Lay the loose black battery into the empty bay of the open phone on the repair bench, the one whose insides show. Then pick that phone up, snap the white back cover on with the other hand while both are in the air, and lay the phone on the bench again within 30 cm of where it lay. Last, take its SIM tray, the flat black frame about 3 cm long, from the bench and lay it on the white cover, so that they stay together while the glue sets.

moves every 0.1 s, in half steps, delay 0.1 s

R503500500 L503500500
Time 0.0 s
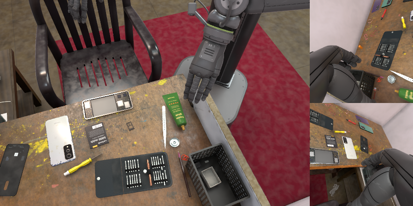C559 R454623404500600500457500410081t513490603i518589604m503590605r489590602l476588586e454599498 L526627343500600500543500590080t513510603i518411604m503410605r489410602l476412586e611569360

L496484493497502503500
L484458479495506507500
L471428467491510511500
L463406455488514513500
L462402453486514515500e491482511
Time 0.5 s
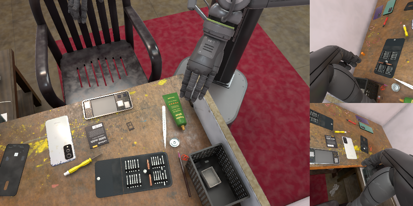C559 R454623404500600500457500410081t513490603i518589604m503590605r489590602l476588586e454598498 L521616337495600496548506588080t513510603i518411604m503410605r489410602l476412586e611568361

L466412458488514513500e488484510
L477436470491510511500
L488466484
hold
hold
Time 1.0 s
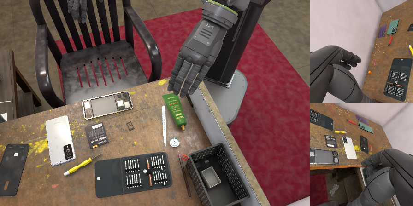C559 R454623404500600500457500410081t513490603i518589604m503590605r489590602l476588586e454598498 L516604331489599491553514584080t513510603i518411604m503410605r489410602l476412586e610566363

hold
hold
L504500502
L505502503
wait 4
Ri499500500m500493500r500498500
Ri497500500m500474495r500479500l501492504
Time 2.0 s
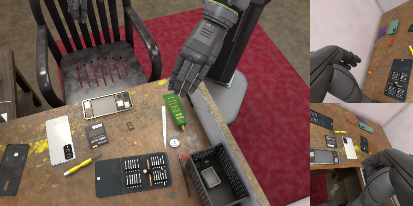C559 R454623404500600500457500410081t513490603i518589604m503590605r489590602l476588586e454598498 L516604331488599491553514584080t513510603i518411604m503410605r489410602l476412586e610566362

Ri496500500m501455478r501454487l503466504
Ri496500500m502457461r502450465l506448486
Rm501475464r502468455l505457464
Rm500492480r501490470l503480463
Rm500499493r501499487l501497480
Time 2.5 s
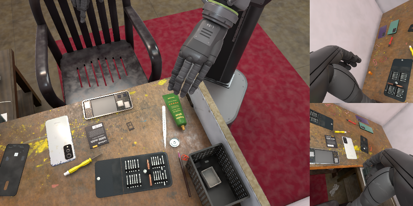C559 R454623404500600500457500410061t513490603i513589604m505537566r491534563l482533564e454598498 L516604331488599491553514584080t513510603i518411604m503410605r489410602l476412586e610566362

Rr500500496
Rm501500499r500500498l500500498
R507500499499502496500r500500498
R515500493495504488500r500500499l500500498
R525498481492510475500
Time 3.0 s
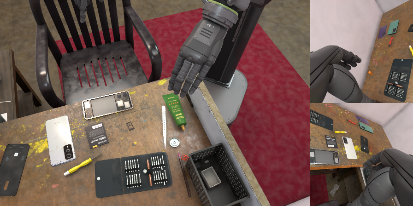C559 R455623404503600499456501410061t513489603i513589604m505537563r492534556l482532552e454598498 L516604331488599491553514584080t513510603i518411604m503410605r489410602l476412586e610566362

R539496469487516458500
R551488455486524441500l500500499
R562478443483532422500
R569464430482542407500
R572450419484552390500e497456457
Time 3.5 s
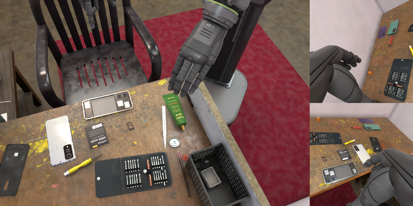C559 R465621395539591487445512418061t513489603i513589604m506537563r492534556l482532550e453594495 L516604331488599491553514584080t513510603i518411604m503410605r489410602l476412586e610566362

R566432405488564373500e498454452
R553414393492574356500e500454445
R531402380498584343500e500458436
R502394371505592329500e502460429
R470398365510598316500e505462424
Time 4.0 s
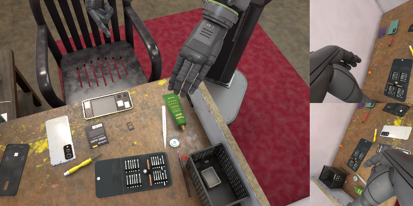C559 R478602371583520448450568447061t513489603i513589604m506537563r492534556l482532550e453585484 L516604331488599491553514584080t513510603i518411604m503410605r489410602l476412586e610566363

R436410362515602304500e509464418
R407436366517604294500e512470410
R385468377518606289500
R376504393512606285500
R379538412506608288500
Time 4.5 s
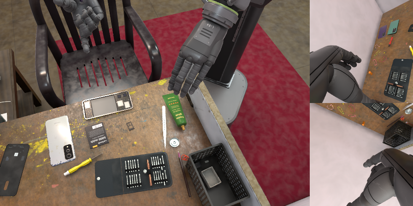C559 R458584340492461408548579462061t513489603i513589604m506537563r492534556l482532550e455578466 L516604331488599491553514584080t513510603i518411604m503410605r489410602l476412586e610566363

R396566432499608294500e530490400
R423584451491608304500e534494402
R451594465483608316500e536500405
R479600479478608331500e538506409
R502602487477608348500e542508414
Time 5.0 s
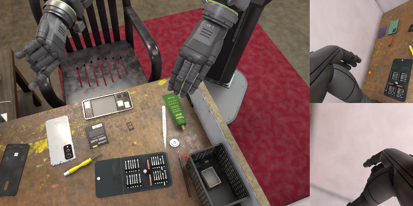C559 R436604328425551457535475410061t513489603i513589604m506537563r492534556l482532550e462577442 L516604331488599491553514584080t513510603i518411604m503410605r489410602l476412586e610566363

R522600494477608364500e541514419
R538594498479604381500e542514426
R548586503482600397500e540516433
R553576507485592412500e538516440
R555566508490582427500e536518447
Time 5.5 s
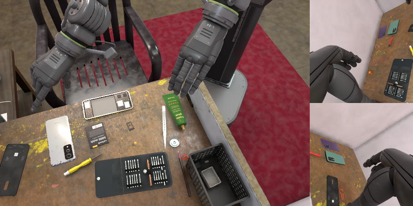C559 R443624328470594485445470422061t513489603i513589604m506537563r492534556l482532550e469579430 L516604331488599491553514584080t513510603i518411604m503410605r489410602l476412586e610566363

R552556508494570441500e534516454
R545544509498558454500
R536532508498546467500
R526522509500532479500
R517512507501516489500
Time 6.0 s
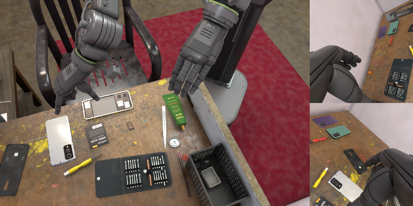C559 R454635329503599487409497459061t513489603i513589604m506537563r492534556l482532550e474582422 L516604331488599491553514584080t513510603i518411604m503410605r489410602l476412586e610566363

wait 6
R503502503
hold
hold
R503500503
hold
hold
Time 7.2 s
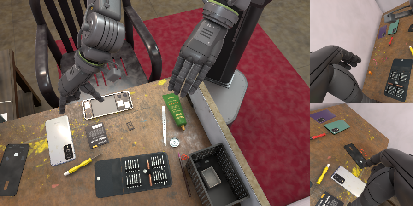C559 R455636330505599487407500463061t513489603i513589604m506537563r492534556l482532550e475583421 L516604331488599491553514584080t513510603i518411604m503410605r489410602l476412586e610566363

R503504503 L504504502
R503512503e505510496 L504512502e498512501
R503526503e505524496 L503526500e498526501
R501542502e505540496 L501542502e496542501
R501554502e503552495 L501556502e496552498
R501564502e502558496 L501566502e497556497
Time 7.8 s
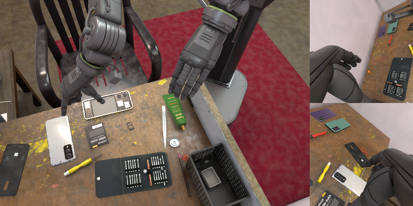C559 R455639330505599487407500463061t513489603i513589604m506537563r492534556l482532550e475586421 L516607331488599491553514584080t513510603i518411604m503410605r489410602l476412586e610569363

R501560502e502556496 L501562502e499554498
R503556503e502554496 L503554503e497552500
R503550503e503552497 L503550503e497552500
R503550503e503552497 L503550503e497552500
R501548502e503550497 L501550502e497550500
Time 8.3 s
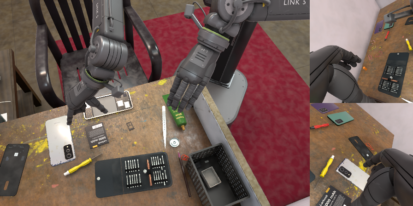C559 R455652330505599487407500463061t513489603i513589604m506537563r492534556l482532550e475598420 L516620331488599491553514584080t513510603i518411604m503410605r489410602l476412586e610581362

R501550502e503550497 L501550502e497548500
R501546502e503548497 L501546502e497548500
R503546503e503548497 L501546502e498548501
R503546503e503550497 L503548500e498550501
R501552502e503554497 L503552500e498552501
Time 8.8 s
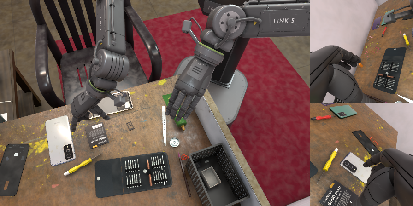C559 R455663330505599487407500463061t513489603i513589604m506537563r492534556l482532550e475608420 L516631331488599491553514584080t513510603i518411604m503410605r489410602l476412586e610592362

R501552502e503554497 L501552502e497552500
R501550502e503550497 L501548502e497550500
R501538502e504544499 L503538503e497544503
R500524503e504530499 L503524503e498532504
Re505516496
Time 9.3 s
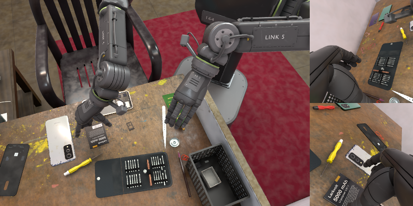C559 R455673330505599487407500463061t513489603i513589604m506537563r492534556l482532550e475619420 L516641331488599491553514584080t513510603i518411604m503410605r489410602l476412586e610602362

R503502503
hold
hold
R501502502
Ri500498501
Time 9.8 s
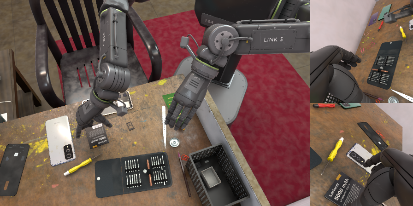C559 R455674330505599487407500463061t513489603i513589604m506537563r492534556l482532550e475621421 L516642331488599491553514584080t513510603i518411604m503410605r489410602l476412586e610604363

R501504502t500506501i500490499
R501508502t500509500i500486493
R500514503t500511495i500489491
R501516504t500510492i500497494
R501516504500502500500t500504494i500499497
R503514503t500503496i500499500
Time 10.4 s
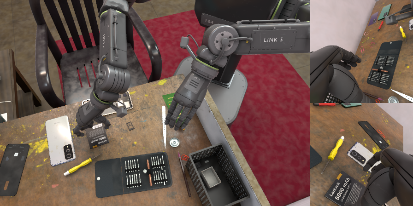C559 R455676330505599487407500463039t513504598i513574597m506537563r492534556l482532550e475622421 L516642331488599491553514584080t513510603i518411604m503410605r489410602l476412586e610604363

R501514502t500504500i500495498m500500499r500500499l500501499
R501516502t500502497i500500499r499500500
R500516503t500502500i500498500r500500499
R501516504t500499498i500502500r500500501l500500501
R501514504m500500501
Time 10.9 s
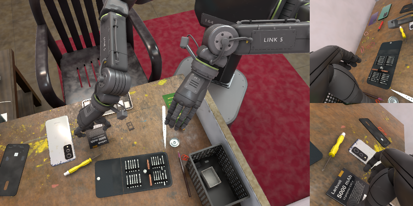C559 R455679330505599488407500463035t513507595i513572595m506537562r491534555l482533549e475623420 L516642331488599491553514584080t513510603i518411604m503410605r489410602l476412586e610604363

R503514503498500501500
R501514502
R501516502
R500516503
R501516502
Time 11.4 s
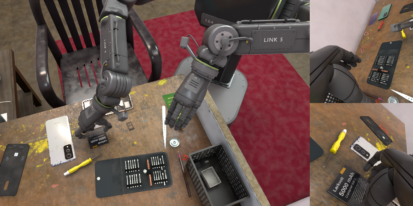C559 R455682330505599487407500463036t513506595i513573595m506537563r492534556l482533550e474624420 L516642331488599491553514584080t513510603i518411604m503410605r489410602l476412586e610604363

R501514502
R501514502
R503514503
R503518503
R501502502
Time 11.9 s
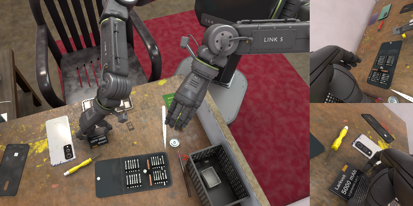C559 R455684330505599487407500463036t513506594i513573595m506537563r492534556l482533551e474626420 L516642331488599491553514584080t513510603i518411604m503410605r489410602l476412586e610604363

Rt499499501
hold
Rt499499501
hold
Rt499499501
R501502502t499497503i500502502
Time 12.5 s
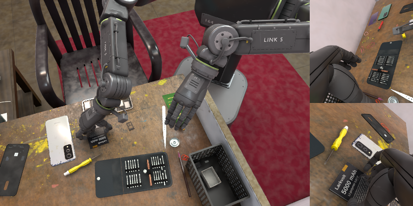C559 R455684330505599487407500463036t513506594i513573595m506537563r492534556l482533551e474626420 L516642331488599491553514584080t513510603i518411604m503410605r489410602l476412586e610604363

R501500502
R503500503
Rt499497502
R504500502t500499500
Rt500501499
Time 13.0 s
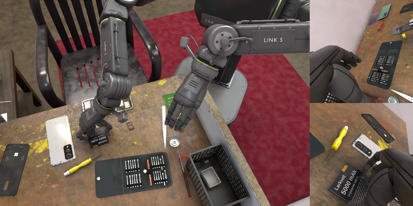C559 R455684330505599487407500463040t512503598i513575597m506537563r492534556l482533551e474626420 L516642331488599491553514584080t513510603i518411604m503410605r489410602l476412586e610604363

hold
R503500503
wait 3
R501504502
R501510502
R501514502
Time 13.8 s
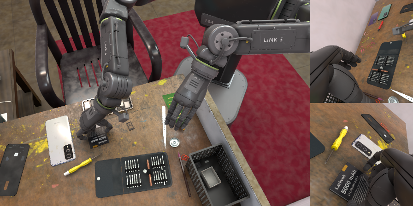C559 R455684331505599487407500463039t512504597i513575597m506537563r492534556l482533551e474625420 L516642331488599491553514584080t513510603i518411604m503410605r489410602l476412586e610604363

R503516503
R503518503t501500500
R501502502
hold
hold
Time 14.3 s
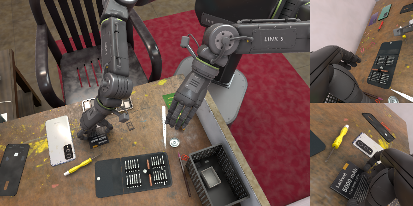C559 R456685331505599487407500463038t513505596i513575597m506537563r492534556l482533551e474626420 L517642331488599491553514584080t513510603i518411604m503410605r489410602l476412586e610604363

Rt500499501
hold
R501502502
Ri500498498
R501506502t500503500i500496500m500500499r500500499l501500499
R501508502t500505500i500495500m500500497r500500497l501500498
Rt500506500i500496501
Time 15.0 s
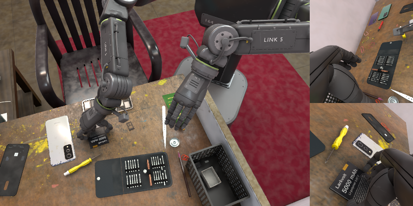C559 R455685331505599487407500463037t513505596i513572597m506537562r492534555l482533550e474626420 L516642331488599491553514584080t513510603i518411604m503410605r489410602l476412586e610604363

Rt500506500i500496500m500500497l500500498
Rm500500497r500500498l500500498
R501508502r500500498
Rm500500497r500500498l501500498
Rr500500498
hold
Rt500505500m500501498r500501498l500501498
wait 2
R501502502
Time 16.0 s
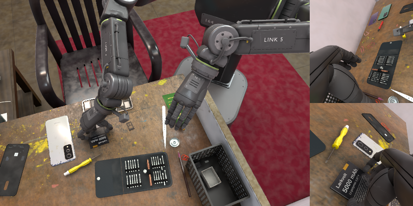C559 R455685331505599487407500463036t512506596i512571597m506538554r492534549l482534544e474626420 L516642331488599491553514584080t513510603i518411604m503410605r489410602l476412586e610604363

hold
R501500502r500501499
R501496502
R501490502
R501482502
R501474504499498498500
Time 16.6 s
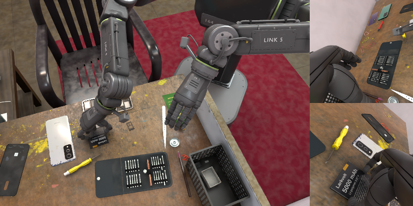C559 R455684331505599487407500463034t513508596i512571597m506538554r492535548l482534544e474625420 L516642331488599491553514584080t513510603i518411604m503410605r489410602l476412586e610604363

R501472507499492498500
R502480514500480500500
R503490521500468500500
R505496527500460500500
R505498530500456500500
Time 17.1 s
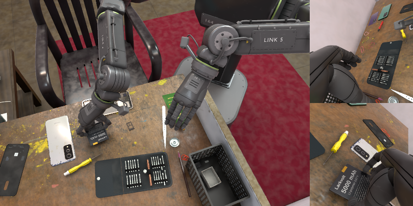C559 R456680332506599488411500454034t513508596i512571597m506538554r492535548l482534544e471623424 L516642331488599491553514584080t513510603i518411604m503410605r489410602l476412586e610604363

R505498530500454500500e467496547
R505500530500454500500e468500549
R505500530499454498500e471500546
R505502533500454500500i501497499e471508546
R503500531500454500500e474510544
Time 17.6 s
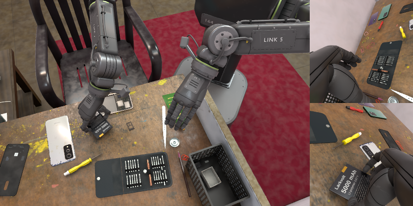C559 R456679339510599490431500427034t513508596i512571597m506538554r492535548l482534544e463623435 L516642331488599491553514584080t513510603i518411604m503410605r489410602l476412586e610604363

R505500530500454500500
R505500530499454498500
R508502530500454500500
R505500530500454500500
R505500530502454499500
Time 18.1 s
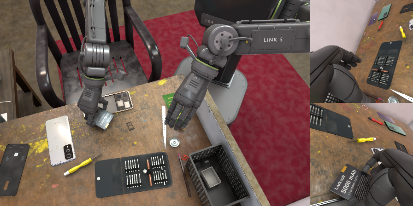C559 R457679346513599494464499407034t512508596i513571596m506538554r492535548l482534544e457627446 L516642331488599491553514584080t513510603i518411604m503410605r489410602l476412586e610604363

R505500530502454499500
R505502530500454500500
R506500529500454500500t501503499
R506500529500454500500
R508500530500452500500
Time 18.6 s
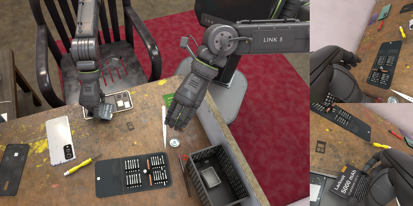C559 R458679352514599499494500400034t513508596i513571596m506538554r492535548l482534544e454631450 L516642331488599491553514584080t513510603i518411604m503410605r489410602l476412586e610604363

R506500529500454500500e498510507
R505506524500462500500
R506508519500472500500
R505508512500484500500i500497499
hold
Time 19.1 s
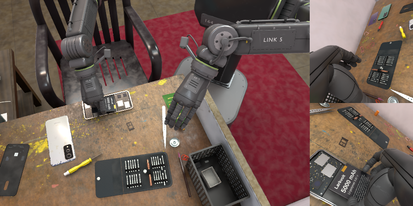C559 R459680357513599503525500403034t513508595i513571596m506538554r492535548l482534544e453634452 L516642331488599491553514584080t513510603i518411604m503410605r489410602l476412586e610604363

hold
hold
R501502502
R501506502
R500510503
R500512503
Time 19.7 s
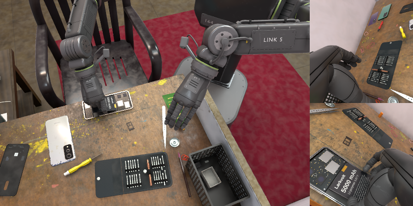C559 R459681358514599503528500404034t513508595i513571596m506538554r492535548l482534544e453635452 L516642331488599491553514584080t513510603i518411604m503410605r489410602l476412586e610604363

R501514504503500500500
R503514503
R505514503
R507514502
R501500502
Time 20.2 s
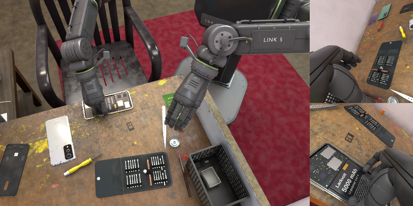C559 R459684358514599505528501404034t513508595i513571596m506538554r492535548l482534544e453636452 L516642331488599491553514584080t513510603i518411604m503410605r489410602l476412586e610604363

hold
hold
Rt499503499i500496499
hold
hold
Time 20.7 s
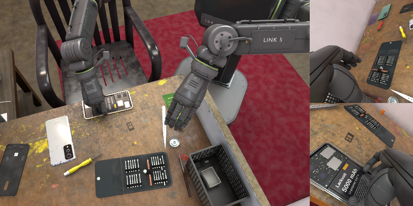C559 R459684358514599505528501404034t513508595i513571596m506538554r492535548l482534544e453636452 L516642331488599491553514584080t513510603i518411604m503410605r489410602l476412586e610604363

R503498500t500503500
Rt500502500i500499500
R504496502t500500501i500500501
R504496502t500499502i500501502
R501492502i500502503
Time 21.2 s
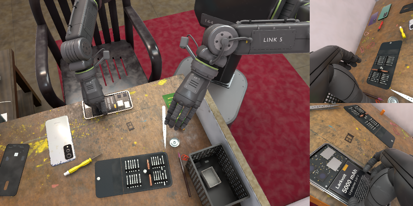C559 R459683359514599505528501404035t512507596i513571597m506538554r492535548l482534544e453636452 L516642331488599491553514584080t513510603i518411604m503410605r489410602l476412586e610604363

R501490502t500497502i500503502m500499504r500499503l500500502
R503486500t500497501i500503501m500500505r500499504l500499503
R504482502498500501500t500496502i500504502m500500505r500499503l500499502
R511476504495502504500t501494506i500509507m500500504r500500502l500500501
R519474507494502508500t501488506i500512505m500499503r500500502l500500501
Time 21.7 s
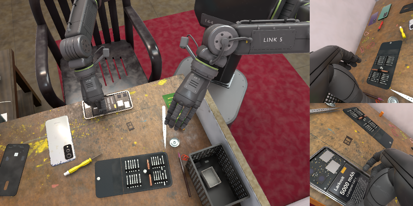C559 R459680359513599504528500404042t512503598i512577600m506537559r492534552l482533547e453635452 L516642331488599491553514584080t513510603i518411604m503410605r489410602l476412586e610604363

R526472509492500509500t501488504i501509502
R528476508492500509500t500492500i501505499r500500502l500500501
R519484507l500500501
R511492504m500500501r500500502l500500501
Rl501499502
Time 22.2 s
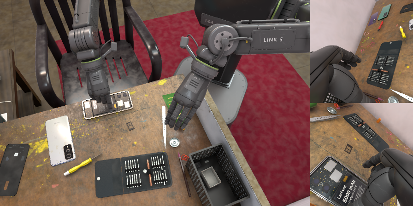C559 R463675360507600499527497404059t513490603i513587605m506536562r492534554l482533548e452633456 L516642331488599491553514584080t513510603i518411604m503410605r489410602l476412586e610604363

hold
hold
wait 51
Rm500500502
Ri502501500m499503515
Ri505501500m498515532
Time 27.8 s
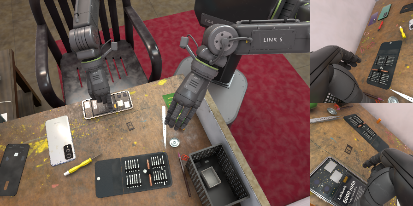C559 R463675360508600499527497404060t513490603i513588604m506536563r492534556l483532550e452633456 L516642331488599491553514584080t513510603i518411604m503410605r489410602l476412586e610604363

Ri506501500m499543538
Rm501545527
Rm502534509
Rm501518500
hold
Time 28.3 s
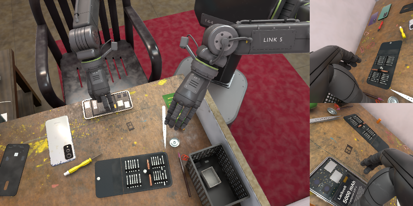C559 R463675360508600499527497404081t513490603i519587605m505581606r492534556l483532550e452633456 L516642331488599491553514584080t513510603i518411604m503410605r489410602l476412586e610604363

hold
hold
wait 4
R503506500
R501510502
R501514502
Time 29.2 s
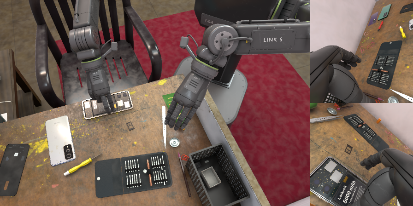C559 R463676360508600499527497404081t513490603i519587605m505590605r492534556l483532550e452633456 L516642331488599491553514584080t513510603i518411604m503410605r489410602l476412586e610604363

R501514502
R501514502501500502500
R501514502
R501516502
R503516500
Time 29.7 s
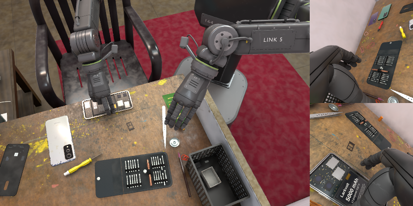C559 R463679360507600500527498404081t513490603i519587605m505590605r492534556l483532550e452634456 L516642331488599491553514584080t513510603i518411604m503410605r489410602l476412586e610604363

R503516500
R503514500
R501514502
R501514502500498500500
R501514502
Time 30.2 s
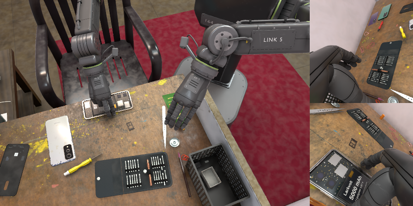C559 R463682360507600500527498404081t513490603i519587605m505590605r492534556l483532550e452635456 L516642331488599491553514584080t513510603i518411604m503410605r489410602l476412586e610604363

R503514500
R503516500e502496496
R503500500e502496499
Re502498499
hold
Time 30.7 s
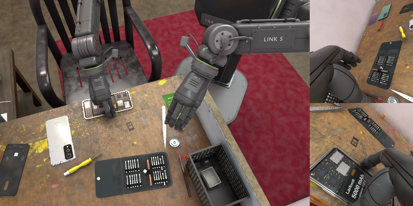C559 R463683360507600499528497404081t513490603i519587605m505590605r492534556l483532550e452635456 L516642331488599491553514584080t513510603i518411604m503410605r489410602l476412586e610604363

hold
hold
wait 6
Rt500508501i500497500m500497500
R501500504i500495500m500495500
R497500515500494500500i500496500m500495500
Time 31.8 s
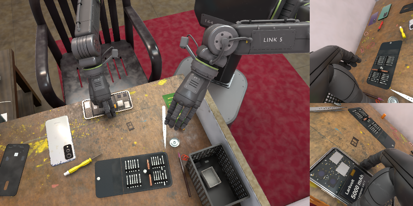C559 R463683360507600500528498404077t513495604i519583606m505587605r492534556l483532550e452636456 L516642331488599491553514584080t513510603i518411604m503410605r489410602l476412586e610604363

R494500527498488501500t500499501i501502499
R495504525494490500500t500497500i501504498m500499500
R497506515489494496500t500498500i501504498
Ri501504497
Rt500501500i500504497
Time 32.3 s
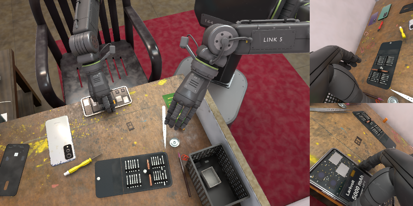C559 R462684363509600496533493406078t513493604i520584606m505584605r492534556l483532550e451638460 L516642331488599491553514584080t513510603i518411604m503410605r489410602l476412586e610605363

Rt500501500i500501498
Ri500500501
hold
hold
hold
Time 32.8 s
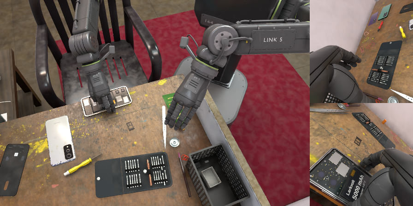C559 R462684363509599495533493406078t513494604i520586605m505584605r492534556l483532550e451638461 L516642331488599491553514584080t513510603i518411604m503410605r489410602l476412586e610605363

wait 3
R503500500
hold
hold
Rt500506500i500496499m500494500
hold
Rt500501500i500496499m500499500
Rt500506501i500499501m500497500
Rt500513502i499496502m500494501r500500498l500501499
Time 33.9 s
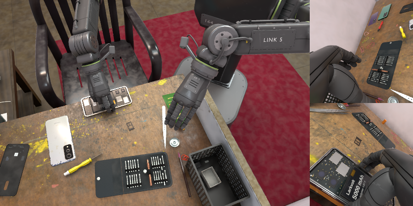C559 R462684363509599495533493406074t513496604i520582605m505582605r492534556l483532550e451638460 L516642331488599491553514584080t513510603i518411604m503410605r489410602l476412586e610605363

Rt500522501i499492502m500490500l500500498
Ri499491502r500500497
Rm500489500l500500498
Rr500500498l501500498
Ri500490501r500500498
Rr500500498l500500498
hold
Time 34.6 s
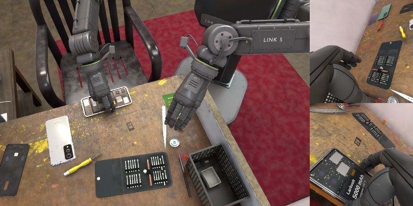C559 R462684363509599495533492406071t513498605i520582606m505582605r492534551l483533546e451638460 L516642331488599491553514584080t513510603i518411604m503410605r489410602l476412586e610605363

Rr499500498l500500498 Lm500501500
Li498500500m500513500r500507501l500501501
Rr500500498l500501499 Li497500500m500540488r500532497l501517506
Li496500500m501546471r501553476l505544499
Li497500500m502535461r502546460l506552476
Rr500501499l500501499 Lm502515470r501522459l504535460
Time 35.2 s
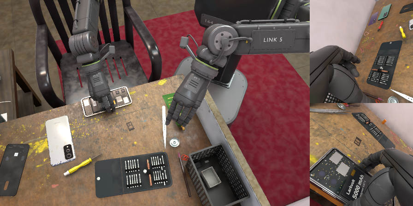C559 R462684363509599495533492406071t513498605i520582606m505582605r492534549l482533544e451638460 L516642331488599491553514584068t513510603i515411604m504449593r490444597l478433592e610605363

Ll501511469
Lm500501495r500500493l500499486
Lm500500498r500500498l500499496
R503500500r500501499l500501500 L511498504497502505500r500500498l501500497
R503498500 L523490509492508518500
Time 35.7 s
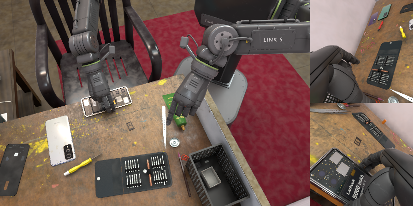C559 R462684363509599495533492406071t513498605i520582606m505582605r492535548l482534543e451638460 L516642331488599491553514584060t513511603i513412604m505463563r491467557l482467552e611604363

R503494500 L539482514485512529500
R504492502 L547478517483516536500
R504490502 L551478519480518538500
R501488502 L550478521482518540500
R501482502 L550480521482518540500
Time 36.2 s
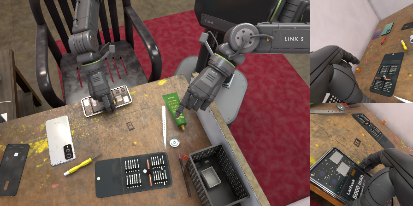C559 R462683363509599495533493406071t513498605i520582606m505582605r492536547l482535543e451638460 L523638333468593482555533577060t513511603i513412604m505463562r491466555l482467550e626606361

R501470502 L551480519482518540500
R504462502 L551480519480520538500
R504456502 L551480519480520538500
R510458505 L550482518483518539500
R515460508 L548482516483518539500
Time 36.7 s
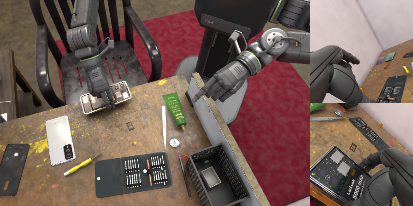C559 R462675363509599495533493406071t513498605i520582606m505582605r492536547l482535543e451635461 L533632338438574476550562561060t513511603i513412604m505463562r491466555l482467550e650620361

R526460515 L547484517482518540500
R537460521 L547486517479518540500e561570516
R546462529500500503500 L545492522475514538500e553578515
R553464531500498503500t502519501 L542502524473512536500e543580516
R554466532 L536514527469508535500
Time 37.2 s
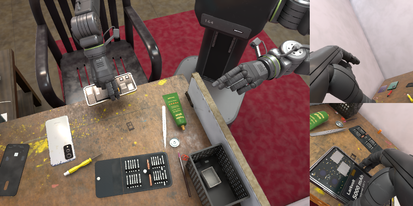C559 R469667367508600495533493406071t513498605i520582606m505582605r492536547l482535543e451632465 L542628342417549474536583543060t513511603i513412604m505463562r491466555l482467550e663637364

R554466532 L531528529465504530500
R554466532503498500500 L525540532463498527500
R554466532 L519550537460492524500
R554466532501498502500 L514556538460488521500
R554466532t499520500i499491501e504478510 L510562539459486520500e490560504
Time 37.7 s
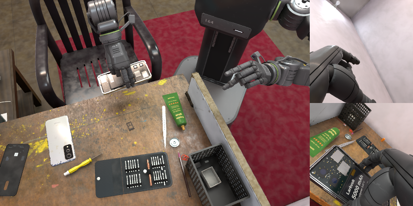C559 R479660373507600496534494406071t514498605i520582606m505582605r492536547l482535543e451630468 L548632348410526466519596521060t513511603i513412604m505463562r491466555l482467550e667651366

R557466532501496502500 L510564539459486520500
R557466532 L509566537458486518500
R557466532 L509566537459486517500
R554466532 L507566536459484517500
R554468532501498502500 L506562537459484517500
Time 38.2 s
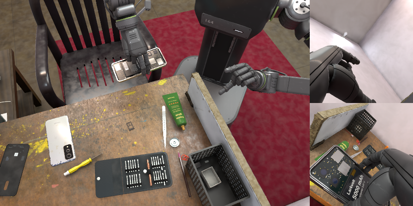C559 R491652380506600496536494407071t513498604i520582606m505582605r492536547l482535543e452626470 L550644355412500452505600492060t513511603i513412604m505463562r491466555l482467550e665664368

R554468532 L505558536458484515500
R554468532 L503552534458484513500
R554466532500498500500 L501544531458484513500
R556466531e509472495 L498536528458482510500
R559468525500496500500e512466490 L495528525458482507500
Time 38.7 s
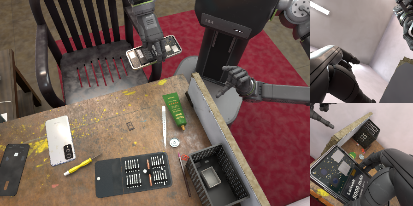C559 R503645387505600497537495407071t513498604i520582606m505582605r492536547l482535543e453622471 L552655363420475446497592461060t513511603i513412604m505463562r491466555l482467550e660674369

R561474521 L494518524459482504500e478510493
R561478513 L493510522457480503500
R558482505 L491504521457480503500
R557486498500500497500 L490502519457480503500
R556490491499498496500 L492502518459480501500
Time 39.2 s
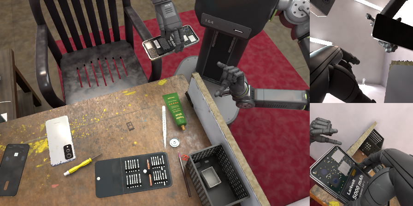C559 R516639391505600497538495408071t513498604i520582606m505582605r492536547l482535543e455615467 L550658368429455446502575434060t513511603i513412604m505463562r491466555l482467550e655678368

R556492488 L492500518457480500500
R555494487499498496500 L492500518457478500500
R555494487499500496500 L489500518459480501500
R553494485496500495500t501520500i499491501m500490499 L489500518459480501500
R553496485496500495500t500487500i501504499m500505500r500498506l501498505e524470466 L489500518459480501500
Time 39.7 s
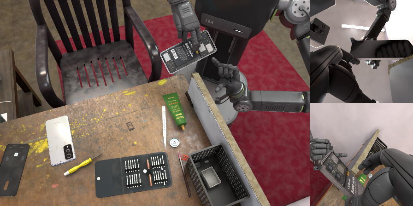C559 R528637388508600497539494408049t513513605i519574607m505573605r492536547l482535543e459610459 L548657372438438453514551415060t513511603i513412604m505463562r491466555l482467550e653678367

R551498485 L492500518459480501500
R537498491t499485499 L495500512470486499500
R520500496
R506502500499500498500m500501500r500500502l500500501
Rl500500501 L500502503
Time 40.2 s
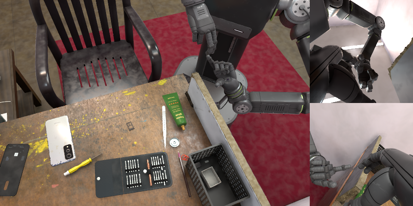C559 R537636385509599496539492408065t513500605i520578606m505578605r492534553l482533548e463605453 L547657375443427463524528407060t513511603i513412604m505463562r491466555l482467550e651677366

Rl500500501
Rr500500501l500500501
Rl500500501
hold
hold
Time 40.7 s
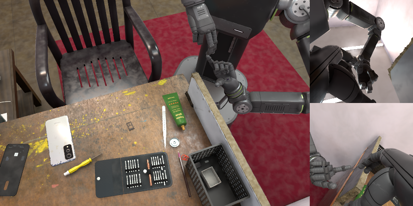C559 R537636385510599495539492408066t512500604i520578606m505578605r492534555l482533549e463605453 L547657375443427463525528407060t513511603i513412604m505463562r491466555l482467550e652677366

hold
hold
hold
hold
hold
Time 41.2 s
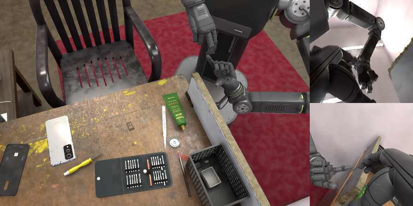C559 R537636385510599495539492408066t512500604i520578606m505578605r492534555l482533550e463605453 L547657375443427463525528407060t513511603i513412604m505463562r491466555l482467550e652677366

hold
hold
hold
R478494496501500502500t500496500i500505500m500505500 L510512502490490495500
R454486490503502503500t500490499i500509499m500510500 L520524504482482489500
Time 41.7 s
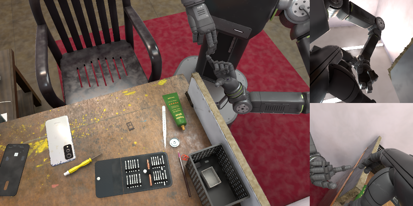C559 R537636385510599495539492408066t512500604i520579606m505579605r492534555l482533550e463605453 L547657375443427463525528407060t513511603i513412604m505463562r491466555l482467550e652677366

R434482485i500509499m500510500 L528534508473474484500
R429480485501504504500 L529538509471472482500
R427480484 L529538509470470481500
R427480484502502506500 L531540508470470481500
R429480482502502506500 L531540508470470481500
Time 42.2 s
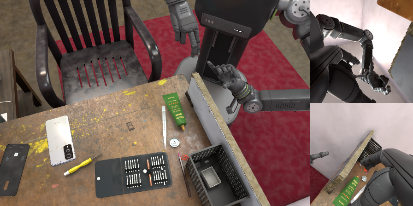C559 R523632382508600496537494407081t512490603i520589604m505589605r492534555l482533550e460609457 L552664377441427465545506411060t513511603i513412604m505463562r491466555l482467550e660674370

R429480482502504506500 L531540508470470481500
R429480482e498500510 L531538508470470481500
R429480485501504504500 L531538508470472481500
R429480485502502506500 L531538508469472482500
R429480485502502506500 L529540509470472484500
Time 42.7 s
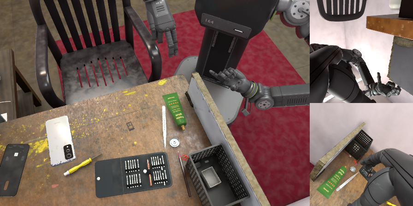C559 R507627377505600498535496407081t512490603i520589604m505589605r492534555l482533550e458611459 L559672378438429468563479425060t513511603i513412604m505463562r491466555l482467550e670671376

R429480482502502506500e505488503 L531540508471470482500
R429480482501504504500e511476506 L529540509470470481500
R430478484501504504500e514472507 L528540510469472479500
R436480487501502504500e513474502 L525544513469474479500
R455488491501502504500 L519550518468478478500
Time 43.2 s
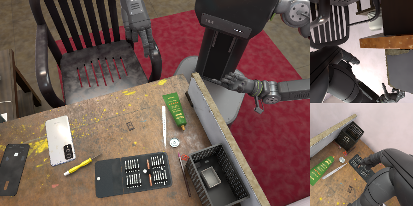C559 R490622373502600500534499406081t512490603i520589604m505589605r492534555l482533550e460608460 L566682380434431471572452451060t513511603i513412604m505463562r491466555l482467550e679668383

R478496496 L512554526465484478500
L502558536465492475500
L491562542464498473500
L481564548465506472500
L474564552467512471500
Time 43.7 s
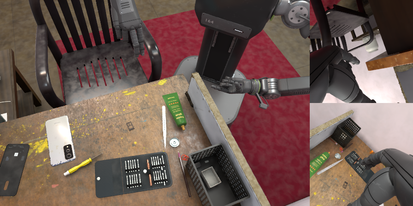C559 R487621372500600500533500406081t512490603i520589604m505589605r492534555l482533550e460607460 L566693387425437482566431470060t513511603i513412604m505463562r491466555l482467550e680669385

L468564554469516471500
L466564556471518470500
L465564557471520470500
L463562558471522470500
L462562557471522470500
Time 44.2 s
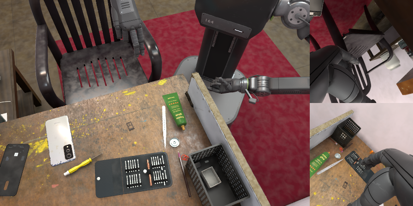C559 R487621372500600500533500406081t512490603i520589604m505589605r492534555l482533550e460607460 L558708399412453505545413481060t513511603i513412604m505463562r491466555l482467550e675678386

L461562555471522470500
L462564551471522470500
L464566547472524471500
L468572533475526471500
L472578519478530472500
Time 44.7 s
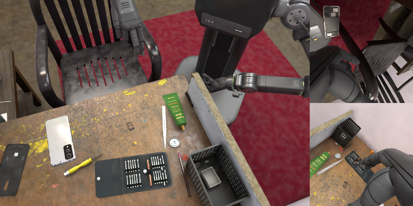C559 R487621372500600500533500406081t512490603i520589604m505589605r492534555l482533550e460607460 L549724412407479530521402496060t513511603i513412604m505463562r491466555l482467550e666692389

L479586497482534473500
L487588476487538476500
L497582457493536482500
L504574444495530485500
L507566438498526489500
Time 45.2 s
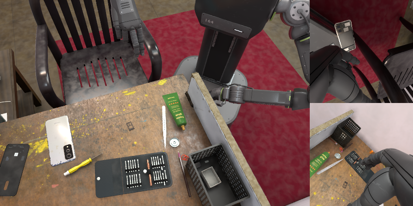C559 R486622372500600500533500406081t512490603i520589604m505589605r492534555l482533550e460607460 L546741410415495553507400501060t513511603i513412604m505463562r491466555l482467550e652689375

L507562438501526489500
R503500503 L507558444503526492500
L504542459503520495500
L503524476
L502508493499504498500
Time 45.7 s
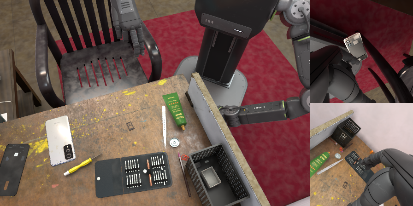C559 R487621372500600500533500406081t512490603i520589604m505589605r492534555l482533550e460607460 L548753399426499567500400499060t513511603i513412604m505463562r491466555l482467550e644688370

hold
hold
L500502500
hold
R501502502 L500504500
R501510502e502506499 L501512502e502508499
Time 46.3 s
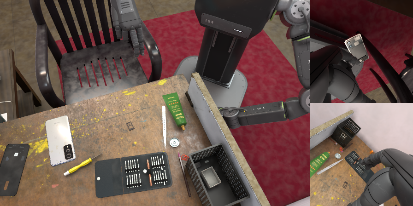C559 R486621372500600500533500406081t512490603i520589604m505589605r492534555l482533550e460607460 L548753398426500568500400500060t513511603i513412604m505463562r491466555l482467550e643688370

R501524502e502520499 L501524502e502522499
R501540502e502536499 L501540502e502538499
R501554502e500548500 L500554500e500550500
R501564502e499556498 L500564500e497556503
R501560502e499554498 L500562500e498554501
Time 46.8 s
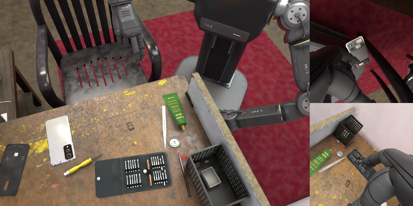C559 R486629372500600500533500406081t512490603i520589604m505589605r492534555l482533550e460612460 L548760398426500568500400500060t513511603i513412604m505463562r491466555l482467550e643694370

R501556502e500552497 L500556500e500550500
R501550502e502548499 L500552500e502548499
R503550503e502548499 L501552502e502548499
R501550502e502548499 L501552502e502548499
R501554502e502550499 L501554502e502548499
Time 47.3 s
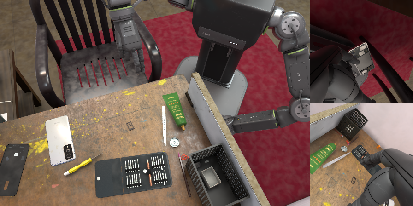C559 R486641372500600500533500406081t512490603i520589604m505589605r492534555l482533550e460624461 L548772398426500568500400500060t513511603i513412604m505463562r491466555l482467550e643706371

R501554502e500550497 L500554500e500548497
R501552502e502550499 L500552500e500548497
R501550502e503548497 L500550500e500548497
R501546502e503548497 L500548500e502546496
R503540500e506544495 L500540500e505540493
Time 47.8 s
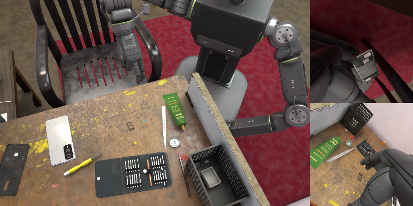C559 R486653372500600500533500406081t512490603i520589604m505589605r492534555l482533550e460637461 L548784398426500568500400500060t513511603i513412604m505463562r491466555l482467550e643719371

R503526500e505530496 L502526499e505526493
hold
hold
hold
hold
R501502502
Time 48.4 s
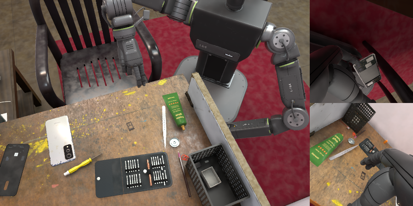C559 R487656372500600500533500406081t512490603i520589604m505589605r492534555l482533550e460641460 L548787398426500568500400500060t513511603i513412604m505463562r491466555l482467550e643723370

hold
Lm500500501
Li502499500m499499511
Li505499500m499486531
Li506499500m499466539
Lm501456529
Lm501466513
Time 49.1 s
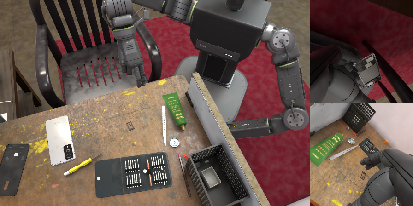C559 R487656372500600500533500406081t512490603i520589604m505589605r492534555l482533550e460641460 L548788398426500568500400500075t513511603i519412605m504434604r491466555l482467550e643723370

Lm501479501
Lm500488499
hold
hold
L498504501500502500500i501501500m500501500
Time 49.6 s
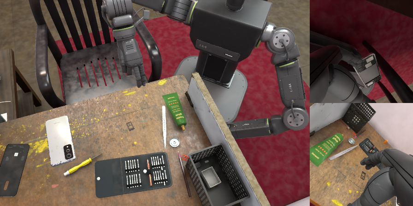C559 R487656372500600500533500406081t512490603i520589604m505589605r492534555l482533550e460641460 L548788398426500568500400500080t513511603i519412605m505410605r491466555l482467550e643723370

L493514501499510498500t500494501i501506500m500508500
L484526500495520497500t500489501i500511500m500513500
L479536500492528494500t500488501i500510500m500513501
L476540500489532494500t500487500i500510499m500513500
L476542500491532492500t500488500i500512500m500512500
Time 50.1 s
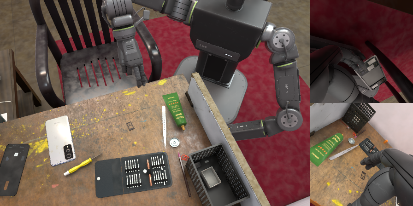C559 R486656372500600500533500406081t512490603i520589604m505589605r492534555l482533550e460641460 L546792398435504576498400503062t513499605i520424605m505424605r491466555l482467550e638725370

L476542500491532492500t500488500i500512500m500512500
L479542500492526494500t500495500i500502500m500502500
L483540502493520495500t501480497i499508499m500508498r500500498l500500498
L489538502495512497500t500498500i500503500m500503500r501500500l500500499
L493536504496508498500t500499500i500502500m500501500
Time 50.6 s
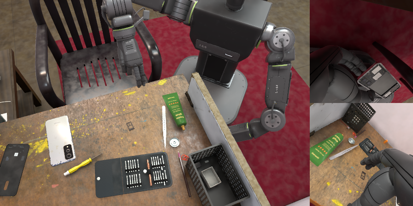C559 R486656372500600500533500406081t512490603i520589604m505589605r492534555l482533550e460641460 L542801399452510587495401509029t513480604i519438605m505438604r491467554l482467549e623728371

L495534504i501500501m500499501r500500501l500500501
L495534504
L495534504
L495534504
L497534505
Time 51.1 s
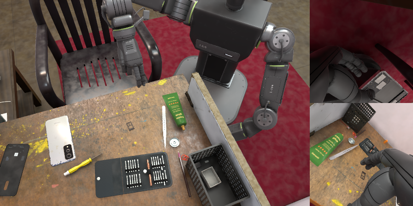C559 R486656372500600500533500406081t512490603i520589604m505589605r492534555l482533550e460641460 L540808400454512588495401510032t513483604i520439606m505438605r492467555l482467550e618732374

L498530504
L500522503
hold
hold
hold
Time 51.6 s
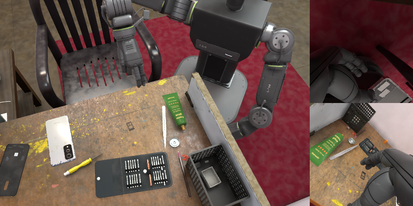C559 R486656372500600500533500406081t512490603i520589604m505589605r492534555l482533550e460641460 L540813400454512588495401510032t513483604i520439606m505438605r492467555l482467550e615735377

hold
hold
L499502498
L497502497
hold
L499502498
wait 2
L500502500
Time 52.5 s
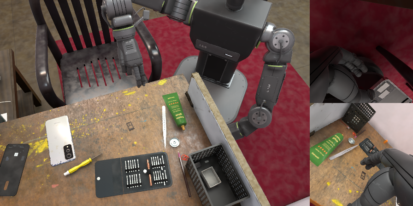C559 R486656372500600500533500406081t512490603i520589604m505589605r492534555l482533550e460641460 L539813400454512588495401511032t513483604i520439606m505438605r492467555l482467550e614735378

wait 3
L492504507t500498500i500503499m500501500
L486504515500502500500t500491499i499506499m500504499r500499499l500500499
L481504521t500498500i500502500m500501500r500499500l501500500
L481504521500504500500t500492498i499504499m500504499r500500499l500500499
L485504519t500503500i500498500m500500501r500500501l500500501
L487504519
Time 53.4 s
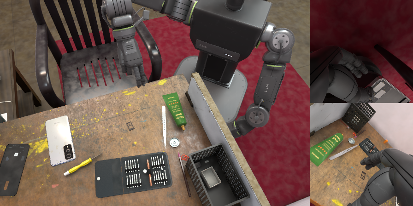C559 R486656372500600500533500406081t512490603i520589604m505589605r492534555l482533550e460641460 L537813403455512589495401510023t513478604i520443605m505440605r492466555l482467550e611735379

L489504518t500505501m500499500
L490502519
L492502518
L492500518
L492502518
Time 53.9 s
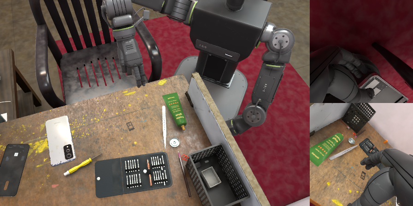C559 R486656372500600500533500406081t512490603i520589604m505589605r492534555l482533550e460641460 L534813407456512589495401511028t513481604i520441605m505441605r492466556l482467551e609736380

L492502518
L492502518
L492502515
L494502511
hold
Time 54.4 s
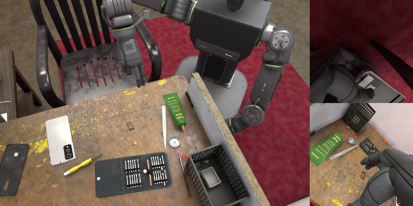C559 R486656372500600500533500406081t512490603i520589604m505589605r492534555l482533550e460641460 L532813411456512589495401511028t513481604i520441605m505440605r492466556l482467551e608737381

hold
hold
Lt500495500i500504500m500504500
hold
Li500504500m500504500
Lt500496500i500504500m500504500
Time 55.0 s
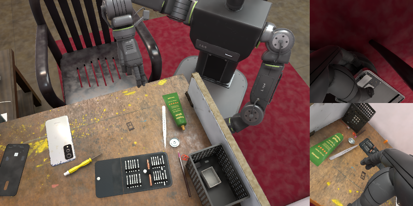C559 R486656372500600500533500406081t512490603i520589604m505589605r492534555l482533550e460641460 L532813411456512589495401511022t513478604i520444605m505443605r492466556l482467551e608737381

Li500504500m500504500
Lt500497500i500505500m500504500
Lt500496500i500505500m500504500
Li500505500m500504500
Lt500496500i500505500m500504500
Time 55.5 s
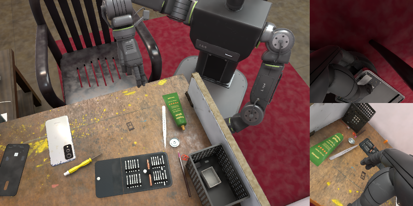C559 R486656372500600500533500406081t512490603i520589604m505589605r492534555l482533550e460641460 L532813411456512589495401511011t513473604i520450605m505449605r492466556l482467551e608737381

Lt500496500i500505500m500504500
Lt499496500i500505500m500504500
Lt499501500i500501500m500504500
Lt500498499i499503499m500501500
Lt502483493i498509496m500506496r500500499l501500499
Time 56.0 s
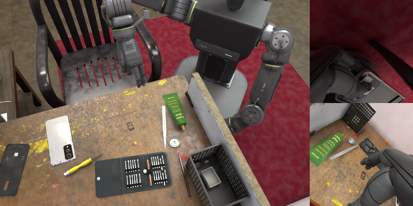C559 R486656372500600500533500406081t512490603i520589604m505589605r492534555l482533550e460641460 L532813411456512589495401511003t513471605i520455606m505455605r492466556l482467551e608737381

Lt504468485i496515493m499512493r500500497l501500498
Lt506461476i495520489m499516489
Ll501500498
Lr500500498l500500498
Lt506464477i494521489m498516490r500500498
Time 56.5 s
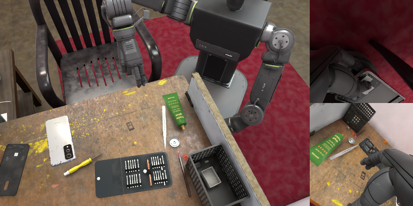C559 R486656372500600500533500406081t512490603i520589604m505589605r492534555l482533550e460641460 L532813411456512589495401510000t513468604i520456606m505456604r492466553l483467548e608737381

Lr500500498l500500498
hold
Lr500500498l500499498
L502498499
L502494499
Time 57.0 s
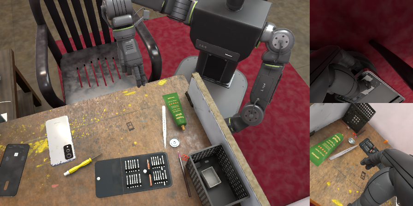C559 R486656372500600500533500406081t512490603i520589604m505589605r492534555l482533550e460641460 L532813411456512589495401511000t513468604i521456606m506456604r492466551l482467546e608737381

L502488499r500499498l500499498
L500484500
L500476500
L500470500
L500464500m498517489r499499499
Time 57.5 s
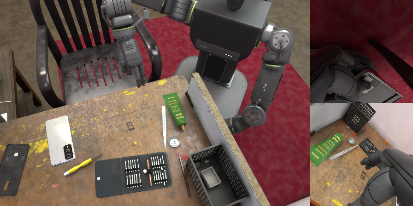C559 R486656372500600500533500406081t512490603i520589604m505589605r492534555l482533550e460641460 L532810411456512589495401511000t513468604i520457606m506456605r492465548l482465543e610735378

L500462500
L500460500e511472470
L501462502
L501468502
hold
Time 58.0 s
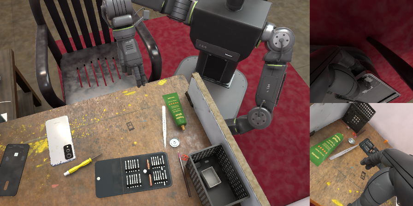C559 R486656372500600500533500406081t512490603i520589604m505589605r492534555l482533550e460641460 L532802411456512589494401511000t512468604i520457606m505456604r491465547l482465543e612730373

hold
hold
hold
L506490510489496494500
L513480521480492486500
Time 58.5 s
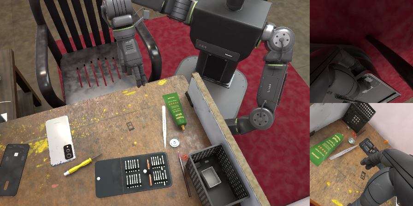C559 R486656372500600500533500406081t512490603i520589604m505589605r492534555l482533550e460641460 L532799412456514589494401512000t512468604i520457606m505456604r491465547l482465543e613728371

L519470531473490481500
L522468534473488481500
L523468536473488481500
L523468536472488480500
L523468536472488480500
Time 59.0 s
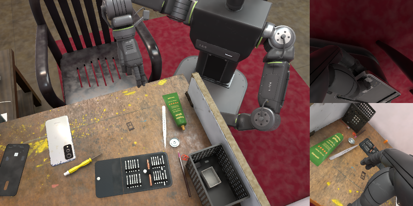C559 R486656372500600500533500406081t512490603i520589604m505589605r492534555l482533550e460641460 L536794418452536580480407529000t512468604i520457606m505456604r491465547l482465543e610718364

L522468534470488481500
L520470535470488481500
L519470537469488479500
L519470537470486478500e461506516
L519470537470486478500e453508519
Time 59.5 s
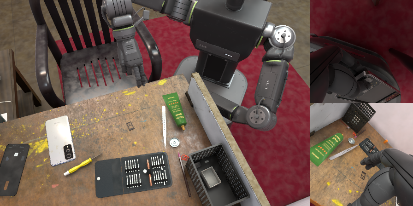C559 R486656372500600500533500406081t512490603i520589604m505589605r492534555l482533550e460641460 L541787426453562563461421548000t512468604i520457605m505456605r491465547l482465543e602714363

L520470535470486478500e446506523
L519470537470488481500e427492526
L519470537470488481500e413478528
L519474534473488481500e408468532
L514484522481492485500e433472524
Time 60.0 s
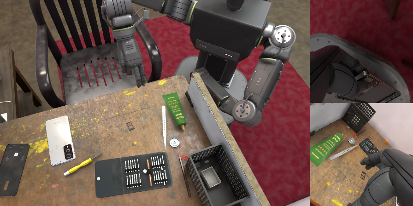C559 R486656372500600500533500406081t512490603i520589604m505589605r492534555l482533550e460641460 L545781433458580543446440559000t512468604i520457605m505456605r491465547l482465543e587712369

Lt508463477r500499500
L503500503
hold
hold
hold
hold
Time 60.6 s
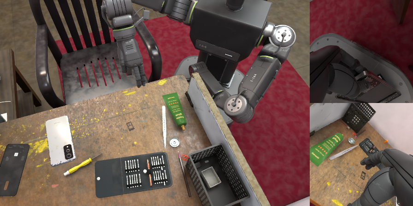C559 R486656372500600500533500406081t512490603i520589604m505589605r492534555l482533550e460641460 L546780434461583539443445560000t513468604i520457605m505456604r491464547l482465543e583710370

L501500502
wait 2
L501504502
L501508502
L501512502
L503514503500498500500e505512503
L501514504e505514503
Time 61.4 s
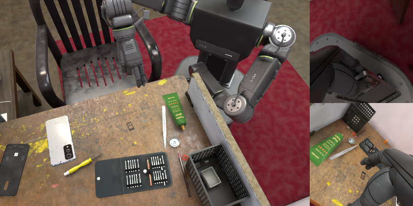C559 R486656372500600500533500406081t512490603i520589604m505589605r492534555l482533550e460641460 L546781434461583539442445560000t513468604i520457605m505456604r491464547l482465543e583711371

L501512502e507512502
L500510500
L502508499
L500508500
hold
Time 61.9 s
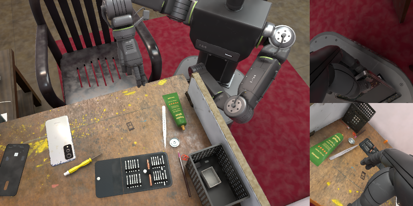C559 R486656372500600500533500406081t512490603i520589604m505589605r492534555l482533550e460641460 L546783434461583539442445560000t513468604i520457605m505456604r491464547l482465543e584713372

L501508502
L503508500
hold
hold
L500502500e504504499
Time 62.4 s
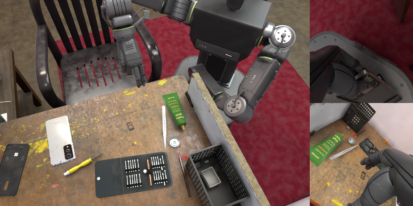C559 R486656372500600500533500406081t512490603i520589604m505589605r492534555l482533550e460641460 L546784434461583539442445560000t513468604i520457606m505456604r491464547l482465543e584714372

hold
hold
hold
L501498504497500500500e489488502
L500492506e477478504
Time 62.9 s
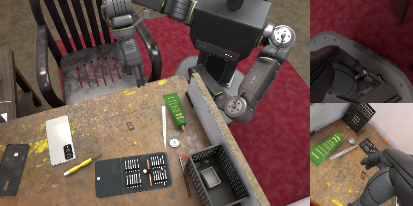C559 R486656372500600500533500406081t512490603i520589604m505589605r492534555l482533550e460641460 L546784434461583539442445560000t513468604i520457606m505456604r491464547l482465543e585715372

L491490511495500497500e461472513
L482492516495500497500e453474519
L479496518495500497500e456480522
L482502516496502498500
L489506509
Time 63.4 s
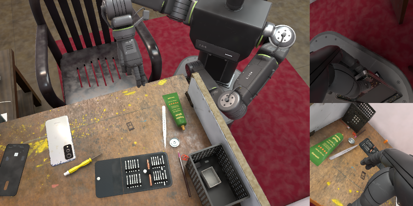C559 R486656372500600500533500406081t512490603i520589604m505589605r492534555l482533550e460641460 L543783437463586536441449562000t513468604i520457606m505456604r491464547l482465543e576710376

L495512504t509463477i494521488
L502510499
L506506498
L510502494500498500500
L513502491
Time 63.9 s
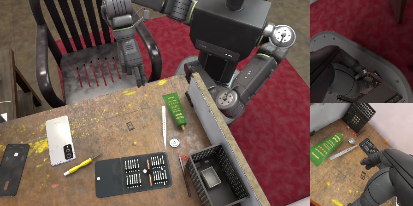C559 R486656372500600500533500406081t512490603i520589604m505589605r492534555l482533550e460641460 L543784437463586536441449563000t514468604i520456606m505456604r491464547l482465543e575711376

L516502488500496500500
L518502487
L522502486e522502483
L527502482500498500500
L531502481
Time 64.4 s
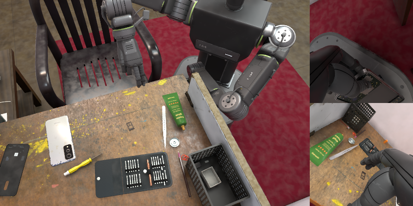C559 R486656372500600500533500406081t512490603i520589604m505589605r492534555l482533550e460641460 L546784435462586535440449561000t514468604i520456606m505456604r491464547l482465543e578711374

L533502477
L534502478500498500500
L534502478t507464477e516478478
L533502480e504466480
L530500479e503466482
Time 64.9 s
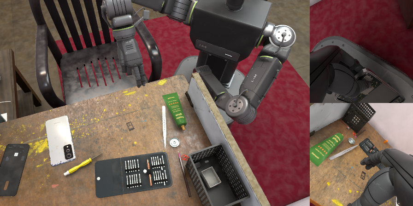C559 R486656372500600500533500406081t512490603i520589604m505589605r492534555l482533550e460641460 L554784429461586534439448561000t514468604i520456606m505456604r491464547l482465543e584708368

L519500486
L512502492
hold
hold
hold
L500490500e492482497
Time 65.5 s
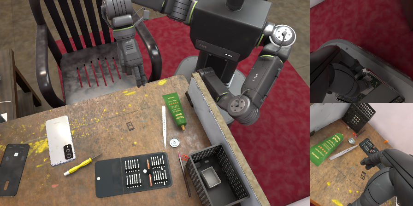C559 R486656372500600500533500406081t512490603i520589604m505589605r492534555l482533550e460641460 L557784428462586534439449561000t514468604i520456606m505456604r491464547l482465543e585706367

L501480502499498498500e486474496
L498476504502490496500e489476496
L498480507503480495500t506464478i494522488m499516490e497490497
L496486511508470493500e504502499
L496490514511462491500e500500500
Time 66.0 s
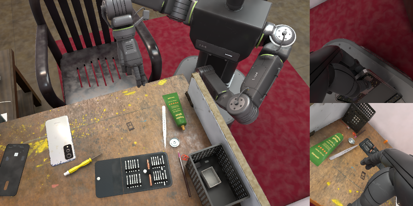C559 R486656372500600500533500406081t512490603i520589604m505589605r492534555l482533550e460641460 L556781428462586533435449557000t514468604i520456606m505456604r491464547l482465543e583703367

L496492517512458490500e502500499
L494492518511456488500e500502500
L496492517509456489500e498500501
L495492515509456489500
L495494515512456490500e500494497
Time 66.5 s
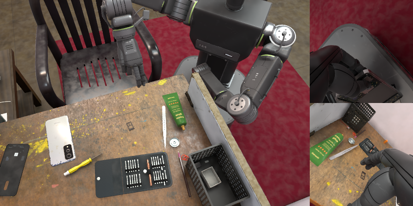C559 R486656372500600500533500406081t512490603i520589604m505589605r492534555l482533550e460641460 L555778431459587526416453527000t513468604i521456606m505456605r491464547l482465543e583704367

L493494517512456490500
L493494517512456490500
L494492518511456488500
L495492515509456489500
L495494515509456489500
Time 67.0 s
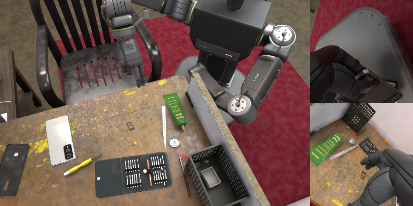C559 R486656372500600500533500406081t512490603i520589604m505589605r492534555l482533550e460641460 L553776434459589520409458497000t513468604i521456606m505456605r491464547l482465543e584706367

L495494515511456491500
L493494517512456490500
L493494517512456490500
L493494517511456488500
L493494517509456489500
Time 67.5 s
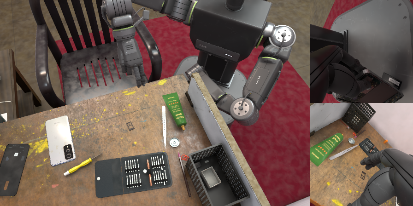C559 R486656372500600500533500406081t512490603i520589604m505589605r492534555l482533550e460641460 L552775437461591514413468464000t513468604i521456606m505456605r491464547l482465543e588710367

L493494517509456489500
L493494517511456491500
L493496517511456491500
L492498518511456491500
L492498518512456490500
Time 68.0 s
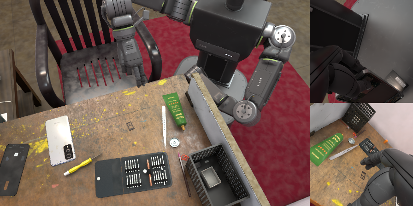C559 R486656372500600500533500406081t512490603i520589604m505589605r492534555l482533550e460641460 L550773441465593508427478435000t513468604i521456606m505456605r491464547l482465543e592715368

L490498516512456490500e525528507
L490498516512456490500
L490502516509456489500
L490502516509456489500
L489502518511456491500
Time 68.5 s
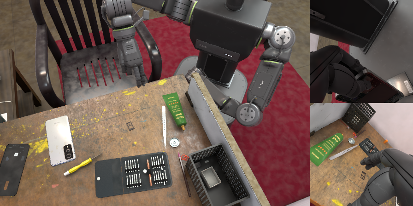C559 R486656372500600500533500406081t512490603i520589604m505589605r492534555l482533550e460641460 L548773445472596504455491411000t513468604i521456606m505456605r491464547l482465543e597722370

L489502518511456491500
L489502518511456491500
L489504518509456489500
L488502516511456491500
L489502518512456490500
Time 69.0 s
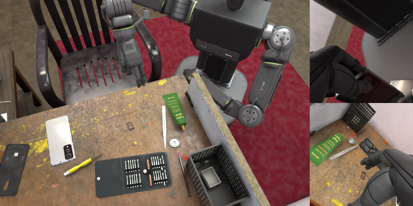C559 R486656372500600500533500406081t512490603i520589604m505589605r492534555l482533550e460641460 L546773448478598504483500401000t513468604i521456606m505456605r491464547l482465543e601726372

L489502518512456490500
L489502518509456489500
L489502518509456489500
L489502518511456491500e520524520
L489502518511456491500
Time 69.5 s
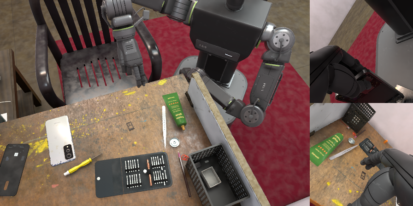C559 R486656372500600500533500406081t512490603i520589604m505589605r492534555l482533550e460641460 L543774452486599506520508402000t513468604i521456606m505456605r491464547l482465543e607734378

L488502516511456491500e530536538
L488504516509456489500e537548552
L489504515509456489500e544552565
L490504516509458489500e545552573
L492502515509462492500e540546574
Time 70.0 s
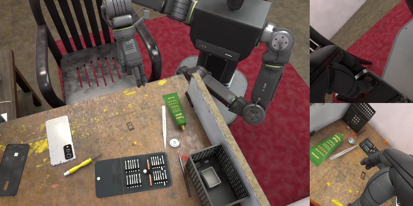C559 R486656372500600500533500406081t512490603i520589604m505589605r492534555l482533550e460641460 L540774455491599509549512414000t513468604i521456606m505456605r491464547l482465543e612741386

L494502511506474495500
L498502504502486499500
hold
hold
hold
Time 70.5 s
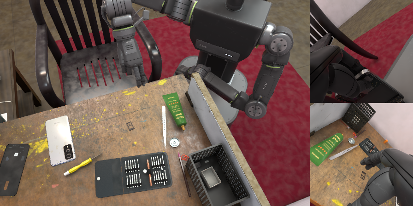C559 R486656372500600500533500406081t512490603i520589604m505589605r492534555l482533550e460641460 L539774457494599512564513425000t513468604i521456606m505456605r491464547l482465543e618747396

L501502502
L500506503496498498500
L500510503495496497500
L500510503495496497500
L501508502e504506517
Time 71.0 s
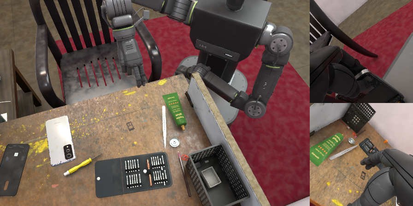C559 R486656372500600500533500406081t512490603i520589604m505589605r492534555l482533550e460641460 L539775457495599510566511425000t513468604i521456606m505456605r491464547l482465543e617747397

L500506500e508508522
L502506499e510510523
L502506499
L503506500
L501506502
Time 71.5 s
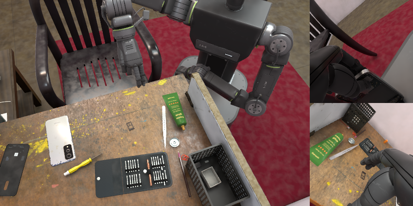C559 R486656372500600500533500406081t512490603i520589604m505589605r492534555l482533550e460641460 L539776457495599509566510426000t513468604i521456606m505456605r491464547l482465543e619749400

hold
L500500500
hold
hold
Lt505465479i493522487
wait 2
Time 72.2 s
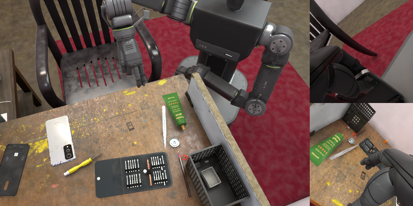C559 R486656372500600500533500406081t512490603i520589604m505589605r492534555l482533550e460641460 L539776457495599509566510426000t513468604i520457606m505456605r491464547l482465543e619749401

L498500501499500498500
L495498504499502496500
L489498512498502494500
L484498522496502495500
L483500523495500497500
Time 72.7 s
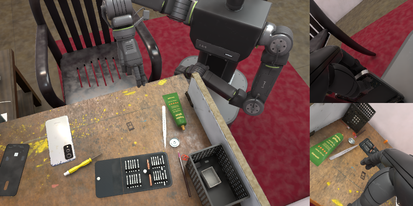C559 R486656372500600500533500406081t512490603i520589604m505589605r492534555l482533550e460641460 L537776459498600508566507425000t512468604i520457605m505456605r491464547l482465543e615750402

L487504519495500497500t507464478
L492508509
L498510504
L502508499
L506506495
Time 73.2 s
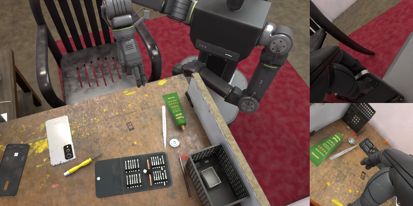C559 R486656372500600500533500406081t512490603i520589604m505589605r492534555l482533550e460641460 L535777461500600506566505425000t513468604i520457605m505456605r491464547l482465543e612750404

L511502491
L512502487
L518502481
L524502479
L530502477
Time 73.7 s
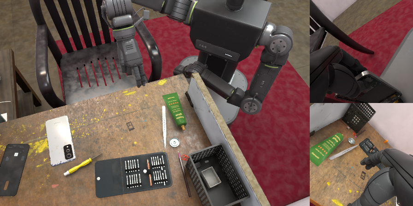C559 R486656372500600500533500406081t512490603i520589604m505589605r492534555l482533550e460641460 L539777458499600506566505425000t513468604i520457605m505456605r491464547l482465543e616750402

L532502475
L532502472e532490472
L532502472
L535502473
L533502474
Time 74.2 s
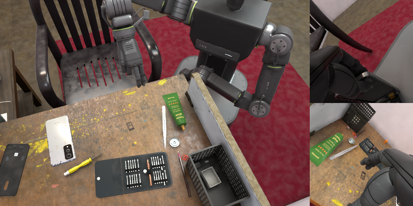C559 R486656372500600500533500406081t512490603i520589604m505589605r492534555l482533550e460641460 L545777452499600506566505425000t512469604i520457605m505456605r491464547l482465543e624748397

L524502482
hold
hold
hold
L499500496500498497500
L498500489500494494500
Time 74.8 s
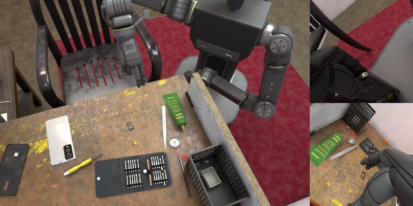C559 R486656372500600500533500406081t512490603i520589604m505589605r492534555l482533550e460641460 L548777450500600506566505425000t512469604i520458605m505456605r491464547l482465543e627747396

L500500484499490493500
L504502480496486495500
L507502478493482495500
L509502477493478495500
L510502472493476492500
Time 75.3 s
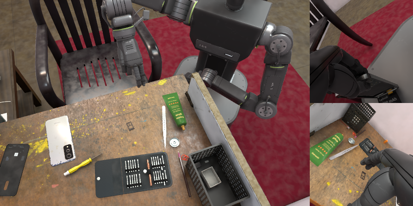C559 R486656372500600500533500406081t512490603i520589604m505589605r492534555l482533550e460641460 L549777446503600504574501433000t512469604i520458605m505456605r491464547l482465543e629747396

L512502471493474492500e520496499
L516502470493480492500t509463477i494519489m499517489e519494494
L522502473492486494500e521492490
L527502474
L533502474
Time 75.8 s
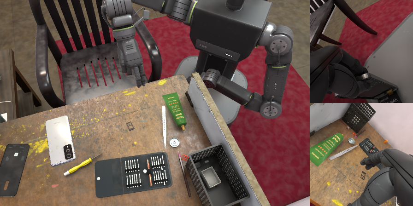C559 R486656372500600500533500406081t512490603i520589604m505589605r492534555l482533550e460641460 L552777440507600501582495443000t512469604i520458605m505456604r491464547l482465543e633746396

L535502473
L537502473
L535502473
L533502474
L528502478
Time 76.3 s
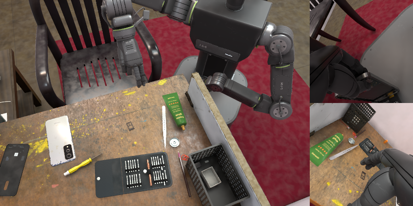C559 R486656372500600500533500406081t512490603i520589604m505589605r492534555l482533550e460641460 L560777434507600500582494443000t512469604i520458605m505456604r491464547l482465543e642743393

L525502481
L518502487
L512502492
hold
hold
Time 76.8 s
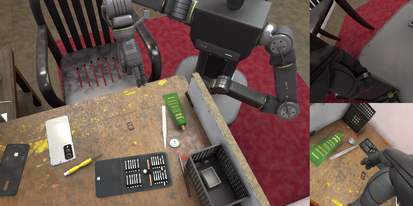C559 R486656372500600500533500406081t512490603i520589604m505589605r492534555l482533550e460641460 L564777431508600500582494443000t512469604i520458605m505456604r491464547l482465543e648739391

hold
L505502496500498500500
L509502492500496500500
L517502486500492500500
L520502480500490500500
L526502475500490500500e539486508
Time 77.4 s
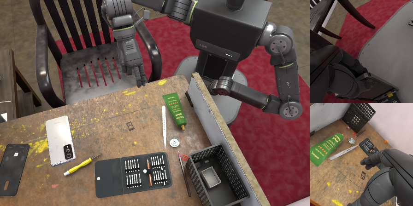C559 R486656372500600500533500406081t512490603i520589604m505589605r492534555l482533550e460641460 L566777429508600501584494446000t512469604i520458605m505456604r491464547l482465543e650738391

L529502472499490498500t509462476m499516490e543484510
L535502473499492498500e546482513
L536502474e546480513
L539502474e545474506
L539502474
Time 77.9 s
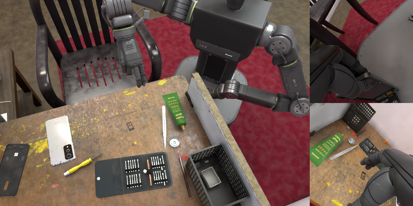C559 R487656372500600500533500406081t512490603i520589604m505589605r492534555l482533550e460641460 L572777423508600501587494451000t512469604i520458605m505456604r491464547l482465543e659735393

L536502474
L534502475
L531502478
L530502479
L525502483
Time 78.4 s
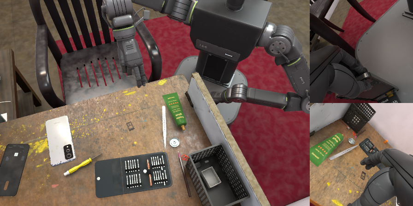C559 R487656372500600500533500406081t512490603i520589604m505589605r492534555l482533550e460641460 L580777417508600501587494451000t513469604i520458605m505456604r491464547l482465543e669726392

L521502484
L518502487
L515502490
L510502494
L506502498
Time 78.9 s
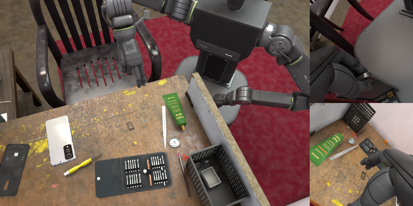C559 R487656372500600500533500406081t512490603i520589604m505589605r492534555l482533550e460641460 L584777415508600501587494451000t513469604i520458605m505456604r491464547l482465543e672722391

hold
hold
hold
L492500507
L486496512
L483488514
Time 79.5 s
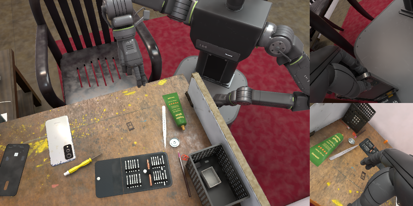C559 R487656372500600500533500406081t512490603i520589604m505589605r492534555l482533550e460641460 L584777415508600501587494451000t513469604i520458605m505456604r491464547l482465543e672722391

L485476513
L488466508
L491468505
L494480502
L498492501t510462476
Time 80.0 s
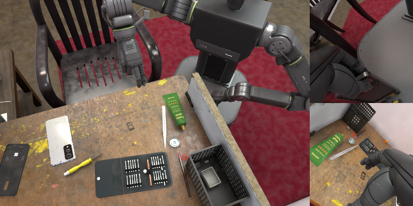C559 R487656372500600500533500406081t512490603i520589604m505589605r492534555l482533550e460641460 L581771417508600501587493451000t513469604i520458605m505456604r491464547l482465543e669725391

hold
hold
hold
R501496502 L500496500e498490491
R501482502e502480499 L500482500e498478491
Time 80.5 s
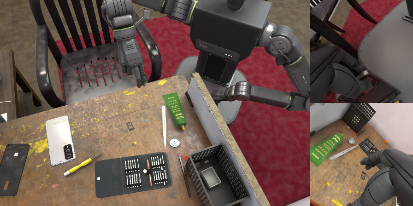C559 R487656372500600500533500406081t512490603i520589604m505589605r492534555l482533550e460641460 L581770417508600501587493451000t514469604i520457605m505457604r491464547l482465543e669725391

R501466502e502462499 L500466500e499460493
R501454502e502450499 L501454502e500450497
R501452502e502448499 L501452502e500448500
R501462502e502460499 L501462502e500460500
hold
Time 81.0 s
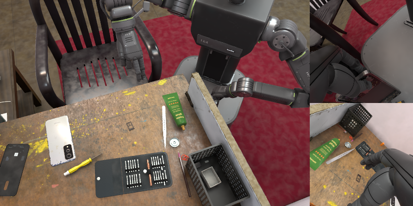C559 R487647372500600500533500406081t512490603i520589604m505589605r492534555l482533550e460634460 L581762417508600501587493451000t514469604i520457605m505457604r491464547l482465543e669717390

Lt507462476m499514492
hold
hold
L531502481500506500500
L564502458498514501500
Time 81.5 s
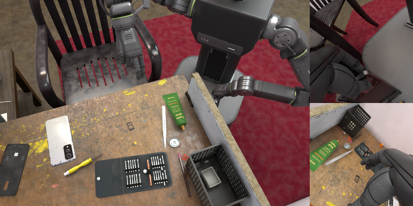C559 R487646372500600500533500406081t512490603i520589604m505589605r492534555l482533550e460631460 L582761416508600501586493450000t514469604i520457605m504457604r491464547l482465543e670713390

L594502437498520501500
L607500428497522503500
L614500424497522503500
L616500423497522503500
L616502423498522501500
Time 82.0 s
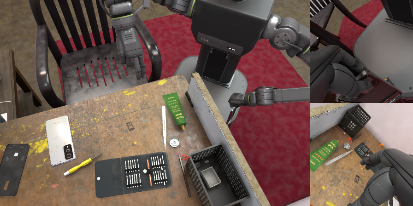C559 R487646372500600500533500406081t512490603i520589604m505589605r492534555l482533550e460631460 L602761403506600498579494438000t514469604i520457605m504457604r491464547l482465543e683692389

L616502423498522501500
R500502503 L616500423497524500500
L614498424496526501500
L612490421491528502500
L602478419487532503500
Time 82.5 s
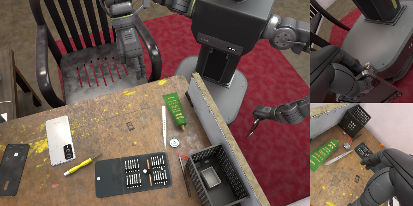C559 R487646372500600500533500406081t512490603i520589604m505589605r492534555l482533550e460631460 L630760384504600495565494424000t514469604i520457605m504457605r491464547l482465543e689667392

L582462424480536504500
L557448432474538504500
L531436441470536505500e506446529
L509428452467536505500e505448530
L491424463467534505500
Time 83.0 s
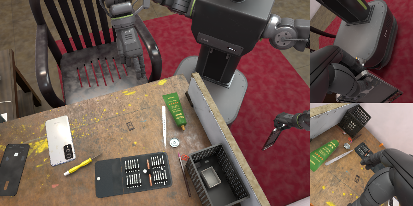C559 R487646372500600500533500406081t512490603i520589604m505589605r492534555l482533550e460631460 L642750370497598479546482413000t514469604i520457605m504457605r491464547l482465543e690656395

L480420467466534506500
L471420472464532507500
L465418475464532507500
L463418476464532507500
L463418476464532507500t506462476
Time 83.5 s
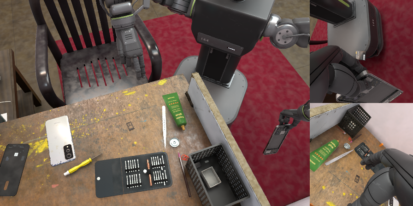C559 R487646372500600500533500406081t512490603i520589604m505589605r492534555l482533550e460631460 L636732362485588456525460412000t514469604i520457605m504457605r491464547l482465543e691646402

L463420476463530509500
R501500502 L462420475464530510500
R504492499500504500500 L462420475464532510500
R507482496500508500500e515476495 L462420475464532510500
R512470495500512500500e523464496 L462420475463532509500
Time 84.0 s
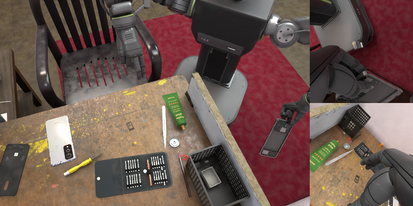C559 R487645372500600501531500405081t512490603i520589604m505589605r492534555l482533550e461630460 L626712355465571438506436423000t513469604i520457605m504456605r491464547l482465543e691640411

R515462493500514500500e527458495 L464418473463532509500
R518456490498518501500e532454494 L464418473463532509500
R519454489498518501500e537450491 L464418473463532509500
R519454489498520501500e537454491 L464420473463530509500
R519452489500520500500e538460488 L464420473463530509500
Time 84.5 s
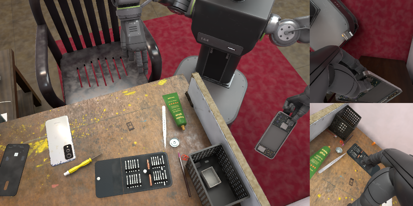C559 R490636370500600500521500402081t512490603i520589604m505589605r492534555l482533550e466622459 L619695349448552432495419441000t513469604i520457605m504456605r491464547l482465543e692641414

R519452489500520500500e538462486 L462420472463532509500
R519452489500520500500e542460487 L462420472463532509500
R521452490498520501500e547456491 L462418472464532510500
R519452491498520501500e549460489 L462418475465532509500
R519456491497518500500e544466486 L459416477467534510500
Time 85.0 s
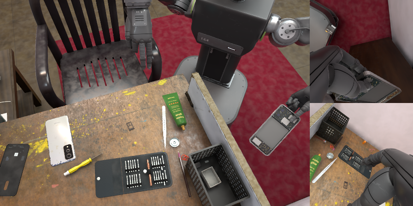C559 R495625367500600501506501400081t512490603i520589604m505589605r492534555l482533550e475613456 L610676343430531436489406467000t513469604i520457605m504456605r491464547l482465543e693646411

R516460491499516498500 L456414483468536512500
R512468492500514500500 L452412491472538514500
R509474495500512500500 L449410502476540513500
R507484499 L447412515485544513500
Re509496495 L446414526491546514500e431596366
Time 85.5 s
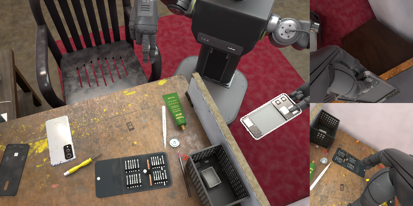C559 R498617365500600500494500400081t512490603i520589604m505589605r492534555l482533550e482608453 L599656341412513454490401490000t513469604i520457605m504456605r491464547l482465543e692655399

Re504498499 L445420540501546513500e432548392
Re503498497 L438424554506546510500e444486427
L428430563511546509500e446456441
L419436565514544509500e444450445
L403446556512538508500e433448441
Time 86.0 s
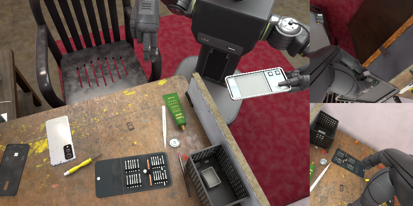C559 R498617365500600500494500400081t512490603i520589604m505589605r492534555l482533550e483607453 L585639351401506487495401490000t513469604i520457605m504456605r491464547l482465543e679664377

L387454547508532506500i494520489m499515490e423442442
L374466535502524506500e416440446
L367478523498516507500e407448448
L363490513494508505500
L362500503491502505500
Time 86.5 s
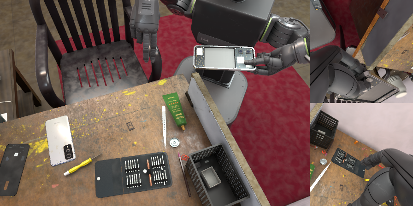C559 R498617364500600500494500400081t512490603i520589604m505589605r492534555l482533550e483607453 L560630360400503508496401487000t513469604i520457605m506456604r491464547l482465543e662651365

L361504499491498505500
R500502503 L361506496491496505500
L361506496488496505500
L364506493488496505500
L376506494488496505500
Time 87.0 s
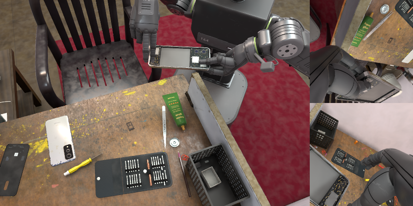C559 R498617364500600500494500400081t512490603i520589604m505589605r492534555l482533550e483607453 L529630359400502508498400495000t513469604i520457605m506456604r491464547l482465543e638644357

L395506495491496505500
L432504498e444486503
hold
hold
hold
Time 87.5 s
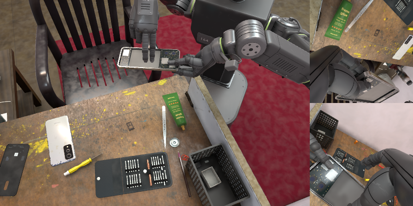C559 R498617365500600500494500400081t512490603i520589604m505589605r492534555l482533550e483607453 L512631359400500507500400500000t513469604i520457605m506456604r491464547l482465543e621641356

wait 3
R500502503
hold
hold
R498518501496502498500
R497536503492502497500
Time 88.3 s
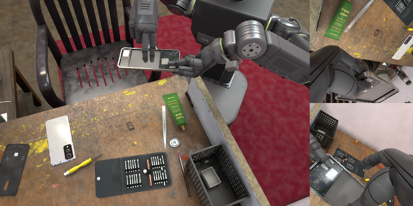C559 R498617364500600500494500400081t512490603i520589604m505589605r492534555l482533550e483608454 L512631358400500506500400500000t513469604i520457605m506456604r491464547l482465543e622641356

R494548502489502494500
R494546502489502494500
R497540500493502495500
R500534500e491506508
R503530500
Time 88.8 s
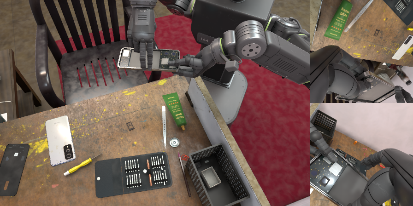C559 R497626364504600494492494401081t512490603i520589604m505589605r492534555l482533550e477611458 L512631358400500506500400500000t513469604i520457605m506456604r491464547l482465543e622641356

R503526500 Lt508462476i494519490m498516490
hold
R501510502
hold
hold
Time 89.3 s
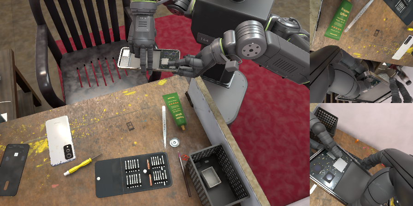C559 R497630364504600494492494401081t512490603i520589604m505589605r492534555l482533550e476612459 L512631358400500506500400500000t513469604i521457605m505456604r491464547l482465543e622641356

hold
Rt500509501i499495501m500495500
Ri499490501m500489500
Rt500508501i500494501m500495500
Rt500501500i500501500m500495500
Rt500507501i500499500m500499500
Rt500515501i500493501m500494500r500500498l500500499
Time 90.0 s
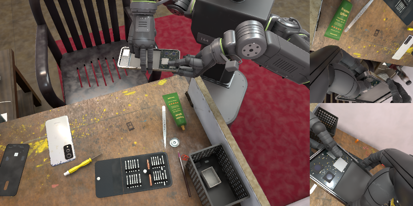C559 R497630364504600494492494401074t513496604i520584605m505583605r492534555l482533550e476612459 L512631358400500506500400500000t513469604i521457605m505456604r491464547l482465543e622641356

Rt501523501i500489501m500491500l500500498
Rm500489500r500500497
Rt501522500i499489501m500488500l501500498
Rr500500498l501501498
Rr500500498
Rr500500498l500500498
hold
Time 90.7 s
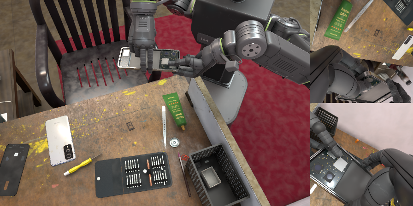C559 R497630364504600494492494401071t512499604i520582605m505582605r492534551l483534546e476612459 L512631358400500506500400500000t513469604i521457605m505456604r491464547l482465543e622641356

Rr500500498l500500498
Lt504479491i497510496m499508496
Lt499500500i500501500m500501500
Rr499501499l500501499 Lt500501500i500499500m500499500
Lt500501500i500498500m500498500
Lt500500499i500497499m500498499
Lt500501500i500497500m500497500
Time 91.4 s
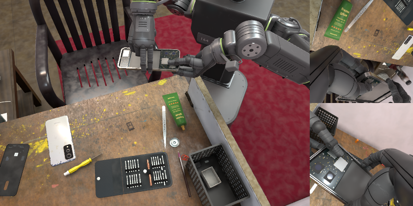C559 R497630364504600494492494401071t512499604i520582605m505582605r492534548l482535543e476612459 L512631358400500506500400500004t513472605i521456606m505455605r491464547l482465543e622641356

Rr500501499 L501502502t500507499i500490499m501492500r500502502l500500501
Lt500512500i500486500m501486501r500501503l500502505
Lt500511500i500486500m501487501r500501506l500501503
Li499491500r500501505
Lm500496500r500500503l501500501
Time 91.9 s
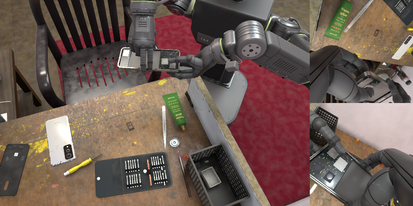C559 R497630364504600494492494401071t512499604i520582605m505582605r491535547l482535543e476612459 L512631358400500506500400499027t513482604i521442605m505441605r491465551l481467546e622641356

Lr500500502
hold
Ll500500501
L511500501r500501501l500500501
L527500500l500500501
L544502499l500500501
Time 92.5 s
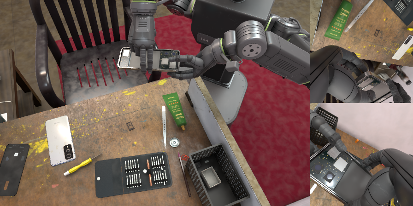C559 R497630364504600494492494401071t512499604i520582605m505582605r492535547l482535543e476612459 L513631358400500506500400500034t513485604i520438605m505437605r491466555l482467548e622641356

L556502497l500500501
L558502497l500500501
L554500498
L541502499
hold
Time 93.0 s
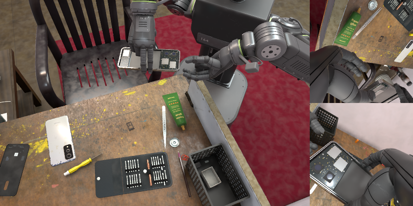C559 R497630364504600494492494401071t512499604i520582605m505582605r492535547l482535543e476612459 L524631357400499506501400500034t513485604i520438605m505437605r491467555l482467549e631643356

hold
L503500503
hold
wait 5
R480522501500494500500 L528486508496500501500
R457546500500486500500 L556470510493500504500
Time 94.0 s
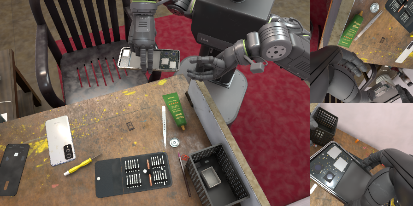C559 R497630364504600494492494401071t512499604i520582605m505582605r492535547l482535543e476612459 L526631357400500506500400499034t513485604i520438605m505437605r491467555l482467549e634644356

R436568500498478501500 L588454513490500504500
R429576501500476503500e450552506 L605452515488502505500
R426578500500476503500e454552505 L616464518485504505500
R426578500500476503500e460552503 L621490520485508505500
R428578499500474503500e463556500 L611534518487512503500
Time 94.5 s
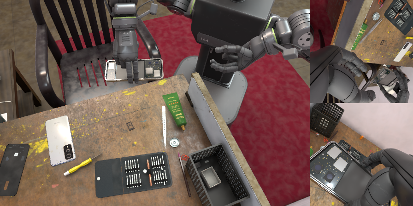C559 R483645363504600494508494401071t512499604i520582605m505582605r492535547l482535543e465624460 L546622360400497507504400508034t513485604i520438605m505437605r491467555l482467549e652645361

R428580499500474503500e466556498 L594572517489516502500
R428580499500476503500e469554495 L574602515493520501500
R426578500498476501500e473552494 L558616515494522500500
R433578500498478501500 L549624513496522498500
R443576502498482501500 L543628513495520497500
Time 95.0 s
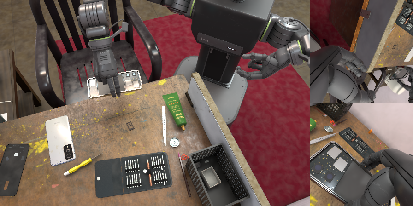C559 R468660363503600494525494403071t512499604i520582605m505582605r492535547l482535543e459634460 L563637364402495518507401514034t513485604i520438605m505437605r491467555l482467549e669657369

R462572502500488503500 L540628513495520497500
R477566501 L540628513495520497500
R491562502500496500500 L542626514496520498500
R498556501500498500500 L542626514496520498500
R501542502 L540626513496520498500
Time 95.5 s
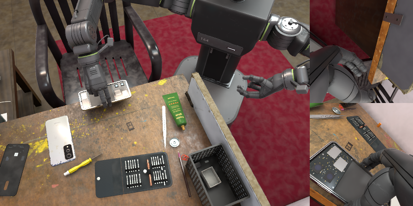C559 R460675363503600495534494406071t512499604i520582605m505582605r492535547l482535543e455642460 L572664367405497533509402516034t513485604i520438605m505437605r491467555l482467549e683666382

R501528502 L540626513495520497500
R501516502 L542626511495520497500
R501514502e502496499 L540626513495520497500
R501514502 L540626513495520497500
R501512502 L540626513495520497500
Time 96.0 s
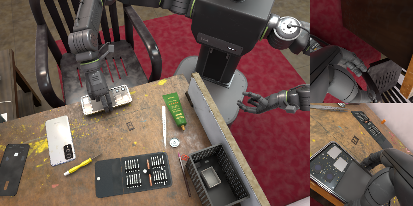C559 R460682363503600495535494406071t512499604i520582605m505582605r492535547l482535543e454645460 L582694370412499548511402518034t513485604i520438605m505437605r491467555l482467549e689667391

R501508502 L540626513495520497500
L540626513495520497500
L537626513495520497500
Rt501516501i500491502m499491500r500501500 L536626514496520495500
Rt500505500i500497500m500497500 L529626515495522494500
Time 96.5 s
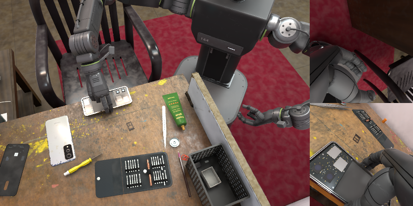C559 R460684363503600495535494406071t512499604i520582605m505582605r492535547l482535543e454645460 L589719372419501559512403519034t513485604i520438605m505437605r491467555l482467549e688670390

Rt500499500i500501500m500501500r500499500 L526628515496526493500
Rt500499500r500499500 L520630517498528491500e462550456
Rt500499500i500502500m500502500 L516630518498530489500e454554453
Rt500499500i500502500m500503500 L510630518498532486500e447556451
R500498503t500495499i500505499m500506500r500500501l500500501 L506630519500534484500e438564453
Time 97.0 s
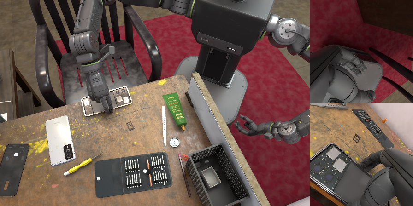C559 R460684363503600495535494406075t512496604i520584605m505584605r492535547l482535543e454645460 L595747376432505574512402518034t513485604i520438605m505437605r491467555l482467549e681680382

R500490503t500494499l500499503 L501630520500536484500e429570455
R500480503r500499505 L497630521500536484500e422572459
R501470502503502503500r500499504l501498503 L494630521498538483500
R503464500505502503500l501499503 L494630521500538482500
R504462499508502503500r500500502l501499502 L494630521500538482500
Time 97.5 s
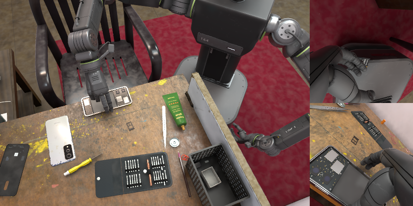C559 R460681363503600495534494406081t512490603i520589604m505589605r492534551l482534546e455644460 L596775380455511589506401515034t513485604i520438605m505437605r491467555l482467549e665696372

R504464499508500503500 L494628521500536482500
R503476500505500503500r500500502l500500502 L494614518498530486500
R501488502 L495598512498522489500
Rr500500502 L498580507498512494500
L500564503497506497500
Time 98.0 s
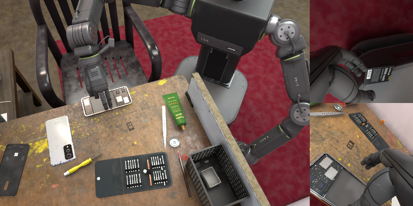C559 R460674362500600500534499406081t512490603i520589604m505589605r492534554l482533549e457640457 L596801385480513597499401513034t513485604i520438605m505437605r491467555l482467549e644714371

L501540502
hold
hold
L500504500
hold
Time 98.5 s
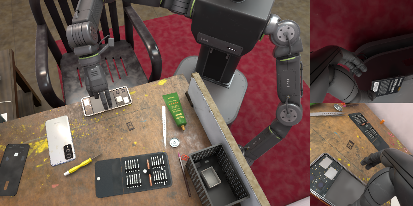C559 R460674363500600500534499406081t512490603i520589604m505589605r492534555l482533550e457640457 L596810385483514598498401514034t513485604i520438605m505437605r491467555l482467549e637720374

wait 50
L496510514503500500500
L494518529507500502500
L492522539508500501500
L493518538507500502500
L493512532
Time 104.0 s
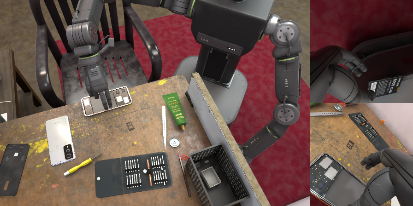C559 R460674363500600500534499406081t512490603i520589604m505589605r492534555l482533550e457640457 L595812389483511598498401511034t513485604i520438605m505437605r491467555l482467549e635722376

L495508528
L495504525
L497504524
L499502517
L499502508
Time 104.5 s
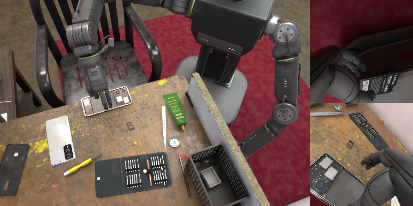C559 R460674363500600500534499406081t512490603i520589604m505589605r492534555l482533550e457640457 L594813396483509598499400509034t513485604i520438605m505437605r491467555l482467549e636723377

hold
hold
Lt500495500i500504500m500505500
hold
Lt500495500i500504500m500505500
Lt500496500i500504500m500505500
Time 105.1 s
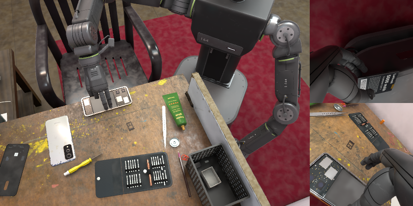C559 R460674363500600500534499406081t512490603i520589604m505589605r492534555l482533550e457640457 L594813396483509598499400509028t513481605i520440605m505441605r491467555l482467549e636723377

Lt500496500i500504500m500505500
Lt500496500i500504500m500505500
Lt500496500i500504500m500505500
Lt500496500i500504500m500505500
Lt500495500i500504500m500506500
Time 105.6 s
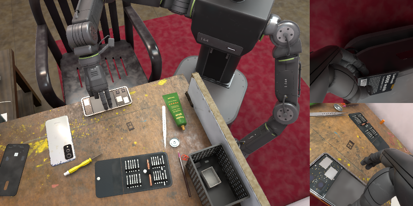C559 R460674363500600500534499406081t512490603i520589604m505589605r492534555l482533550e457640457 L594813396483509598499400509014t513475605i520447605m505449605r491467555l482467549e636723377

Lt500495500i500504500m500506500
Lt500495500i500504500m500506500
Lt500495500i500505500m500505500
Lt500495500i500505500m500501499
Lt500500499i499505500
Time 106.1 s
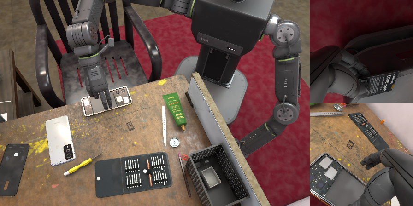C559 R460674363500600500534499406081t512490603i520589604m505589605r492534555l482533550e457640457 L594813396483509598499400509002t513469605i520453605m506455607r491467555l482467549e636723377

Lt500494498i499502500m499505498
Lt501483493i498506497m499511495r500499498l501500499
Lt503473487i497511494m498515492r500500497l501500498
Lt504470485i497512494m498516491
Li497512494r500500498l500500498
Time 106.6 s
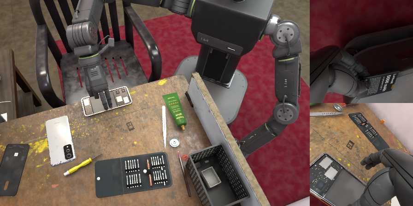C559 R460674363500600500534499406081t512490603i520589604m505589605r492534555l482533550e457640457 L594813396483509598499400509000t513467604i520456605m506456606r491466554l482467548e636723377

Lr500500498l500500498
Lr500500498
Lm498516490r500500498l501499498
hold
Lr500500498l500500498
hold
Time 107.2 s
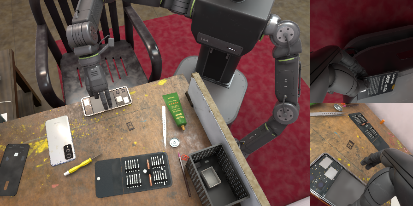C559 R460674363500600500534499406081t512490603i520589604m505589605r492534555l482533550e457640457 L594813396483509598499400509000t512467604i517456605m505456606r492467549l482466544e636723377

hold
L499504498t503472485r500499499l500499499
hold
hold
L500504500
Lr500499499
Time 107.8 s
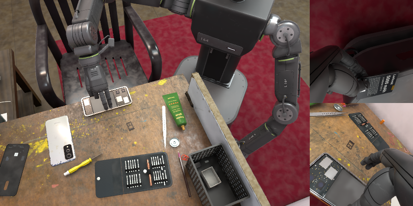C559 R460674363500600500534499406081t512490603i520589604m505589605r492534555l482533550e457640457 L593813396483509598499400509000t512467604i517456605m505456606r492466548l482465543e636723377

hold
hold
hold
hold
hold
hold
hold
hold
hold
hold
hold
Lt503473486m498517490r500499499
hold
hold
hold
hold
hold
hold
hold
Lm498518489
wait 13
Lt502473486m499517489
hold
hold
hold
hold
hold
L502496499
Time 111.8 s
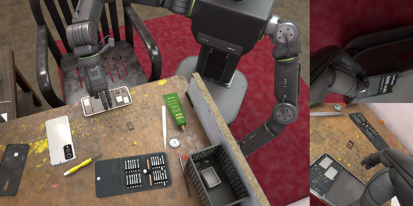C559 R460674363500600500534499406081t512490603i520589604m505589605r492534555l482533550e457640457 L593813396483509598499400509000t511467604i517456605m505456606r492464547l482465543e636724377

L502488499
L502478499
L500470500
L500464500e524468476
L500462500
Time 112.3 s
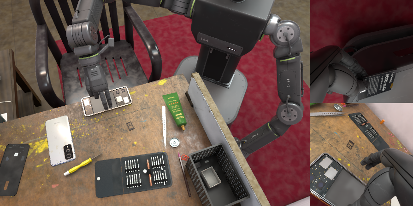C559 R460674363500600500534499406081t512490603i520589604m505589605r492534555l482533550e457640457 L594809396483510598499400510000t512467604i517455605m505457606r492464547l482465543e639721376

L500472500
hold
hold
hold
hold
hold
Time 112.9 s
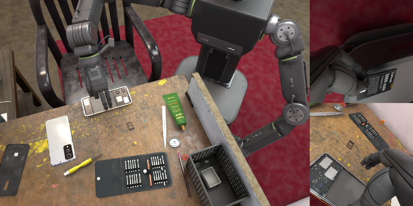C559 R460674363500600500534499406081t512490603i520589604m505589605r492534555l482533550e457640457 L594804396483509598499400509000t512467604i517455605m505457606r492464547l482465543e642717373

hold
Lt501473486m499517489
hold
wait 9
Lt500474487m499516490
hold
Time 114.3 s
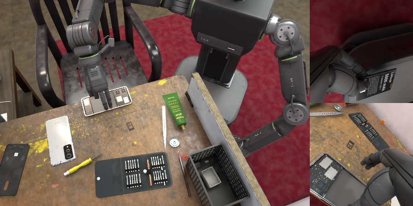C559 R460674363500600500534499406081t512490603i520589604m505589605r492534555l482533550e457640457 L594804396483509598499400509000t511467604i517455605m505457606r492464547l482465543e642717373

hold
Lm499517489
hold
hold
Lm499516490
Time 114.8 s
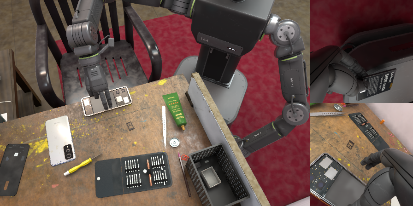C559 R460674363500600500534499406081t512490603i520589604m505589605r492534555l482533550e457640457 L594804396483509598499400509000t511467604i517455605m504457606r492464547l482465543e642717373

hold
hold
hold
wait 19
Lt499473487i500513494
hold
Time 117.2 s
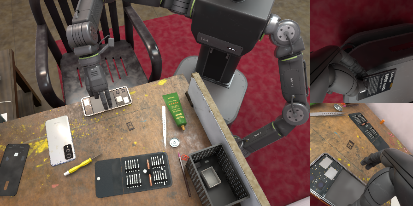C559 R460674363500600500534499406081t512490603i520589604m505589605r492534555l482533550e457640457 L594804396483509598499400509000t511467604i517455605m505457606r492464547l482465543e642717373

Lt499473486i499510495
Li498502499m498517490
Lt502471485i498500500m498517489
Li498504498
Lt502473487i498508497
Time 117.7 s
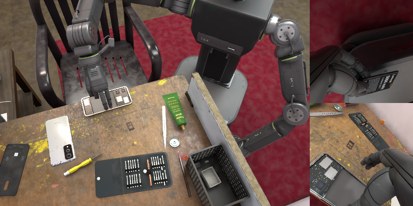C559 R460674363500600500534499406081t512490603i520589604m505589605r492534555l482533550e457640457 L594804396483509598499400509000t510467604i520456605m505456606r492464547l482465543e642717373

Li498510496
hold
hold
Lt501473486i498507497
hold
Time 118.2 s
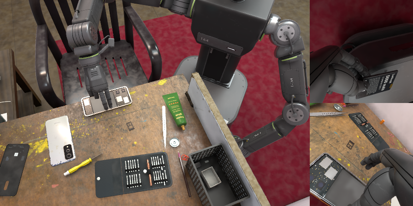C559 R460674363500600500534499406081t512490603i520589604m505589605r492534555l482533550e457640457 L594804396483509598499400509000t511467604i521456605m505457606r492464547l482465543e642717373

hold
hold
hold
Lt502473486i497508496
hold
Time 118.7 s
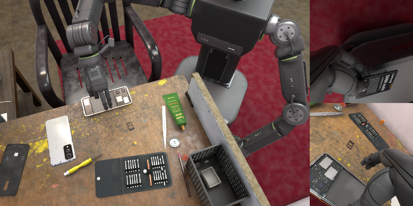C559 R460674363500600500534499406081t512490603i520589604m505589605r492534555l482533550e457640457 L594804396483509598499400509000t511467604i521455605m505456606r492464547l482465543e642717373

hold
Li498510495
hold
hold
hold
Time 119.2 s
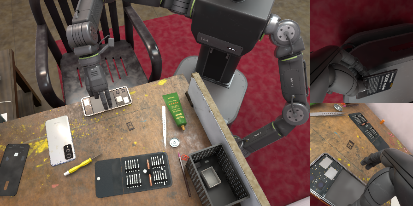C559 R460674363500600500534499406081t512490603i520589604m505589605r492534555l482533550e457640457 L594804396483509598499400509000t511467604i520456604m505457606r492464547l482465543e642717373

Lt503473486i498509496
hold
hold
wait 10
Lt504473486i497508497
hold
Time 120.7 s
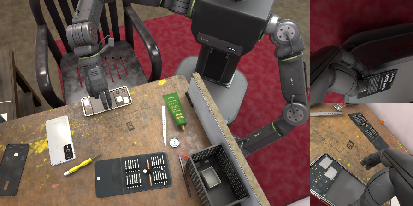C559 R460674363500600500534499406081t512490603i520589604m505589605r492534555l482533550e457640457 L594804396483509598499400509000t512467604i521455604m505457606r492464547l482465543e642717373

hold
Li497512495
hold
hold
L499470490500496500500t502474487i498514494m498516490
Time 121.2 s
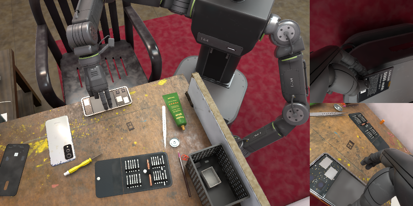C559 R460674363500600500534499406081t512490603i520589604m505589605r492534555l482533550e457640457 L594804396483509598499400509000t513466604i519454605m505457605r492464547l482465543e642717373

L500436479497490500500
L501402467496484501500
L501386462494482502500t501473486i498512494
L500376460494480502500
L499374459494480502500i497510495
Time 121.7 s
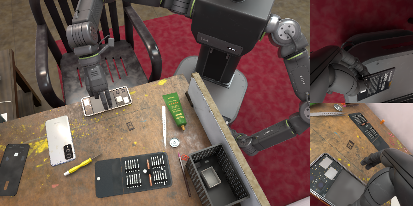C559 R460674363500600500534499406081t512490603i520589604m505589605r492534555l482533550e457640457 L593788390474513596498401513000t513467604i521455605m506457605r492464547l482465543e652707369

L500372460494480502500i496507497m498516490
L498372462494480502500
L495372464495478504500i497510496e559424513
L491372468498476504500t502473486i498512495
L488372471500476506500
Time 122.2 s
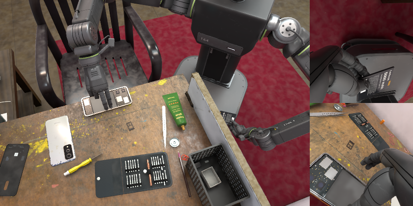C559 R460674363500600500534500406081t512490603i520589604m505589605r492534555l482533550e457640457 L592760382459518590497402518000t513467604i520454605m505457605r492464547l482465543e667689370

L485372476501474504500
L479372479502474506500i496508497
L476372484502472506500
L471372488504470507500
R501496502 L469374492507470508500i497511495m499515491
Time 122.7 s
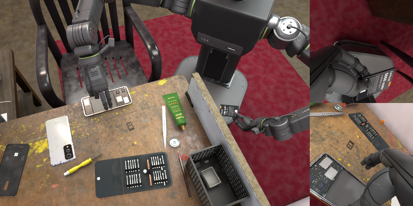C559 R460674362500600500534500406081t512490603i520589604m505589605r492534555l482533550e457640457 L587732377442517579496402518000t513467604i520455605m505457605r492464547l482465543e677678376

R501474502 L468374493508470509500
R503446503500502500500e513472491 L466374495508468509500
R511416501500506500500e521458490 L466374495508468509500m500514492
R523398499497514500500e526448491 L465374496505468509500
R542392493494524500500e530442495 L466374495505468509500
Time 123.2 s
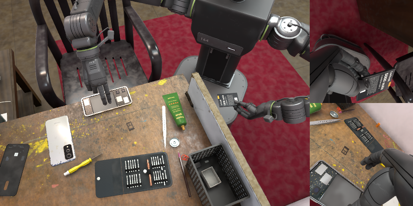C559 R461664362501600500532500405081t512490603i520589604m505589605r492534555l482533550e458637456 L580704375424510564498401513000t513467604i520455605m504457606r492464547l482465543e682671381

R553394491492534499500 L465374496505468509500
R563400490492540499500 L465372496508468509500m500513493
R569406491492542499500 L465372496506468510500
R570410489490542498500e553432497 L463372497506470510500m500514492
R570410489490542498500 L463374497506470510500m498516490e476466476
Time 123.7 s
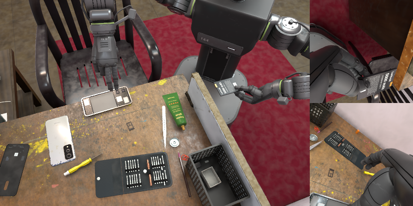C559 R475639360500600494503494400081t512490603i520589604m505589605r492534555l482533550e467621456 L571674372409503542501400509000t512467604i520455605m505457606r492464547l482465543e681665379

R569410491490542498500 L463374497505468509500
R569410491490542498500 L463374497505468509500
R563418490490538498500 L460376497505468509500
R554430492492534499500 L454378495505468509500
R536456495494522500500 L439386494504466507500
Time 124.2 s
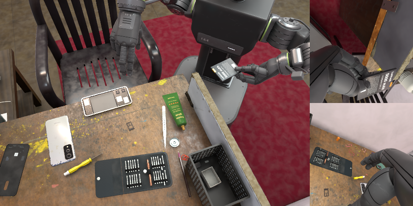C559 R489620357499599487473487405081t512490603i520589604m505589605r492534555l482533550e481608454 L562646370402497519504400506000t513467604i520455605m506457606r492464547l482465543e673656372

L424398492502464506500
L413418491498464504500e412416465
R498500504 L404440488497466503500e407416475
L399462487494468500500
L398478486493470498500
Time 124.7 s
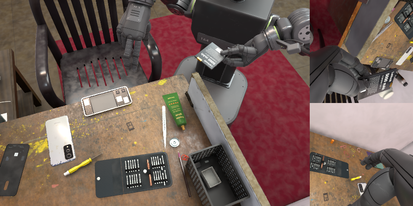C559 R491618357498599486468486406081t512490603i520589604m505589605r492534555l482533550e484606453 L545629367400495496505400507000t513467604i520455605m506457606r492464547l482465543e658642365

L395492485493472498500
L393500484493474495500
L391506484493474495500
R501502502 L391508484493474495500
L392510485492476497500
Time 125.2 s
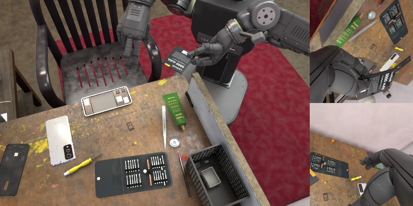C559 R491617357498599486468486406081t512490603i520589604m505589605r492534555l482533550e484607454 L522627363403498477499401512000t513467604i520455605m506457606r492464547l482465543e634629363

L393510484492476497500e386462525
L400510486493478495500
L412510487493480495500
L442508492495486497500
hold
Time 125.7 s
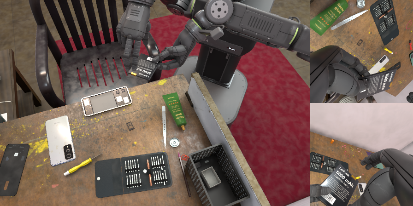C559 R491618357498599486468486406081t512490603i520589604m505589605r492534555l482533550e484606454 L500629359408500461493402516000t513467604i520455605m506457606r492464547l482465543e610621368

hold
hold
hold
hold
hold
Lt503473486i497512494
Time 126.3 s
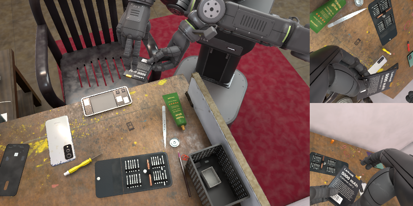C559 R491618357498599486468486406081t512490603i520589604m505589605r492534555l482533550e484606454 L498629358409500459493402517000t513467604i520455605m506457606r492464547l482465543e606621369

hold
Li496511495
Li496508496
hold
Li497511495
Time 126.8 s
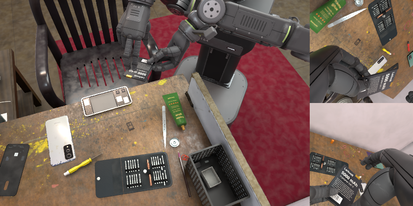C559 R491618357498599486468486406081t512490603i520589604m505589605r492534555l482533550e484606454 L498629358409500459493402517000t513467604i521456605m506457606r492464547l482465543e606621369

hold
hold
Li496509496
hold
hold
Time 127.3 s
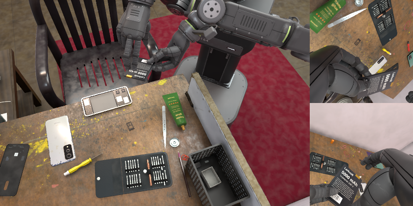C559 R491618357498599486468486406081t512490603i520589604m505589605r492534555l482533550e484606454 L498629358409500459493402517000t513467604i522456605m506457606r492464547l482465543e606621369

hold
Lt504473486i496510495
hold
hold
hold
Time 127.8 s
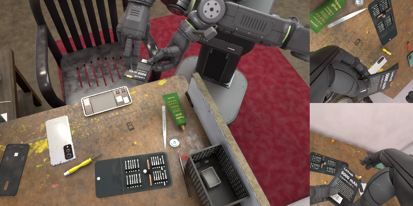C559 R491618357498599486468486406081t512490603i520589604m505589605r492534555l482533550e484606454 L498629358409500459493402517000t513467604i521455605m506457606r492464547l482465543e606621369

hold
Li496512495
hold
hold
Li497514494
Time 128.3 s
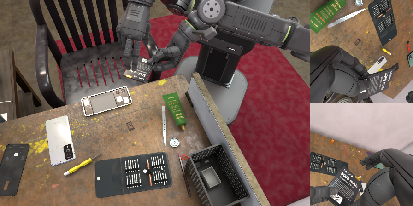C559 R491618357498599486468486406081t512490603i520589604m505589605r492534555l482533550e484606454 L498629358409500459493402517000t513467604i519455605m506457606r492464547l482465543e606621369

hold
hold
hold
hold
hold
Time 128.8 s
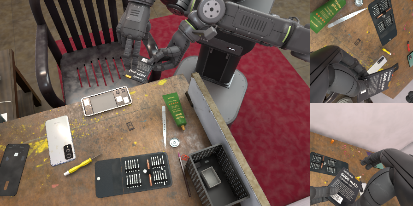C559 R491618357498599486468486406081t512490603i520589604m505589605r492534555l482533550e484606454 L498629358409500459493402517000t514467604i519455605m505458605r492464547l482465543e606621369

hold
Lt502473487i498514493m498514492
hold
hold
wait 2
Lt501472486
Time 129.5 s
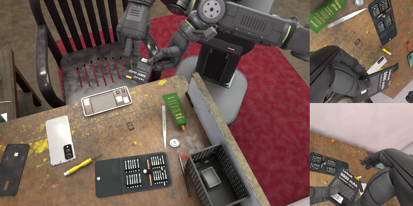C559 R491618357498599486468486406081t512490603i520589604m505589605r492534555l482533550e484606454 L498629358409500459493402517000t513467605i518455605m506458605r492464547l482465543e606621369

hold
hold
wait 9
Lt500472486
hold
hold
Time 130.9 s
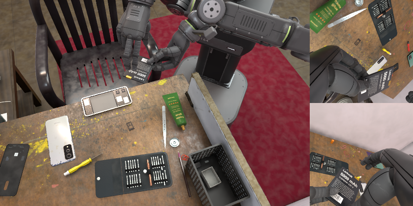C559 R491618357498599486468486406081t512490603i520589604m505589605r492534555l482533550e484606454 L498629358409500459493402517000t513467605i518455605m506458606r492464547l482465543e606621369

hold
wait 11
Lt499472486
hold
hold
hold
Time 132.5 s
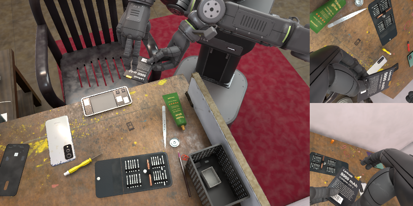C559 R491618357498599486468486406081t512490603i520589604m505589605r492534555l482533550e484606454 L498629358409500459493402517000t512468605i518455605m506458606r492464547l482465543e606621369

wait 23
Li499512494m498514491
hold
hold
Li498510495
hold
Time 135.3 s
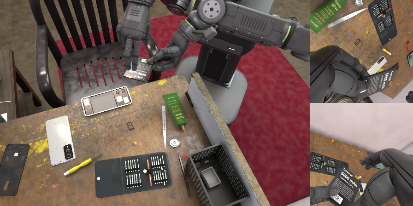C559 R491618357498599486468486406081t512490603i520589604m505589605r492534555l482533550e484606454 L498629358409500459493402517000t512468605i519456604m505457606r492464547l482465543e606621369

hold
hold
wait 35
Lt501472485i499510496
hold
Li498509496
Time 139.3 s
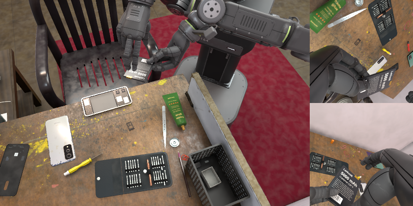C559 R491618357498599486468486406081t512490603i520589604m505589605r492534555l482533550e484606454 L498629358409500459493402517000t512467604i520456605m505457606r492464547l482465543e606621369

Lt501472486i498507497m498516490
hold
hold
hold
hold
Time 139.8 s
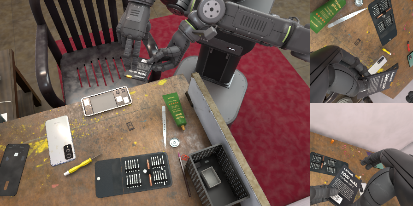C559 R491618357498599486468486406081t512490603i520589604m505589605r492534555l482533550e484606454 L498629358409500459493402517000t512467604i521455605m506457606r492464547l482465543e606621369

hold
hold
hold
hold
hold
Lt502473486
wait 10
Lt503473486i497508496m498517489
hold
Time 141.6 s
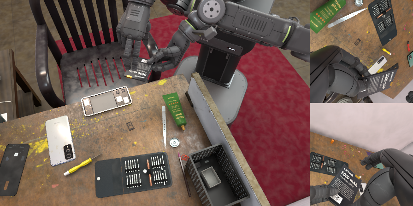C559 R491618357498599486468486406081t512490603i520589604m505589605r492534555l482533550e484606454 L498629358409500459493402517000t512467604i521455605m506457606r492464547l482465543e606621369

hold
Li497510496m499516490
hold
hold
Li498512495m500514491
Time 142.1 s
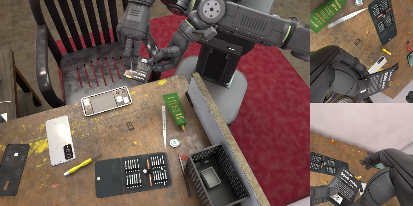C559 R491618357498599486468486406081t512490603i520589604m505589605r492534555l482533550e484606454 L498629358409500459493402517000t513467604i520454605m504457606r492464547l482465543e606621369

hold
hold
Li496508497m500514492
hold
hold
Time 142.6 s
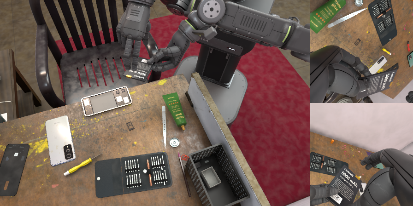C559 R491618357498599486468486406081t512490603i520589604m505589605r492534555l482533550e484606454 L498629358409500459493402517000t513467604i522455605m504457606r492464547l482465543e606621369

Li497512494m499515491
hold
hold
Li497510495m498516490
hold
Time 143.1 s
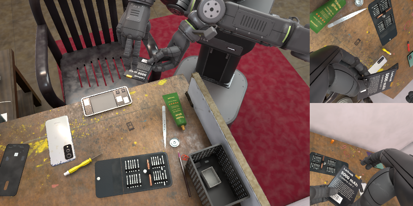C559 R491618357498599486468486406081t512490603i520589604m505589605r492534555l482533550e484606454 L498629358409500459493402517000t513467604i521455605m506457606r492464547l482465543e606621369

hold
hold
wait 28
Li496511495
hold
hold
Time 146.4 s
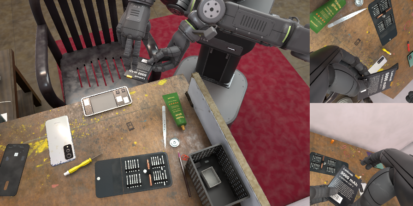C559 R491618357498599486468486406081t512490603i520589604m505589605r492534555l482533550e484606454 L498629358409500459493402517000t513467604i520454605m506457606r492464547l482465543e606621369

Li497513494
hold
hold
Lt502474487i499515494
hold
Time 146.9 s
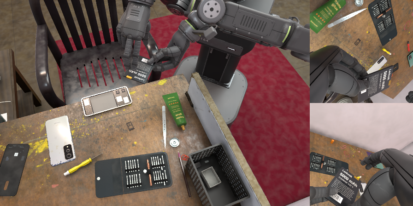C559 R491618357498599486468486406081t512490603i520589604m505589605r492534555l482533550e484606454 L498629358409500459493402517000t513467604i518454605m505458605r492464547l482465543e606621369

Li497513495m498515491
Lt502472486i495505498
hold
Li498510495
Li497513494
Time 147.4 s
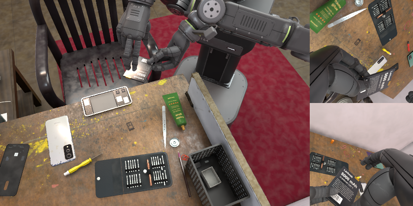C559 R491618357498599486468486406081t512490603i520589604m505589605r492534555l482533550e484606454 L498629358409500459493402517000t513467604i520455605m505458605r492464547l482465543e606621369

hold
Li497511495
Lt501473486i498513493m498514491
hold
hold
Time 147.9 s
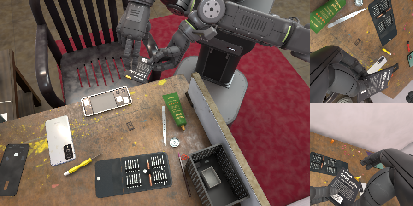C559 R491618357498599486468486406081t512490603i520589604m505589605r492534555l482533550e484606454 L498629358409500459493402517000t513467604i516455605m505458605r492464547l482465543e606621369

Li501516492m498513492
hold
hold
Lt500472486i499513494m498514492
hold
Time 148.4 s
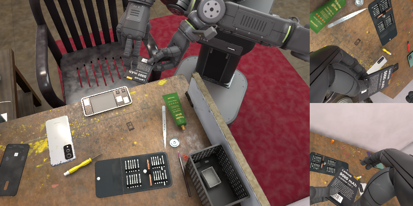C559 R491618357498599486468486406081t512490603i520589604m505589605r492534555l482533550e484606454 L498629358409500459493402517000t514467605i518456604m506458605r492464547l482465543e606621369

Lt499472486i500514493
Li501517492m499512493
hold
Lt498472486i499513494
Li498506497m499514491
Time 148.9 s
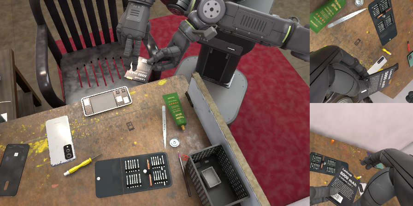C559 R491618357498599486468486406081t512490603i520589604m505589605r492534555l482533550e484606454 L498629358409500459493402517000t512468605i520458604m505458606r492464547l482465543e606621369

Lt500471485i499507497
Li500513493
Li499511495m500513492
R501502502 Li498507497
R499514496500502494500 Li497502499
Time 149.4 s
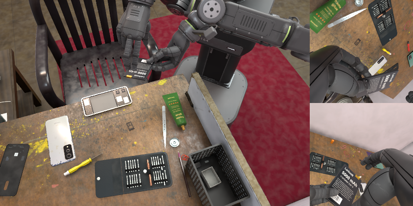C559 R491618357498599486468486406081t512490603i520589604m505589605r492534555l482533550e484606454 L498629358409500459493402517000t511468605i522457604m504457606r492464547l482465543e606621369

R498526491502504490500 Lt502472486i497505498
R497536487504504486500e494508487 Lt502473487i497508497
R498536489502502487500e495508488 Lt502474487i497511495
R499532493 Lt502475487i497513494
R502526499
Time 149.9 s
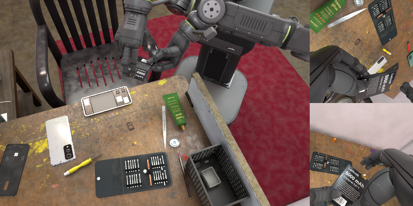C559 R490623354505599487466490407081t512490603i520589604m505589605r492534555l482533550e483608452 L498629358409500459493402517000t511466604i519454605m504456606r492464547l482465543e606621369

R503524500
R503524500
R503518500
hold
hold
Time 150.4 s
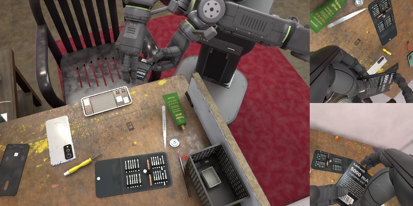C559 R490628354506599487466490407081t512490603i520589604m505589605r492534555l482533550e481609453 L498629358409500459493402517000t511466604i518454605m503456606r492464547l482465543e606621369

hold
Rt500510501i500491501m500495500
Rm500490500
Rt500508501i500493501m500495500
Rt500501501i500499500m500495500
Rt501507501i500496501m500499500
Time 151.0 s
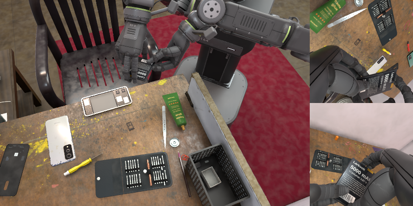C559 R490628354506599487466490407074t512496604i520583605m505582605r492534555l482533550e481609453 L498629358409500459493402517000t511466604i518455605m503456606r492464547l482465543e606621369

Rt501514501i499493501m500497500r500500498l500500498
Rt501520501i499491501m500495500
Rt501518501r500500497l501500498
Rl501500498
Rr500500498
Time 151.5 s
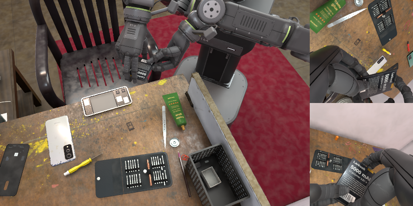C559 R490628354506599487466490407072t512497604i520582605m505580605r492534553l482533548e481609453 L498629358409500459493402517000t511466604i518455605m504456606r492464547l482465543e606621369

Rr500500498l500500498
hold
Rr500500498l500500498
hold
Rr500500498l500501498 Lt501485494i500508497m501509495
Lt500499500i500501500m500501500
Lt500501500i499499500m499499500
Rt501516501r500501499l500501499 Lt499501500i499498500m499498500
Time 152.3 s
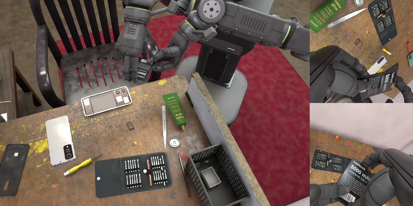C559 R490628354506599487466490407071t512497604i520582605m505580605r492533549l482534544e481609453 L498629358409500459493402517000t511467605i519454605m505456607r492464547l482465543e606621369

Lt499501499i499498499m499498499
Lt500502500i500498500m500498500
Lt501507499i500492500m500491499r500500501l500501502
Rt501515501m500497500r499501499 Lt501512500i501487500m501487499r500502505l500501504
Rt501514501i500491501 Lt501513500i501486500m501486499r500501504
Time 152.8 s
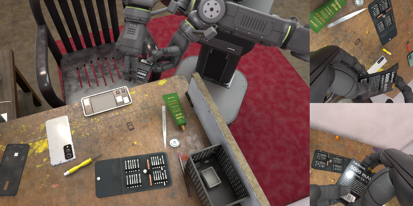C559 R490628354506599487466490407071t512497604i520583605m505579605r492534548l482535543e481609453 L498629358409500459493402517008t511471604i518450605m503451606r492464547l482466543e606621369

Rt501513501i500492501m500499500 Li501492500
Rt501511501r500501500 Lt501505500m501496500r500502503l500500501
Rt501510501i499493501 Li501500500m501499500r500502503l500500501
Rt501509501m500499500 L508500503l500500501
Rt501508501m500500501 L521500509r500499502l501501503
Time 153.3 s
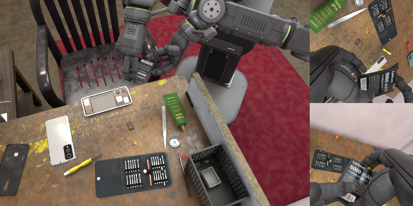C559 R490628354506599487466490407071t512497604i520583605m505580605r492536547l482535543e481609453 L498629358409500459493402517034t512484604i520437605m505437605r492467553l482466547e606621369

Ri500494501r500500501l500500501 L533500514
Rt501510501i500492501m500499500 L540502518l500500501
Rt501513502i499490502m500496500 L543502519
Rt501515501r500500499 L541502520
Ri499489502l500500499 L540500518l500500501
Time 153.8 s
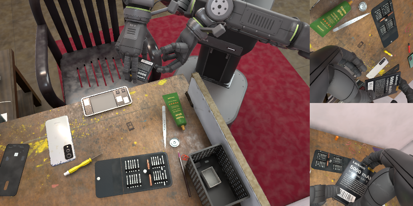C559 R490628354506599487466490407071t512497604i520583605m505580606r492536548l482535544e481609453 L504629361409499459493402517034t512484604i520437605m505437605r492466555l482467549e612620368

Rt501515501 L540500518
Rr500501499 L534502515
hold
hold
hold
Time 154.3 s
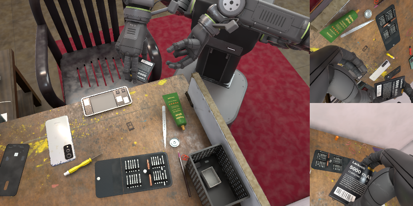C559 R490628354506599487466490407071t512498604i520583605m505579606r492536547l481535543e481609453 L512629364409499459493402517034t512484604i520437605m505437605r492466555l482467550e618620368

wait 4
L503500503
hold
hold
hold
R485524489503490503500
R469548477504478505500
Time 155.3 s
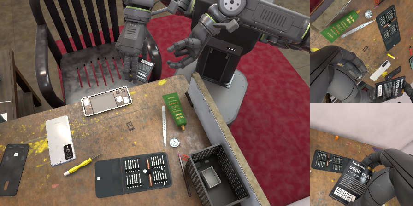C559 R490628354506599487466490407071t512498604i520583605m505579606r492536547l481535543e481609453 L512629365409500459493402517034t512484604i520437605m505437605r492466555l482467550e618620368

R454570466505468506500
R449576462504464507500
R449578462505462509500e469552461
R449580462504462510500e475552456 L503500503
R450580461504460510500e479554452
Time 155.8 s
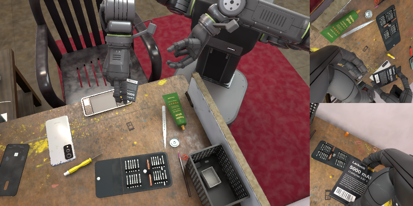C559 R479644345503600493493493400071t512498604i520583605m505579606r492536547l481535543e473621444 L512629365409500459493402517034t512484604i520437605m505437605r492466555l482467550e618619368

R450580461505462509500
R450580461505462509500
R450580461505462509500
R454580466502464509500
R461576470502470509500
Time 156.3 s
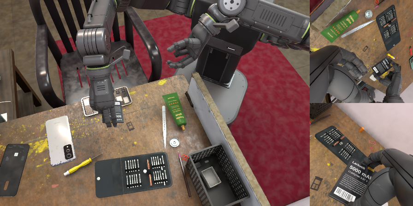C559 R468660337499600497520497402071t512498604i520583605m505579606r492536547l481535543e471632435 L512629365409500459493402517034t512484604i520437605m505437605r492466555l482467550e618619368

R473568481501478507500
R484558488501488504500
R493554495500494503500
R499552498e495516497
R501550502
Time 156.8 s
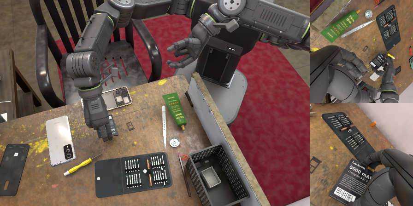C559 R463674333496600498533499405071t512498604i520583605m505579606r492536547l481535543e471642427 L512629365409500459493402517034t512484604i520437605m505437605r492466555l482467550e618619368

R503544503500500500500
R503530503
hold
Ri499487501
hold
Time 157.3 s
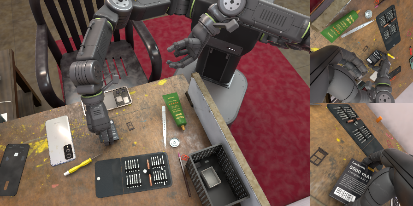C559 R463681333496600498533499406071t512498604i520583605m505579606r492536547l481535543e469644428 L512629365409500459493402517034t512484604i520437605m505437605r492466555l482467550e618619368

hold
hold
hold
R504500502
hold
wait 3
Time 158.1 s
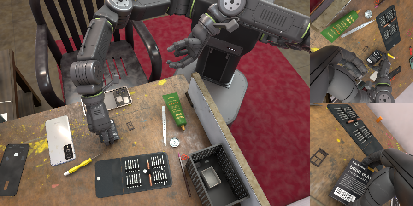C559 R463681333496600498533499406070t512497604i520582605m505579606r492536547l481535543e469644428 L512629365409500459493402517034t512484604i520437605m505437605r492466555l482467550e618619368

R501504502
R501508502
R501514502
R501514502
R501512502
R501500502i499489502
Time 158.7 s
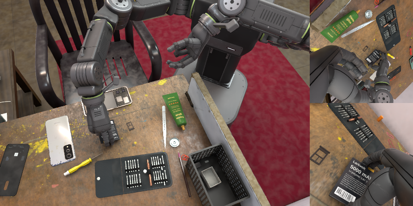C559 R463683333496600498533499405070t512497604i520582605m505579606r492536547l481535543e468645429 L512629365409500459493402517034t512484604i520437605m505437605r492466555l482467550e618619368

hold
hold
hold
hold
hold
Rt501512501i499490501
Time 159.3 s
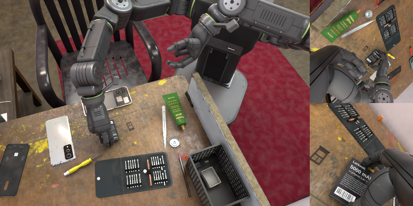C559 R463683333496600498533499406071t512497604i520583605m505579606r492536547l481535543e468645428 L512629365409500459493402517034t512484604i520437605m505437605r492466555l482467550e618619368

Rt500504501i500496501m500499500
Rt500499500i500501500m500501500
Rt500499500
Rt500499500i500502500m500502500
Rt500498500i500502500m500503500
Ri500502500m500503500
Ri499500500
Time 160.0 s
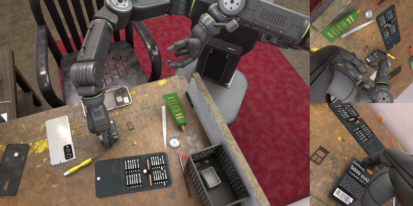C559 R463683333496600498533499406078t512494604i520586605m505582606r492536547l481535543e468645428 L512629365409500459493402517034t512484604i520437605m505437605r492466555l482467550e618619368

Rt500499500i499500500m500503500r500499501l500500501
Rt501498500i500501500m500504500l501498502
Rr500498505l501499504
Rm500502499r500499503
Rt500499500i500501500m500502500r500498504l500500502
Rt500498499i500502499m500503499r500499504l500500501
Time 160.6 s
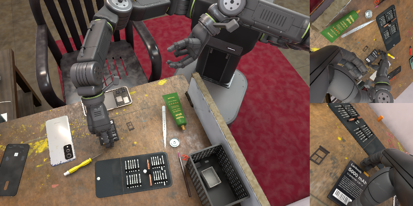C559 R463683333496600498533499406081t513491604i520588605m505587606r492534551l482533546e468645428 L512629365409500459493402517034t512484604i520437605m505437605r492466555l482467550e618619368

Rl500500501
Rr500500503l500500501
Rl500500501
R503498503i500503499l500500501
R503496503l501499502
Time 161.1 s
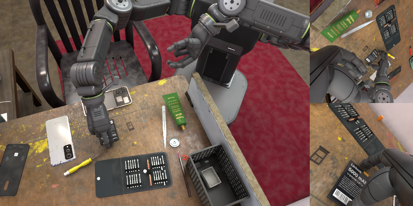C559 R463683333496600498533499406081t513489603i520586605m505590605r492533555l482533548e468645428 L512629365409500459493402517034t512484604i520437605m505437605r492466555l482467550e618619368

hold
R503498500l500500501
hold
hold
hold
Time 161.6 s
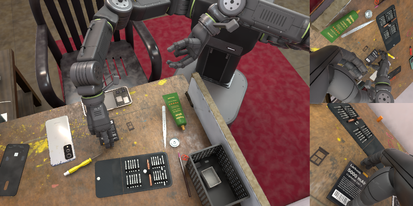C559 R463682333496600498533499406081t513489603i520588605m505590605r492533556l482533550e469645428 L512629365409500459493402517034t512484604i520437605m505437605r492466555l482467550e618619368

hold
R501492502e503492497 L501494502e500492500
R501478502e503478497 L501480502e500478500
R503460503e503460497 L501462502e498462501
R503446503e505450496 L503446503e498452501
R503440503e506446495 L504440502e498448501
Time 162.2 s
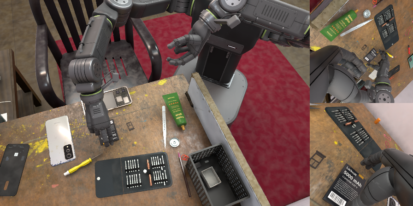C559 R463678333496600498533499406081t513489603i520588605m505590605r492533556l482533550e469642428 L512625365409500459493402517034t512484604i520437605m505437605r492466555l482467550e618616368

R501444502e505448493 L503444500e498448501
R501448502e503450495 L503448500e498448501
R501450502e503450495 L501450502e497448500
R503450503e502448496 L503450503e497448500
R503450503e503448497 L503450503e499448498
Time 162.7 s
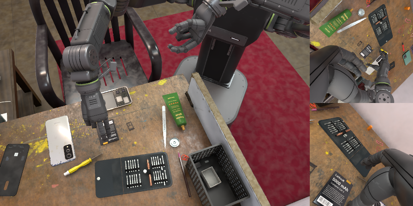C559 R463665333496600498533499406081t513489603i520588605m505590605r492533556l482533550e469630428 L512612365409500459493402517034t512484604i520437605m505437605r492466555l482467550e618605369

R503454503e502450496 L503456500e499450498
R503466500e502458496 L503468500e500456497
L503484500
hold
L501500502
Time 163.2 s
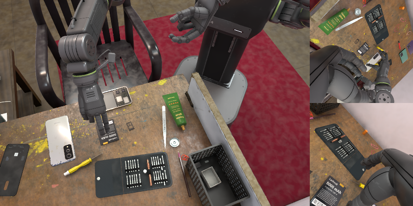C559 R463658333496600498533499406081t513489603i520588605m505590605r492533556l482533550e469621428 L512604365409499459493402517034t512484604i520437605m505437605r492466555l482467550e618595368

hold
R503498503
hold
hold
Ri498501500m500491501
Ri496501499m499471495
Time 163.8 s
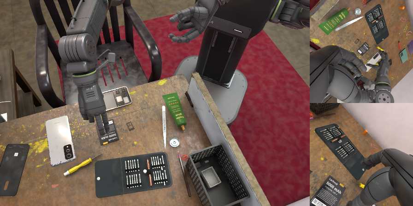C559 R463658333496600498533499406081t513489603i520588605m505589605r492533556l482533550e468620428 L512604365409500459493402517034t512484604i520437605m505437605r492466555l482467550e618595368

Ri494501499m499454476
Ri495500499m500459463
Ri498500500m500479467
Ri498500500m500493481
Rm501498494
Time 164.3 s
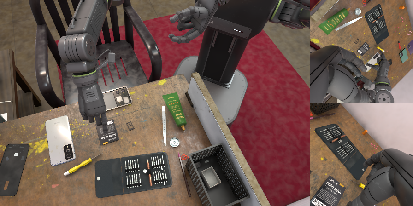C559 R463658333496600498533499406061t513490603i514589604m505538568r492533556l482533550e468620428 L512604365409500459493402517034t512484604i520437605m505437605r492466555l482467550e618595368

Rm501499496
hold
Rm500500498
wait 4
Lt500505501i499494501m500507496
Lt500514502i497485502m499518485
Lt500521500i494478500m500525468
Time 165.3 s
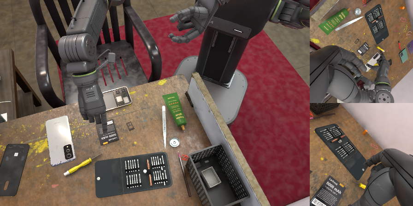C559 R463658333496600498533499406061t513489603i513589604m505537562r492533556l482533550e468620428 L512604365409500459493402517035t512485604i520436605m505439604r492466555l482467550e618595368

Lt500521498i495481498m500517468
Li496489497m501508477
Lm501501489
Lm500500493
Lm500500496
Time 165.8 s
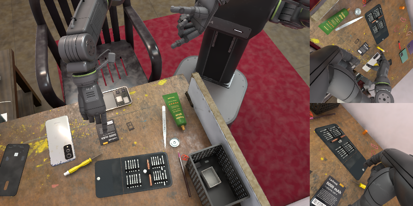C559 R463658333496600498533499406061t513489603i513589604m505537562r492533556l482533550e468620428 L512604365409500459493402517059t512510603i513412604m505464566r492466555l482467550e618595368

hold
hold
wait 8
R501508502499514498500t500504501i500496501 L517516498508506506500
R501514502497530497500t500510500i500489498 L532530494517514514500
R503518503498542494500t500510498i500488496 L547544491525520523500
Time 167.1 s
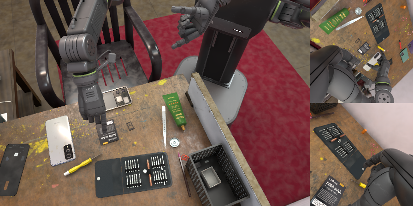C559 R463658333496600498529499404057t513491603i513586604m505537562r492533556l482533550e468620429 L513605365408499461495401515060t512510603i513411604m505464562r492466555l482467550e619595368

R504520502498546494500t500509495i500493494 L553548488528522526500
R503520503498548494500t500505494i500496494 L556552488531524526500
R501520502498548494500t500504495i500499497 L556552488531524526500
R500520503498546494500t500504499i500496499r500501499 L556552488531524526500
R503520503498546494500t500501498i500500499r500501500e506488500 L557550490531524526500
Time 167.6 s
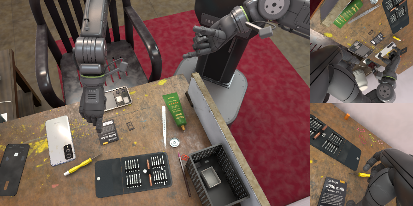C559 R463663333500600497490497401038t513504597i513574597m505537562r492534555l482533550e467616433 L525616362404486476517402490060t512510603i513411604m505464562r492466555l482467550e641616359

R503520503496546495500e504494499 L561548494531524526500
R503520503496548495500e502502496 L567544498531524526500
R501520502498548494500e505502490 L571540502531524526500
R501520502498548494500e505506488 L573538505532524528500
R501522502498546494500e505510485 L577534510531522529500
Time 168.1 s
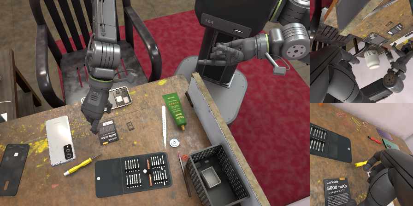C559 R463667333503600494456496410038t513505596i513574596m505537562r492534556l482533550e468615432 L540625362405471488531412463060t512510603i513411604m505464562r492466555l482467550e660635362

R501522502498546494500 L579532511531522529500
R500520503498546494500 L577530515531522529500
R500520503498548494500 L572530519531522529500
R500520503496548495500e514508477 L558532521531520529500
R500522503496548495500e513514475 L544536523530520532500
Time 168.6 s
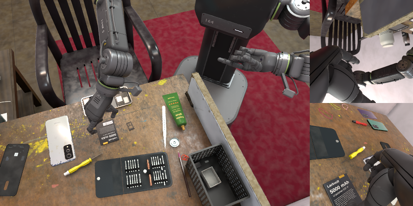C559 R463671333504600491430497429038t513505596i513574596m505537562r492534556l482533550e469616430 L555631365411455493540429442060t512510603i513411604m505464562r492466555l482467550e673648371

R500522503498546494500 L522540526529520533500
R501522502498546494500 L508544527530520535500
R501520502498546494500 L491550529530518535500
R503518503497542497500 L477554531530516535500
R500512503499530498500 L462556533529514536500
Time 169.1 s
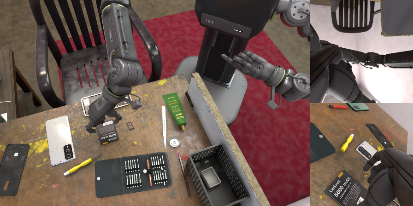C559 R464675333505599487408500460038t513505596i513574596m505537562r492534556l482533550e473619423 L558640371425435492545459421060t512510603i513411604m505464562r492466555l482467550e673667376

L454558535527514535500
L449560533527514535500e420614511
L448560535528514532500
L452554533526514530500
L460546530522512526500
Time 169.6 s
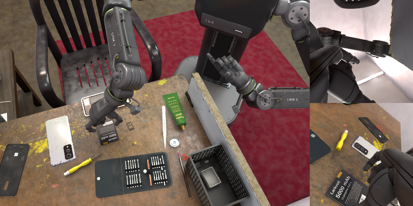C559 R464676333504599487406500466038t513505596i513574596m505537562r492534556l482533550e475619422 L549651376441421484543485411060t512510603i513411604m505464562r492466555l482467550e660687379

L475530519514508517500
L488516510
hold
L500502503500500500500
hold
hold
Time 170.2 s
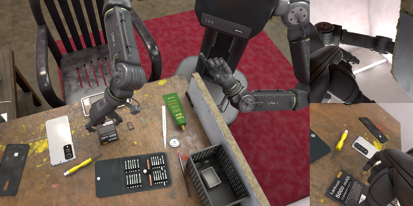C559 R463676333504599487406500466038t513505596i513574596m505537562r492534556l482533550e475619422 L544656379448417480540497408060t512510603i513411604m505464562r492466555l482467550e651698383

hold
R500502503
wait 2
R501504502t500498502i500502502
R501508502
R501514502
R500516503
R500516503
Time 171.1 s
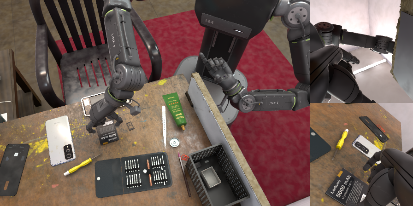C559 R463678333504599487406500466041t513503598i513576598m505537562r492534556l482533550e474620422 L544656379448417480540497408060t512510603i513411604m505464562r492466555l482467550e651698383

R500514503
R501514502500500497500
R501514502
R500514503
R500516503
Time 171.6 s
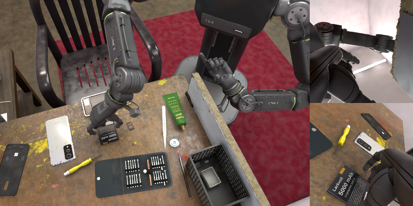C559 R463681333505599487406501466041t513503598i513576598m505537562r492534556l482533550e474622422 L544656379448417480540497408060t512510603i513411604m505464562r492466555l482467550e651698383

R500516503
R501516502e505500496
R501514502
R501512502t500503497i500497497
R501510502t500504500i500496500r500500499
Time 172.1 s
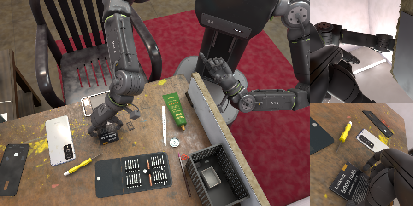C559 R463684334505599487406501466040t513503597i513575598m505537562r492534556l482533550e474623421 L545656379448417480540497408060t512510603i513411604m505464562r492466555l482467550e651698383

R500508503t500506500i500494500m500500497r500500497l500500498
R500510503t500501501i500499500m500499500r500499500l501500500
R500514503t500504500i500496499m500500499r500500499l501500499
R500502500t499505500i500495499m500500498r500500498l500500498
Rm500500497l500500498
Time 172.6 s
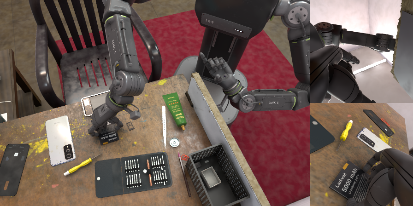C559 R463685334506599487406501466036t513506596i513572597m505536560r492534553l482533548e474623421 L545656380448417480540497408060t512510603i513411604m505464562r492466555l482467550e651698383

Rt499505500m500500497r500500498l500500498
R500502503m500500497r500500498l500500498
Rr500500498
Rm500500498r500500498l500501498
Ri500498499m500500498
Rm500501498r499501499
R500506503l500501499
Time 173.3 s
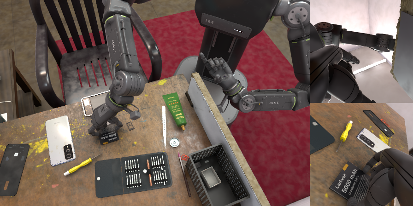C559 R463685334506599487406501466034t513507596i513570596m505537554r491535549l482535544e474623421 L545656379448417480540497408060t512510603i513411604m505464562r492466555l482467550e651698383

R501506502t500504499i501497499r500501499
Rr500501499
hold
R500506500
hold
R501508502
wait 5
R500502500
hold
R500498503
R500496503
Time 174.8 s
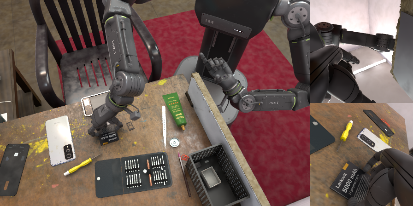C559 R463685333506599487406501466034t513507595i513571595m505537554r492535548l482535544e474623421 L544656379448417480540497408060t512510603i513411604m505464562r492466555l482467550e651698383

R500490503
R501482502
R503474503500498500500
R501472504500494500500
R498478513500484500500
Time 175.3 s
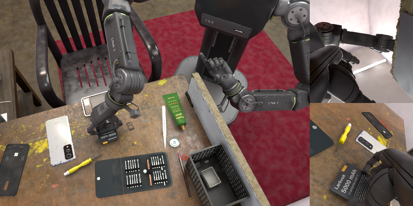C559 R464681334506599487406501465034t513507595i513571595m505537554r492535548l482535544e474621422 L544656379448417480540497408060t512510603i513411604m505464562r492466555l482467550e651698383

R496488520500472500500
R494496527500462500500
R494498529498458501500
R495500531498456501500e464496550
R495500531500454500500e467498550
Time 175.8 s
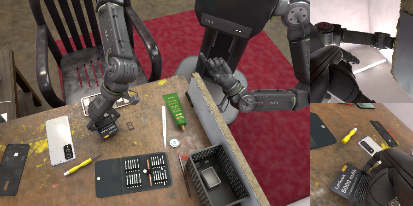C559 R462679338508599489419500442034t513507595i513571595m505537554r492535548l482535544e466620431 L544656379448417480540497408060t512510603i513411604m505464562r492466555l482467550e651698383

R495500528500454500500e470502547
R494500529500454500500e471506546
R495502528500456500500
R495502531500456500500
R497500530499456498500
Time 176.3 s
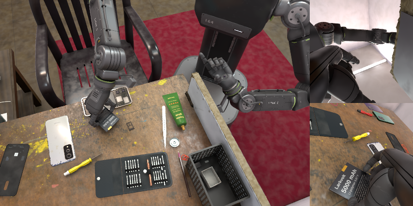C559 R461679344511599492440500420034t513507595i513571595m505537554r492535548l482535544e461621440 L544656379448417480540497408060t512510603i513411604m505464562r492466555l482467550e651698383

R497500530500454497500
R495500528502454499500
R494500529500454500500t501504499i499496499
R494500529500456500500
R497500530500456500500
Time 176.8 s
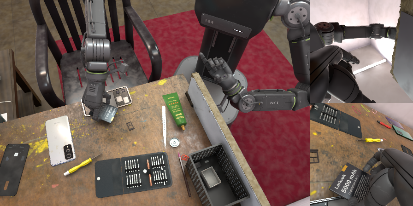C559 R460679350513599496471500404034t513507595i513571595m505537554r492535548l482535544e456625448 L544656379448417480540497408060t512510603i513411604m505464562r492466555l482467550e651698383

R497500530500454500500
R497502530500454500500
R495502528500454500500e493518514
R497502530500454500500e495514507
R497500530500454500500
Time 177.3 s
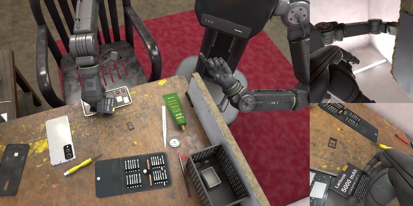C559 R459679356514599501505500400034t514507595i512571595m505537554r492535548l482535544e453631453 L544656379448417480540497408060t512510603i513411604m505464562r492466555l482467550e651698383

R498500528500456500500
R497504524500464500500
R499510517500472500500
R499510511500484500500
hold
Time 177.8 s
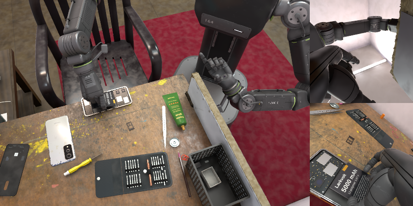C559 R458680362513599504532500405034t514507595i512571595m505537554r492535548l482535544e453634454 L544656380448417480540497408060t512510603i513411604m505464562r492466555l482467550e651698383

hold
Rt499504500i501496500
hold
hold
R501504502
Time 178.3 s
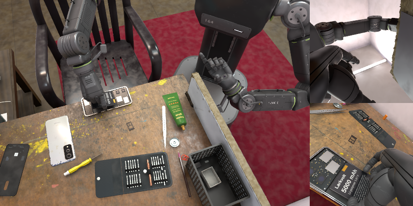C559 R458681362513599505534500406034t513507595i513571595m505537554r492535548l482535544e452635454 L544656379448417480540497408060t512510603i513411604m505464562r492466555l482467550e651698383

R501510502
R501514502
R501514502
R504514502
R504514502
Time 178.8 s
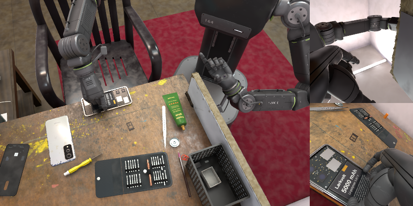C559 R458683362513599505534500406034t513507595i513571595m505537554r492535548l482535544e452636454 L544656379448417480540497408060t512510603i513411604m505464562r492466555l482467550e651698383

R505514503
R504510502
R501500502
hold
hold
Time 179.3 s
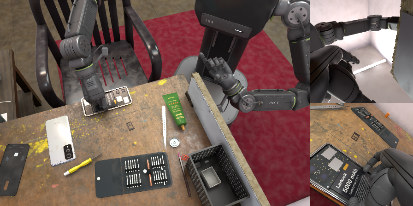C559 R458684362513599505534500406034t512508595i513571596m505537554r492535548l482535544e452636454 L544656379448417480540497408060t512510603i513411604m505464562r492466555l482467550e651698383

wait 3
R501500502t500502500i500497500
R501498502t500501500i500499500
Rt500499501i500501501
R501494502t500498502i500502502
R501492502i500503503m500500501r500500501l500500501
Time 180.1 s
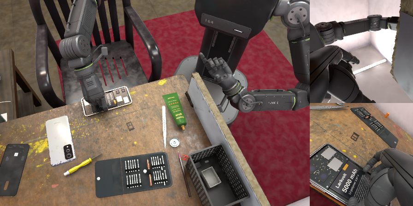C559 R458683362513599505534500406034t513508595i513571596m505537554r492535548l482535544e452636454 L544656379448417480540497408060t512510603i513411604m505464562r492466555l482467550e651698383

R501490502t500497502i500503502m500499504r500500503l500499503
R501486502m500499506
R503482500t500497502i500503502m500500505r500500503l501498504
R508476503497500503500t500494506i500509507m500500504
R515474505495500507500t502487506i500512505r500500502l501499502
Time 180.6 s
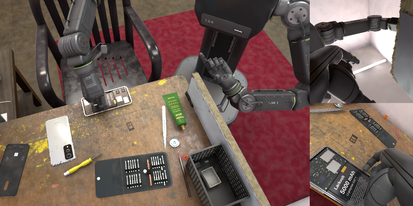C559 R458681362513599505534500406040t512504598i512576599m505536560r492535551l482534547e452635455 L544656379448417480540497408060t512510603i513411604m505464562r492466555l482467550e651698383

R521474509494500508500t501488503i501509501l500500502
R522476507494500508500t500493500m500500501r500500502
R517484507t499497499
R508492503497500503500r500499501
R504498502
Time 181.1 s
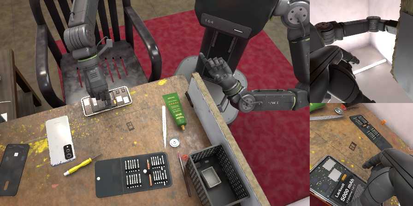C559 R461676363508600501534498406058t513490603i513585605m505536562r492535554l482533550e452633458 L544656380448417480540497408060t512510603i513411604m505464562r492466555l482467550e651698383

hold
Rr500499501
hold
hold
hold
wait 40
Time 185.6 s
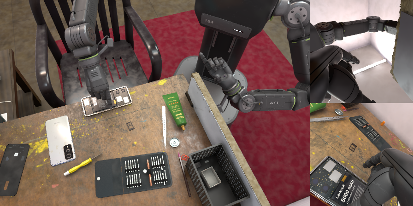C559 R462675363508600500534498406060t513489603i513587604m505536562r492534556l482533550e452633458 L544656379448417480540497408060t512510603i513411604m505464562r492466555l482467550e651698383

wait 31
Ri501502499m500500502
Ri503502500m499503517
Ri505502500m499519534
Ri506502499m500540538
Rm501543524
Rm501536508
hold
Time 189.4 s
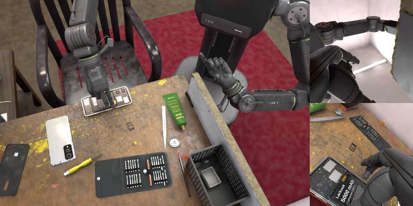C559 R462675363508600500534498406077t513489603i519587605m505571605r492534556l482533550e452633458 L544656379448417480540497408060t512510603i513411604m505464562r492466555l482467550e651698383

hold
hold
hold
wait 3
R501512502498500504500
R501524502497500508500
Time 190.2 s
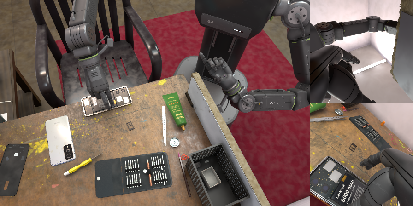C559 R462675363508600500534497406081t513489603i520586605m505589605r492534556l482533550e452633458 L544656379448417480540497408060t512510603i513411604m505464562r492466555l482467550e651698383

R503532503496500511500
R503530503496500511500
R503520503497500508500
hold
hold
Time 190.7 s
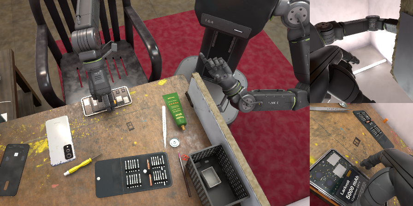C559 R461681363501600498534497406081t513489603i520586605m505589605r492534556l482533550e451634460 L544656379448417480540497408060t512510603i513411604m505464562r492466555l482467550e651698383

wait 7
R503504500
R503508500
R503514500
R501516502
R501516502
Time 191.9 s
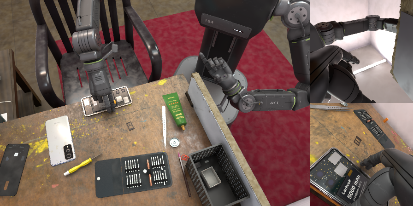C559 R462682363501600497534497406081t513489603i520587605m505589605r492534556l482533550e451635460 L544656379448417480540497408060t512510603i513411604m505464562r492466555l482467550e651698383

R501514502e502494499
R503512500e502494499
R501500502e500500497
hold
hold
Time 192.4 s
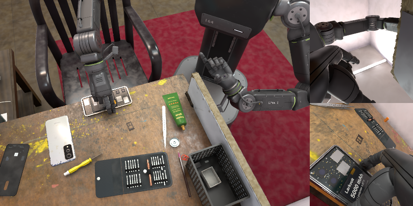C559 R462684363501600497534497406081t513489603i520587605m505589605r492534556l482533550e451635460 L544656380448417480540497408060t512510603i513411604m505464562r492466555l482467550e651698383

Rm500500501
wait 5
Rm501500500
hold
hold
hold
Rt500507502i500498501m500498500
Rt500509502i500495501m500495500
hold
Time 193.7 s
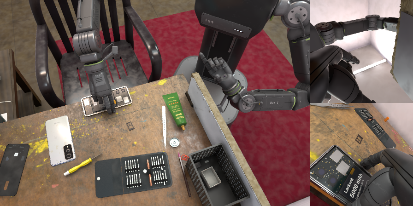C559 R462683363501600497534497406081t513492604i520587605m506589605r492534556l482533550e451635460 L544656379448417480540497408060t512510603i513411604m505464562r492466555l482467550e651698383

Rt500504500i500496500m500495500
R503504500t500499500i500501500m500495500
R503506500m500495500
R501510502t500502500i500499500m500499500
R501510502t500506501i500497500m500498501r500500498l500500499
Ri500497500l500500498
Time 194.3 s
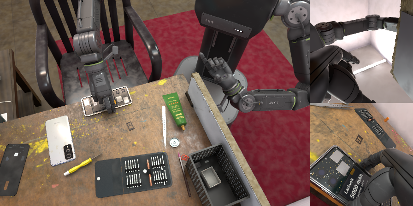C559 R462684363501600497534497406077t513495605i520584606m505585605r492534556l482533550e451636460 L544656380448417480540497408060t512510603i513411604m505464562r492466555l482467550e651698383

R501510502r500500497
R501512502i500497501l501500498
Rr500501498
Rl500501498
Rr500501499
hold
R501512502
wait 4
Rt501508501i499495501m500495501
Rt501515501i499491501m500492501r500500499
Rt501519501i499489501m500489501r500500498l500501498
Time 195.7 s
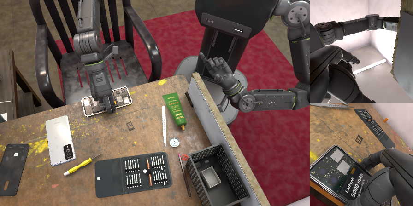C559 R462684363501600496534496406073t513498605i520583606m505585605r492535551l482534546e451636460 L544656380448417480540497408060t512510603i513411604m505464562r492466555l482467550e651698383

hold
Ri499488501m500489501r500500498
R500512503t501517500r500501498l500500498
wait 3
R500504503503500500500
R500506503
R500504503
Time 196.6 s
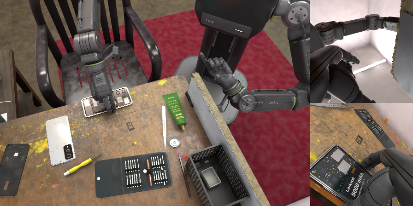C559 R462684363501600496534496406071t513500605i520583605m505584604r492536548l481535543e451636460 L544656379448417480540497408060t512510603i513411604m505464562r492466555l482467550e651698383

R500502503t500516501r499501499l500501500
R500498503
R501494502
R501490502503500500500
R503488500t501519501i500489502m500492501
hold
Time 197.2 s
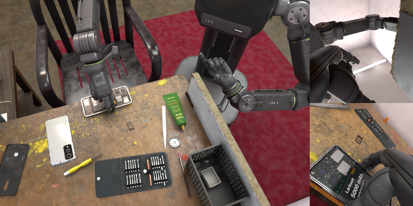C559 R462683363501600497534497406071t512498605i519582605m505582605r491536547l481536543e451636460 L544656379448417480540497408060t512510603i513411604m505464562r492466555l482467550e651698383

R503494500
R501498502
R501498502
hold
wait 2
R501488502
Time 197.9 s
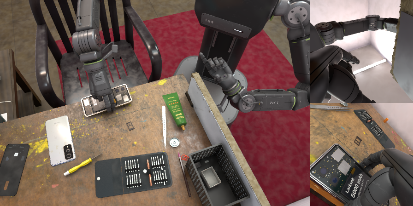C559 R462682363501600497534497406071t512499605i520582606m505583606r491536547l481536543e451635460 L544656379448417480540497408060t512510603i513411604m505464562r492466555l482467550e651698383

R501474502
R501466502
R503466503
R501478502
R501488502
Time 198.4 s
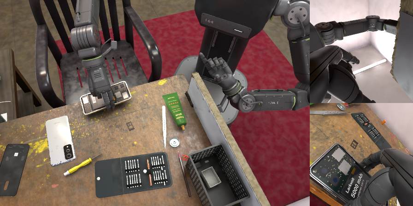C559 R462677363501600497534497406071t512499605i520582606m505583606r491536547l481536543e451634460 L544656379448417480540497408060t512510603i513411604m505464562r492466555l482467550e651698383

Rt502519500i499489501
R503498500
hold
hold
hold
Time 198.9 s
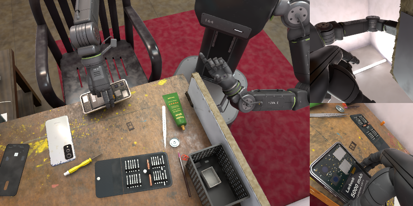C559 R462675363501600497534497406071t513499605i520582605m505583606r491536547l481536543e451633460 L544656379448417480540497408060t512510603i513411604m505464562r492466555l482467550e651698383

R503498500500500503500
R504496499497500505500
R504494499495500507500
R503494497495500507500
R503494497497500508500
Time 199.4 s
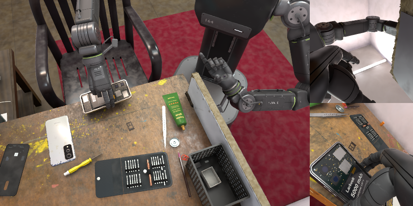C559 R462675363499600496534497406071t513499605i520582605m505583606r491536547l481536543e451633460 L544656379448417480540497408060t512510603i513411604m505464562r492466555l482467550e651698383

R505496496498500507500
R506496498497500508500
R506496498495500507500
R504494499495500507500
R503494497495500507500
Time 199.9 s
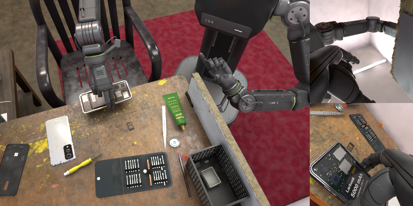C559 R462674362493600494534496406071t513499605i520582605m505583606r491536547l481536543e452632460 L544656379448417480540497408060t512510603i513411604m505464562r492466555l482467550e651698383

R503494497497500508500
R506494498498500507500t499519501i499488502m500493500
hold
hold
R501500502498500501500
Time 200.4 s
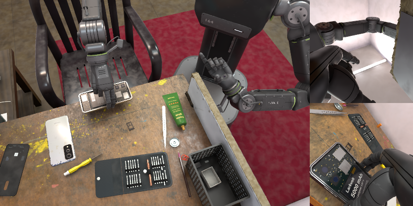C559 R463673361488599491534496406071t512499605i520582606m505583606r491536547l481536543e452631460 L544656379448417480540497408060t512510603i513411604m505464562r492466555l482467550e651698383

hold
hold
R512480505500500500500
R525458510e504474505
R540434516499498498500t502519500m500493499
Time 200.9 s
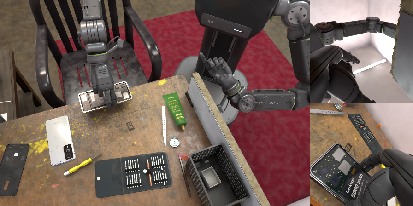C559 R463672361488599491534495406071t512499605i520582606m505583606r491536547l481536543e452631460 L544656379448417480540497408060t512510603i513411604m505464562r492466555l482467550e651698383

R548420519
R554414522500498497500
R555412524500498497500
R561414524500498497500
R568420523500498497500
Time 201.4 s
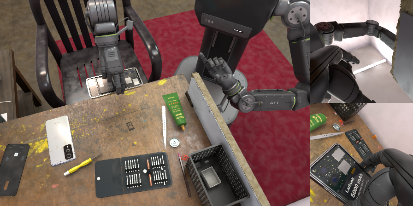C559 R473656365489599490535495407071t513499605i520582606m505582605r491536547l481536543e453625462 L544656379448417480540497408060t512510603i513411604m505464562r492466555l482467550e651698383

R575430522500498497500e512460495
R583440523500498497500e513460494
R592452523500496497500e515460490
R598464524
R601476521500498497500
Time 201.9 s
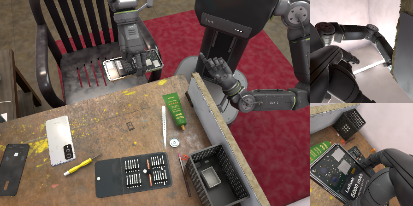C559 R489641370491599490537494407071t513499605i520582606m505582605r491536547l481536543e455617462 L544656379448417480540497408060t512510603i513411604m505464562r492466555l482467550e651698383

R603486521
R603492521500498497500
R603494521e525462473
R605496520e529458469
R606496522499498498500t500519501i500488501e532456467
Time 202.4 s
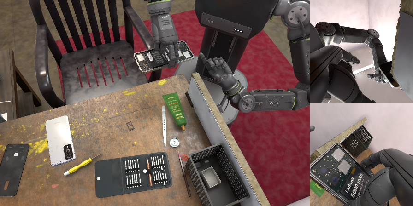C559 R511637374493599490538493408071t513499605i520582606m505582605r491536547l481536543e459610457 L544656379448417480540497408060t512510603i513411604m505464562r492466555l482467550e651698383

R606496522e535456464
R605496520500498497500e541456462
R605496520500498497500e545456461
R602496520e550456460
R592496521e548458464
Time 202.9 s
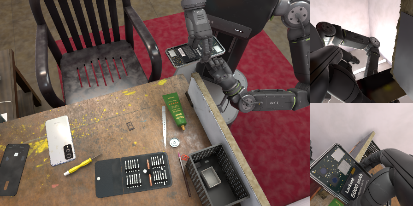C559 R536636379494599490539493408071t512498605i520582606m506582605r491536547l481536543e469598448 L544656379448417480540497408060t512510603i513411604m505464562r492466555l482467550e651698383

R577496518e543466470
R550498512e528478484
R524500506499498498500e512490492
hold
hold
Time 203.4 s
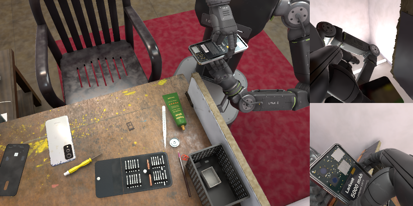C559 R549635381494599489539492408071t512498605i520582606m506582605r491536547l481536543e475594444 L545656379448417480540497408060t512510603i513411604m505464562r492466555l482467550e651697383

hold
L501484502498500501500
L500464500
L498450501497500503500
L498446501
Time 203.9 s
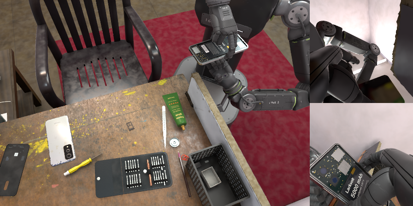C559 R549635381495599489539492408071t512498605i520582606m506582605r491536547l481536543e475594444 L545653379449416480540497408060t512510603i513411604m505464562r492466555l482467550e650697382

L498450501498500504500
L501456502
Rt502520501m499494500 L500464503
L500468503
L500472503
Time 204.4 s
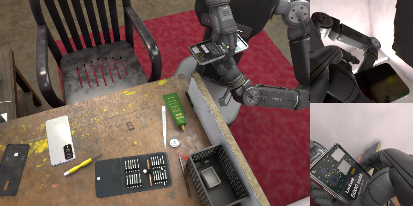C559 R549635381495599489539492408071t513498605i520582606m506582605r491536547l481536543e475594444 L544643379450415481540497408060t512510603i513411604m505464562r492466555l482467550e649695379

L500474503
hold
hold
L501500502
Lt500493501i499503501
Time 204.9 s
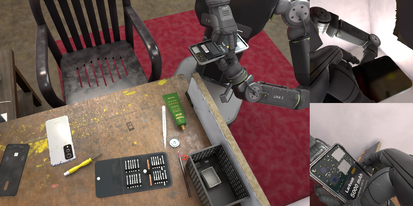C559 R549635381495599489539492408071t513498605i520582606m505582605r491536547l481536543e475594444 L544638379450415481540497408060t512510603i513411604m505464562r492466555l482467550e648694377

Lt500491501i499508501
Lt500492501i500512501
Lt500498500i500506500
Lt500491501i500507501
Rt500519501 Lt501473501i501523502m500500498r500500498l501500498
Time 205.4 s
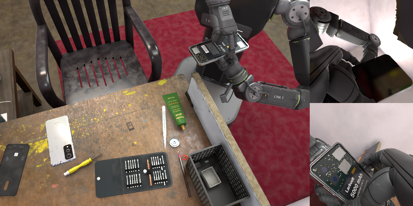C559 R549635381495599489539492408071t514499605i520582605m505582605r491536547l481536543e475594444 L544638379450415481540497408051t513504604i512419605m505464562r492466555l482467550e648694377

Lt502457496i503539497m500500497
Lt503454493i504544494r500500497
Lt503454492i504545493m500500497l500500498
Lr500500498
Lm500500497r500500498l500500498
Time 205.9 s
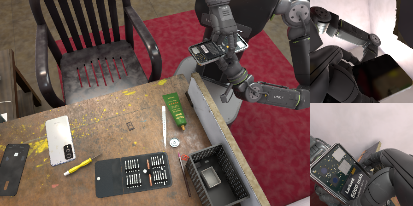C559 R549635381495599489539492408071t513498605i520581606m505582605r491536547l481536543e475594444 L544638379450415481540497408047t513501605i515419606m505463558r492466552l482467548e648694377

Lr500500498l501500498
hold
Lm500500498r500500498l500500498
Rt501515501i499492501m500496500
Rt500505501i500497501m500498500
Rt500499500i500501500m500501500 Lt504455492m500499498r499499499l500499499
Rt500499500i500501500m500502500
Rt500499500i500502500m500503500
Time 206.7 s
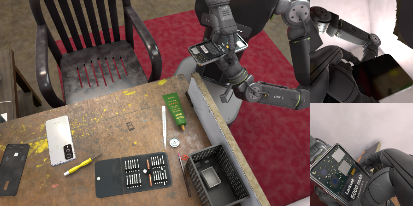C559 R549635381495599489539492408075t512495604i520582606m505583605r491536547l481536543e475594444 L544638379450415481540497408047t513501605i516419606m505463553r492466548l482466544e648694377

Rt500499500i500503500m500503500
Rt501496499i500505499m500506500r500499501l500500501 Lr500499499l500499499
Rt501495499i500504499r500500503l501498504
Ri500503499r500499504l500499503
Rr501497504l501498504 Lt505456492i500546492r500499499
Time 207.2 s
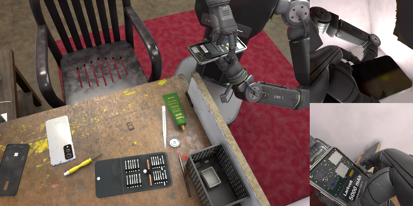C559 R549635381495599489539492408081t513490603i520589605m505590605r491536550l482534545e475594444 L544638379450415481540497408047t513500605i516419606m505462553r492465547l482465543e648694377

Rr501498503l500500503
Rr500499504l500500501
R500498503l500500501
R500478503l501499502 Lt499456492i506545493
R500452503
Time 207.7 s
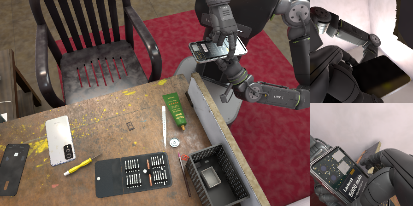C559 R549635381495599489539492408081t513489603i520588605m505590605r491534555l481534548e475594444 L544638379450415481540497408047t518500605i509419605m505462553r492464546l482465543e648694377

R500436506 Lt497456492
R500436506
R500456506
R500478503 Lt497456492i507546493
hold
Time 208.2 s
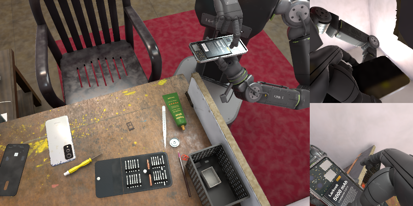C559 R548623382495599489539492408081t513489603i520588605m505590605r491534555l482533550e476592445 L544638379450415481540497408047t516500605i509419605m505462553r492464546l482465543e648694377

hold
L500500503
R497502500t500503501i500497501m500497500
R474502488t500508501i500491500m500491500
R446500475t500512501i500488500m500487500e477520510 Lt505458493
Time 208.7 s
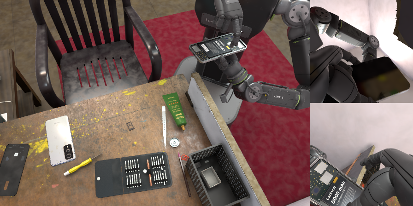C559 R548623382495599489539492408081t513491604i520586605m505588605r491534555l482533550e476591445 L544638379450415481540497408046t510499605i514418605m505462553r492464546l482465543e648694377

R415500460500502500500t500512500i500490499m500488500e465532515
R397502452499506498500t500511500i500490500m500488500e462538514
R391508441499514498500t500512500i500488500m500488500e465538509
R393516434497524497500t500514500i500488500m500488500e474530504
R401522432495534497500t500513500i500488500m500488500e485522497 Lt506457493
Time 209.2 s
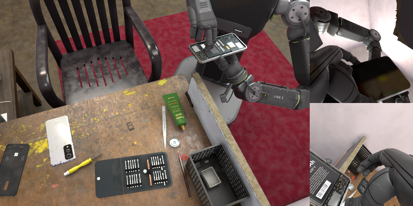C559 R529623371496599489535491407045t513509605i520566605m505568605r491534555l482533550e469598448 L544638379450415481540497408047t511500605i514418605m505462553r492464546l482465543e648694377

R413528433493540495500t500510500i500495500m500493500e492514494
R421530433492544494500t500503500i500495500m500495500
R424530434492546494500t500503500m500497500
R425532435492546494500
R425536435491546492500t500509498i499495499m500496499r500500499l500500499
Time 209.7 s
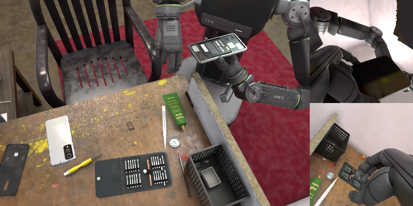C559 R510629356497599487505487401024t513520605i520557605m505557605r491534555l482533550e467602446 L544638379450415481540497408047t514500605i513418605m505462553r492464546l482465543e648694377

R422538435488544489500t500501500i499500500m500499500r500500501l500500501e503514479
R419542438488544486500i500501500l500500501
R415544439484542485500
R413546440483540483500m500501500
R412550441481538482500r500500499
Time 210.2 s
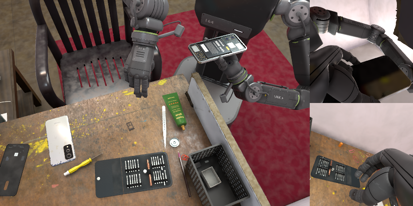C559 R492637342501598480472481406021t513522605i520556605m505556605r491534556l482533550e467607442 L544638379450415481540497408047t514500605i513418605m505462553r492464546l482465543e648694377

R412552444482538479500
R410554445479536479500e491540481
R410556448476534476500e493540480
R409558450475534477500
R410558451475532474500
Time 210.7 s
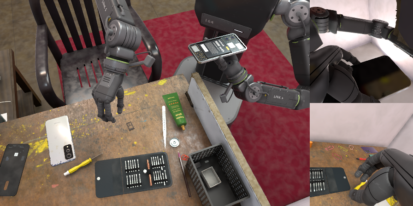C559 R473649329510593465445476420022t513522605i520556605m505557605r491534555l482533550e464616437 L544638379450415481540497408047t514500605i513418605m505462553r492464546l482465543e648694377

R410558451476532476500
R411558450473532475500
R411558450473532475500
R411560450473532475500
R411560450476532476500
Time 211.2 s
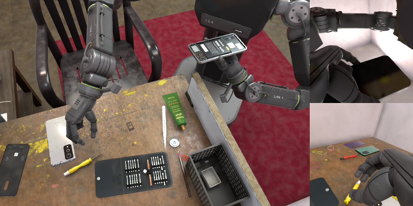C559 R453661317517583446423477440022t513522605i520556605m505557605r491534555l482533550e464628431 L544638379450415481540497409047t514500605i513418605m505462553r492464546l482465543e648694377

R417560453476530476500
R435560461479526481500
R452560473484520488500
R476558484
R491552492e526528475
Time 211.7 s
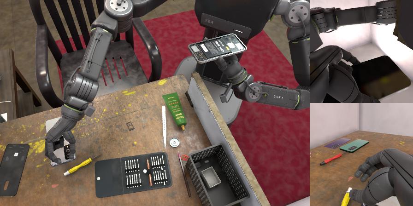C559 R437674308517572433411482458022t513522605i520556605m505557605r491534555l482533550e471641421 L544638379450415481540497408047t514500605i513418605m505462553r492464546l482465543e648694377

R502536499497502500500
hold
R504506502
Lt502458492i503548492
hold
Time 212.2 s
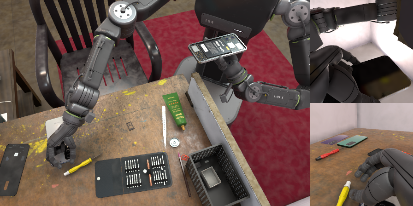C559 R437680307516571431410482460022t513522605i520556605m505557605r491534555l482533550e474645418 L544638379450415481540497408047t514500605i513418605m505462553r492464546l482465543e648694377

hold
R503504503
R504508502
R504512502 Lt500458493i507546493
R504514502
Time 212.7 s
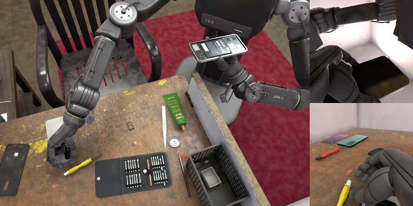C559 R437681306516571431410482460022t513522605i520556605m505557605r491534555l482533550e474646417 L544638379450415481540497408047t515500605i510419605m505462553r492464546l482465543e648694377

R503516503 Lt499459494i506546494
R503516503
R503516503
R503500503 Lt502457493i503548492
Rt498499500 L500502500
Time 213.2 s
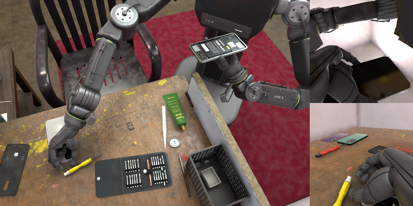C559 R437683307516571431410482460021t515523604i520556605m505557605r491534555l482533550e475647417 L544638380450415481540497408047t511500604i511419605m505462553r492464546l482465543e648694377

Rt497498500
Rt497499500
Rt497499500
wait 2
R501502510
R499502517
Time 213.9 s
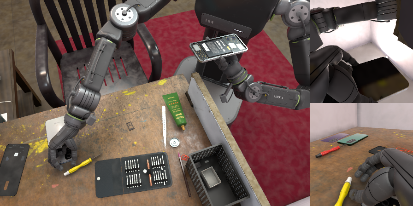C559 R437682306516571431410482460021t513523604i520556605m505557605r491534555l482533550e474647417 L544638379450415481540497408047t511500604i509419605m505462553r492464546l482465543e648694377

R494502524500498500500t498498500
R494502527500496500500
R491502532500492500500
R490502538498488501500
R487502543498486501500
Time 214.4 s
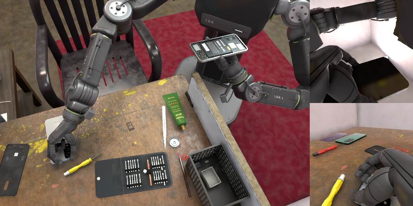C559 R435682311518571432411482458022t513522604i520556605m505557605r491534555l482533550e470646422 L544638379450415481540497408047t511500604i509419605m505462553r492464546l482465543e648694377

R486502544500484500500
R487502543500488500500t497498501
R487502543
R490502543
R488502545
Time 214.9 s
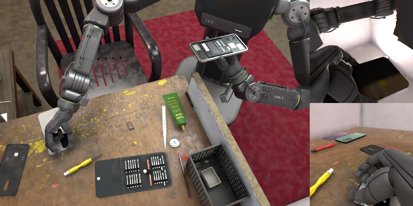C559 R432682320523571433415481451022t513522605i520556605m505557605r491534555l482533550e462645431 L544638379450415481540497408047t511500604i509419605m505462553r492464546l482465543e648694377

R490502543
R489504542 Lt501457493
R492504536
R492504531t496499499
R493502525
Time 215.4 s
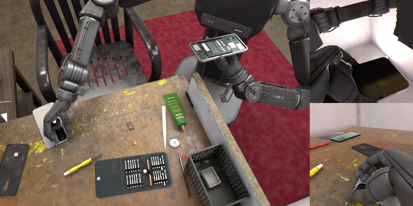C559 R429682329524570433415482451022t513522605i520556605m505557605r491534555l482533550e456644442 L544638380450415481540497408047t510500604i509419605m505462553r492464546l482465543e648694377

R494502521
R497502515t496498500
R501502510e497490503
R501490504
R501472502t497495500i500503500m500502500
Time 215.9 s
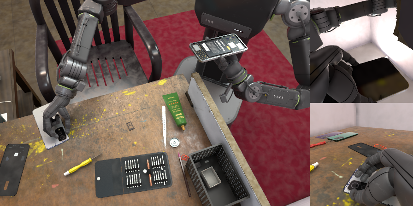C559 R428682332524571433415482451021t512523604i520556605m505557605r491534555l482533550e455644444 L544638379450415481540497408047t510500604i510419605m505462553r492464546l482465543e648694377

R498464510510502502500t498489500i500508500m500508500
R493470525520506504500t502487500i500513500m500513500
R486482539532510507500t503485500i500516500m500516500
R481492548539512508500t503484500i500517500m500517500
R479496552542512509500t501483500i500517500m500518500
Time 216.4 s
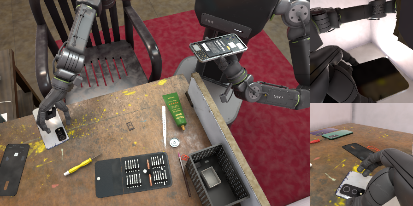C559 R426677336519579442413485452053t512506604i520572605m505572605r491534555l482533550e455638446 L544638380450415481540497408047t510500604i510419605m505462553r492464546l482465543e648694377

R478498557543514510500t501487499i500510500m500513500
R478500557543514510500t500493499i500506499
R478500557545514509500
R478500554545514509500
R478500554545514509500i500501500
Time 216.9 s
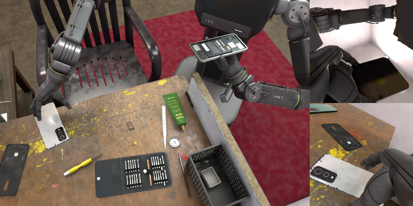C559 R420677349509594468410494458081t513491604i520587605m505588605r491534555l482533550e455632447 L544638379450415481540497408047t509500604i510419605m505462553r492464546l482465543e648694377

R476500552543514510500e514474477
R476502552542512509500
R483510541533510508500 Lt504458493i506549492
R490522528522506504500
R496524514511504504500
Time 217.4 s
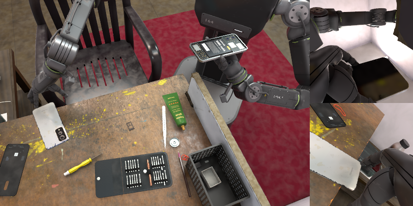C559 R415678360501600496406500465081t512491604i520588605m505588605r491534555l482533550e457628444 L544638379450415481540497408047t510500604i509419605m505462553r492464546l482465543e648694377

hold
hold
hold
hold
hold
R501498480497494500500
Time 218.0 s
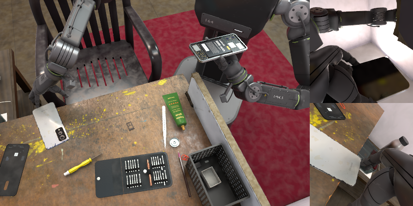C559 R414681361500600499406500466081t512491604i520588605m505588605r491534555l482533550e457629443 L544638379450415481540497408047t510500604i511419605m505462553r492464546l482465543e648694377

R499496459494486500500
R499494440494482500500
R499494435492480499500
R500494436492480499500
R501494443492480499500
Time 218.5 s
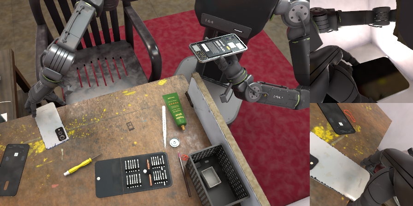C559 R414680351501600496410500456081t512491604i520588605m505588605r491534555l482533550e461631436 L544638379450415481540497409047t510500604i511419605m505462553r492464546l482465543e648694377

R501496462
hold
hold
hold
R501500502
hold
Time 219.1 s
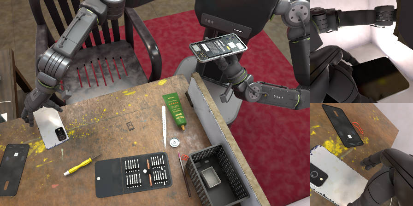C559 R414679344502600493413499450081t512491604i520588605m505588605r491534555l482533550e465634428 L544638380450415481540497408047t510500604i511419605m505462553r492464546l482465543e648694377

hold
Rt500501500i500499500m500499500
R503504503
R503510503498500501500
R503514503
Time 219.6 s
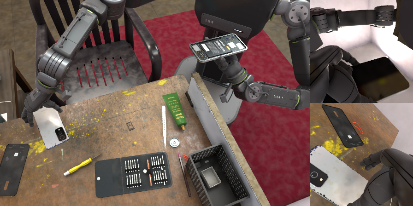C559 R414680344502600493413498450081t513492604i520586605m505587605r491534555l482533550e465634428 L544638379450415481540497408047t510500604i511419605m505462553r492464546l482465543e648694377

R501514504
R501514504
R503514503 Lt504458494
R503514503
R503514503
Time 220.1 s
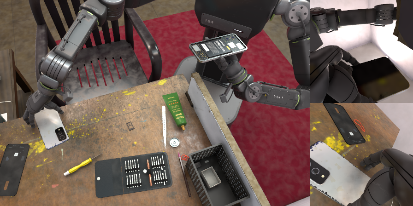C559 R414683344501600493413498450081t513492604i520587605m505587605r491534555l482533550e464636429 L544638379450415481540497408047t511500604i511419605m505462553r492464546l482465543e648694377

R503512503
R501500502
hold
hold
hold
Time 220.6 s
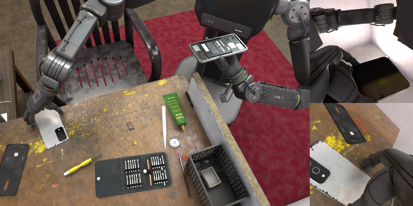C559 R414683344501600493413497450081t513492604i520587605m505587605r491534555l482533550e464636429 L544638379450415481540497408047t511500604i511419605m505462553r492464546l482465543e648694377

Rm500501500
hold
Rt500508501i500493500m500495500
hold
R503502503i500494500m500495500
Rt500501500i500499500m500499500
Rt500506501i500497501m500497501r500500499l500500499
R501504502r500500498l500500498
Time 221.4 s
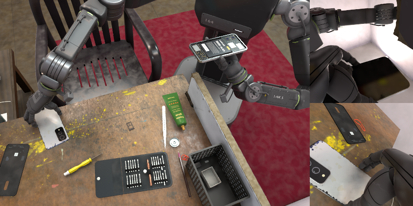C559 R414683345501600493413498450070t513498604i520579605m505582605r491534555l482533550e464636429 L544638379450415481540497408047t511500604i511419605m505462553r492464546l482465543e648694377

Rm500497500r500500497
Rl501500498
R501504502l501501498
Rr500501498
Rl500501499
Rl500500499
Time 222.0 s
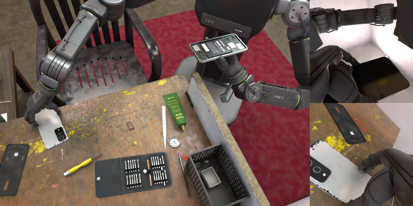C559 R414683345502600493413498450065t512501605i520577606m505580605r492534551l482534547e464636429 L544638379450415481540497408047t511500604i511419605m505462553r492464546l482465543e648694377

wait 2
R499504511498506501500
R494504529498516501500
R490504546498524501500t500503500
R485506556500528500500
R488506547500524500500t498502500
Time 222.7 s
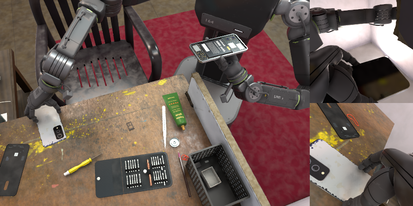C559 R413683349501600492409497458062t515503605i520577606m505580605r492534551l482534546e462635432 L544638379450415481540497408047t511500604i511419605m505462553r492464546l482465543e648694377

R494506529i500499500m500499500
hold
hold
hold
R501502502t497500500i500501500m500500501
R501500504t497495500i500505500m500503500r500500502l500500501
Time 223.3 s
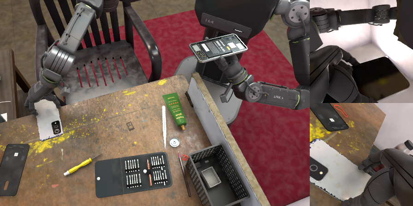C559 R411683354501600492406498466062t515503605i520576606m505580605r492534551l482534546e460633436 L544638379450415481540497408047t511500604i511419605m505462553r492464546l482465543e648694377

R498496510503500503500t498489499i500510499m500507500r500501503l500499503
R496490520507502502500t499488499i500510499m500508500r500500503l500499504
R492490531511502501500i500507499m500505500l501499502
R489494536514502501500t500497499r500500501l500500501
R492498528r500500501
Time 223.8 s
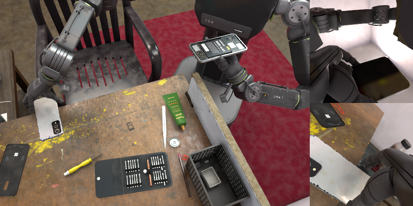C559 R410682358500600498406499467081t513491603i520588605m505588606r492534554l482532550e459632438 L544638379450415481540497408047t511500604i511419605m505462553r492464546l482465543e648694377

hold
Rr500499501
hold
hold
R502506499500498500500
R500512494500496500500
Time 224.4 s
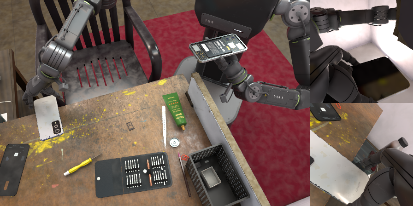C559 R409681360499600500406499467081t513491603i520588605m505588606r492534555l482533550e459632439 L544638379450415481540497408047t511500604i511419605m505462553r492464546l482465543e648694377

R501518492500494500500
R499516490499494498500
R500512494
hold
hold
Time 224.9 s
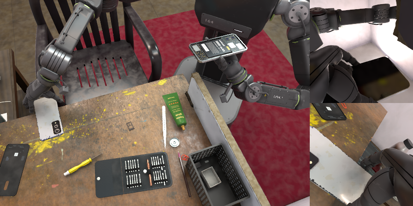C559 R409685358500600500407500464081t513491603i520588605m505588606r492534555l482533550e459634437 L544638379450415481540497408047t511500604i511419605m505462553r492464546l482465543e648694377

Rt500506501i500497501m500498500
Rt500509501i500495501m500496500
Rm500496500
Ri500497500m500496500
Rt500499500i500501500m500496500
Rm500495500
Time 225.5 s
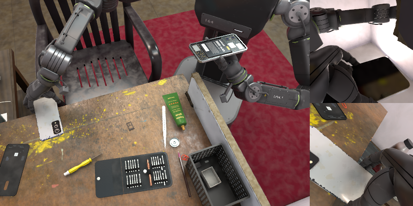C559 R409685358500600500407500464073t513498604i520584606m505584605r492534555l482533550e459634437 L544638379450415481540497408047t511500604i511419605m505462553r492464546l482465543e648694377

Rt500506501i500498500m500499500
Rt500512501i500495501m500499500r500500498l501500498
hold
Rt500509500m500497500r500500497
Rt500507501i499495501l501500498
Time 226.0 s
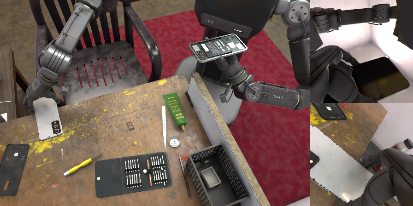C559 R409685358500600500407500464071t513500605i520584606m505583605r492534554l482533548e459634437 L544638379450415481540497408047t511500604i511419605m505462553r492464546l482465543e648694377

Rr500500498
Rr500500498l500500498
hold
Rr500500498l500501498
Lt503459493i506550491
hold
R503498500
Rr500501499l500501499
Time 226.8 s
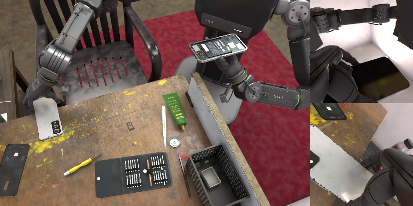C559 R409685358500600500407500464071t513499605i519583606m505583605r492533550l482534545e459634437 L544638379450415481540497408047t511500604i511419605m505462553r492464546l482465543e648694377

hold
Lt503460494i506548492
Lt503461495i506547493
Rr499501499
R503498503 Lt505463496i496545493
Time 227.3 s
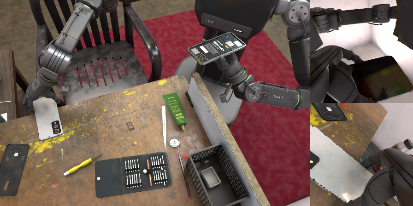C559 R409684358500600500407500464071t513499605i519583606m505583605r492534549l482535544e459634437 L544638379450415481540497408046t509500604i521419606m505462553r492464546l482465543e648694377

R503490503 Lt508463496i495546493
R503484503497500500500
R503478500493500498500 Lt507461495i502547493
R503474500485500495500 Lt505459494i503548492
R503468497475498490500
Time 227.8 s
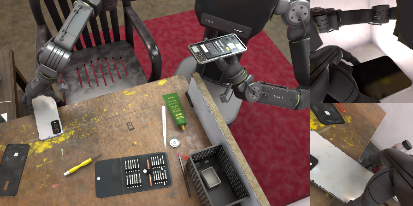C559 R409681358501600497407500464071t513499605i519583606m505582605r491535548l482535544e459633438 L544638379450415481540497408048t515501604i513419605m505462553r492464546l482465543e648694377

R503462497467500486500
R503460497461500486500
R503460497460500484500 Lt498460495i507546493
R503462497460500484500
R503462497461500486500e487498540 Lt496461495i507545493
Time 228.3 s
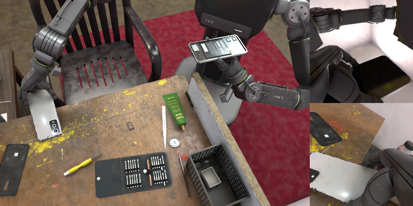C559 R410673356511596472407500464069t512500605i520584606m505580605r491535548l482535544e455632447 L544638380450415481540497408047t518501604i510420605m505462553r492464546l482465543e648694377

R503464497464500486500
R504472499472500490500
R503484500
hold
hold
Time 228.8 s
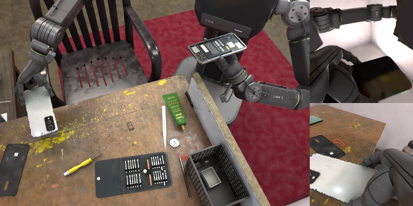C559 R410667355518587454407500464069t512500605i520584605m505580605r491535548l482535544e453633454 L544638380450415481540497408047t511501604i515419605m505462553r492464546l482465543e648694377

hold
R534488502501492502500 L510504499
R565474505503484503500 L519508497499502498500t504461495
R595460505504478502500t501505500i500494501 L527510495499502496500
R607456508507474502500 L532510494
R613454508507472502500e500474521 L532512491499502496500t505461495
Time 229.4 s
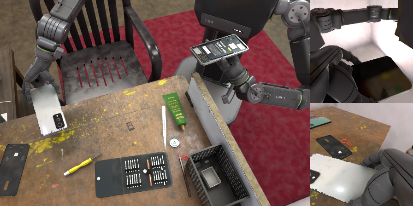C559 R421662355521588457410500456069t512500605i520584605m505580605r491535548l482535544e452631459 L547639379449416482539496408047t512501604i515419605m505462553r492464546l482465543e652692378

R613454508507472502500t501507500i500494501m500499500 L532512491
R613454508507472502500 L532514491499504496500
R613454508507472502500 L532512491
R614454507507472502500 L531512489499502496500
R614454507507472502500 L532512491499502496500
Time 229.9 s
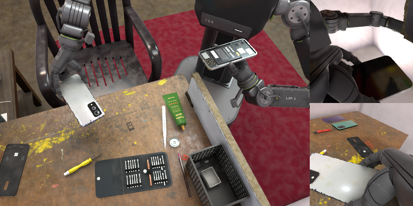C559 R443653357526590465420500440069t512500604i520584605m505579605r491535548l482535544e452627462 L553641377446417484537494407047t514501604i515419606m505462553r492464546l482465543e658689379

R616454508507472502500e511466488 L530512492t504461495
R616454508507470502500 L530512492497502497500
R614454507507472502500 L530512492497504497500
R614454507507472502500 L530512492
R614454507507472502500 L527512492500502497500
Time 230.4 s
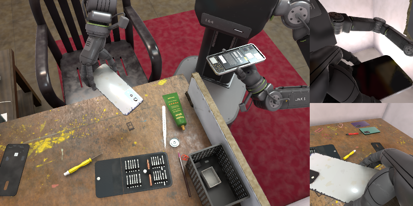C559 R470642359531592476435502424069t512500604i520584605m505579605r491535548l482535544e455620459 L560644375443419486535491407047t516501604i515420605m505462553r492464546l482465543e666684381

R614454509507470502500 L523510493500502497500
R614456509507470502500e524462466
R614460509504468499500e525462468 L507502499
R614466512505466496500
R612470516502464493500
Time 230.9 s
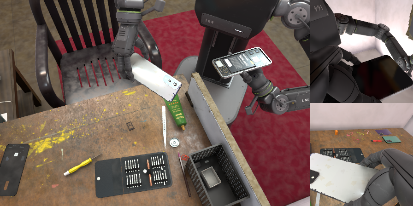C559 R492634360533593486451505413069t512500604i520584605m505579605r491535548l482535544e458614454 L564646373442420486534491406048t516501604i515420605m505462553r492464546l482465543e669682382

R609478519499462490500t502507501i499493501
R608484520497460487500
R603490521494458484500
R602494523493458482500
R599498525491458481500e503510479
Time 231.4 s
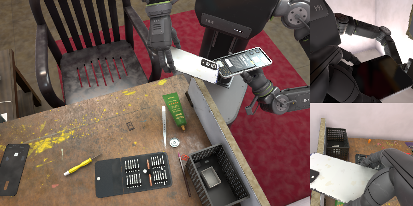C559 R516629364542591497478506403069t513500604i520583605m505579605r491535548l482535544e461612448 L564646373442420486534491406048t516501604i515420605m505462553r492464546l482465543e669682382

R596500525493458480500
R595500527493458480500
R595500527493456480500
R595502524493458480500
R593504522493458480500
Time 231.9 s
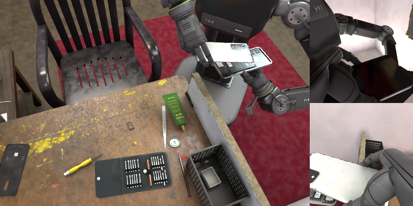C559 R538628370553585507510502401069t514500605i520583605m505579605r491535548l482535544e462615442 L564646373442420486534491406048t516501604i515420605m505462553r492464546l482465543e669682382

R582510519493464482500
R567518516494470484500t500508500e512522465
R542530509496482490500e506524476
R521538503e501518489
R507530502
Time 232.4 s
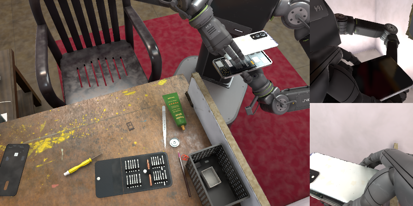C559 R554630374559579518535495406068t513500604i520583605m505579605r491535548l482535544e465620434 L564646373442420486534491406047t516501604i515420605m505462553r492464546l482465543e669682382

Rt500506501i500494501
Rt500505501i500495501r500500501l500500501
Ri500496501m500501500 Lt501461495i501545493
Rt501507501i499494501m500500501
Rm500499500
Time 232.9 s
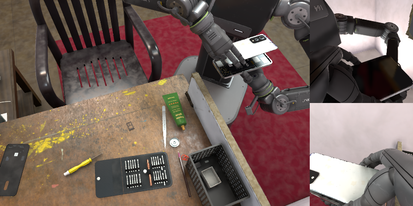C559 R555634374560578518536494407069t512500604i520584605m505579605r491535549l482535544e464622434 L564646373442420486534491406047t516501604i514420605m505462553r492464546l482465543e669682382

Rt501508500i499493501
R498502501r500500499 Lt499461495
Ri500493501l500500499 L497502503
hold
Rt501506501i500494501m500501500 Lt497462495
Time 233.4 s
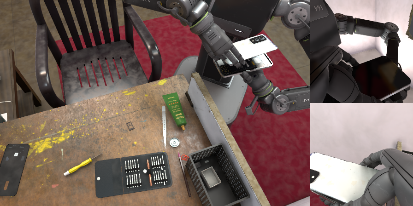C559 R555634373560578518536494407068t513500604i520584605m505578605r491535549l482535544e464622434 L564646373442420486534491406047t516501604i510420605m505462553r492464546l482465543e669682382

Rt501504501i500495501m500502500r500500501l501500501 L500500503
Rt501503501i500496501r500500502l501499502
Rt501506501i499495501
R498508501498502501500t501509500i499494501m500499500
R500522500497506503500m500498500r500500499l500500499 Lt499462496
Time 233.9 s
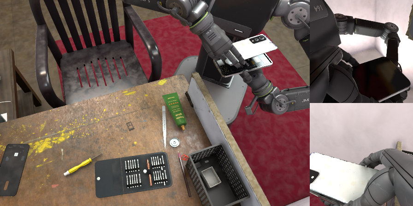C559 R555634373560578518535494407069t513500605i520583605m505580605r491535550l482534545e464622434 L563646373442420486534491406048t513501604i510420605m505462553r492464546l482465543e669683382

R500532497495508504500i500493501
R502534499495508504500r500501498l500501499 Lt499462496
R502528499495506504500t500505501i500494501m500501500r500501499 Lt499461495
R502522499t500504501i499495501r500500501 Lt500459495i506546493
R502518499t500503501i499496501m500502500l501499501 Lt501459494i506547492
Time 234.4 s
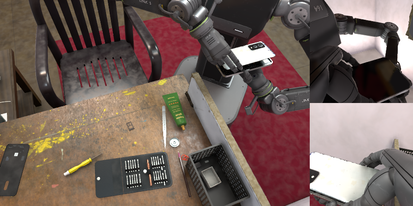C559 R555639372559580513531493405068t513500604i520584605m505578605r491536549l482535544e464622434 L563646373442420486534491406048t510502604i510420605m505462553r492464546l482465543e669683382

R500518500t501505500i499495501m500501500r500499502l501499502
R501516502t501508500i500494501m500499500r500500501l500500501
Ri500493501r500500499
Rt501509501i500492501m499498500r500501498l500501499
Rt501507501i499494501m499499500 Lt503460495i507546493
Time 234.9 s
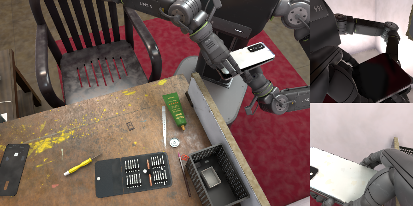C559 R555642372558580512531492405068t513500604i520583605m506579605r492535550l482534545e464623434 L563646373442420486534491406048t509501604i509420605m505462553r492464546l482465543e669683382

R500502503t501506501m499500500
Rt501505500i499495501r500500501l500499501
Rt501508500i500493501m500498500
R500498503500500503500t501509500l501500500
R500496503500502506500t501509501r500500499 Lt504461495
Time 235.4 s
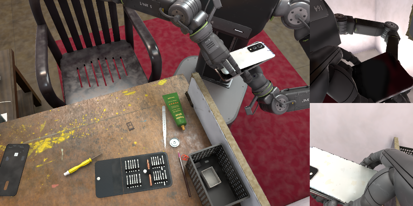C559 R555642372558580512531492405069t513500604i520583605m505579605r492535550l482534546e464623434 L563646373442420486534491406047t509501604i515420606m505462553r492464546l482465543e669683382

R501494504498502507500t501507501i499494501m500501500r500500499l500500499
R501496504498502507500t501505501i499495501m500503500r500499500 Lt506461495
R501496504498500507500i499496501r500499501l500499501
R501496502t500504500i500496501r500499502
Rt500505500i500495501r500500502l501500502 Lt506461495
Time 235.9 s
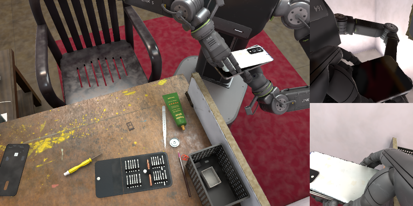C559 R555641372554583511530493405068t513500604i520584605m505578605r492534550l482534545e465620434 L563646373442420486534491406047t511501604i515420606m505462553r492464546l482465543e669683382

R501500502498500501500t500508500i500493501m500500501
Rt501507501i500494501r500501500l500501500
Rt501505501l500500499 Lt505461495i501545493
Rt501504501i499495501m500501500
Rt501505501r500499500l500499501
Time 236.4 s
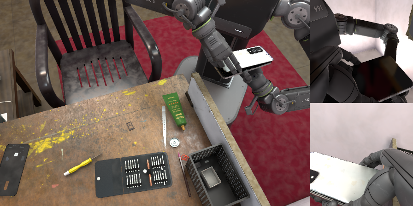C559 R555641372553584510530492405068t512500604i520583605m505578606r492535551l482534546e465620434 L563646373442420486534491406048t514501604i514420605m505462553r492464546l482465543e669683382

Rt501509500i499493501m500499499l501500500
Rt501510500r500500499l500500499
R497502503i500492501r500501498
Rt501508500i500493501l500501499 Lt500462496i503544494
R497500503500502503500t501506500i500494501m500501500
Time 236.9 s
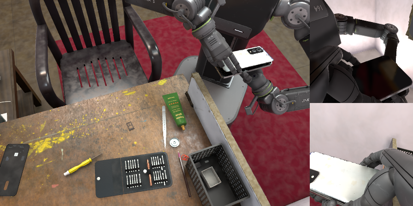C559 R555641372553584511530492405067t513501604i520583605m505578605r492535550l482534545e465620434 L563646373442420486534491406048t516501604i513420605m505462553r492464546l482465543e669683382

R500500503498502504500t501504500i499495501
Rt501504501m500502501r500499501l500499501
Rt500502500i500498500m500501500r500500501l500500501
Rt500501500i501500500m500499500r500501500l500500499 Lt499461495i505545493
Rt500499500i500501500m500499499r500501499l500501499
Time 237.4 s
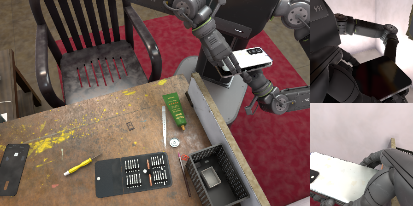C559 R555641372552585510530493405069t513500604i520583605m505579605r492535550l482534546e465619434 L563646373442420486534491406048t516502604i511420605m505462553r492464546l482465543e669683382

Ri500501500m500501500
R500502503t500498500i500502500m500503500
Rt500498500m500503500
Rm500503500
Ri500499500
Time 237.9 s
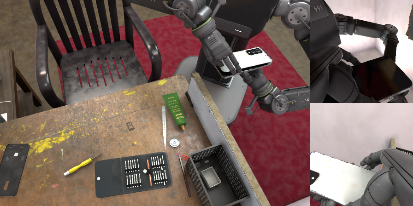C559 R555641372552585509530492405074t513497604i520587604m505581605r492536549l482535545e465619434 L563646373442420486534491406048t514502604i513420605m505462553r492464546l482465543e669683382

Rt500496500i500500501m500504500r500500501l500500501
R501504502t500497500i500498501m500502500r500499504
R501506502t500496500i500500501m500504500r500500503l501498503
Rr499500503
R500506503t500496499i500505498m500505500l500500502
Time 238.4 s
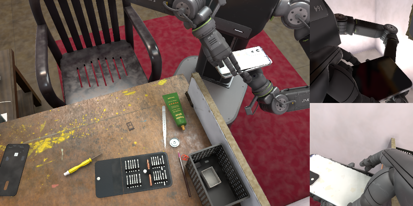C559 R555641372552585509530492405079t512493604i520585606m505585605r492535552l482534546e465619434 L563646373442420486534491406048t514502604i513420605m505462553r492464546l482465543e669683382

Rl500500502
Rr500500501
Ri500501500l500499502
Rr500499501
hold
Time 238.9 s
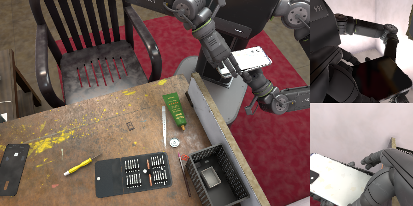C559 R555642372552585510530492405081t512489603i520590604m505589605r491535554l482533550e465620434 L563646373442420486534491406048t514502604i513420605m505462553r492464546l482465543e669683382

hold
Rr500499501
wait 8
R500490503
R498480504
R502474506498500504500e507478502
R507476508497500508500e511470501
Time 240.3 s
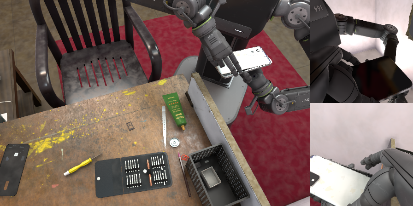C559 R555639372552585509530492405081t512489603i520590604m505589605r491534556l482533550e465618434 L563646373442420486534491406048t514502604i513420605m505462553r492464546l482465543e669682382

R519482510492502518500e523454496
R529488512490502528500e536442490
R539494514486504536500
R543496516484504540500
R544496514483504541500
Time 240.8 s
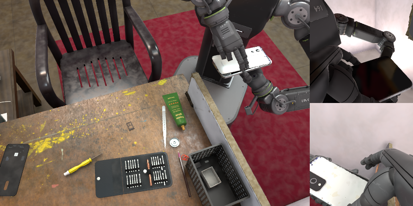C559 R560636374536593503530491405081t512489603i520590604m505589605r491534556l482533550e470609433 L563646373442420486534491406048t514502604i513420605m505462553r492464546l482465543e669682382

R544496514484504540500
R540498513485504537500
R535498512486502533500
R522500510490502522500
R511500506
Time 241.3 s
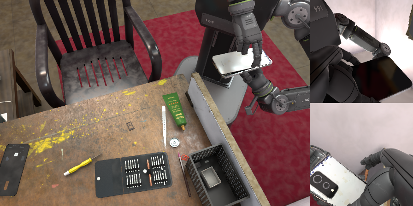C559 R568636376509599491530489405081t512489603i520590604m505589605r491534556l482533550e485595430 L564646373442420486534491406048t514502604i513420605m505462553r492464546l482465543e669683382

hold
hold
hold
R482504500496498498500
R463508497493496498500
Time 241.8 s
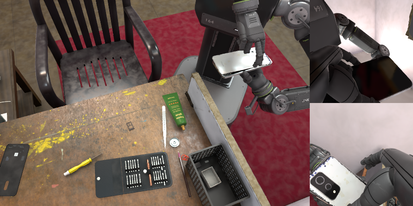C559 R568636376506599490530488405081t512489603i520590604m505589605r491534556l482533550e487593430 L563646373442420486534491406048t514502604i513420605m505462553r492464546l482465543e669682382

R448510495490496498500
R447510493490496498500
R451512492490496498500
R459516493490496498500e466520522
R475522495
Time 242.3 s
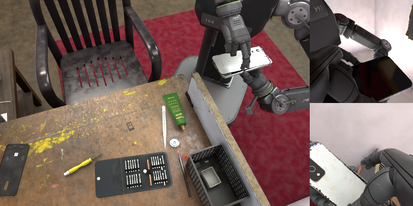C559 R558638374508598483533481407081t512489603i520590604m505589605r491534556l482533550e478598434 L563646373442420486534491406048t514502604i513420605m505462553r492464546l482465543e669682382

R489524499
R499522498
R503516497
R502510496
R502504496
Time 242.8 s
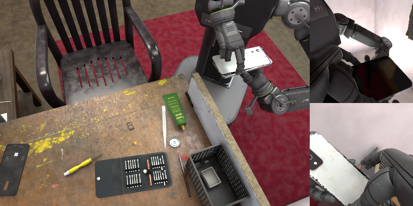C559 R556642373509598481533479408081t512489603i520590604m505589605r491534556l482533550e475600434 L563646373442420486534491406048t514502604i513420605m505462553r492464546l482465543e669682382

R502502496
R503500495
R503500495
R503500495
R503500495
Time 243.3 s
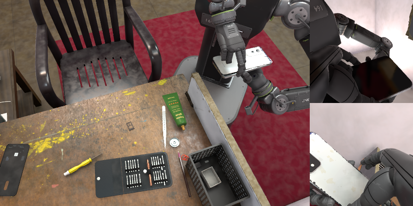C559 R557642371509598481533480408081t512489603i520590604m505589605r491534556l482533550e476601433 L563646373442420486534491406048t514502604i513420605m505462553r492464546l482465543e669682382

R503502495
hold
R500502500
R497500505t500501500
R497496508
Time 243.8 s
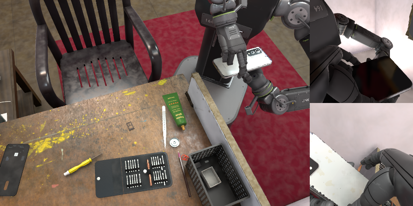C559 R557642370509598481533480408081t512489603i520590604m505589605r491534556l482533550e477601432 L563646373442420486534491406048t514502604i514420605m505462553r492464546l482465543e669682382

R496486511
R499476511
R509472513503500500500
R522476516507500502500
R537484518508500503500
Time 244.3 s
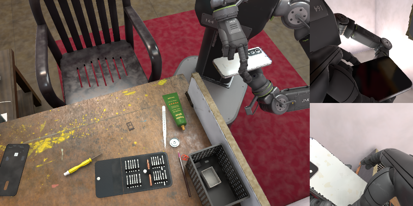C559 R558637372509598483533481408081t512490603i520590604m505589605r491534556l482533550e478599433 L563646373442420486534491406048t514502604i514420605m505462553r492464546l482465543e669682382

R547492520510500505500
R549498523512500505500
R545498522511500504500
R532500515
R515500508503500500500e517488498
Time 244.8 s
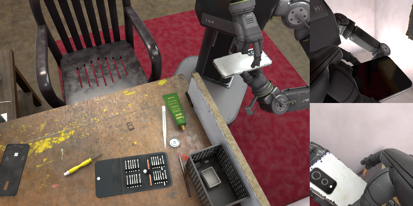C559 R567636376505599490534489407081t512490603i520590604m505589605r491534556l482533550e485595430 L564646373442420486534491406048t514502604i514420605m505462553r492464546l482465543e669683382

hold
hold
hold
R500502503
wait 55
R494508502t500510501i500496501m500495500
R489514499t500515501i500490501m500489500
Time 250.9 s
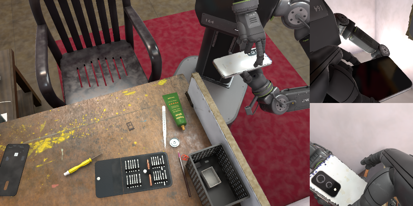C559 R568636376505599491534490406081t512490603i520590604m505589605r491534556l482533550e487593430 L564646373442420486534491406048t514502604i514420605m505462553r492464546l482465543e669683382

R486518496t500516501i500488501m500487500
R485518495500502500500t500507500i500488500m500488500
R490514498t500503500i499500500m500499500
Rt500508500i500498500m500498500r500500499l501500499
R498506501t500502500i500498500m500498500r501500500l501500500
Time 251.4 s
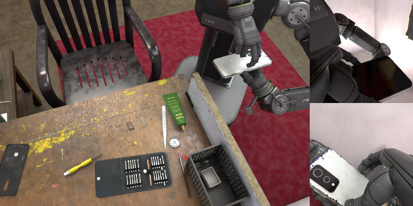C559 R566639375505599491533490406057t512506604i520575606m505575605r491534556l482533550e485595430 L563646373442420486534491406048t514502604i514420605m505462553r492464546l482465543e669683382

Rm500495500
R500504503i500496500m500496500
Rt500502500i500499500m500499500
Rt500500501i500498500m500499500r499500500
hold
Rt500499500
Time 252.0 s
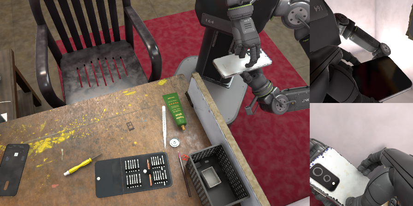C559 R566639375505599491533490406050t512509605i520572606m505571605r492533556l482532550e485595429 L564646373442420486534491406048t514502604i514420605m505462553r492464546l482465543e669683382

R498502501i500499500
R498508501
R498514501
R500518503
R501518502
R501518502
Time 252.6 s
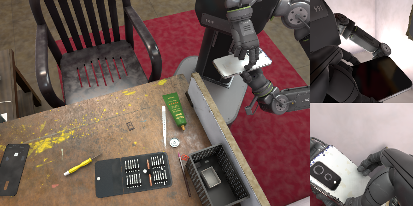C559 R566641375505599491533490406050t512508604i520571606m505571605r491533556l482532550e485596429 L564646373442420486534491406048t514502604i514420605m505462553r492464546l482465543e669683382

R501518502
R500516503
R500516503 Lt502461495i502544493
R498516501
R498516501
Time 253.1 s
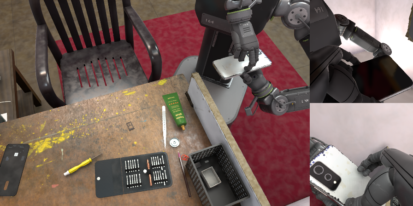C559 R566643375506599491533490406050t512508604i520570605m505570605r491533556l482532550e485596428 L564647373442420487534491406048t515502604i513420605m505462553r492464546l482465542e669683383

R500518503t501500501
Lt500459494i502540495
R500518503
Rt500501500
hold
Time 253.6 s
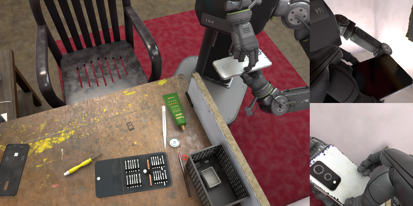C559 R566643375506599491533490406050t513507605i520570605m505571605r491533556l482532550e485596428 L564647373442419487534491406047t516501604i513420605m505462553r492464546l482465542e669683383

Ri501501500 Lt499460495i502539496
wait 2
R498494504t499502500i501501500
R500484506t499499500i501505500m500503500
R505476509500498503500t499492500i501511500m500510500
R510474512t499484500i500516500m500517500 Lt501459494i504541495
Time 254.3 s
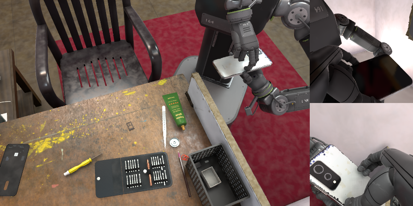C559 R566642375505599491533490406051t513508605i520571605m505571605r491533556l482532550e485596428 L564646373443419487534491406047t515501604i512420605m505462553r492464546l482465543e668683382

R512480511t500483498m500517500
R507490508498500501500i499508499m500510500
Rt501496499m500503500
R500500503
hold
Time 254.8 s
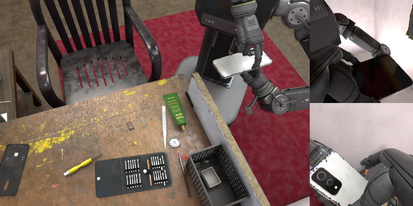C559 R568638376504600491534490406081t513490603i520588605m505590605r491533556l482532550e487594429 L563646373442420486534491406047t514501604i514419605m505462553r492464546l482465543e669683382

hold
Lt503459494
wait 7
Lt504459494
hold
hold
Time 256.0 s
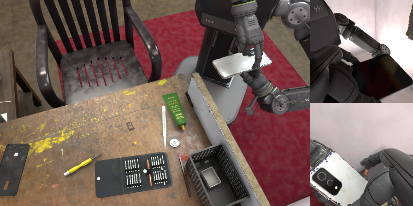C559 R568638376504599491534490406081t513490603i520588605m505590605r491533556l482532550e487594429 L564646373442420486534491406047t516501604i514419605m505462553r492464546l482465543e669683382

hold
hold
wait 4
Lt500458494i502541495
hold
hold
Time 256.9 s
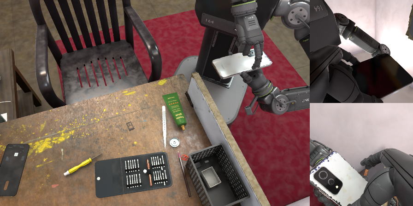C559 R568638376504599491534490406081t513490603i520588605m505590605r491533556l482532550e487594429 L564646373442420486534491406047t518501604i513419605m505462553r492464546l482465543e669683382

hold
Li504542495
hold
hold
hold
Lt500458494i501543494
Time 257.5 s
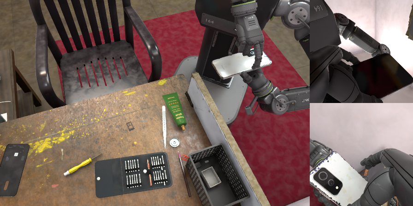C559 R568638376504599491534490406081t513490603i520588605m505590605r491533556l482532550e487594429 L564646373442420486534491406047t517501604i515419605m505462553r492464546l482465543e669683382

hold
hold
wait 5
Lt499457493
hold
hold
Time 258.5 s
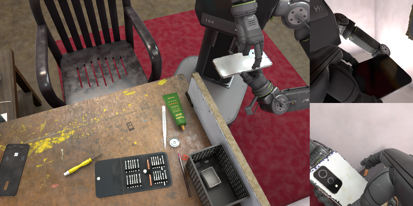C559 R568638376504599491534490406081t513490603i520588605m505590605r491533556l482532550e487594429 L564646373442420486534491406047t517501605i511419605m505462553r492464546l482465543e669683382

hold
hold
hold
Lt499458493
hold
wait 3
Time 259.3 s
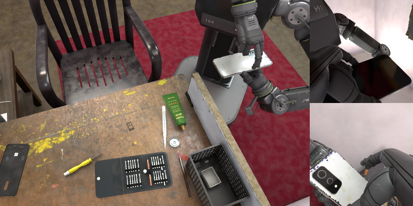C559 R568638376504599491534490406081t513490603i520588605m505590605r491533556l482532550e487594429 L564646373442420486534491406047t515501604i511419605m505462553r492464546l482465543e669683382

hold
hold
Lt499458494
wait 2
Lt500456493i505544494
Li505545493
Lt502455492
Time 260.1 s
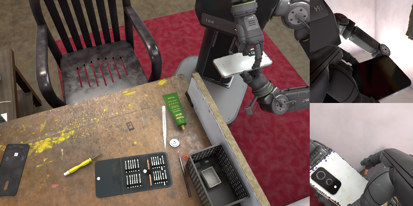C559 R568638376504599491534490406081t513490603i520588605m505590605r491533556l482532550e487594429 L564646373442420486534491406047t513501604i512419605m505462553r492464546l482465543e669683382

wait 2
R498504501
R500512500503502497500
R499522498505502493500
R500526497505502493500
R500526500
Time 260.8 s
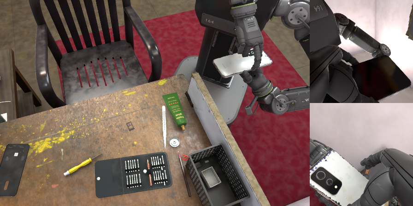C559 R568640376506600493533491406081t513490603i520588605m505590605r491533556l482532550e486596428 L564646373442420486534491406047t513501604i511419605m505462553r492464546l482465543e669683382

R501524502 Lt504456492
R501522502
R501516502
hold
hold
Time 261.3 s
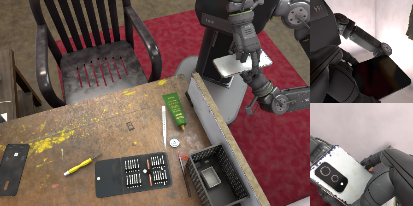C559 R568644375507600493532491406081t513490603i520588605m505590605r491533556l482532550e486597426 L564646373442420486534491406047t515500604i511419605m505462553r492464546l482465543e669683382

Lt501457493i505544494
Rt500508502i500497501m500497500
Rt500510502i500495501m500491500 Lt501458494i505543495
Rt500509501m500490500
Rt500501500i500500499m500495500 Li504544494
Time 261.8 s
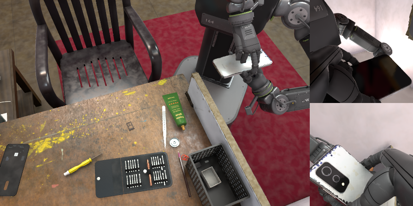C559 R568645375507600493532491406078t513495604i520585606m505586605r491533556l482532550e486597426 L564646373442420486534491406047t515500605i512419605m505462553r492464546l482465543e669683382

Rt500501500i500503499m499500500 Lt502457493i503545493
Rt500510502i501500500m499497500r500500499l500500499
Rt501519502i500496501m500493500r500500497l500500498
Rt502523501i500493501m500490500 Lt503456492i501546492
Ri499492502l501500498
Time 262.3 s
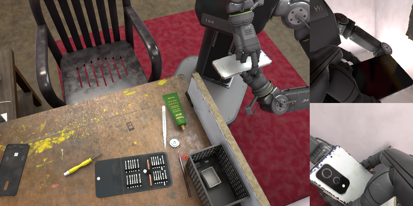C559 R568644375507600493532491406073t512497605i520584606m505582605r491533554l482533549e486597426 L564646373442420486534491406047t515501605i515419605m505462553r492464546l482465543e669683382

R498502501m499490500r500500498l501501498
Rt500521501r500500498
Rr500500498l500500498 Li503545493
Rm500491500r500500498l500500498
hold
Rt498521500r500501498l500501498 Lt501467497i503534498
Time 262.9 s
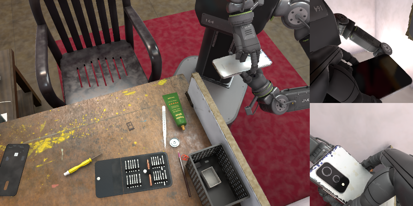C559 R568644375507600493532492406072t514498605i519583606m505581605r492533550l482533545e486597426 L563646373442420486534491406047t516501605i511419605m505462553r492464546l482465543e669683382

Lt500489501i501512502
Lt500501500i500499500
Ri500492502r500501499l500501499 Lt500501500i500499500
Lt500501500i500498500
Lt500501500i500498500
Lt499504500i500496499m500500501r500501501l500501501
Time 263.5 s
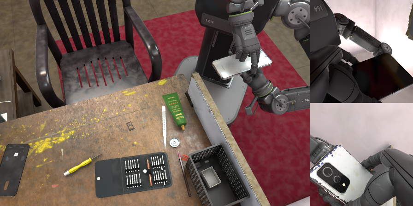C559 R568645375507600493532491406072t513498605i519583606m505582605r492535548l482535543e486597426 L563646373442420486534491406052t517504604i512416605m505462553r492464546l482465543e669683382

Rm500490500r500501499 Lt497508498i500494498m500501505r500501504
Lt495507498i500496499m500500505r500502508l500502504
Lt495505498m500500505r500501508l500501503
Lt496503498m500500505l501502503
Lt497501499r500500506l501500504
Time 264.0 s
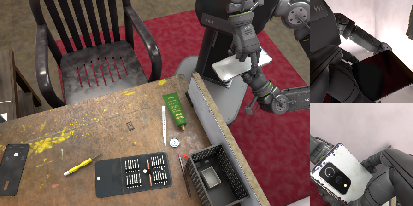C559 R568645375507600493532491406072t511498605i519583606m506582605r492536547l482535543e486597426 L563646373442420486534491406063t513512602i512410603m505463558r492466553l481467546e669683382

Rt502520501 Lt499499500
Lt501498501m500500501
Lt501498501r500500502l500500501
Lt501498501
hold
hold
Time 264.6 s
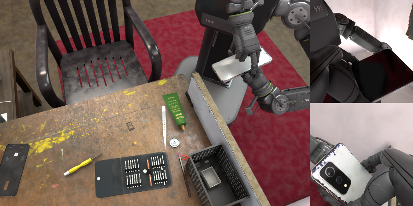C559 R568645375507600493532492406072t512498605i519583606m506581606r492536547l482535543e486597426 L564646373442420487534491406062t513511603i512410604m505463562r492467560l482467550e669682382

Lr500499500
Rt502522501 Lr500499499
hold
Lt500498500r499499498
Lr499499498
Lr499499498
Lr500499498
Lt499499500r500500498
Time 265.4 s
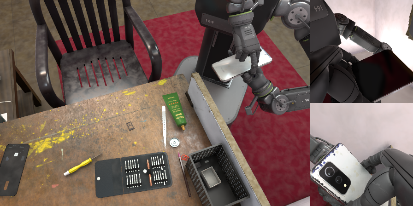C559 R568645375507600493532492406072t512498605i519583606m506581606r492536547l482535543e486597426 L564646373442420487534491406060t513509603i512410604m505463562r491465557l482467550e669682382

Lt499498500
Lt500497501r500501498
Lt500496501r501501498
hold
Lt500498500
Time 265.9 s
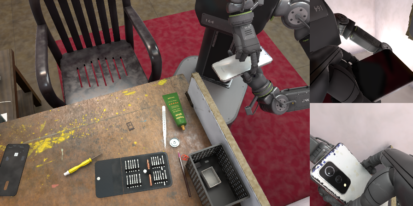C559 R568645375507600493532492406072t513498605i519583606m506581606r492536547l482535543e486597426 L564646373442420487534491406058t513507603i512410604m505463562r491466555l482467550e669683382

Lt499499500
Lr500501500
Lr500501501
hold
Lr500500501
hold
hold
hold
Lr500499501
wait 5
Lr499500500
hold
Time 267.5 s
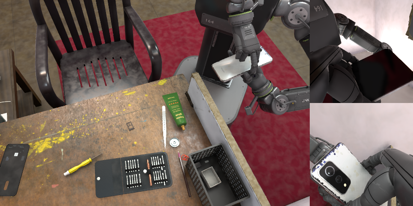C559 R568645375507600493532491406072t513498605i519583606m506581606r492536547l482535543e486597426 L564646373442420487534491406057t513506603i512410604m505463562r492466556l482467550e669683382

hold
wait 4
Lr501500500
Ri501493502m498491500
hold
Lr500500499
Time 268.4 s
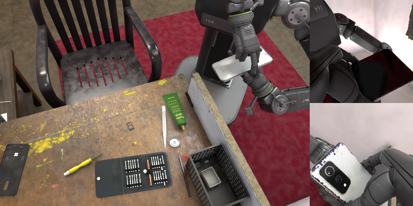C559 R568645375507600493532491406072t513498605i520583606m505581606r492536547l482535543e486597426 L563646373442420487534491406057t513506603i512410604m505463562r492466556l482467550e669683382

hold
hold
hold
Lt498499500
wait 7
R498494504 Lr500500501
R498488504 Lt497499500
R498482504
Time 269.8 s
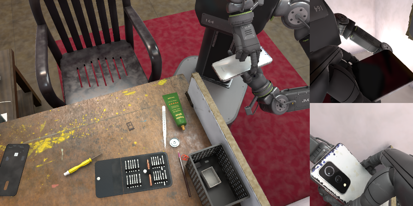C559 R568644375507600494532492406072t513498605i520583606m505581606r492536547l482535543e486597426 L563646373442420487534491406057t513506603i512410604m505463562r492466555l482467550e669683382

R498482504m500491499
R498482504e504488510 Lt500501500
R498482504 Lt501504500r500500499
Lt502505500
R500492503
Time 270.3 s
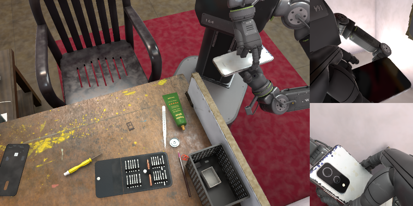C559 R568640376507600493532492406072t513498605i520583606m505581605r492536547l482535543e486596428 L563646373442420486534491406058t511507603i512410604m505463562r492466556l482467550e669683382

hold
hold
hold
R484484500 L507510502
R472470498 L514520501
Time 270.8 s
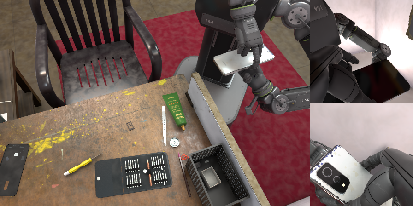C559 R568639376507600493532491406072t513498605i520583606m505581605r492536547l482535543e486595429 L564646373442420486534491406061t513511603i512410604m505463562r492466555l482467550e669682382

R456462496t500521501i499492502m500491500 L521528500
R445466495 L521530500
R425478493500502503500 L521530500
R408490492 L520530499
R396500490501502504500e442530543 L521530500
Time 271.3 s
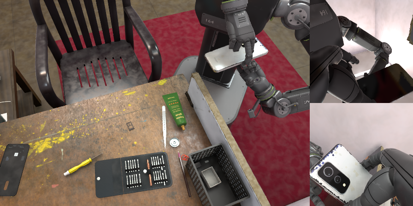C559 R559633374507600493532491406072t513498605i519583606m505582606r492536547l482535543e480597433 L568651373442420486534491406061t513511603i512410604m505463562r492466555l482467550e672681385

R390506489501502504500e443532544 L520528499
R390508489500502506500e447534546 L514518501
R390508492500502506500e451536545
R390508492e456536544 L501504502
R389508491501502504500e462534541
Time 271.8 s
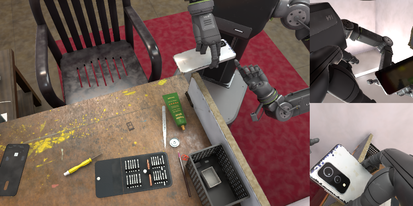C559 R535634371504600493531492405072t513498605i519583606m505582606r492536547l482535543e467605442 L571656373442420486534491406061t513511603i512410604m505463562r492466555l482467550e674680387

R390508489501502504500
R390508489500502506500
R391510491500502506500
R391510491500502506500
R392516488500502506500
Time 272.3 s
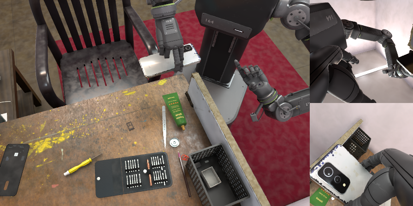C559 R511635369501600494530494405072t513498605i519583606m505582606r492536547l482535543e459613451 L571656372442420486534491406061t513511603i512410604m505463562r492466555l482467550e674680387

R393524487501502507500e484526522
R399538484e488524516
R405548482501504507500e489524512
R415560481e490528506
R419570480500504506500e490532504
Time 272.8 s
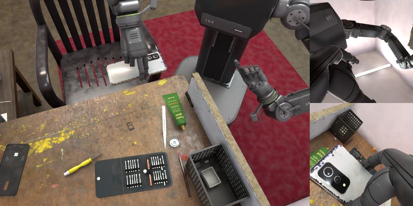C559 R488642365498600494529495405072t513498605i519583606m505582606r492536547l482535543e455620456 L571656373442420486534491406061t513511603i512410604m505463562r492466555l482467550e674681387

R429580479500502506500e492534499
R436588479500502506500e493534495
R441590477501502507500e495532491
R446590478500502506500e496530490
R456582483500502506500
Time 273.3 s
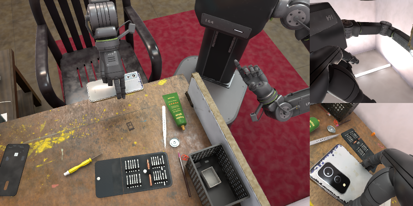C559 R472659360494600495528497404072t513498605i519583606m505582606r492536547l482535543e453628456 L571656373442420486534491406061t513511603i512410604m505463562r492466555l482467550e674681387

R468572488
R482562494
R492558497
R497552500
R500546500
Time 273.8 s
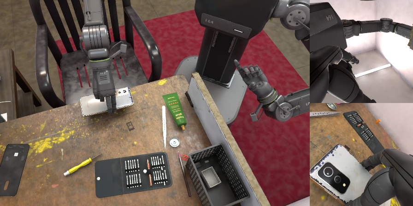C559 R465675357492600495527498404072t513498605i519583606m505582606r492536547l482535543e452634455 L571656373442420486534491406061t513511603i512410604m505463562r492466555l482467550e674681387

R501532502
hold
hold
hold
hold
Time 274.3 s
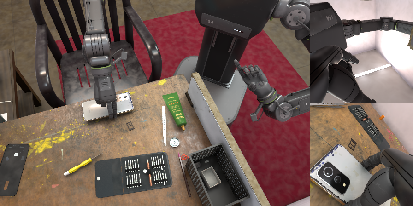C559 R465681357492600495527498404072t513498605i519583606m505582606r492536547l482535543e452636455 L571656373442420486534491406061t513511603i512410604m505463562r492466555l482467550e674681387

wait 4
R501502502
R501506502
R501512502
R503514500
R503514500
hold
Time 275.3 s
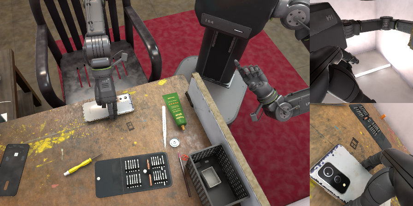C559 R465683357492600495527498404072t512498605i519583606m505582606r492536547l482535543e452637455 L571656373442420486534491406061t513511603i512410604m505463562r492466555l482467550e674681387

R500500503
hold
hold
hold
R501500502
hold
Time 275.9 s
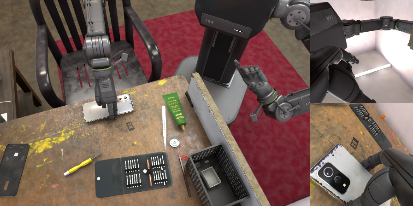C559 R465683357492600495527498404072t512498605i519583606m505582606r492536547l482535543e452637455 L571656373442420486534491406061t513511603i512410604m505463562r492466555l482467550e674681387

Rt500513501i500495501m500494500
Rt500503500i500499500m500499500
Rt500499500i500501500m500501500
Rt500499500i500501500m500501500
Rt500498500i500501500m500502500
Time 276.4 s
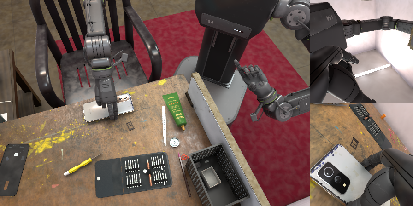C559 R465683357492600495527498404075t512496605i520584606m505584606r492536547l482535543e452637455 L571656373442420486534491406061t513511603i512410604m505463562r492466555l482467550e674681387

Rt500498500m500502500
Rt500497500m500504500
Rt500496499i500502499m500505500r500499503l500498502
Rt501496499i500503499l500498505
Ri500504499r500498504l500500504
Rr500499505l501500502
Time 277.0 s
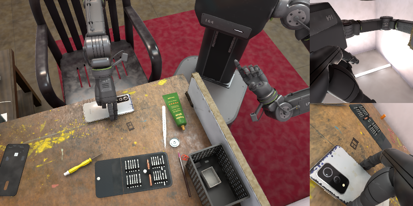C559 R465683357492600495527498404081t512491604i520585606m505589606r492535549l482533545e452637455 L571656373442420486534491406061t513511603i512410604m505463562r492466555l482467550e674681387

Rl501500501
R501496502l500500501
R501476502r500500502l500500501
R501458502l500500501
R501446502l500500501
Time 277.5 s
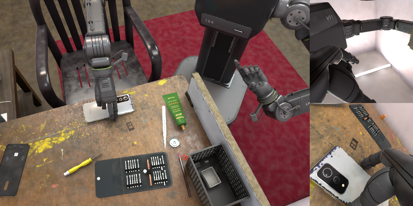C559 R465682357492600495527498404081t513490603i520589604m505589606r492534555l482533548e452637455 L571656373442420486534491406061t513511603i512410604m505463562r492466555l482467550e674681387

R501450502l500500501
R501466502
Rl501499501
hold
hold
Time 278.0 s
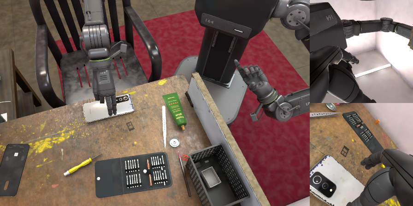C559 R465673357492600495527498404081t513490603i520589604m505589606r492534556l482533549e453634455 L571656373442420486534491406061t513511603i512410604m505463562r492466555l482467550e674681387

hold
Rm500498500
Ri498501500m499480498
Ri495500500m499457483
Ri494500500m499455467
Rm500470465
Rm500489477
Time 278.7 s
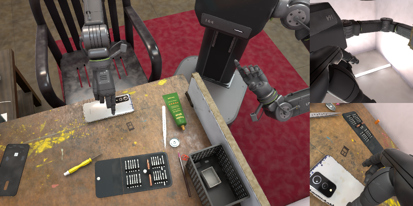C559 R465673357492600495527498404063t513490603i515588604m504543581r492534556l482532550e453634455 L571656373442420486534491406061t513511603i512410604m505463562r492466555l482467550e674681387

hold
Rm501499494
Ri499499500
R505502496500510500500t499506501i499493500
R511500491499524498500t500509499i500488493m500500499
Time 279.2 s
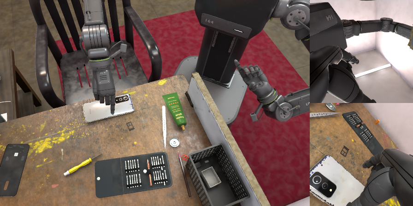C559 R465673357492600495527498404058t513490603i513586605m505537563r492534556l482532550e453634455 L571656373442420486534491406061t513511603i512410604m505463562r492466555l482467550e674681387

R515500487499536498500t500511494i500489490
R518498484499542498500t500512488i500490487
R520500483499544498500t500511488i500491492e510478475
R518500481497544497500t501512492i501490496e512478471
R518500481497544497500t500504499i500501500
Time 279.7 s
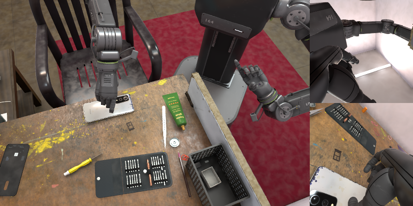C559 R468673353492600497496497400028t513510592i513565592m505537563r492534556l482532550e454630450 L571656373442420486534491406061t513511603i512410604m505463562r492466555l482467550e674680387

R520500483499544496500t500505499i501497499m500500498r500500499l500501499
R520500483500544497500t500503499i500497500m500500499r499500500l500501500
R520498483500544497500t500502498i500497499
R518498481499544498500t500506498i500494498m500500499r500501498l500500499
R518498481497544497500t500501500i500499500m500500501r501500500l500499500
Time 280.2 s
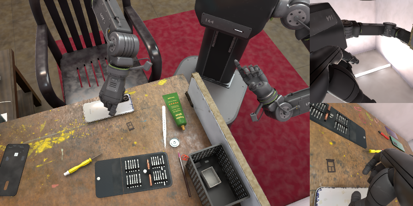C559 R472672349494600499466497406021t513515590i514562591m505537562r491534555l482533550e457628444 L571656373442420486534491406061t513511603i512410604m505463562r492466555l482467550e674680387

R520500483497544497500i500497500e526484456
R520500483497544497500i499502501r500500501l500500501e530476455
R520500483500544497500t501500500e537466452
R518500484500544497500e540462452
R518500484500544497500i500501500e544462454
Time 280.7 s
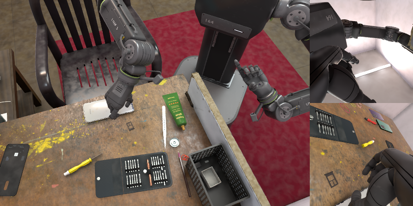C559 R476672345497600500437498422020t514517591i514561591m505537563r492534555l482533550e462625435 L571656373442420486534491406061t513511603i512410604m505463562r492466555l482467550e674681387

R518498484499544498500e547462454
R518500481499544498500t499500500e553462454
R518500481499544498500e554466456
R517510486499538498500e551474458
R512522490500530497500e544484465
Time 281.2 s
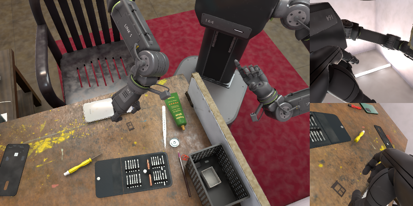C559 R480672341499600500415499447019t514517590i514562591m505537563r492534555l482533550e473617425 L571656372442420486534491406061t513511603i512410604m505463562r492466555l482467550e674681387

R508534493499520498500e535488473
R503540497e521498482
R501534502e509502489
R500522503
hold
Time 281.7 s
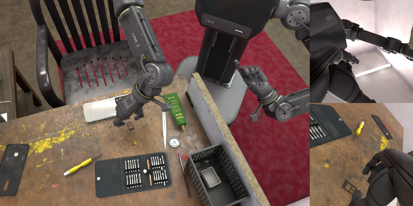C559 R482679339499600500410499457019t513517590i514562591m505537563r492534555l482533550e479615420 L571656372442420486534491406061t513511603i512410604m505463562r492466555l482467550e674680387

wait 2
R500502503
R500506503
R500510503
R500514503
R500516503502498499500
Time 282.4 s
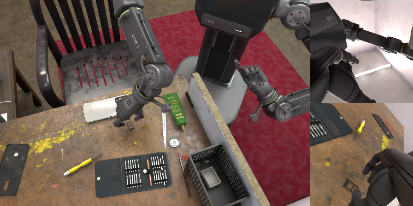C559 R482680340499600500410499457019t513517590i514562591m505537563r492534555l482533550e479616420 L571656372442420486534491406061t513511603i512410604m505463562r492466555l482467550e674680387

R498516504
R497516503
R497516503
R498516501
R500514503
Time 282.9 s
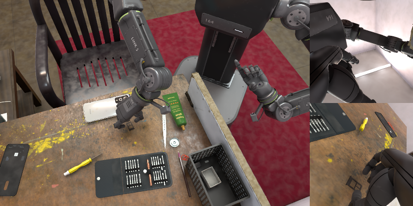C559 R481683340500600500410500456019t513517590i514562591m505537563r492534555l482533550e478617419 L571656372442420486534491406061t513511603i512410604m505463562r492466555l482467550e674680387

R500514503
R500514503
R500516503
R500516503
R501514502
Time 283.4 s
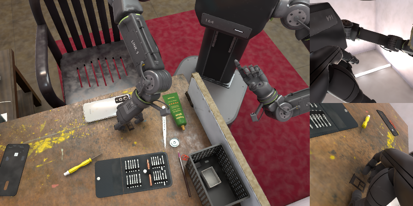C559 R481686340500600500410500457019t513517590i514562591m505537563r492534555l482533550e478619419 L571656372442420486534491406061t513511603i512410604m505463562r492466555l482467550e674680387

R500500503
Ri500500501
hold
hold
hold
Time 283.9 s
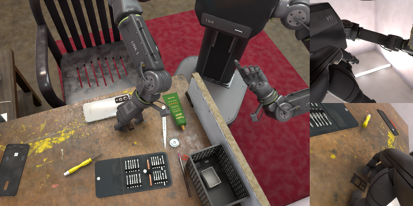C559 R481686340500600500410500456019t513517590i514562591m505537563r492534555l482533550e478619419 L571656372442420486534491406061t513511603i512410604m505463562r492466555l482467550e674681387

hold
Rt501502500i500498500
Rt501505500i500495500
hold
Ri500495500
Ri500495500
Rt500501500i501495500
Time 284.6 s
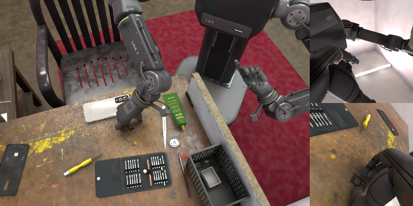C559 R481686340500600500410500456012t514522590i514556591m505537563r492534555l482533550e478619419 L571656372442420486534491406061t513511603i512410604m505463562r492466555l482467550e674680387

Rt500502500i500495500
Rt500503500i500495500
Rt500504500i500495500
Rt500504500i500495500
Rt500500499i500499499
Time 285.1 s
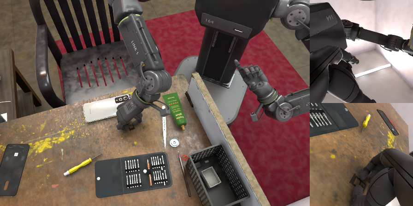C559 R481686340500600500410500456006t514525591i515550592m505537562r492534555l482533550e478619419 L571656372442420486534491406061t513511603i512410604m505463562r492466555l482467550e674680387

R501504502t501503498i501496498m500500498r500500498l500500499
Ri501496497m500500497l501500498
Rt501505498i501495498r500500497
Rm500500497l501500498
R498502501t500504498r500500498l500500498
Rm500500497r500500498l500500498
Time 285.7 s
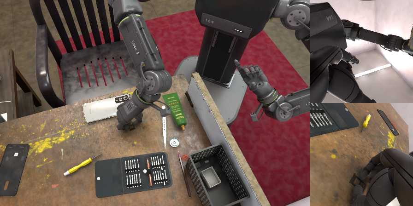C559 R481686340500600500410500456006t515525591i515550592m505537559r492534552l483533547e478619419 L571656373442420486534491406061t513511603i512410604m505463562r492466555l482467550e674680387

hold
R500500503m500500497r500500498l500500498
R500496503
R500488503
R498472501
R498460501m500501499r500501499l500501499
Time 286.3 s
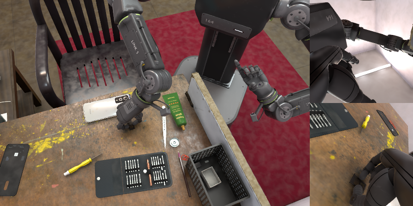C559 R481684340500600500410500456006t515525591i515550592m505537555r492534550l482533545e478618419 L571656372442420486534491406061t513511603i512410604m505463562r492466555l482467550e674680387

R489452509e500468516
R479452518e498456525
R459464533e485460537
R443480544r499501499e470476547
R431496552e459488554
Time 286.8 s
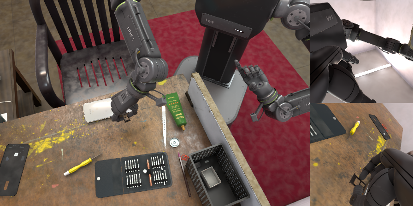C559 R477676343500600500410500456006t515525591i515550592m505538554r492535549l482534544e477612423 L571656372442420486534491406061t513511603i512410604m505463562r492466555l482467550e674680387

R428502554e455498555
R431504552e454508556
R436508548
R454522535
R473534521
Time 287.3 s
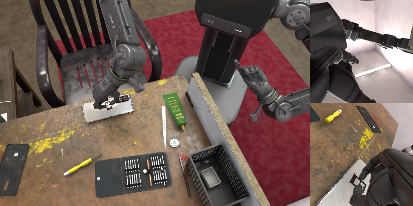C559 R461677354500600500410500456006t515525591i515550592m505538554r491535548l482534544e466613437 L571656373442420486534491406061t513511603i512410604m505463562r492466555l482467550e674681387

R489530509
R498518504
hold
hold
hold
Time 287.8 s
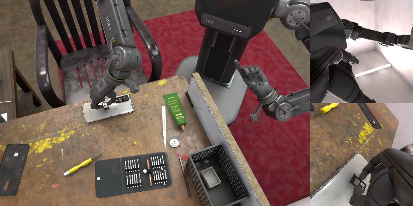C559 R460681355500600500410500456006t515525591i515550592m505538554r491535548l482534544e465615437 L571656373442420486534491406061t513511603i512410604m505463562r492466555l482467550e674681387

hold
R500506503
R500510503
R500514503
R501516502
R501516502
R501516502
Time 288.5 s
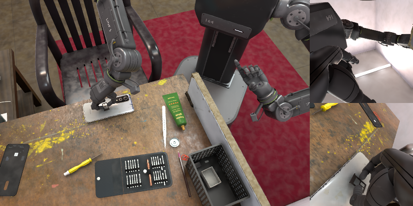C559 R460683355500600500410500457006t515525591i515550592m505538554r491535548l482534544e465616436 L571656373442420486534491406061t513511603i512410604m505463562r492466555l482467550e674681387

R498514501
R498514501
hold
R501500502
hold
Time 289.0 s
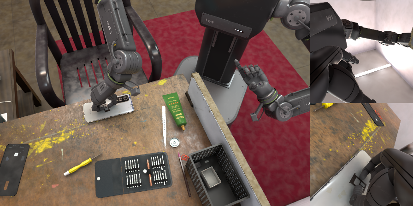C559 R460684355500600500410500456006t515525591i515550592m505538554r491535548l482534544e465617436 L571656373442420486534491406061t513511603i512410604m505463562r492466555l482467550e674681387

hold
hold
R500502503
hold
R498502501t500502499i501497498
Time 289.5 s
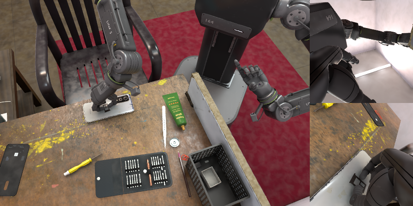C559 R460684355500600500410500456006t515525591i515550592m505538554r491535548l482534544e465616436 L571656372442420486534491406061t513511603i512410604m505463562r492466555l482467550e674681387

R498500501t500501500i500500501
Rt500499500i500501500
Rt500498500i500502500
R501500502t500497500i500503500
Rt500496500i499506500m500499504r500499503l500500502
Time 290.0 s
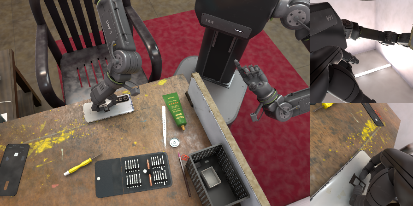C559 R460684355500600500410500456008t515524591i516551592m505538554r491535548l482534544e465616436 L571656372442420486534491406061t513511603i512410604m505463562r492466555l482467550e674681387

Rt500499500m500499506l500499503
Rm500499506
Rt499501500m500500504r500500502l501498503
Rm500500503
Rt499496499i499504499r500500502
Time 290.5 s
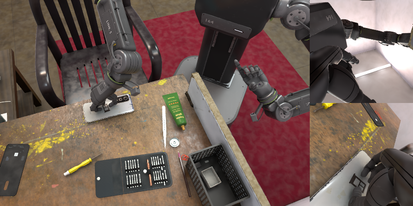C559 R460684355500600500410500456012t514522591i515557592m505536561r491534552l482532548e465616436 L571656373442420486534491406061t513511603i512410604m505463562r492466555l482467550e674681387

Rl500500501
Rt500497500r500500502
hold
R500494503r500500502l500501501
R500480503
R498466504t499495500i499506500
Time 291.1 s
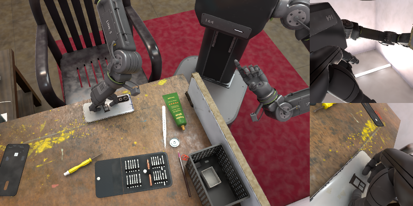C559 R460683355500600500410500456018t514518591i514560591m505536562r491534555l482532549e465616437 L571656372442420486534491406061t513511603i512410604m505463562r492466555l482467550e674681387

R498456507t499490501i499510501
R494442518
R490424535e494466542
R484406548e491460560
R480394557e494456566
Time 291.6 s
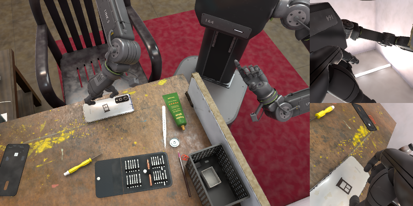C559 R459673358500600500410500457032t513509592i513570592m505536562r491534555l482533550e464612441 L571656372442420486534491406061t513511603i512410604m505463562r492466555l482467550e674681387

R480398557e503450564
R484408551e507452557
R489432539
R494462521
hold
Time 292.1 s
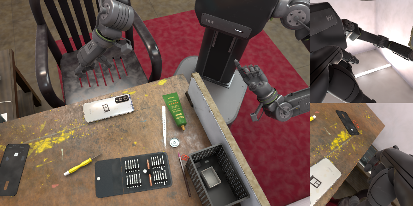C559 R455652369500600500410500456033t513508592i513570592m505536562r491534555l482533550e464603455 L571656373442420486534491406061t513511603i512410604m505463562r492466555l482467550e674681387

hold
hold
hold
hold
hold
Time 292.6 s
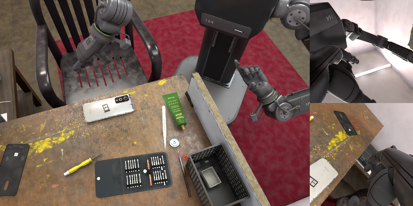C559 R455650369500600500410500456033t513508592i513570592m505536562r491534555l482533550e464602455 L571656373442420486534491406061t513511603i512410604m505463562r492466555l482467550e674681387

hold
hold
hold
R500500503
hold
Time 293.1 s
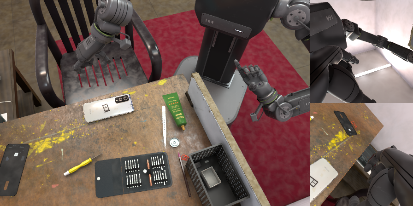C559 R455650369500600500410500456033t513508592i513570592m505536562r491534555l482533550e464602455 L571656373442420486534491406061t513511603i512410604m505463562r492466555l482467550e674681387

done
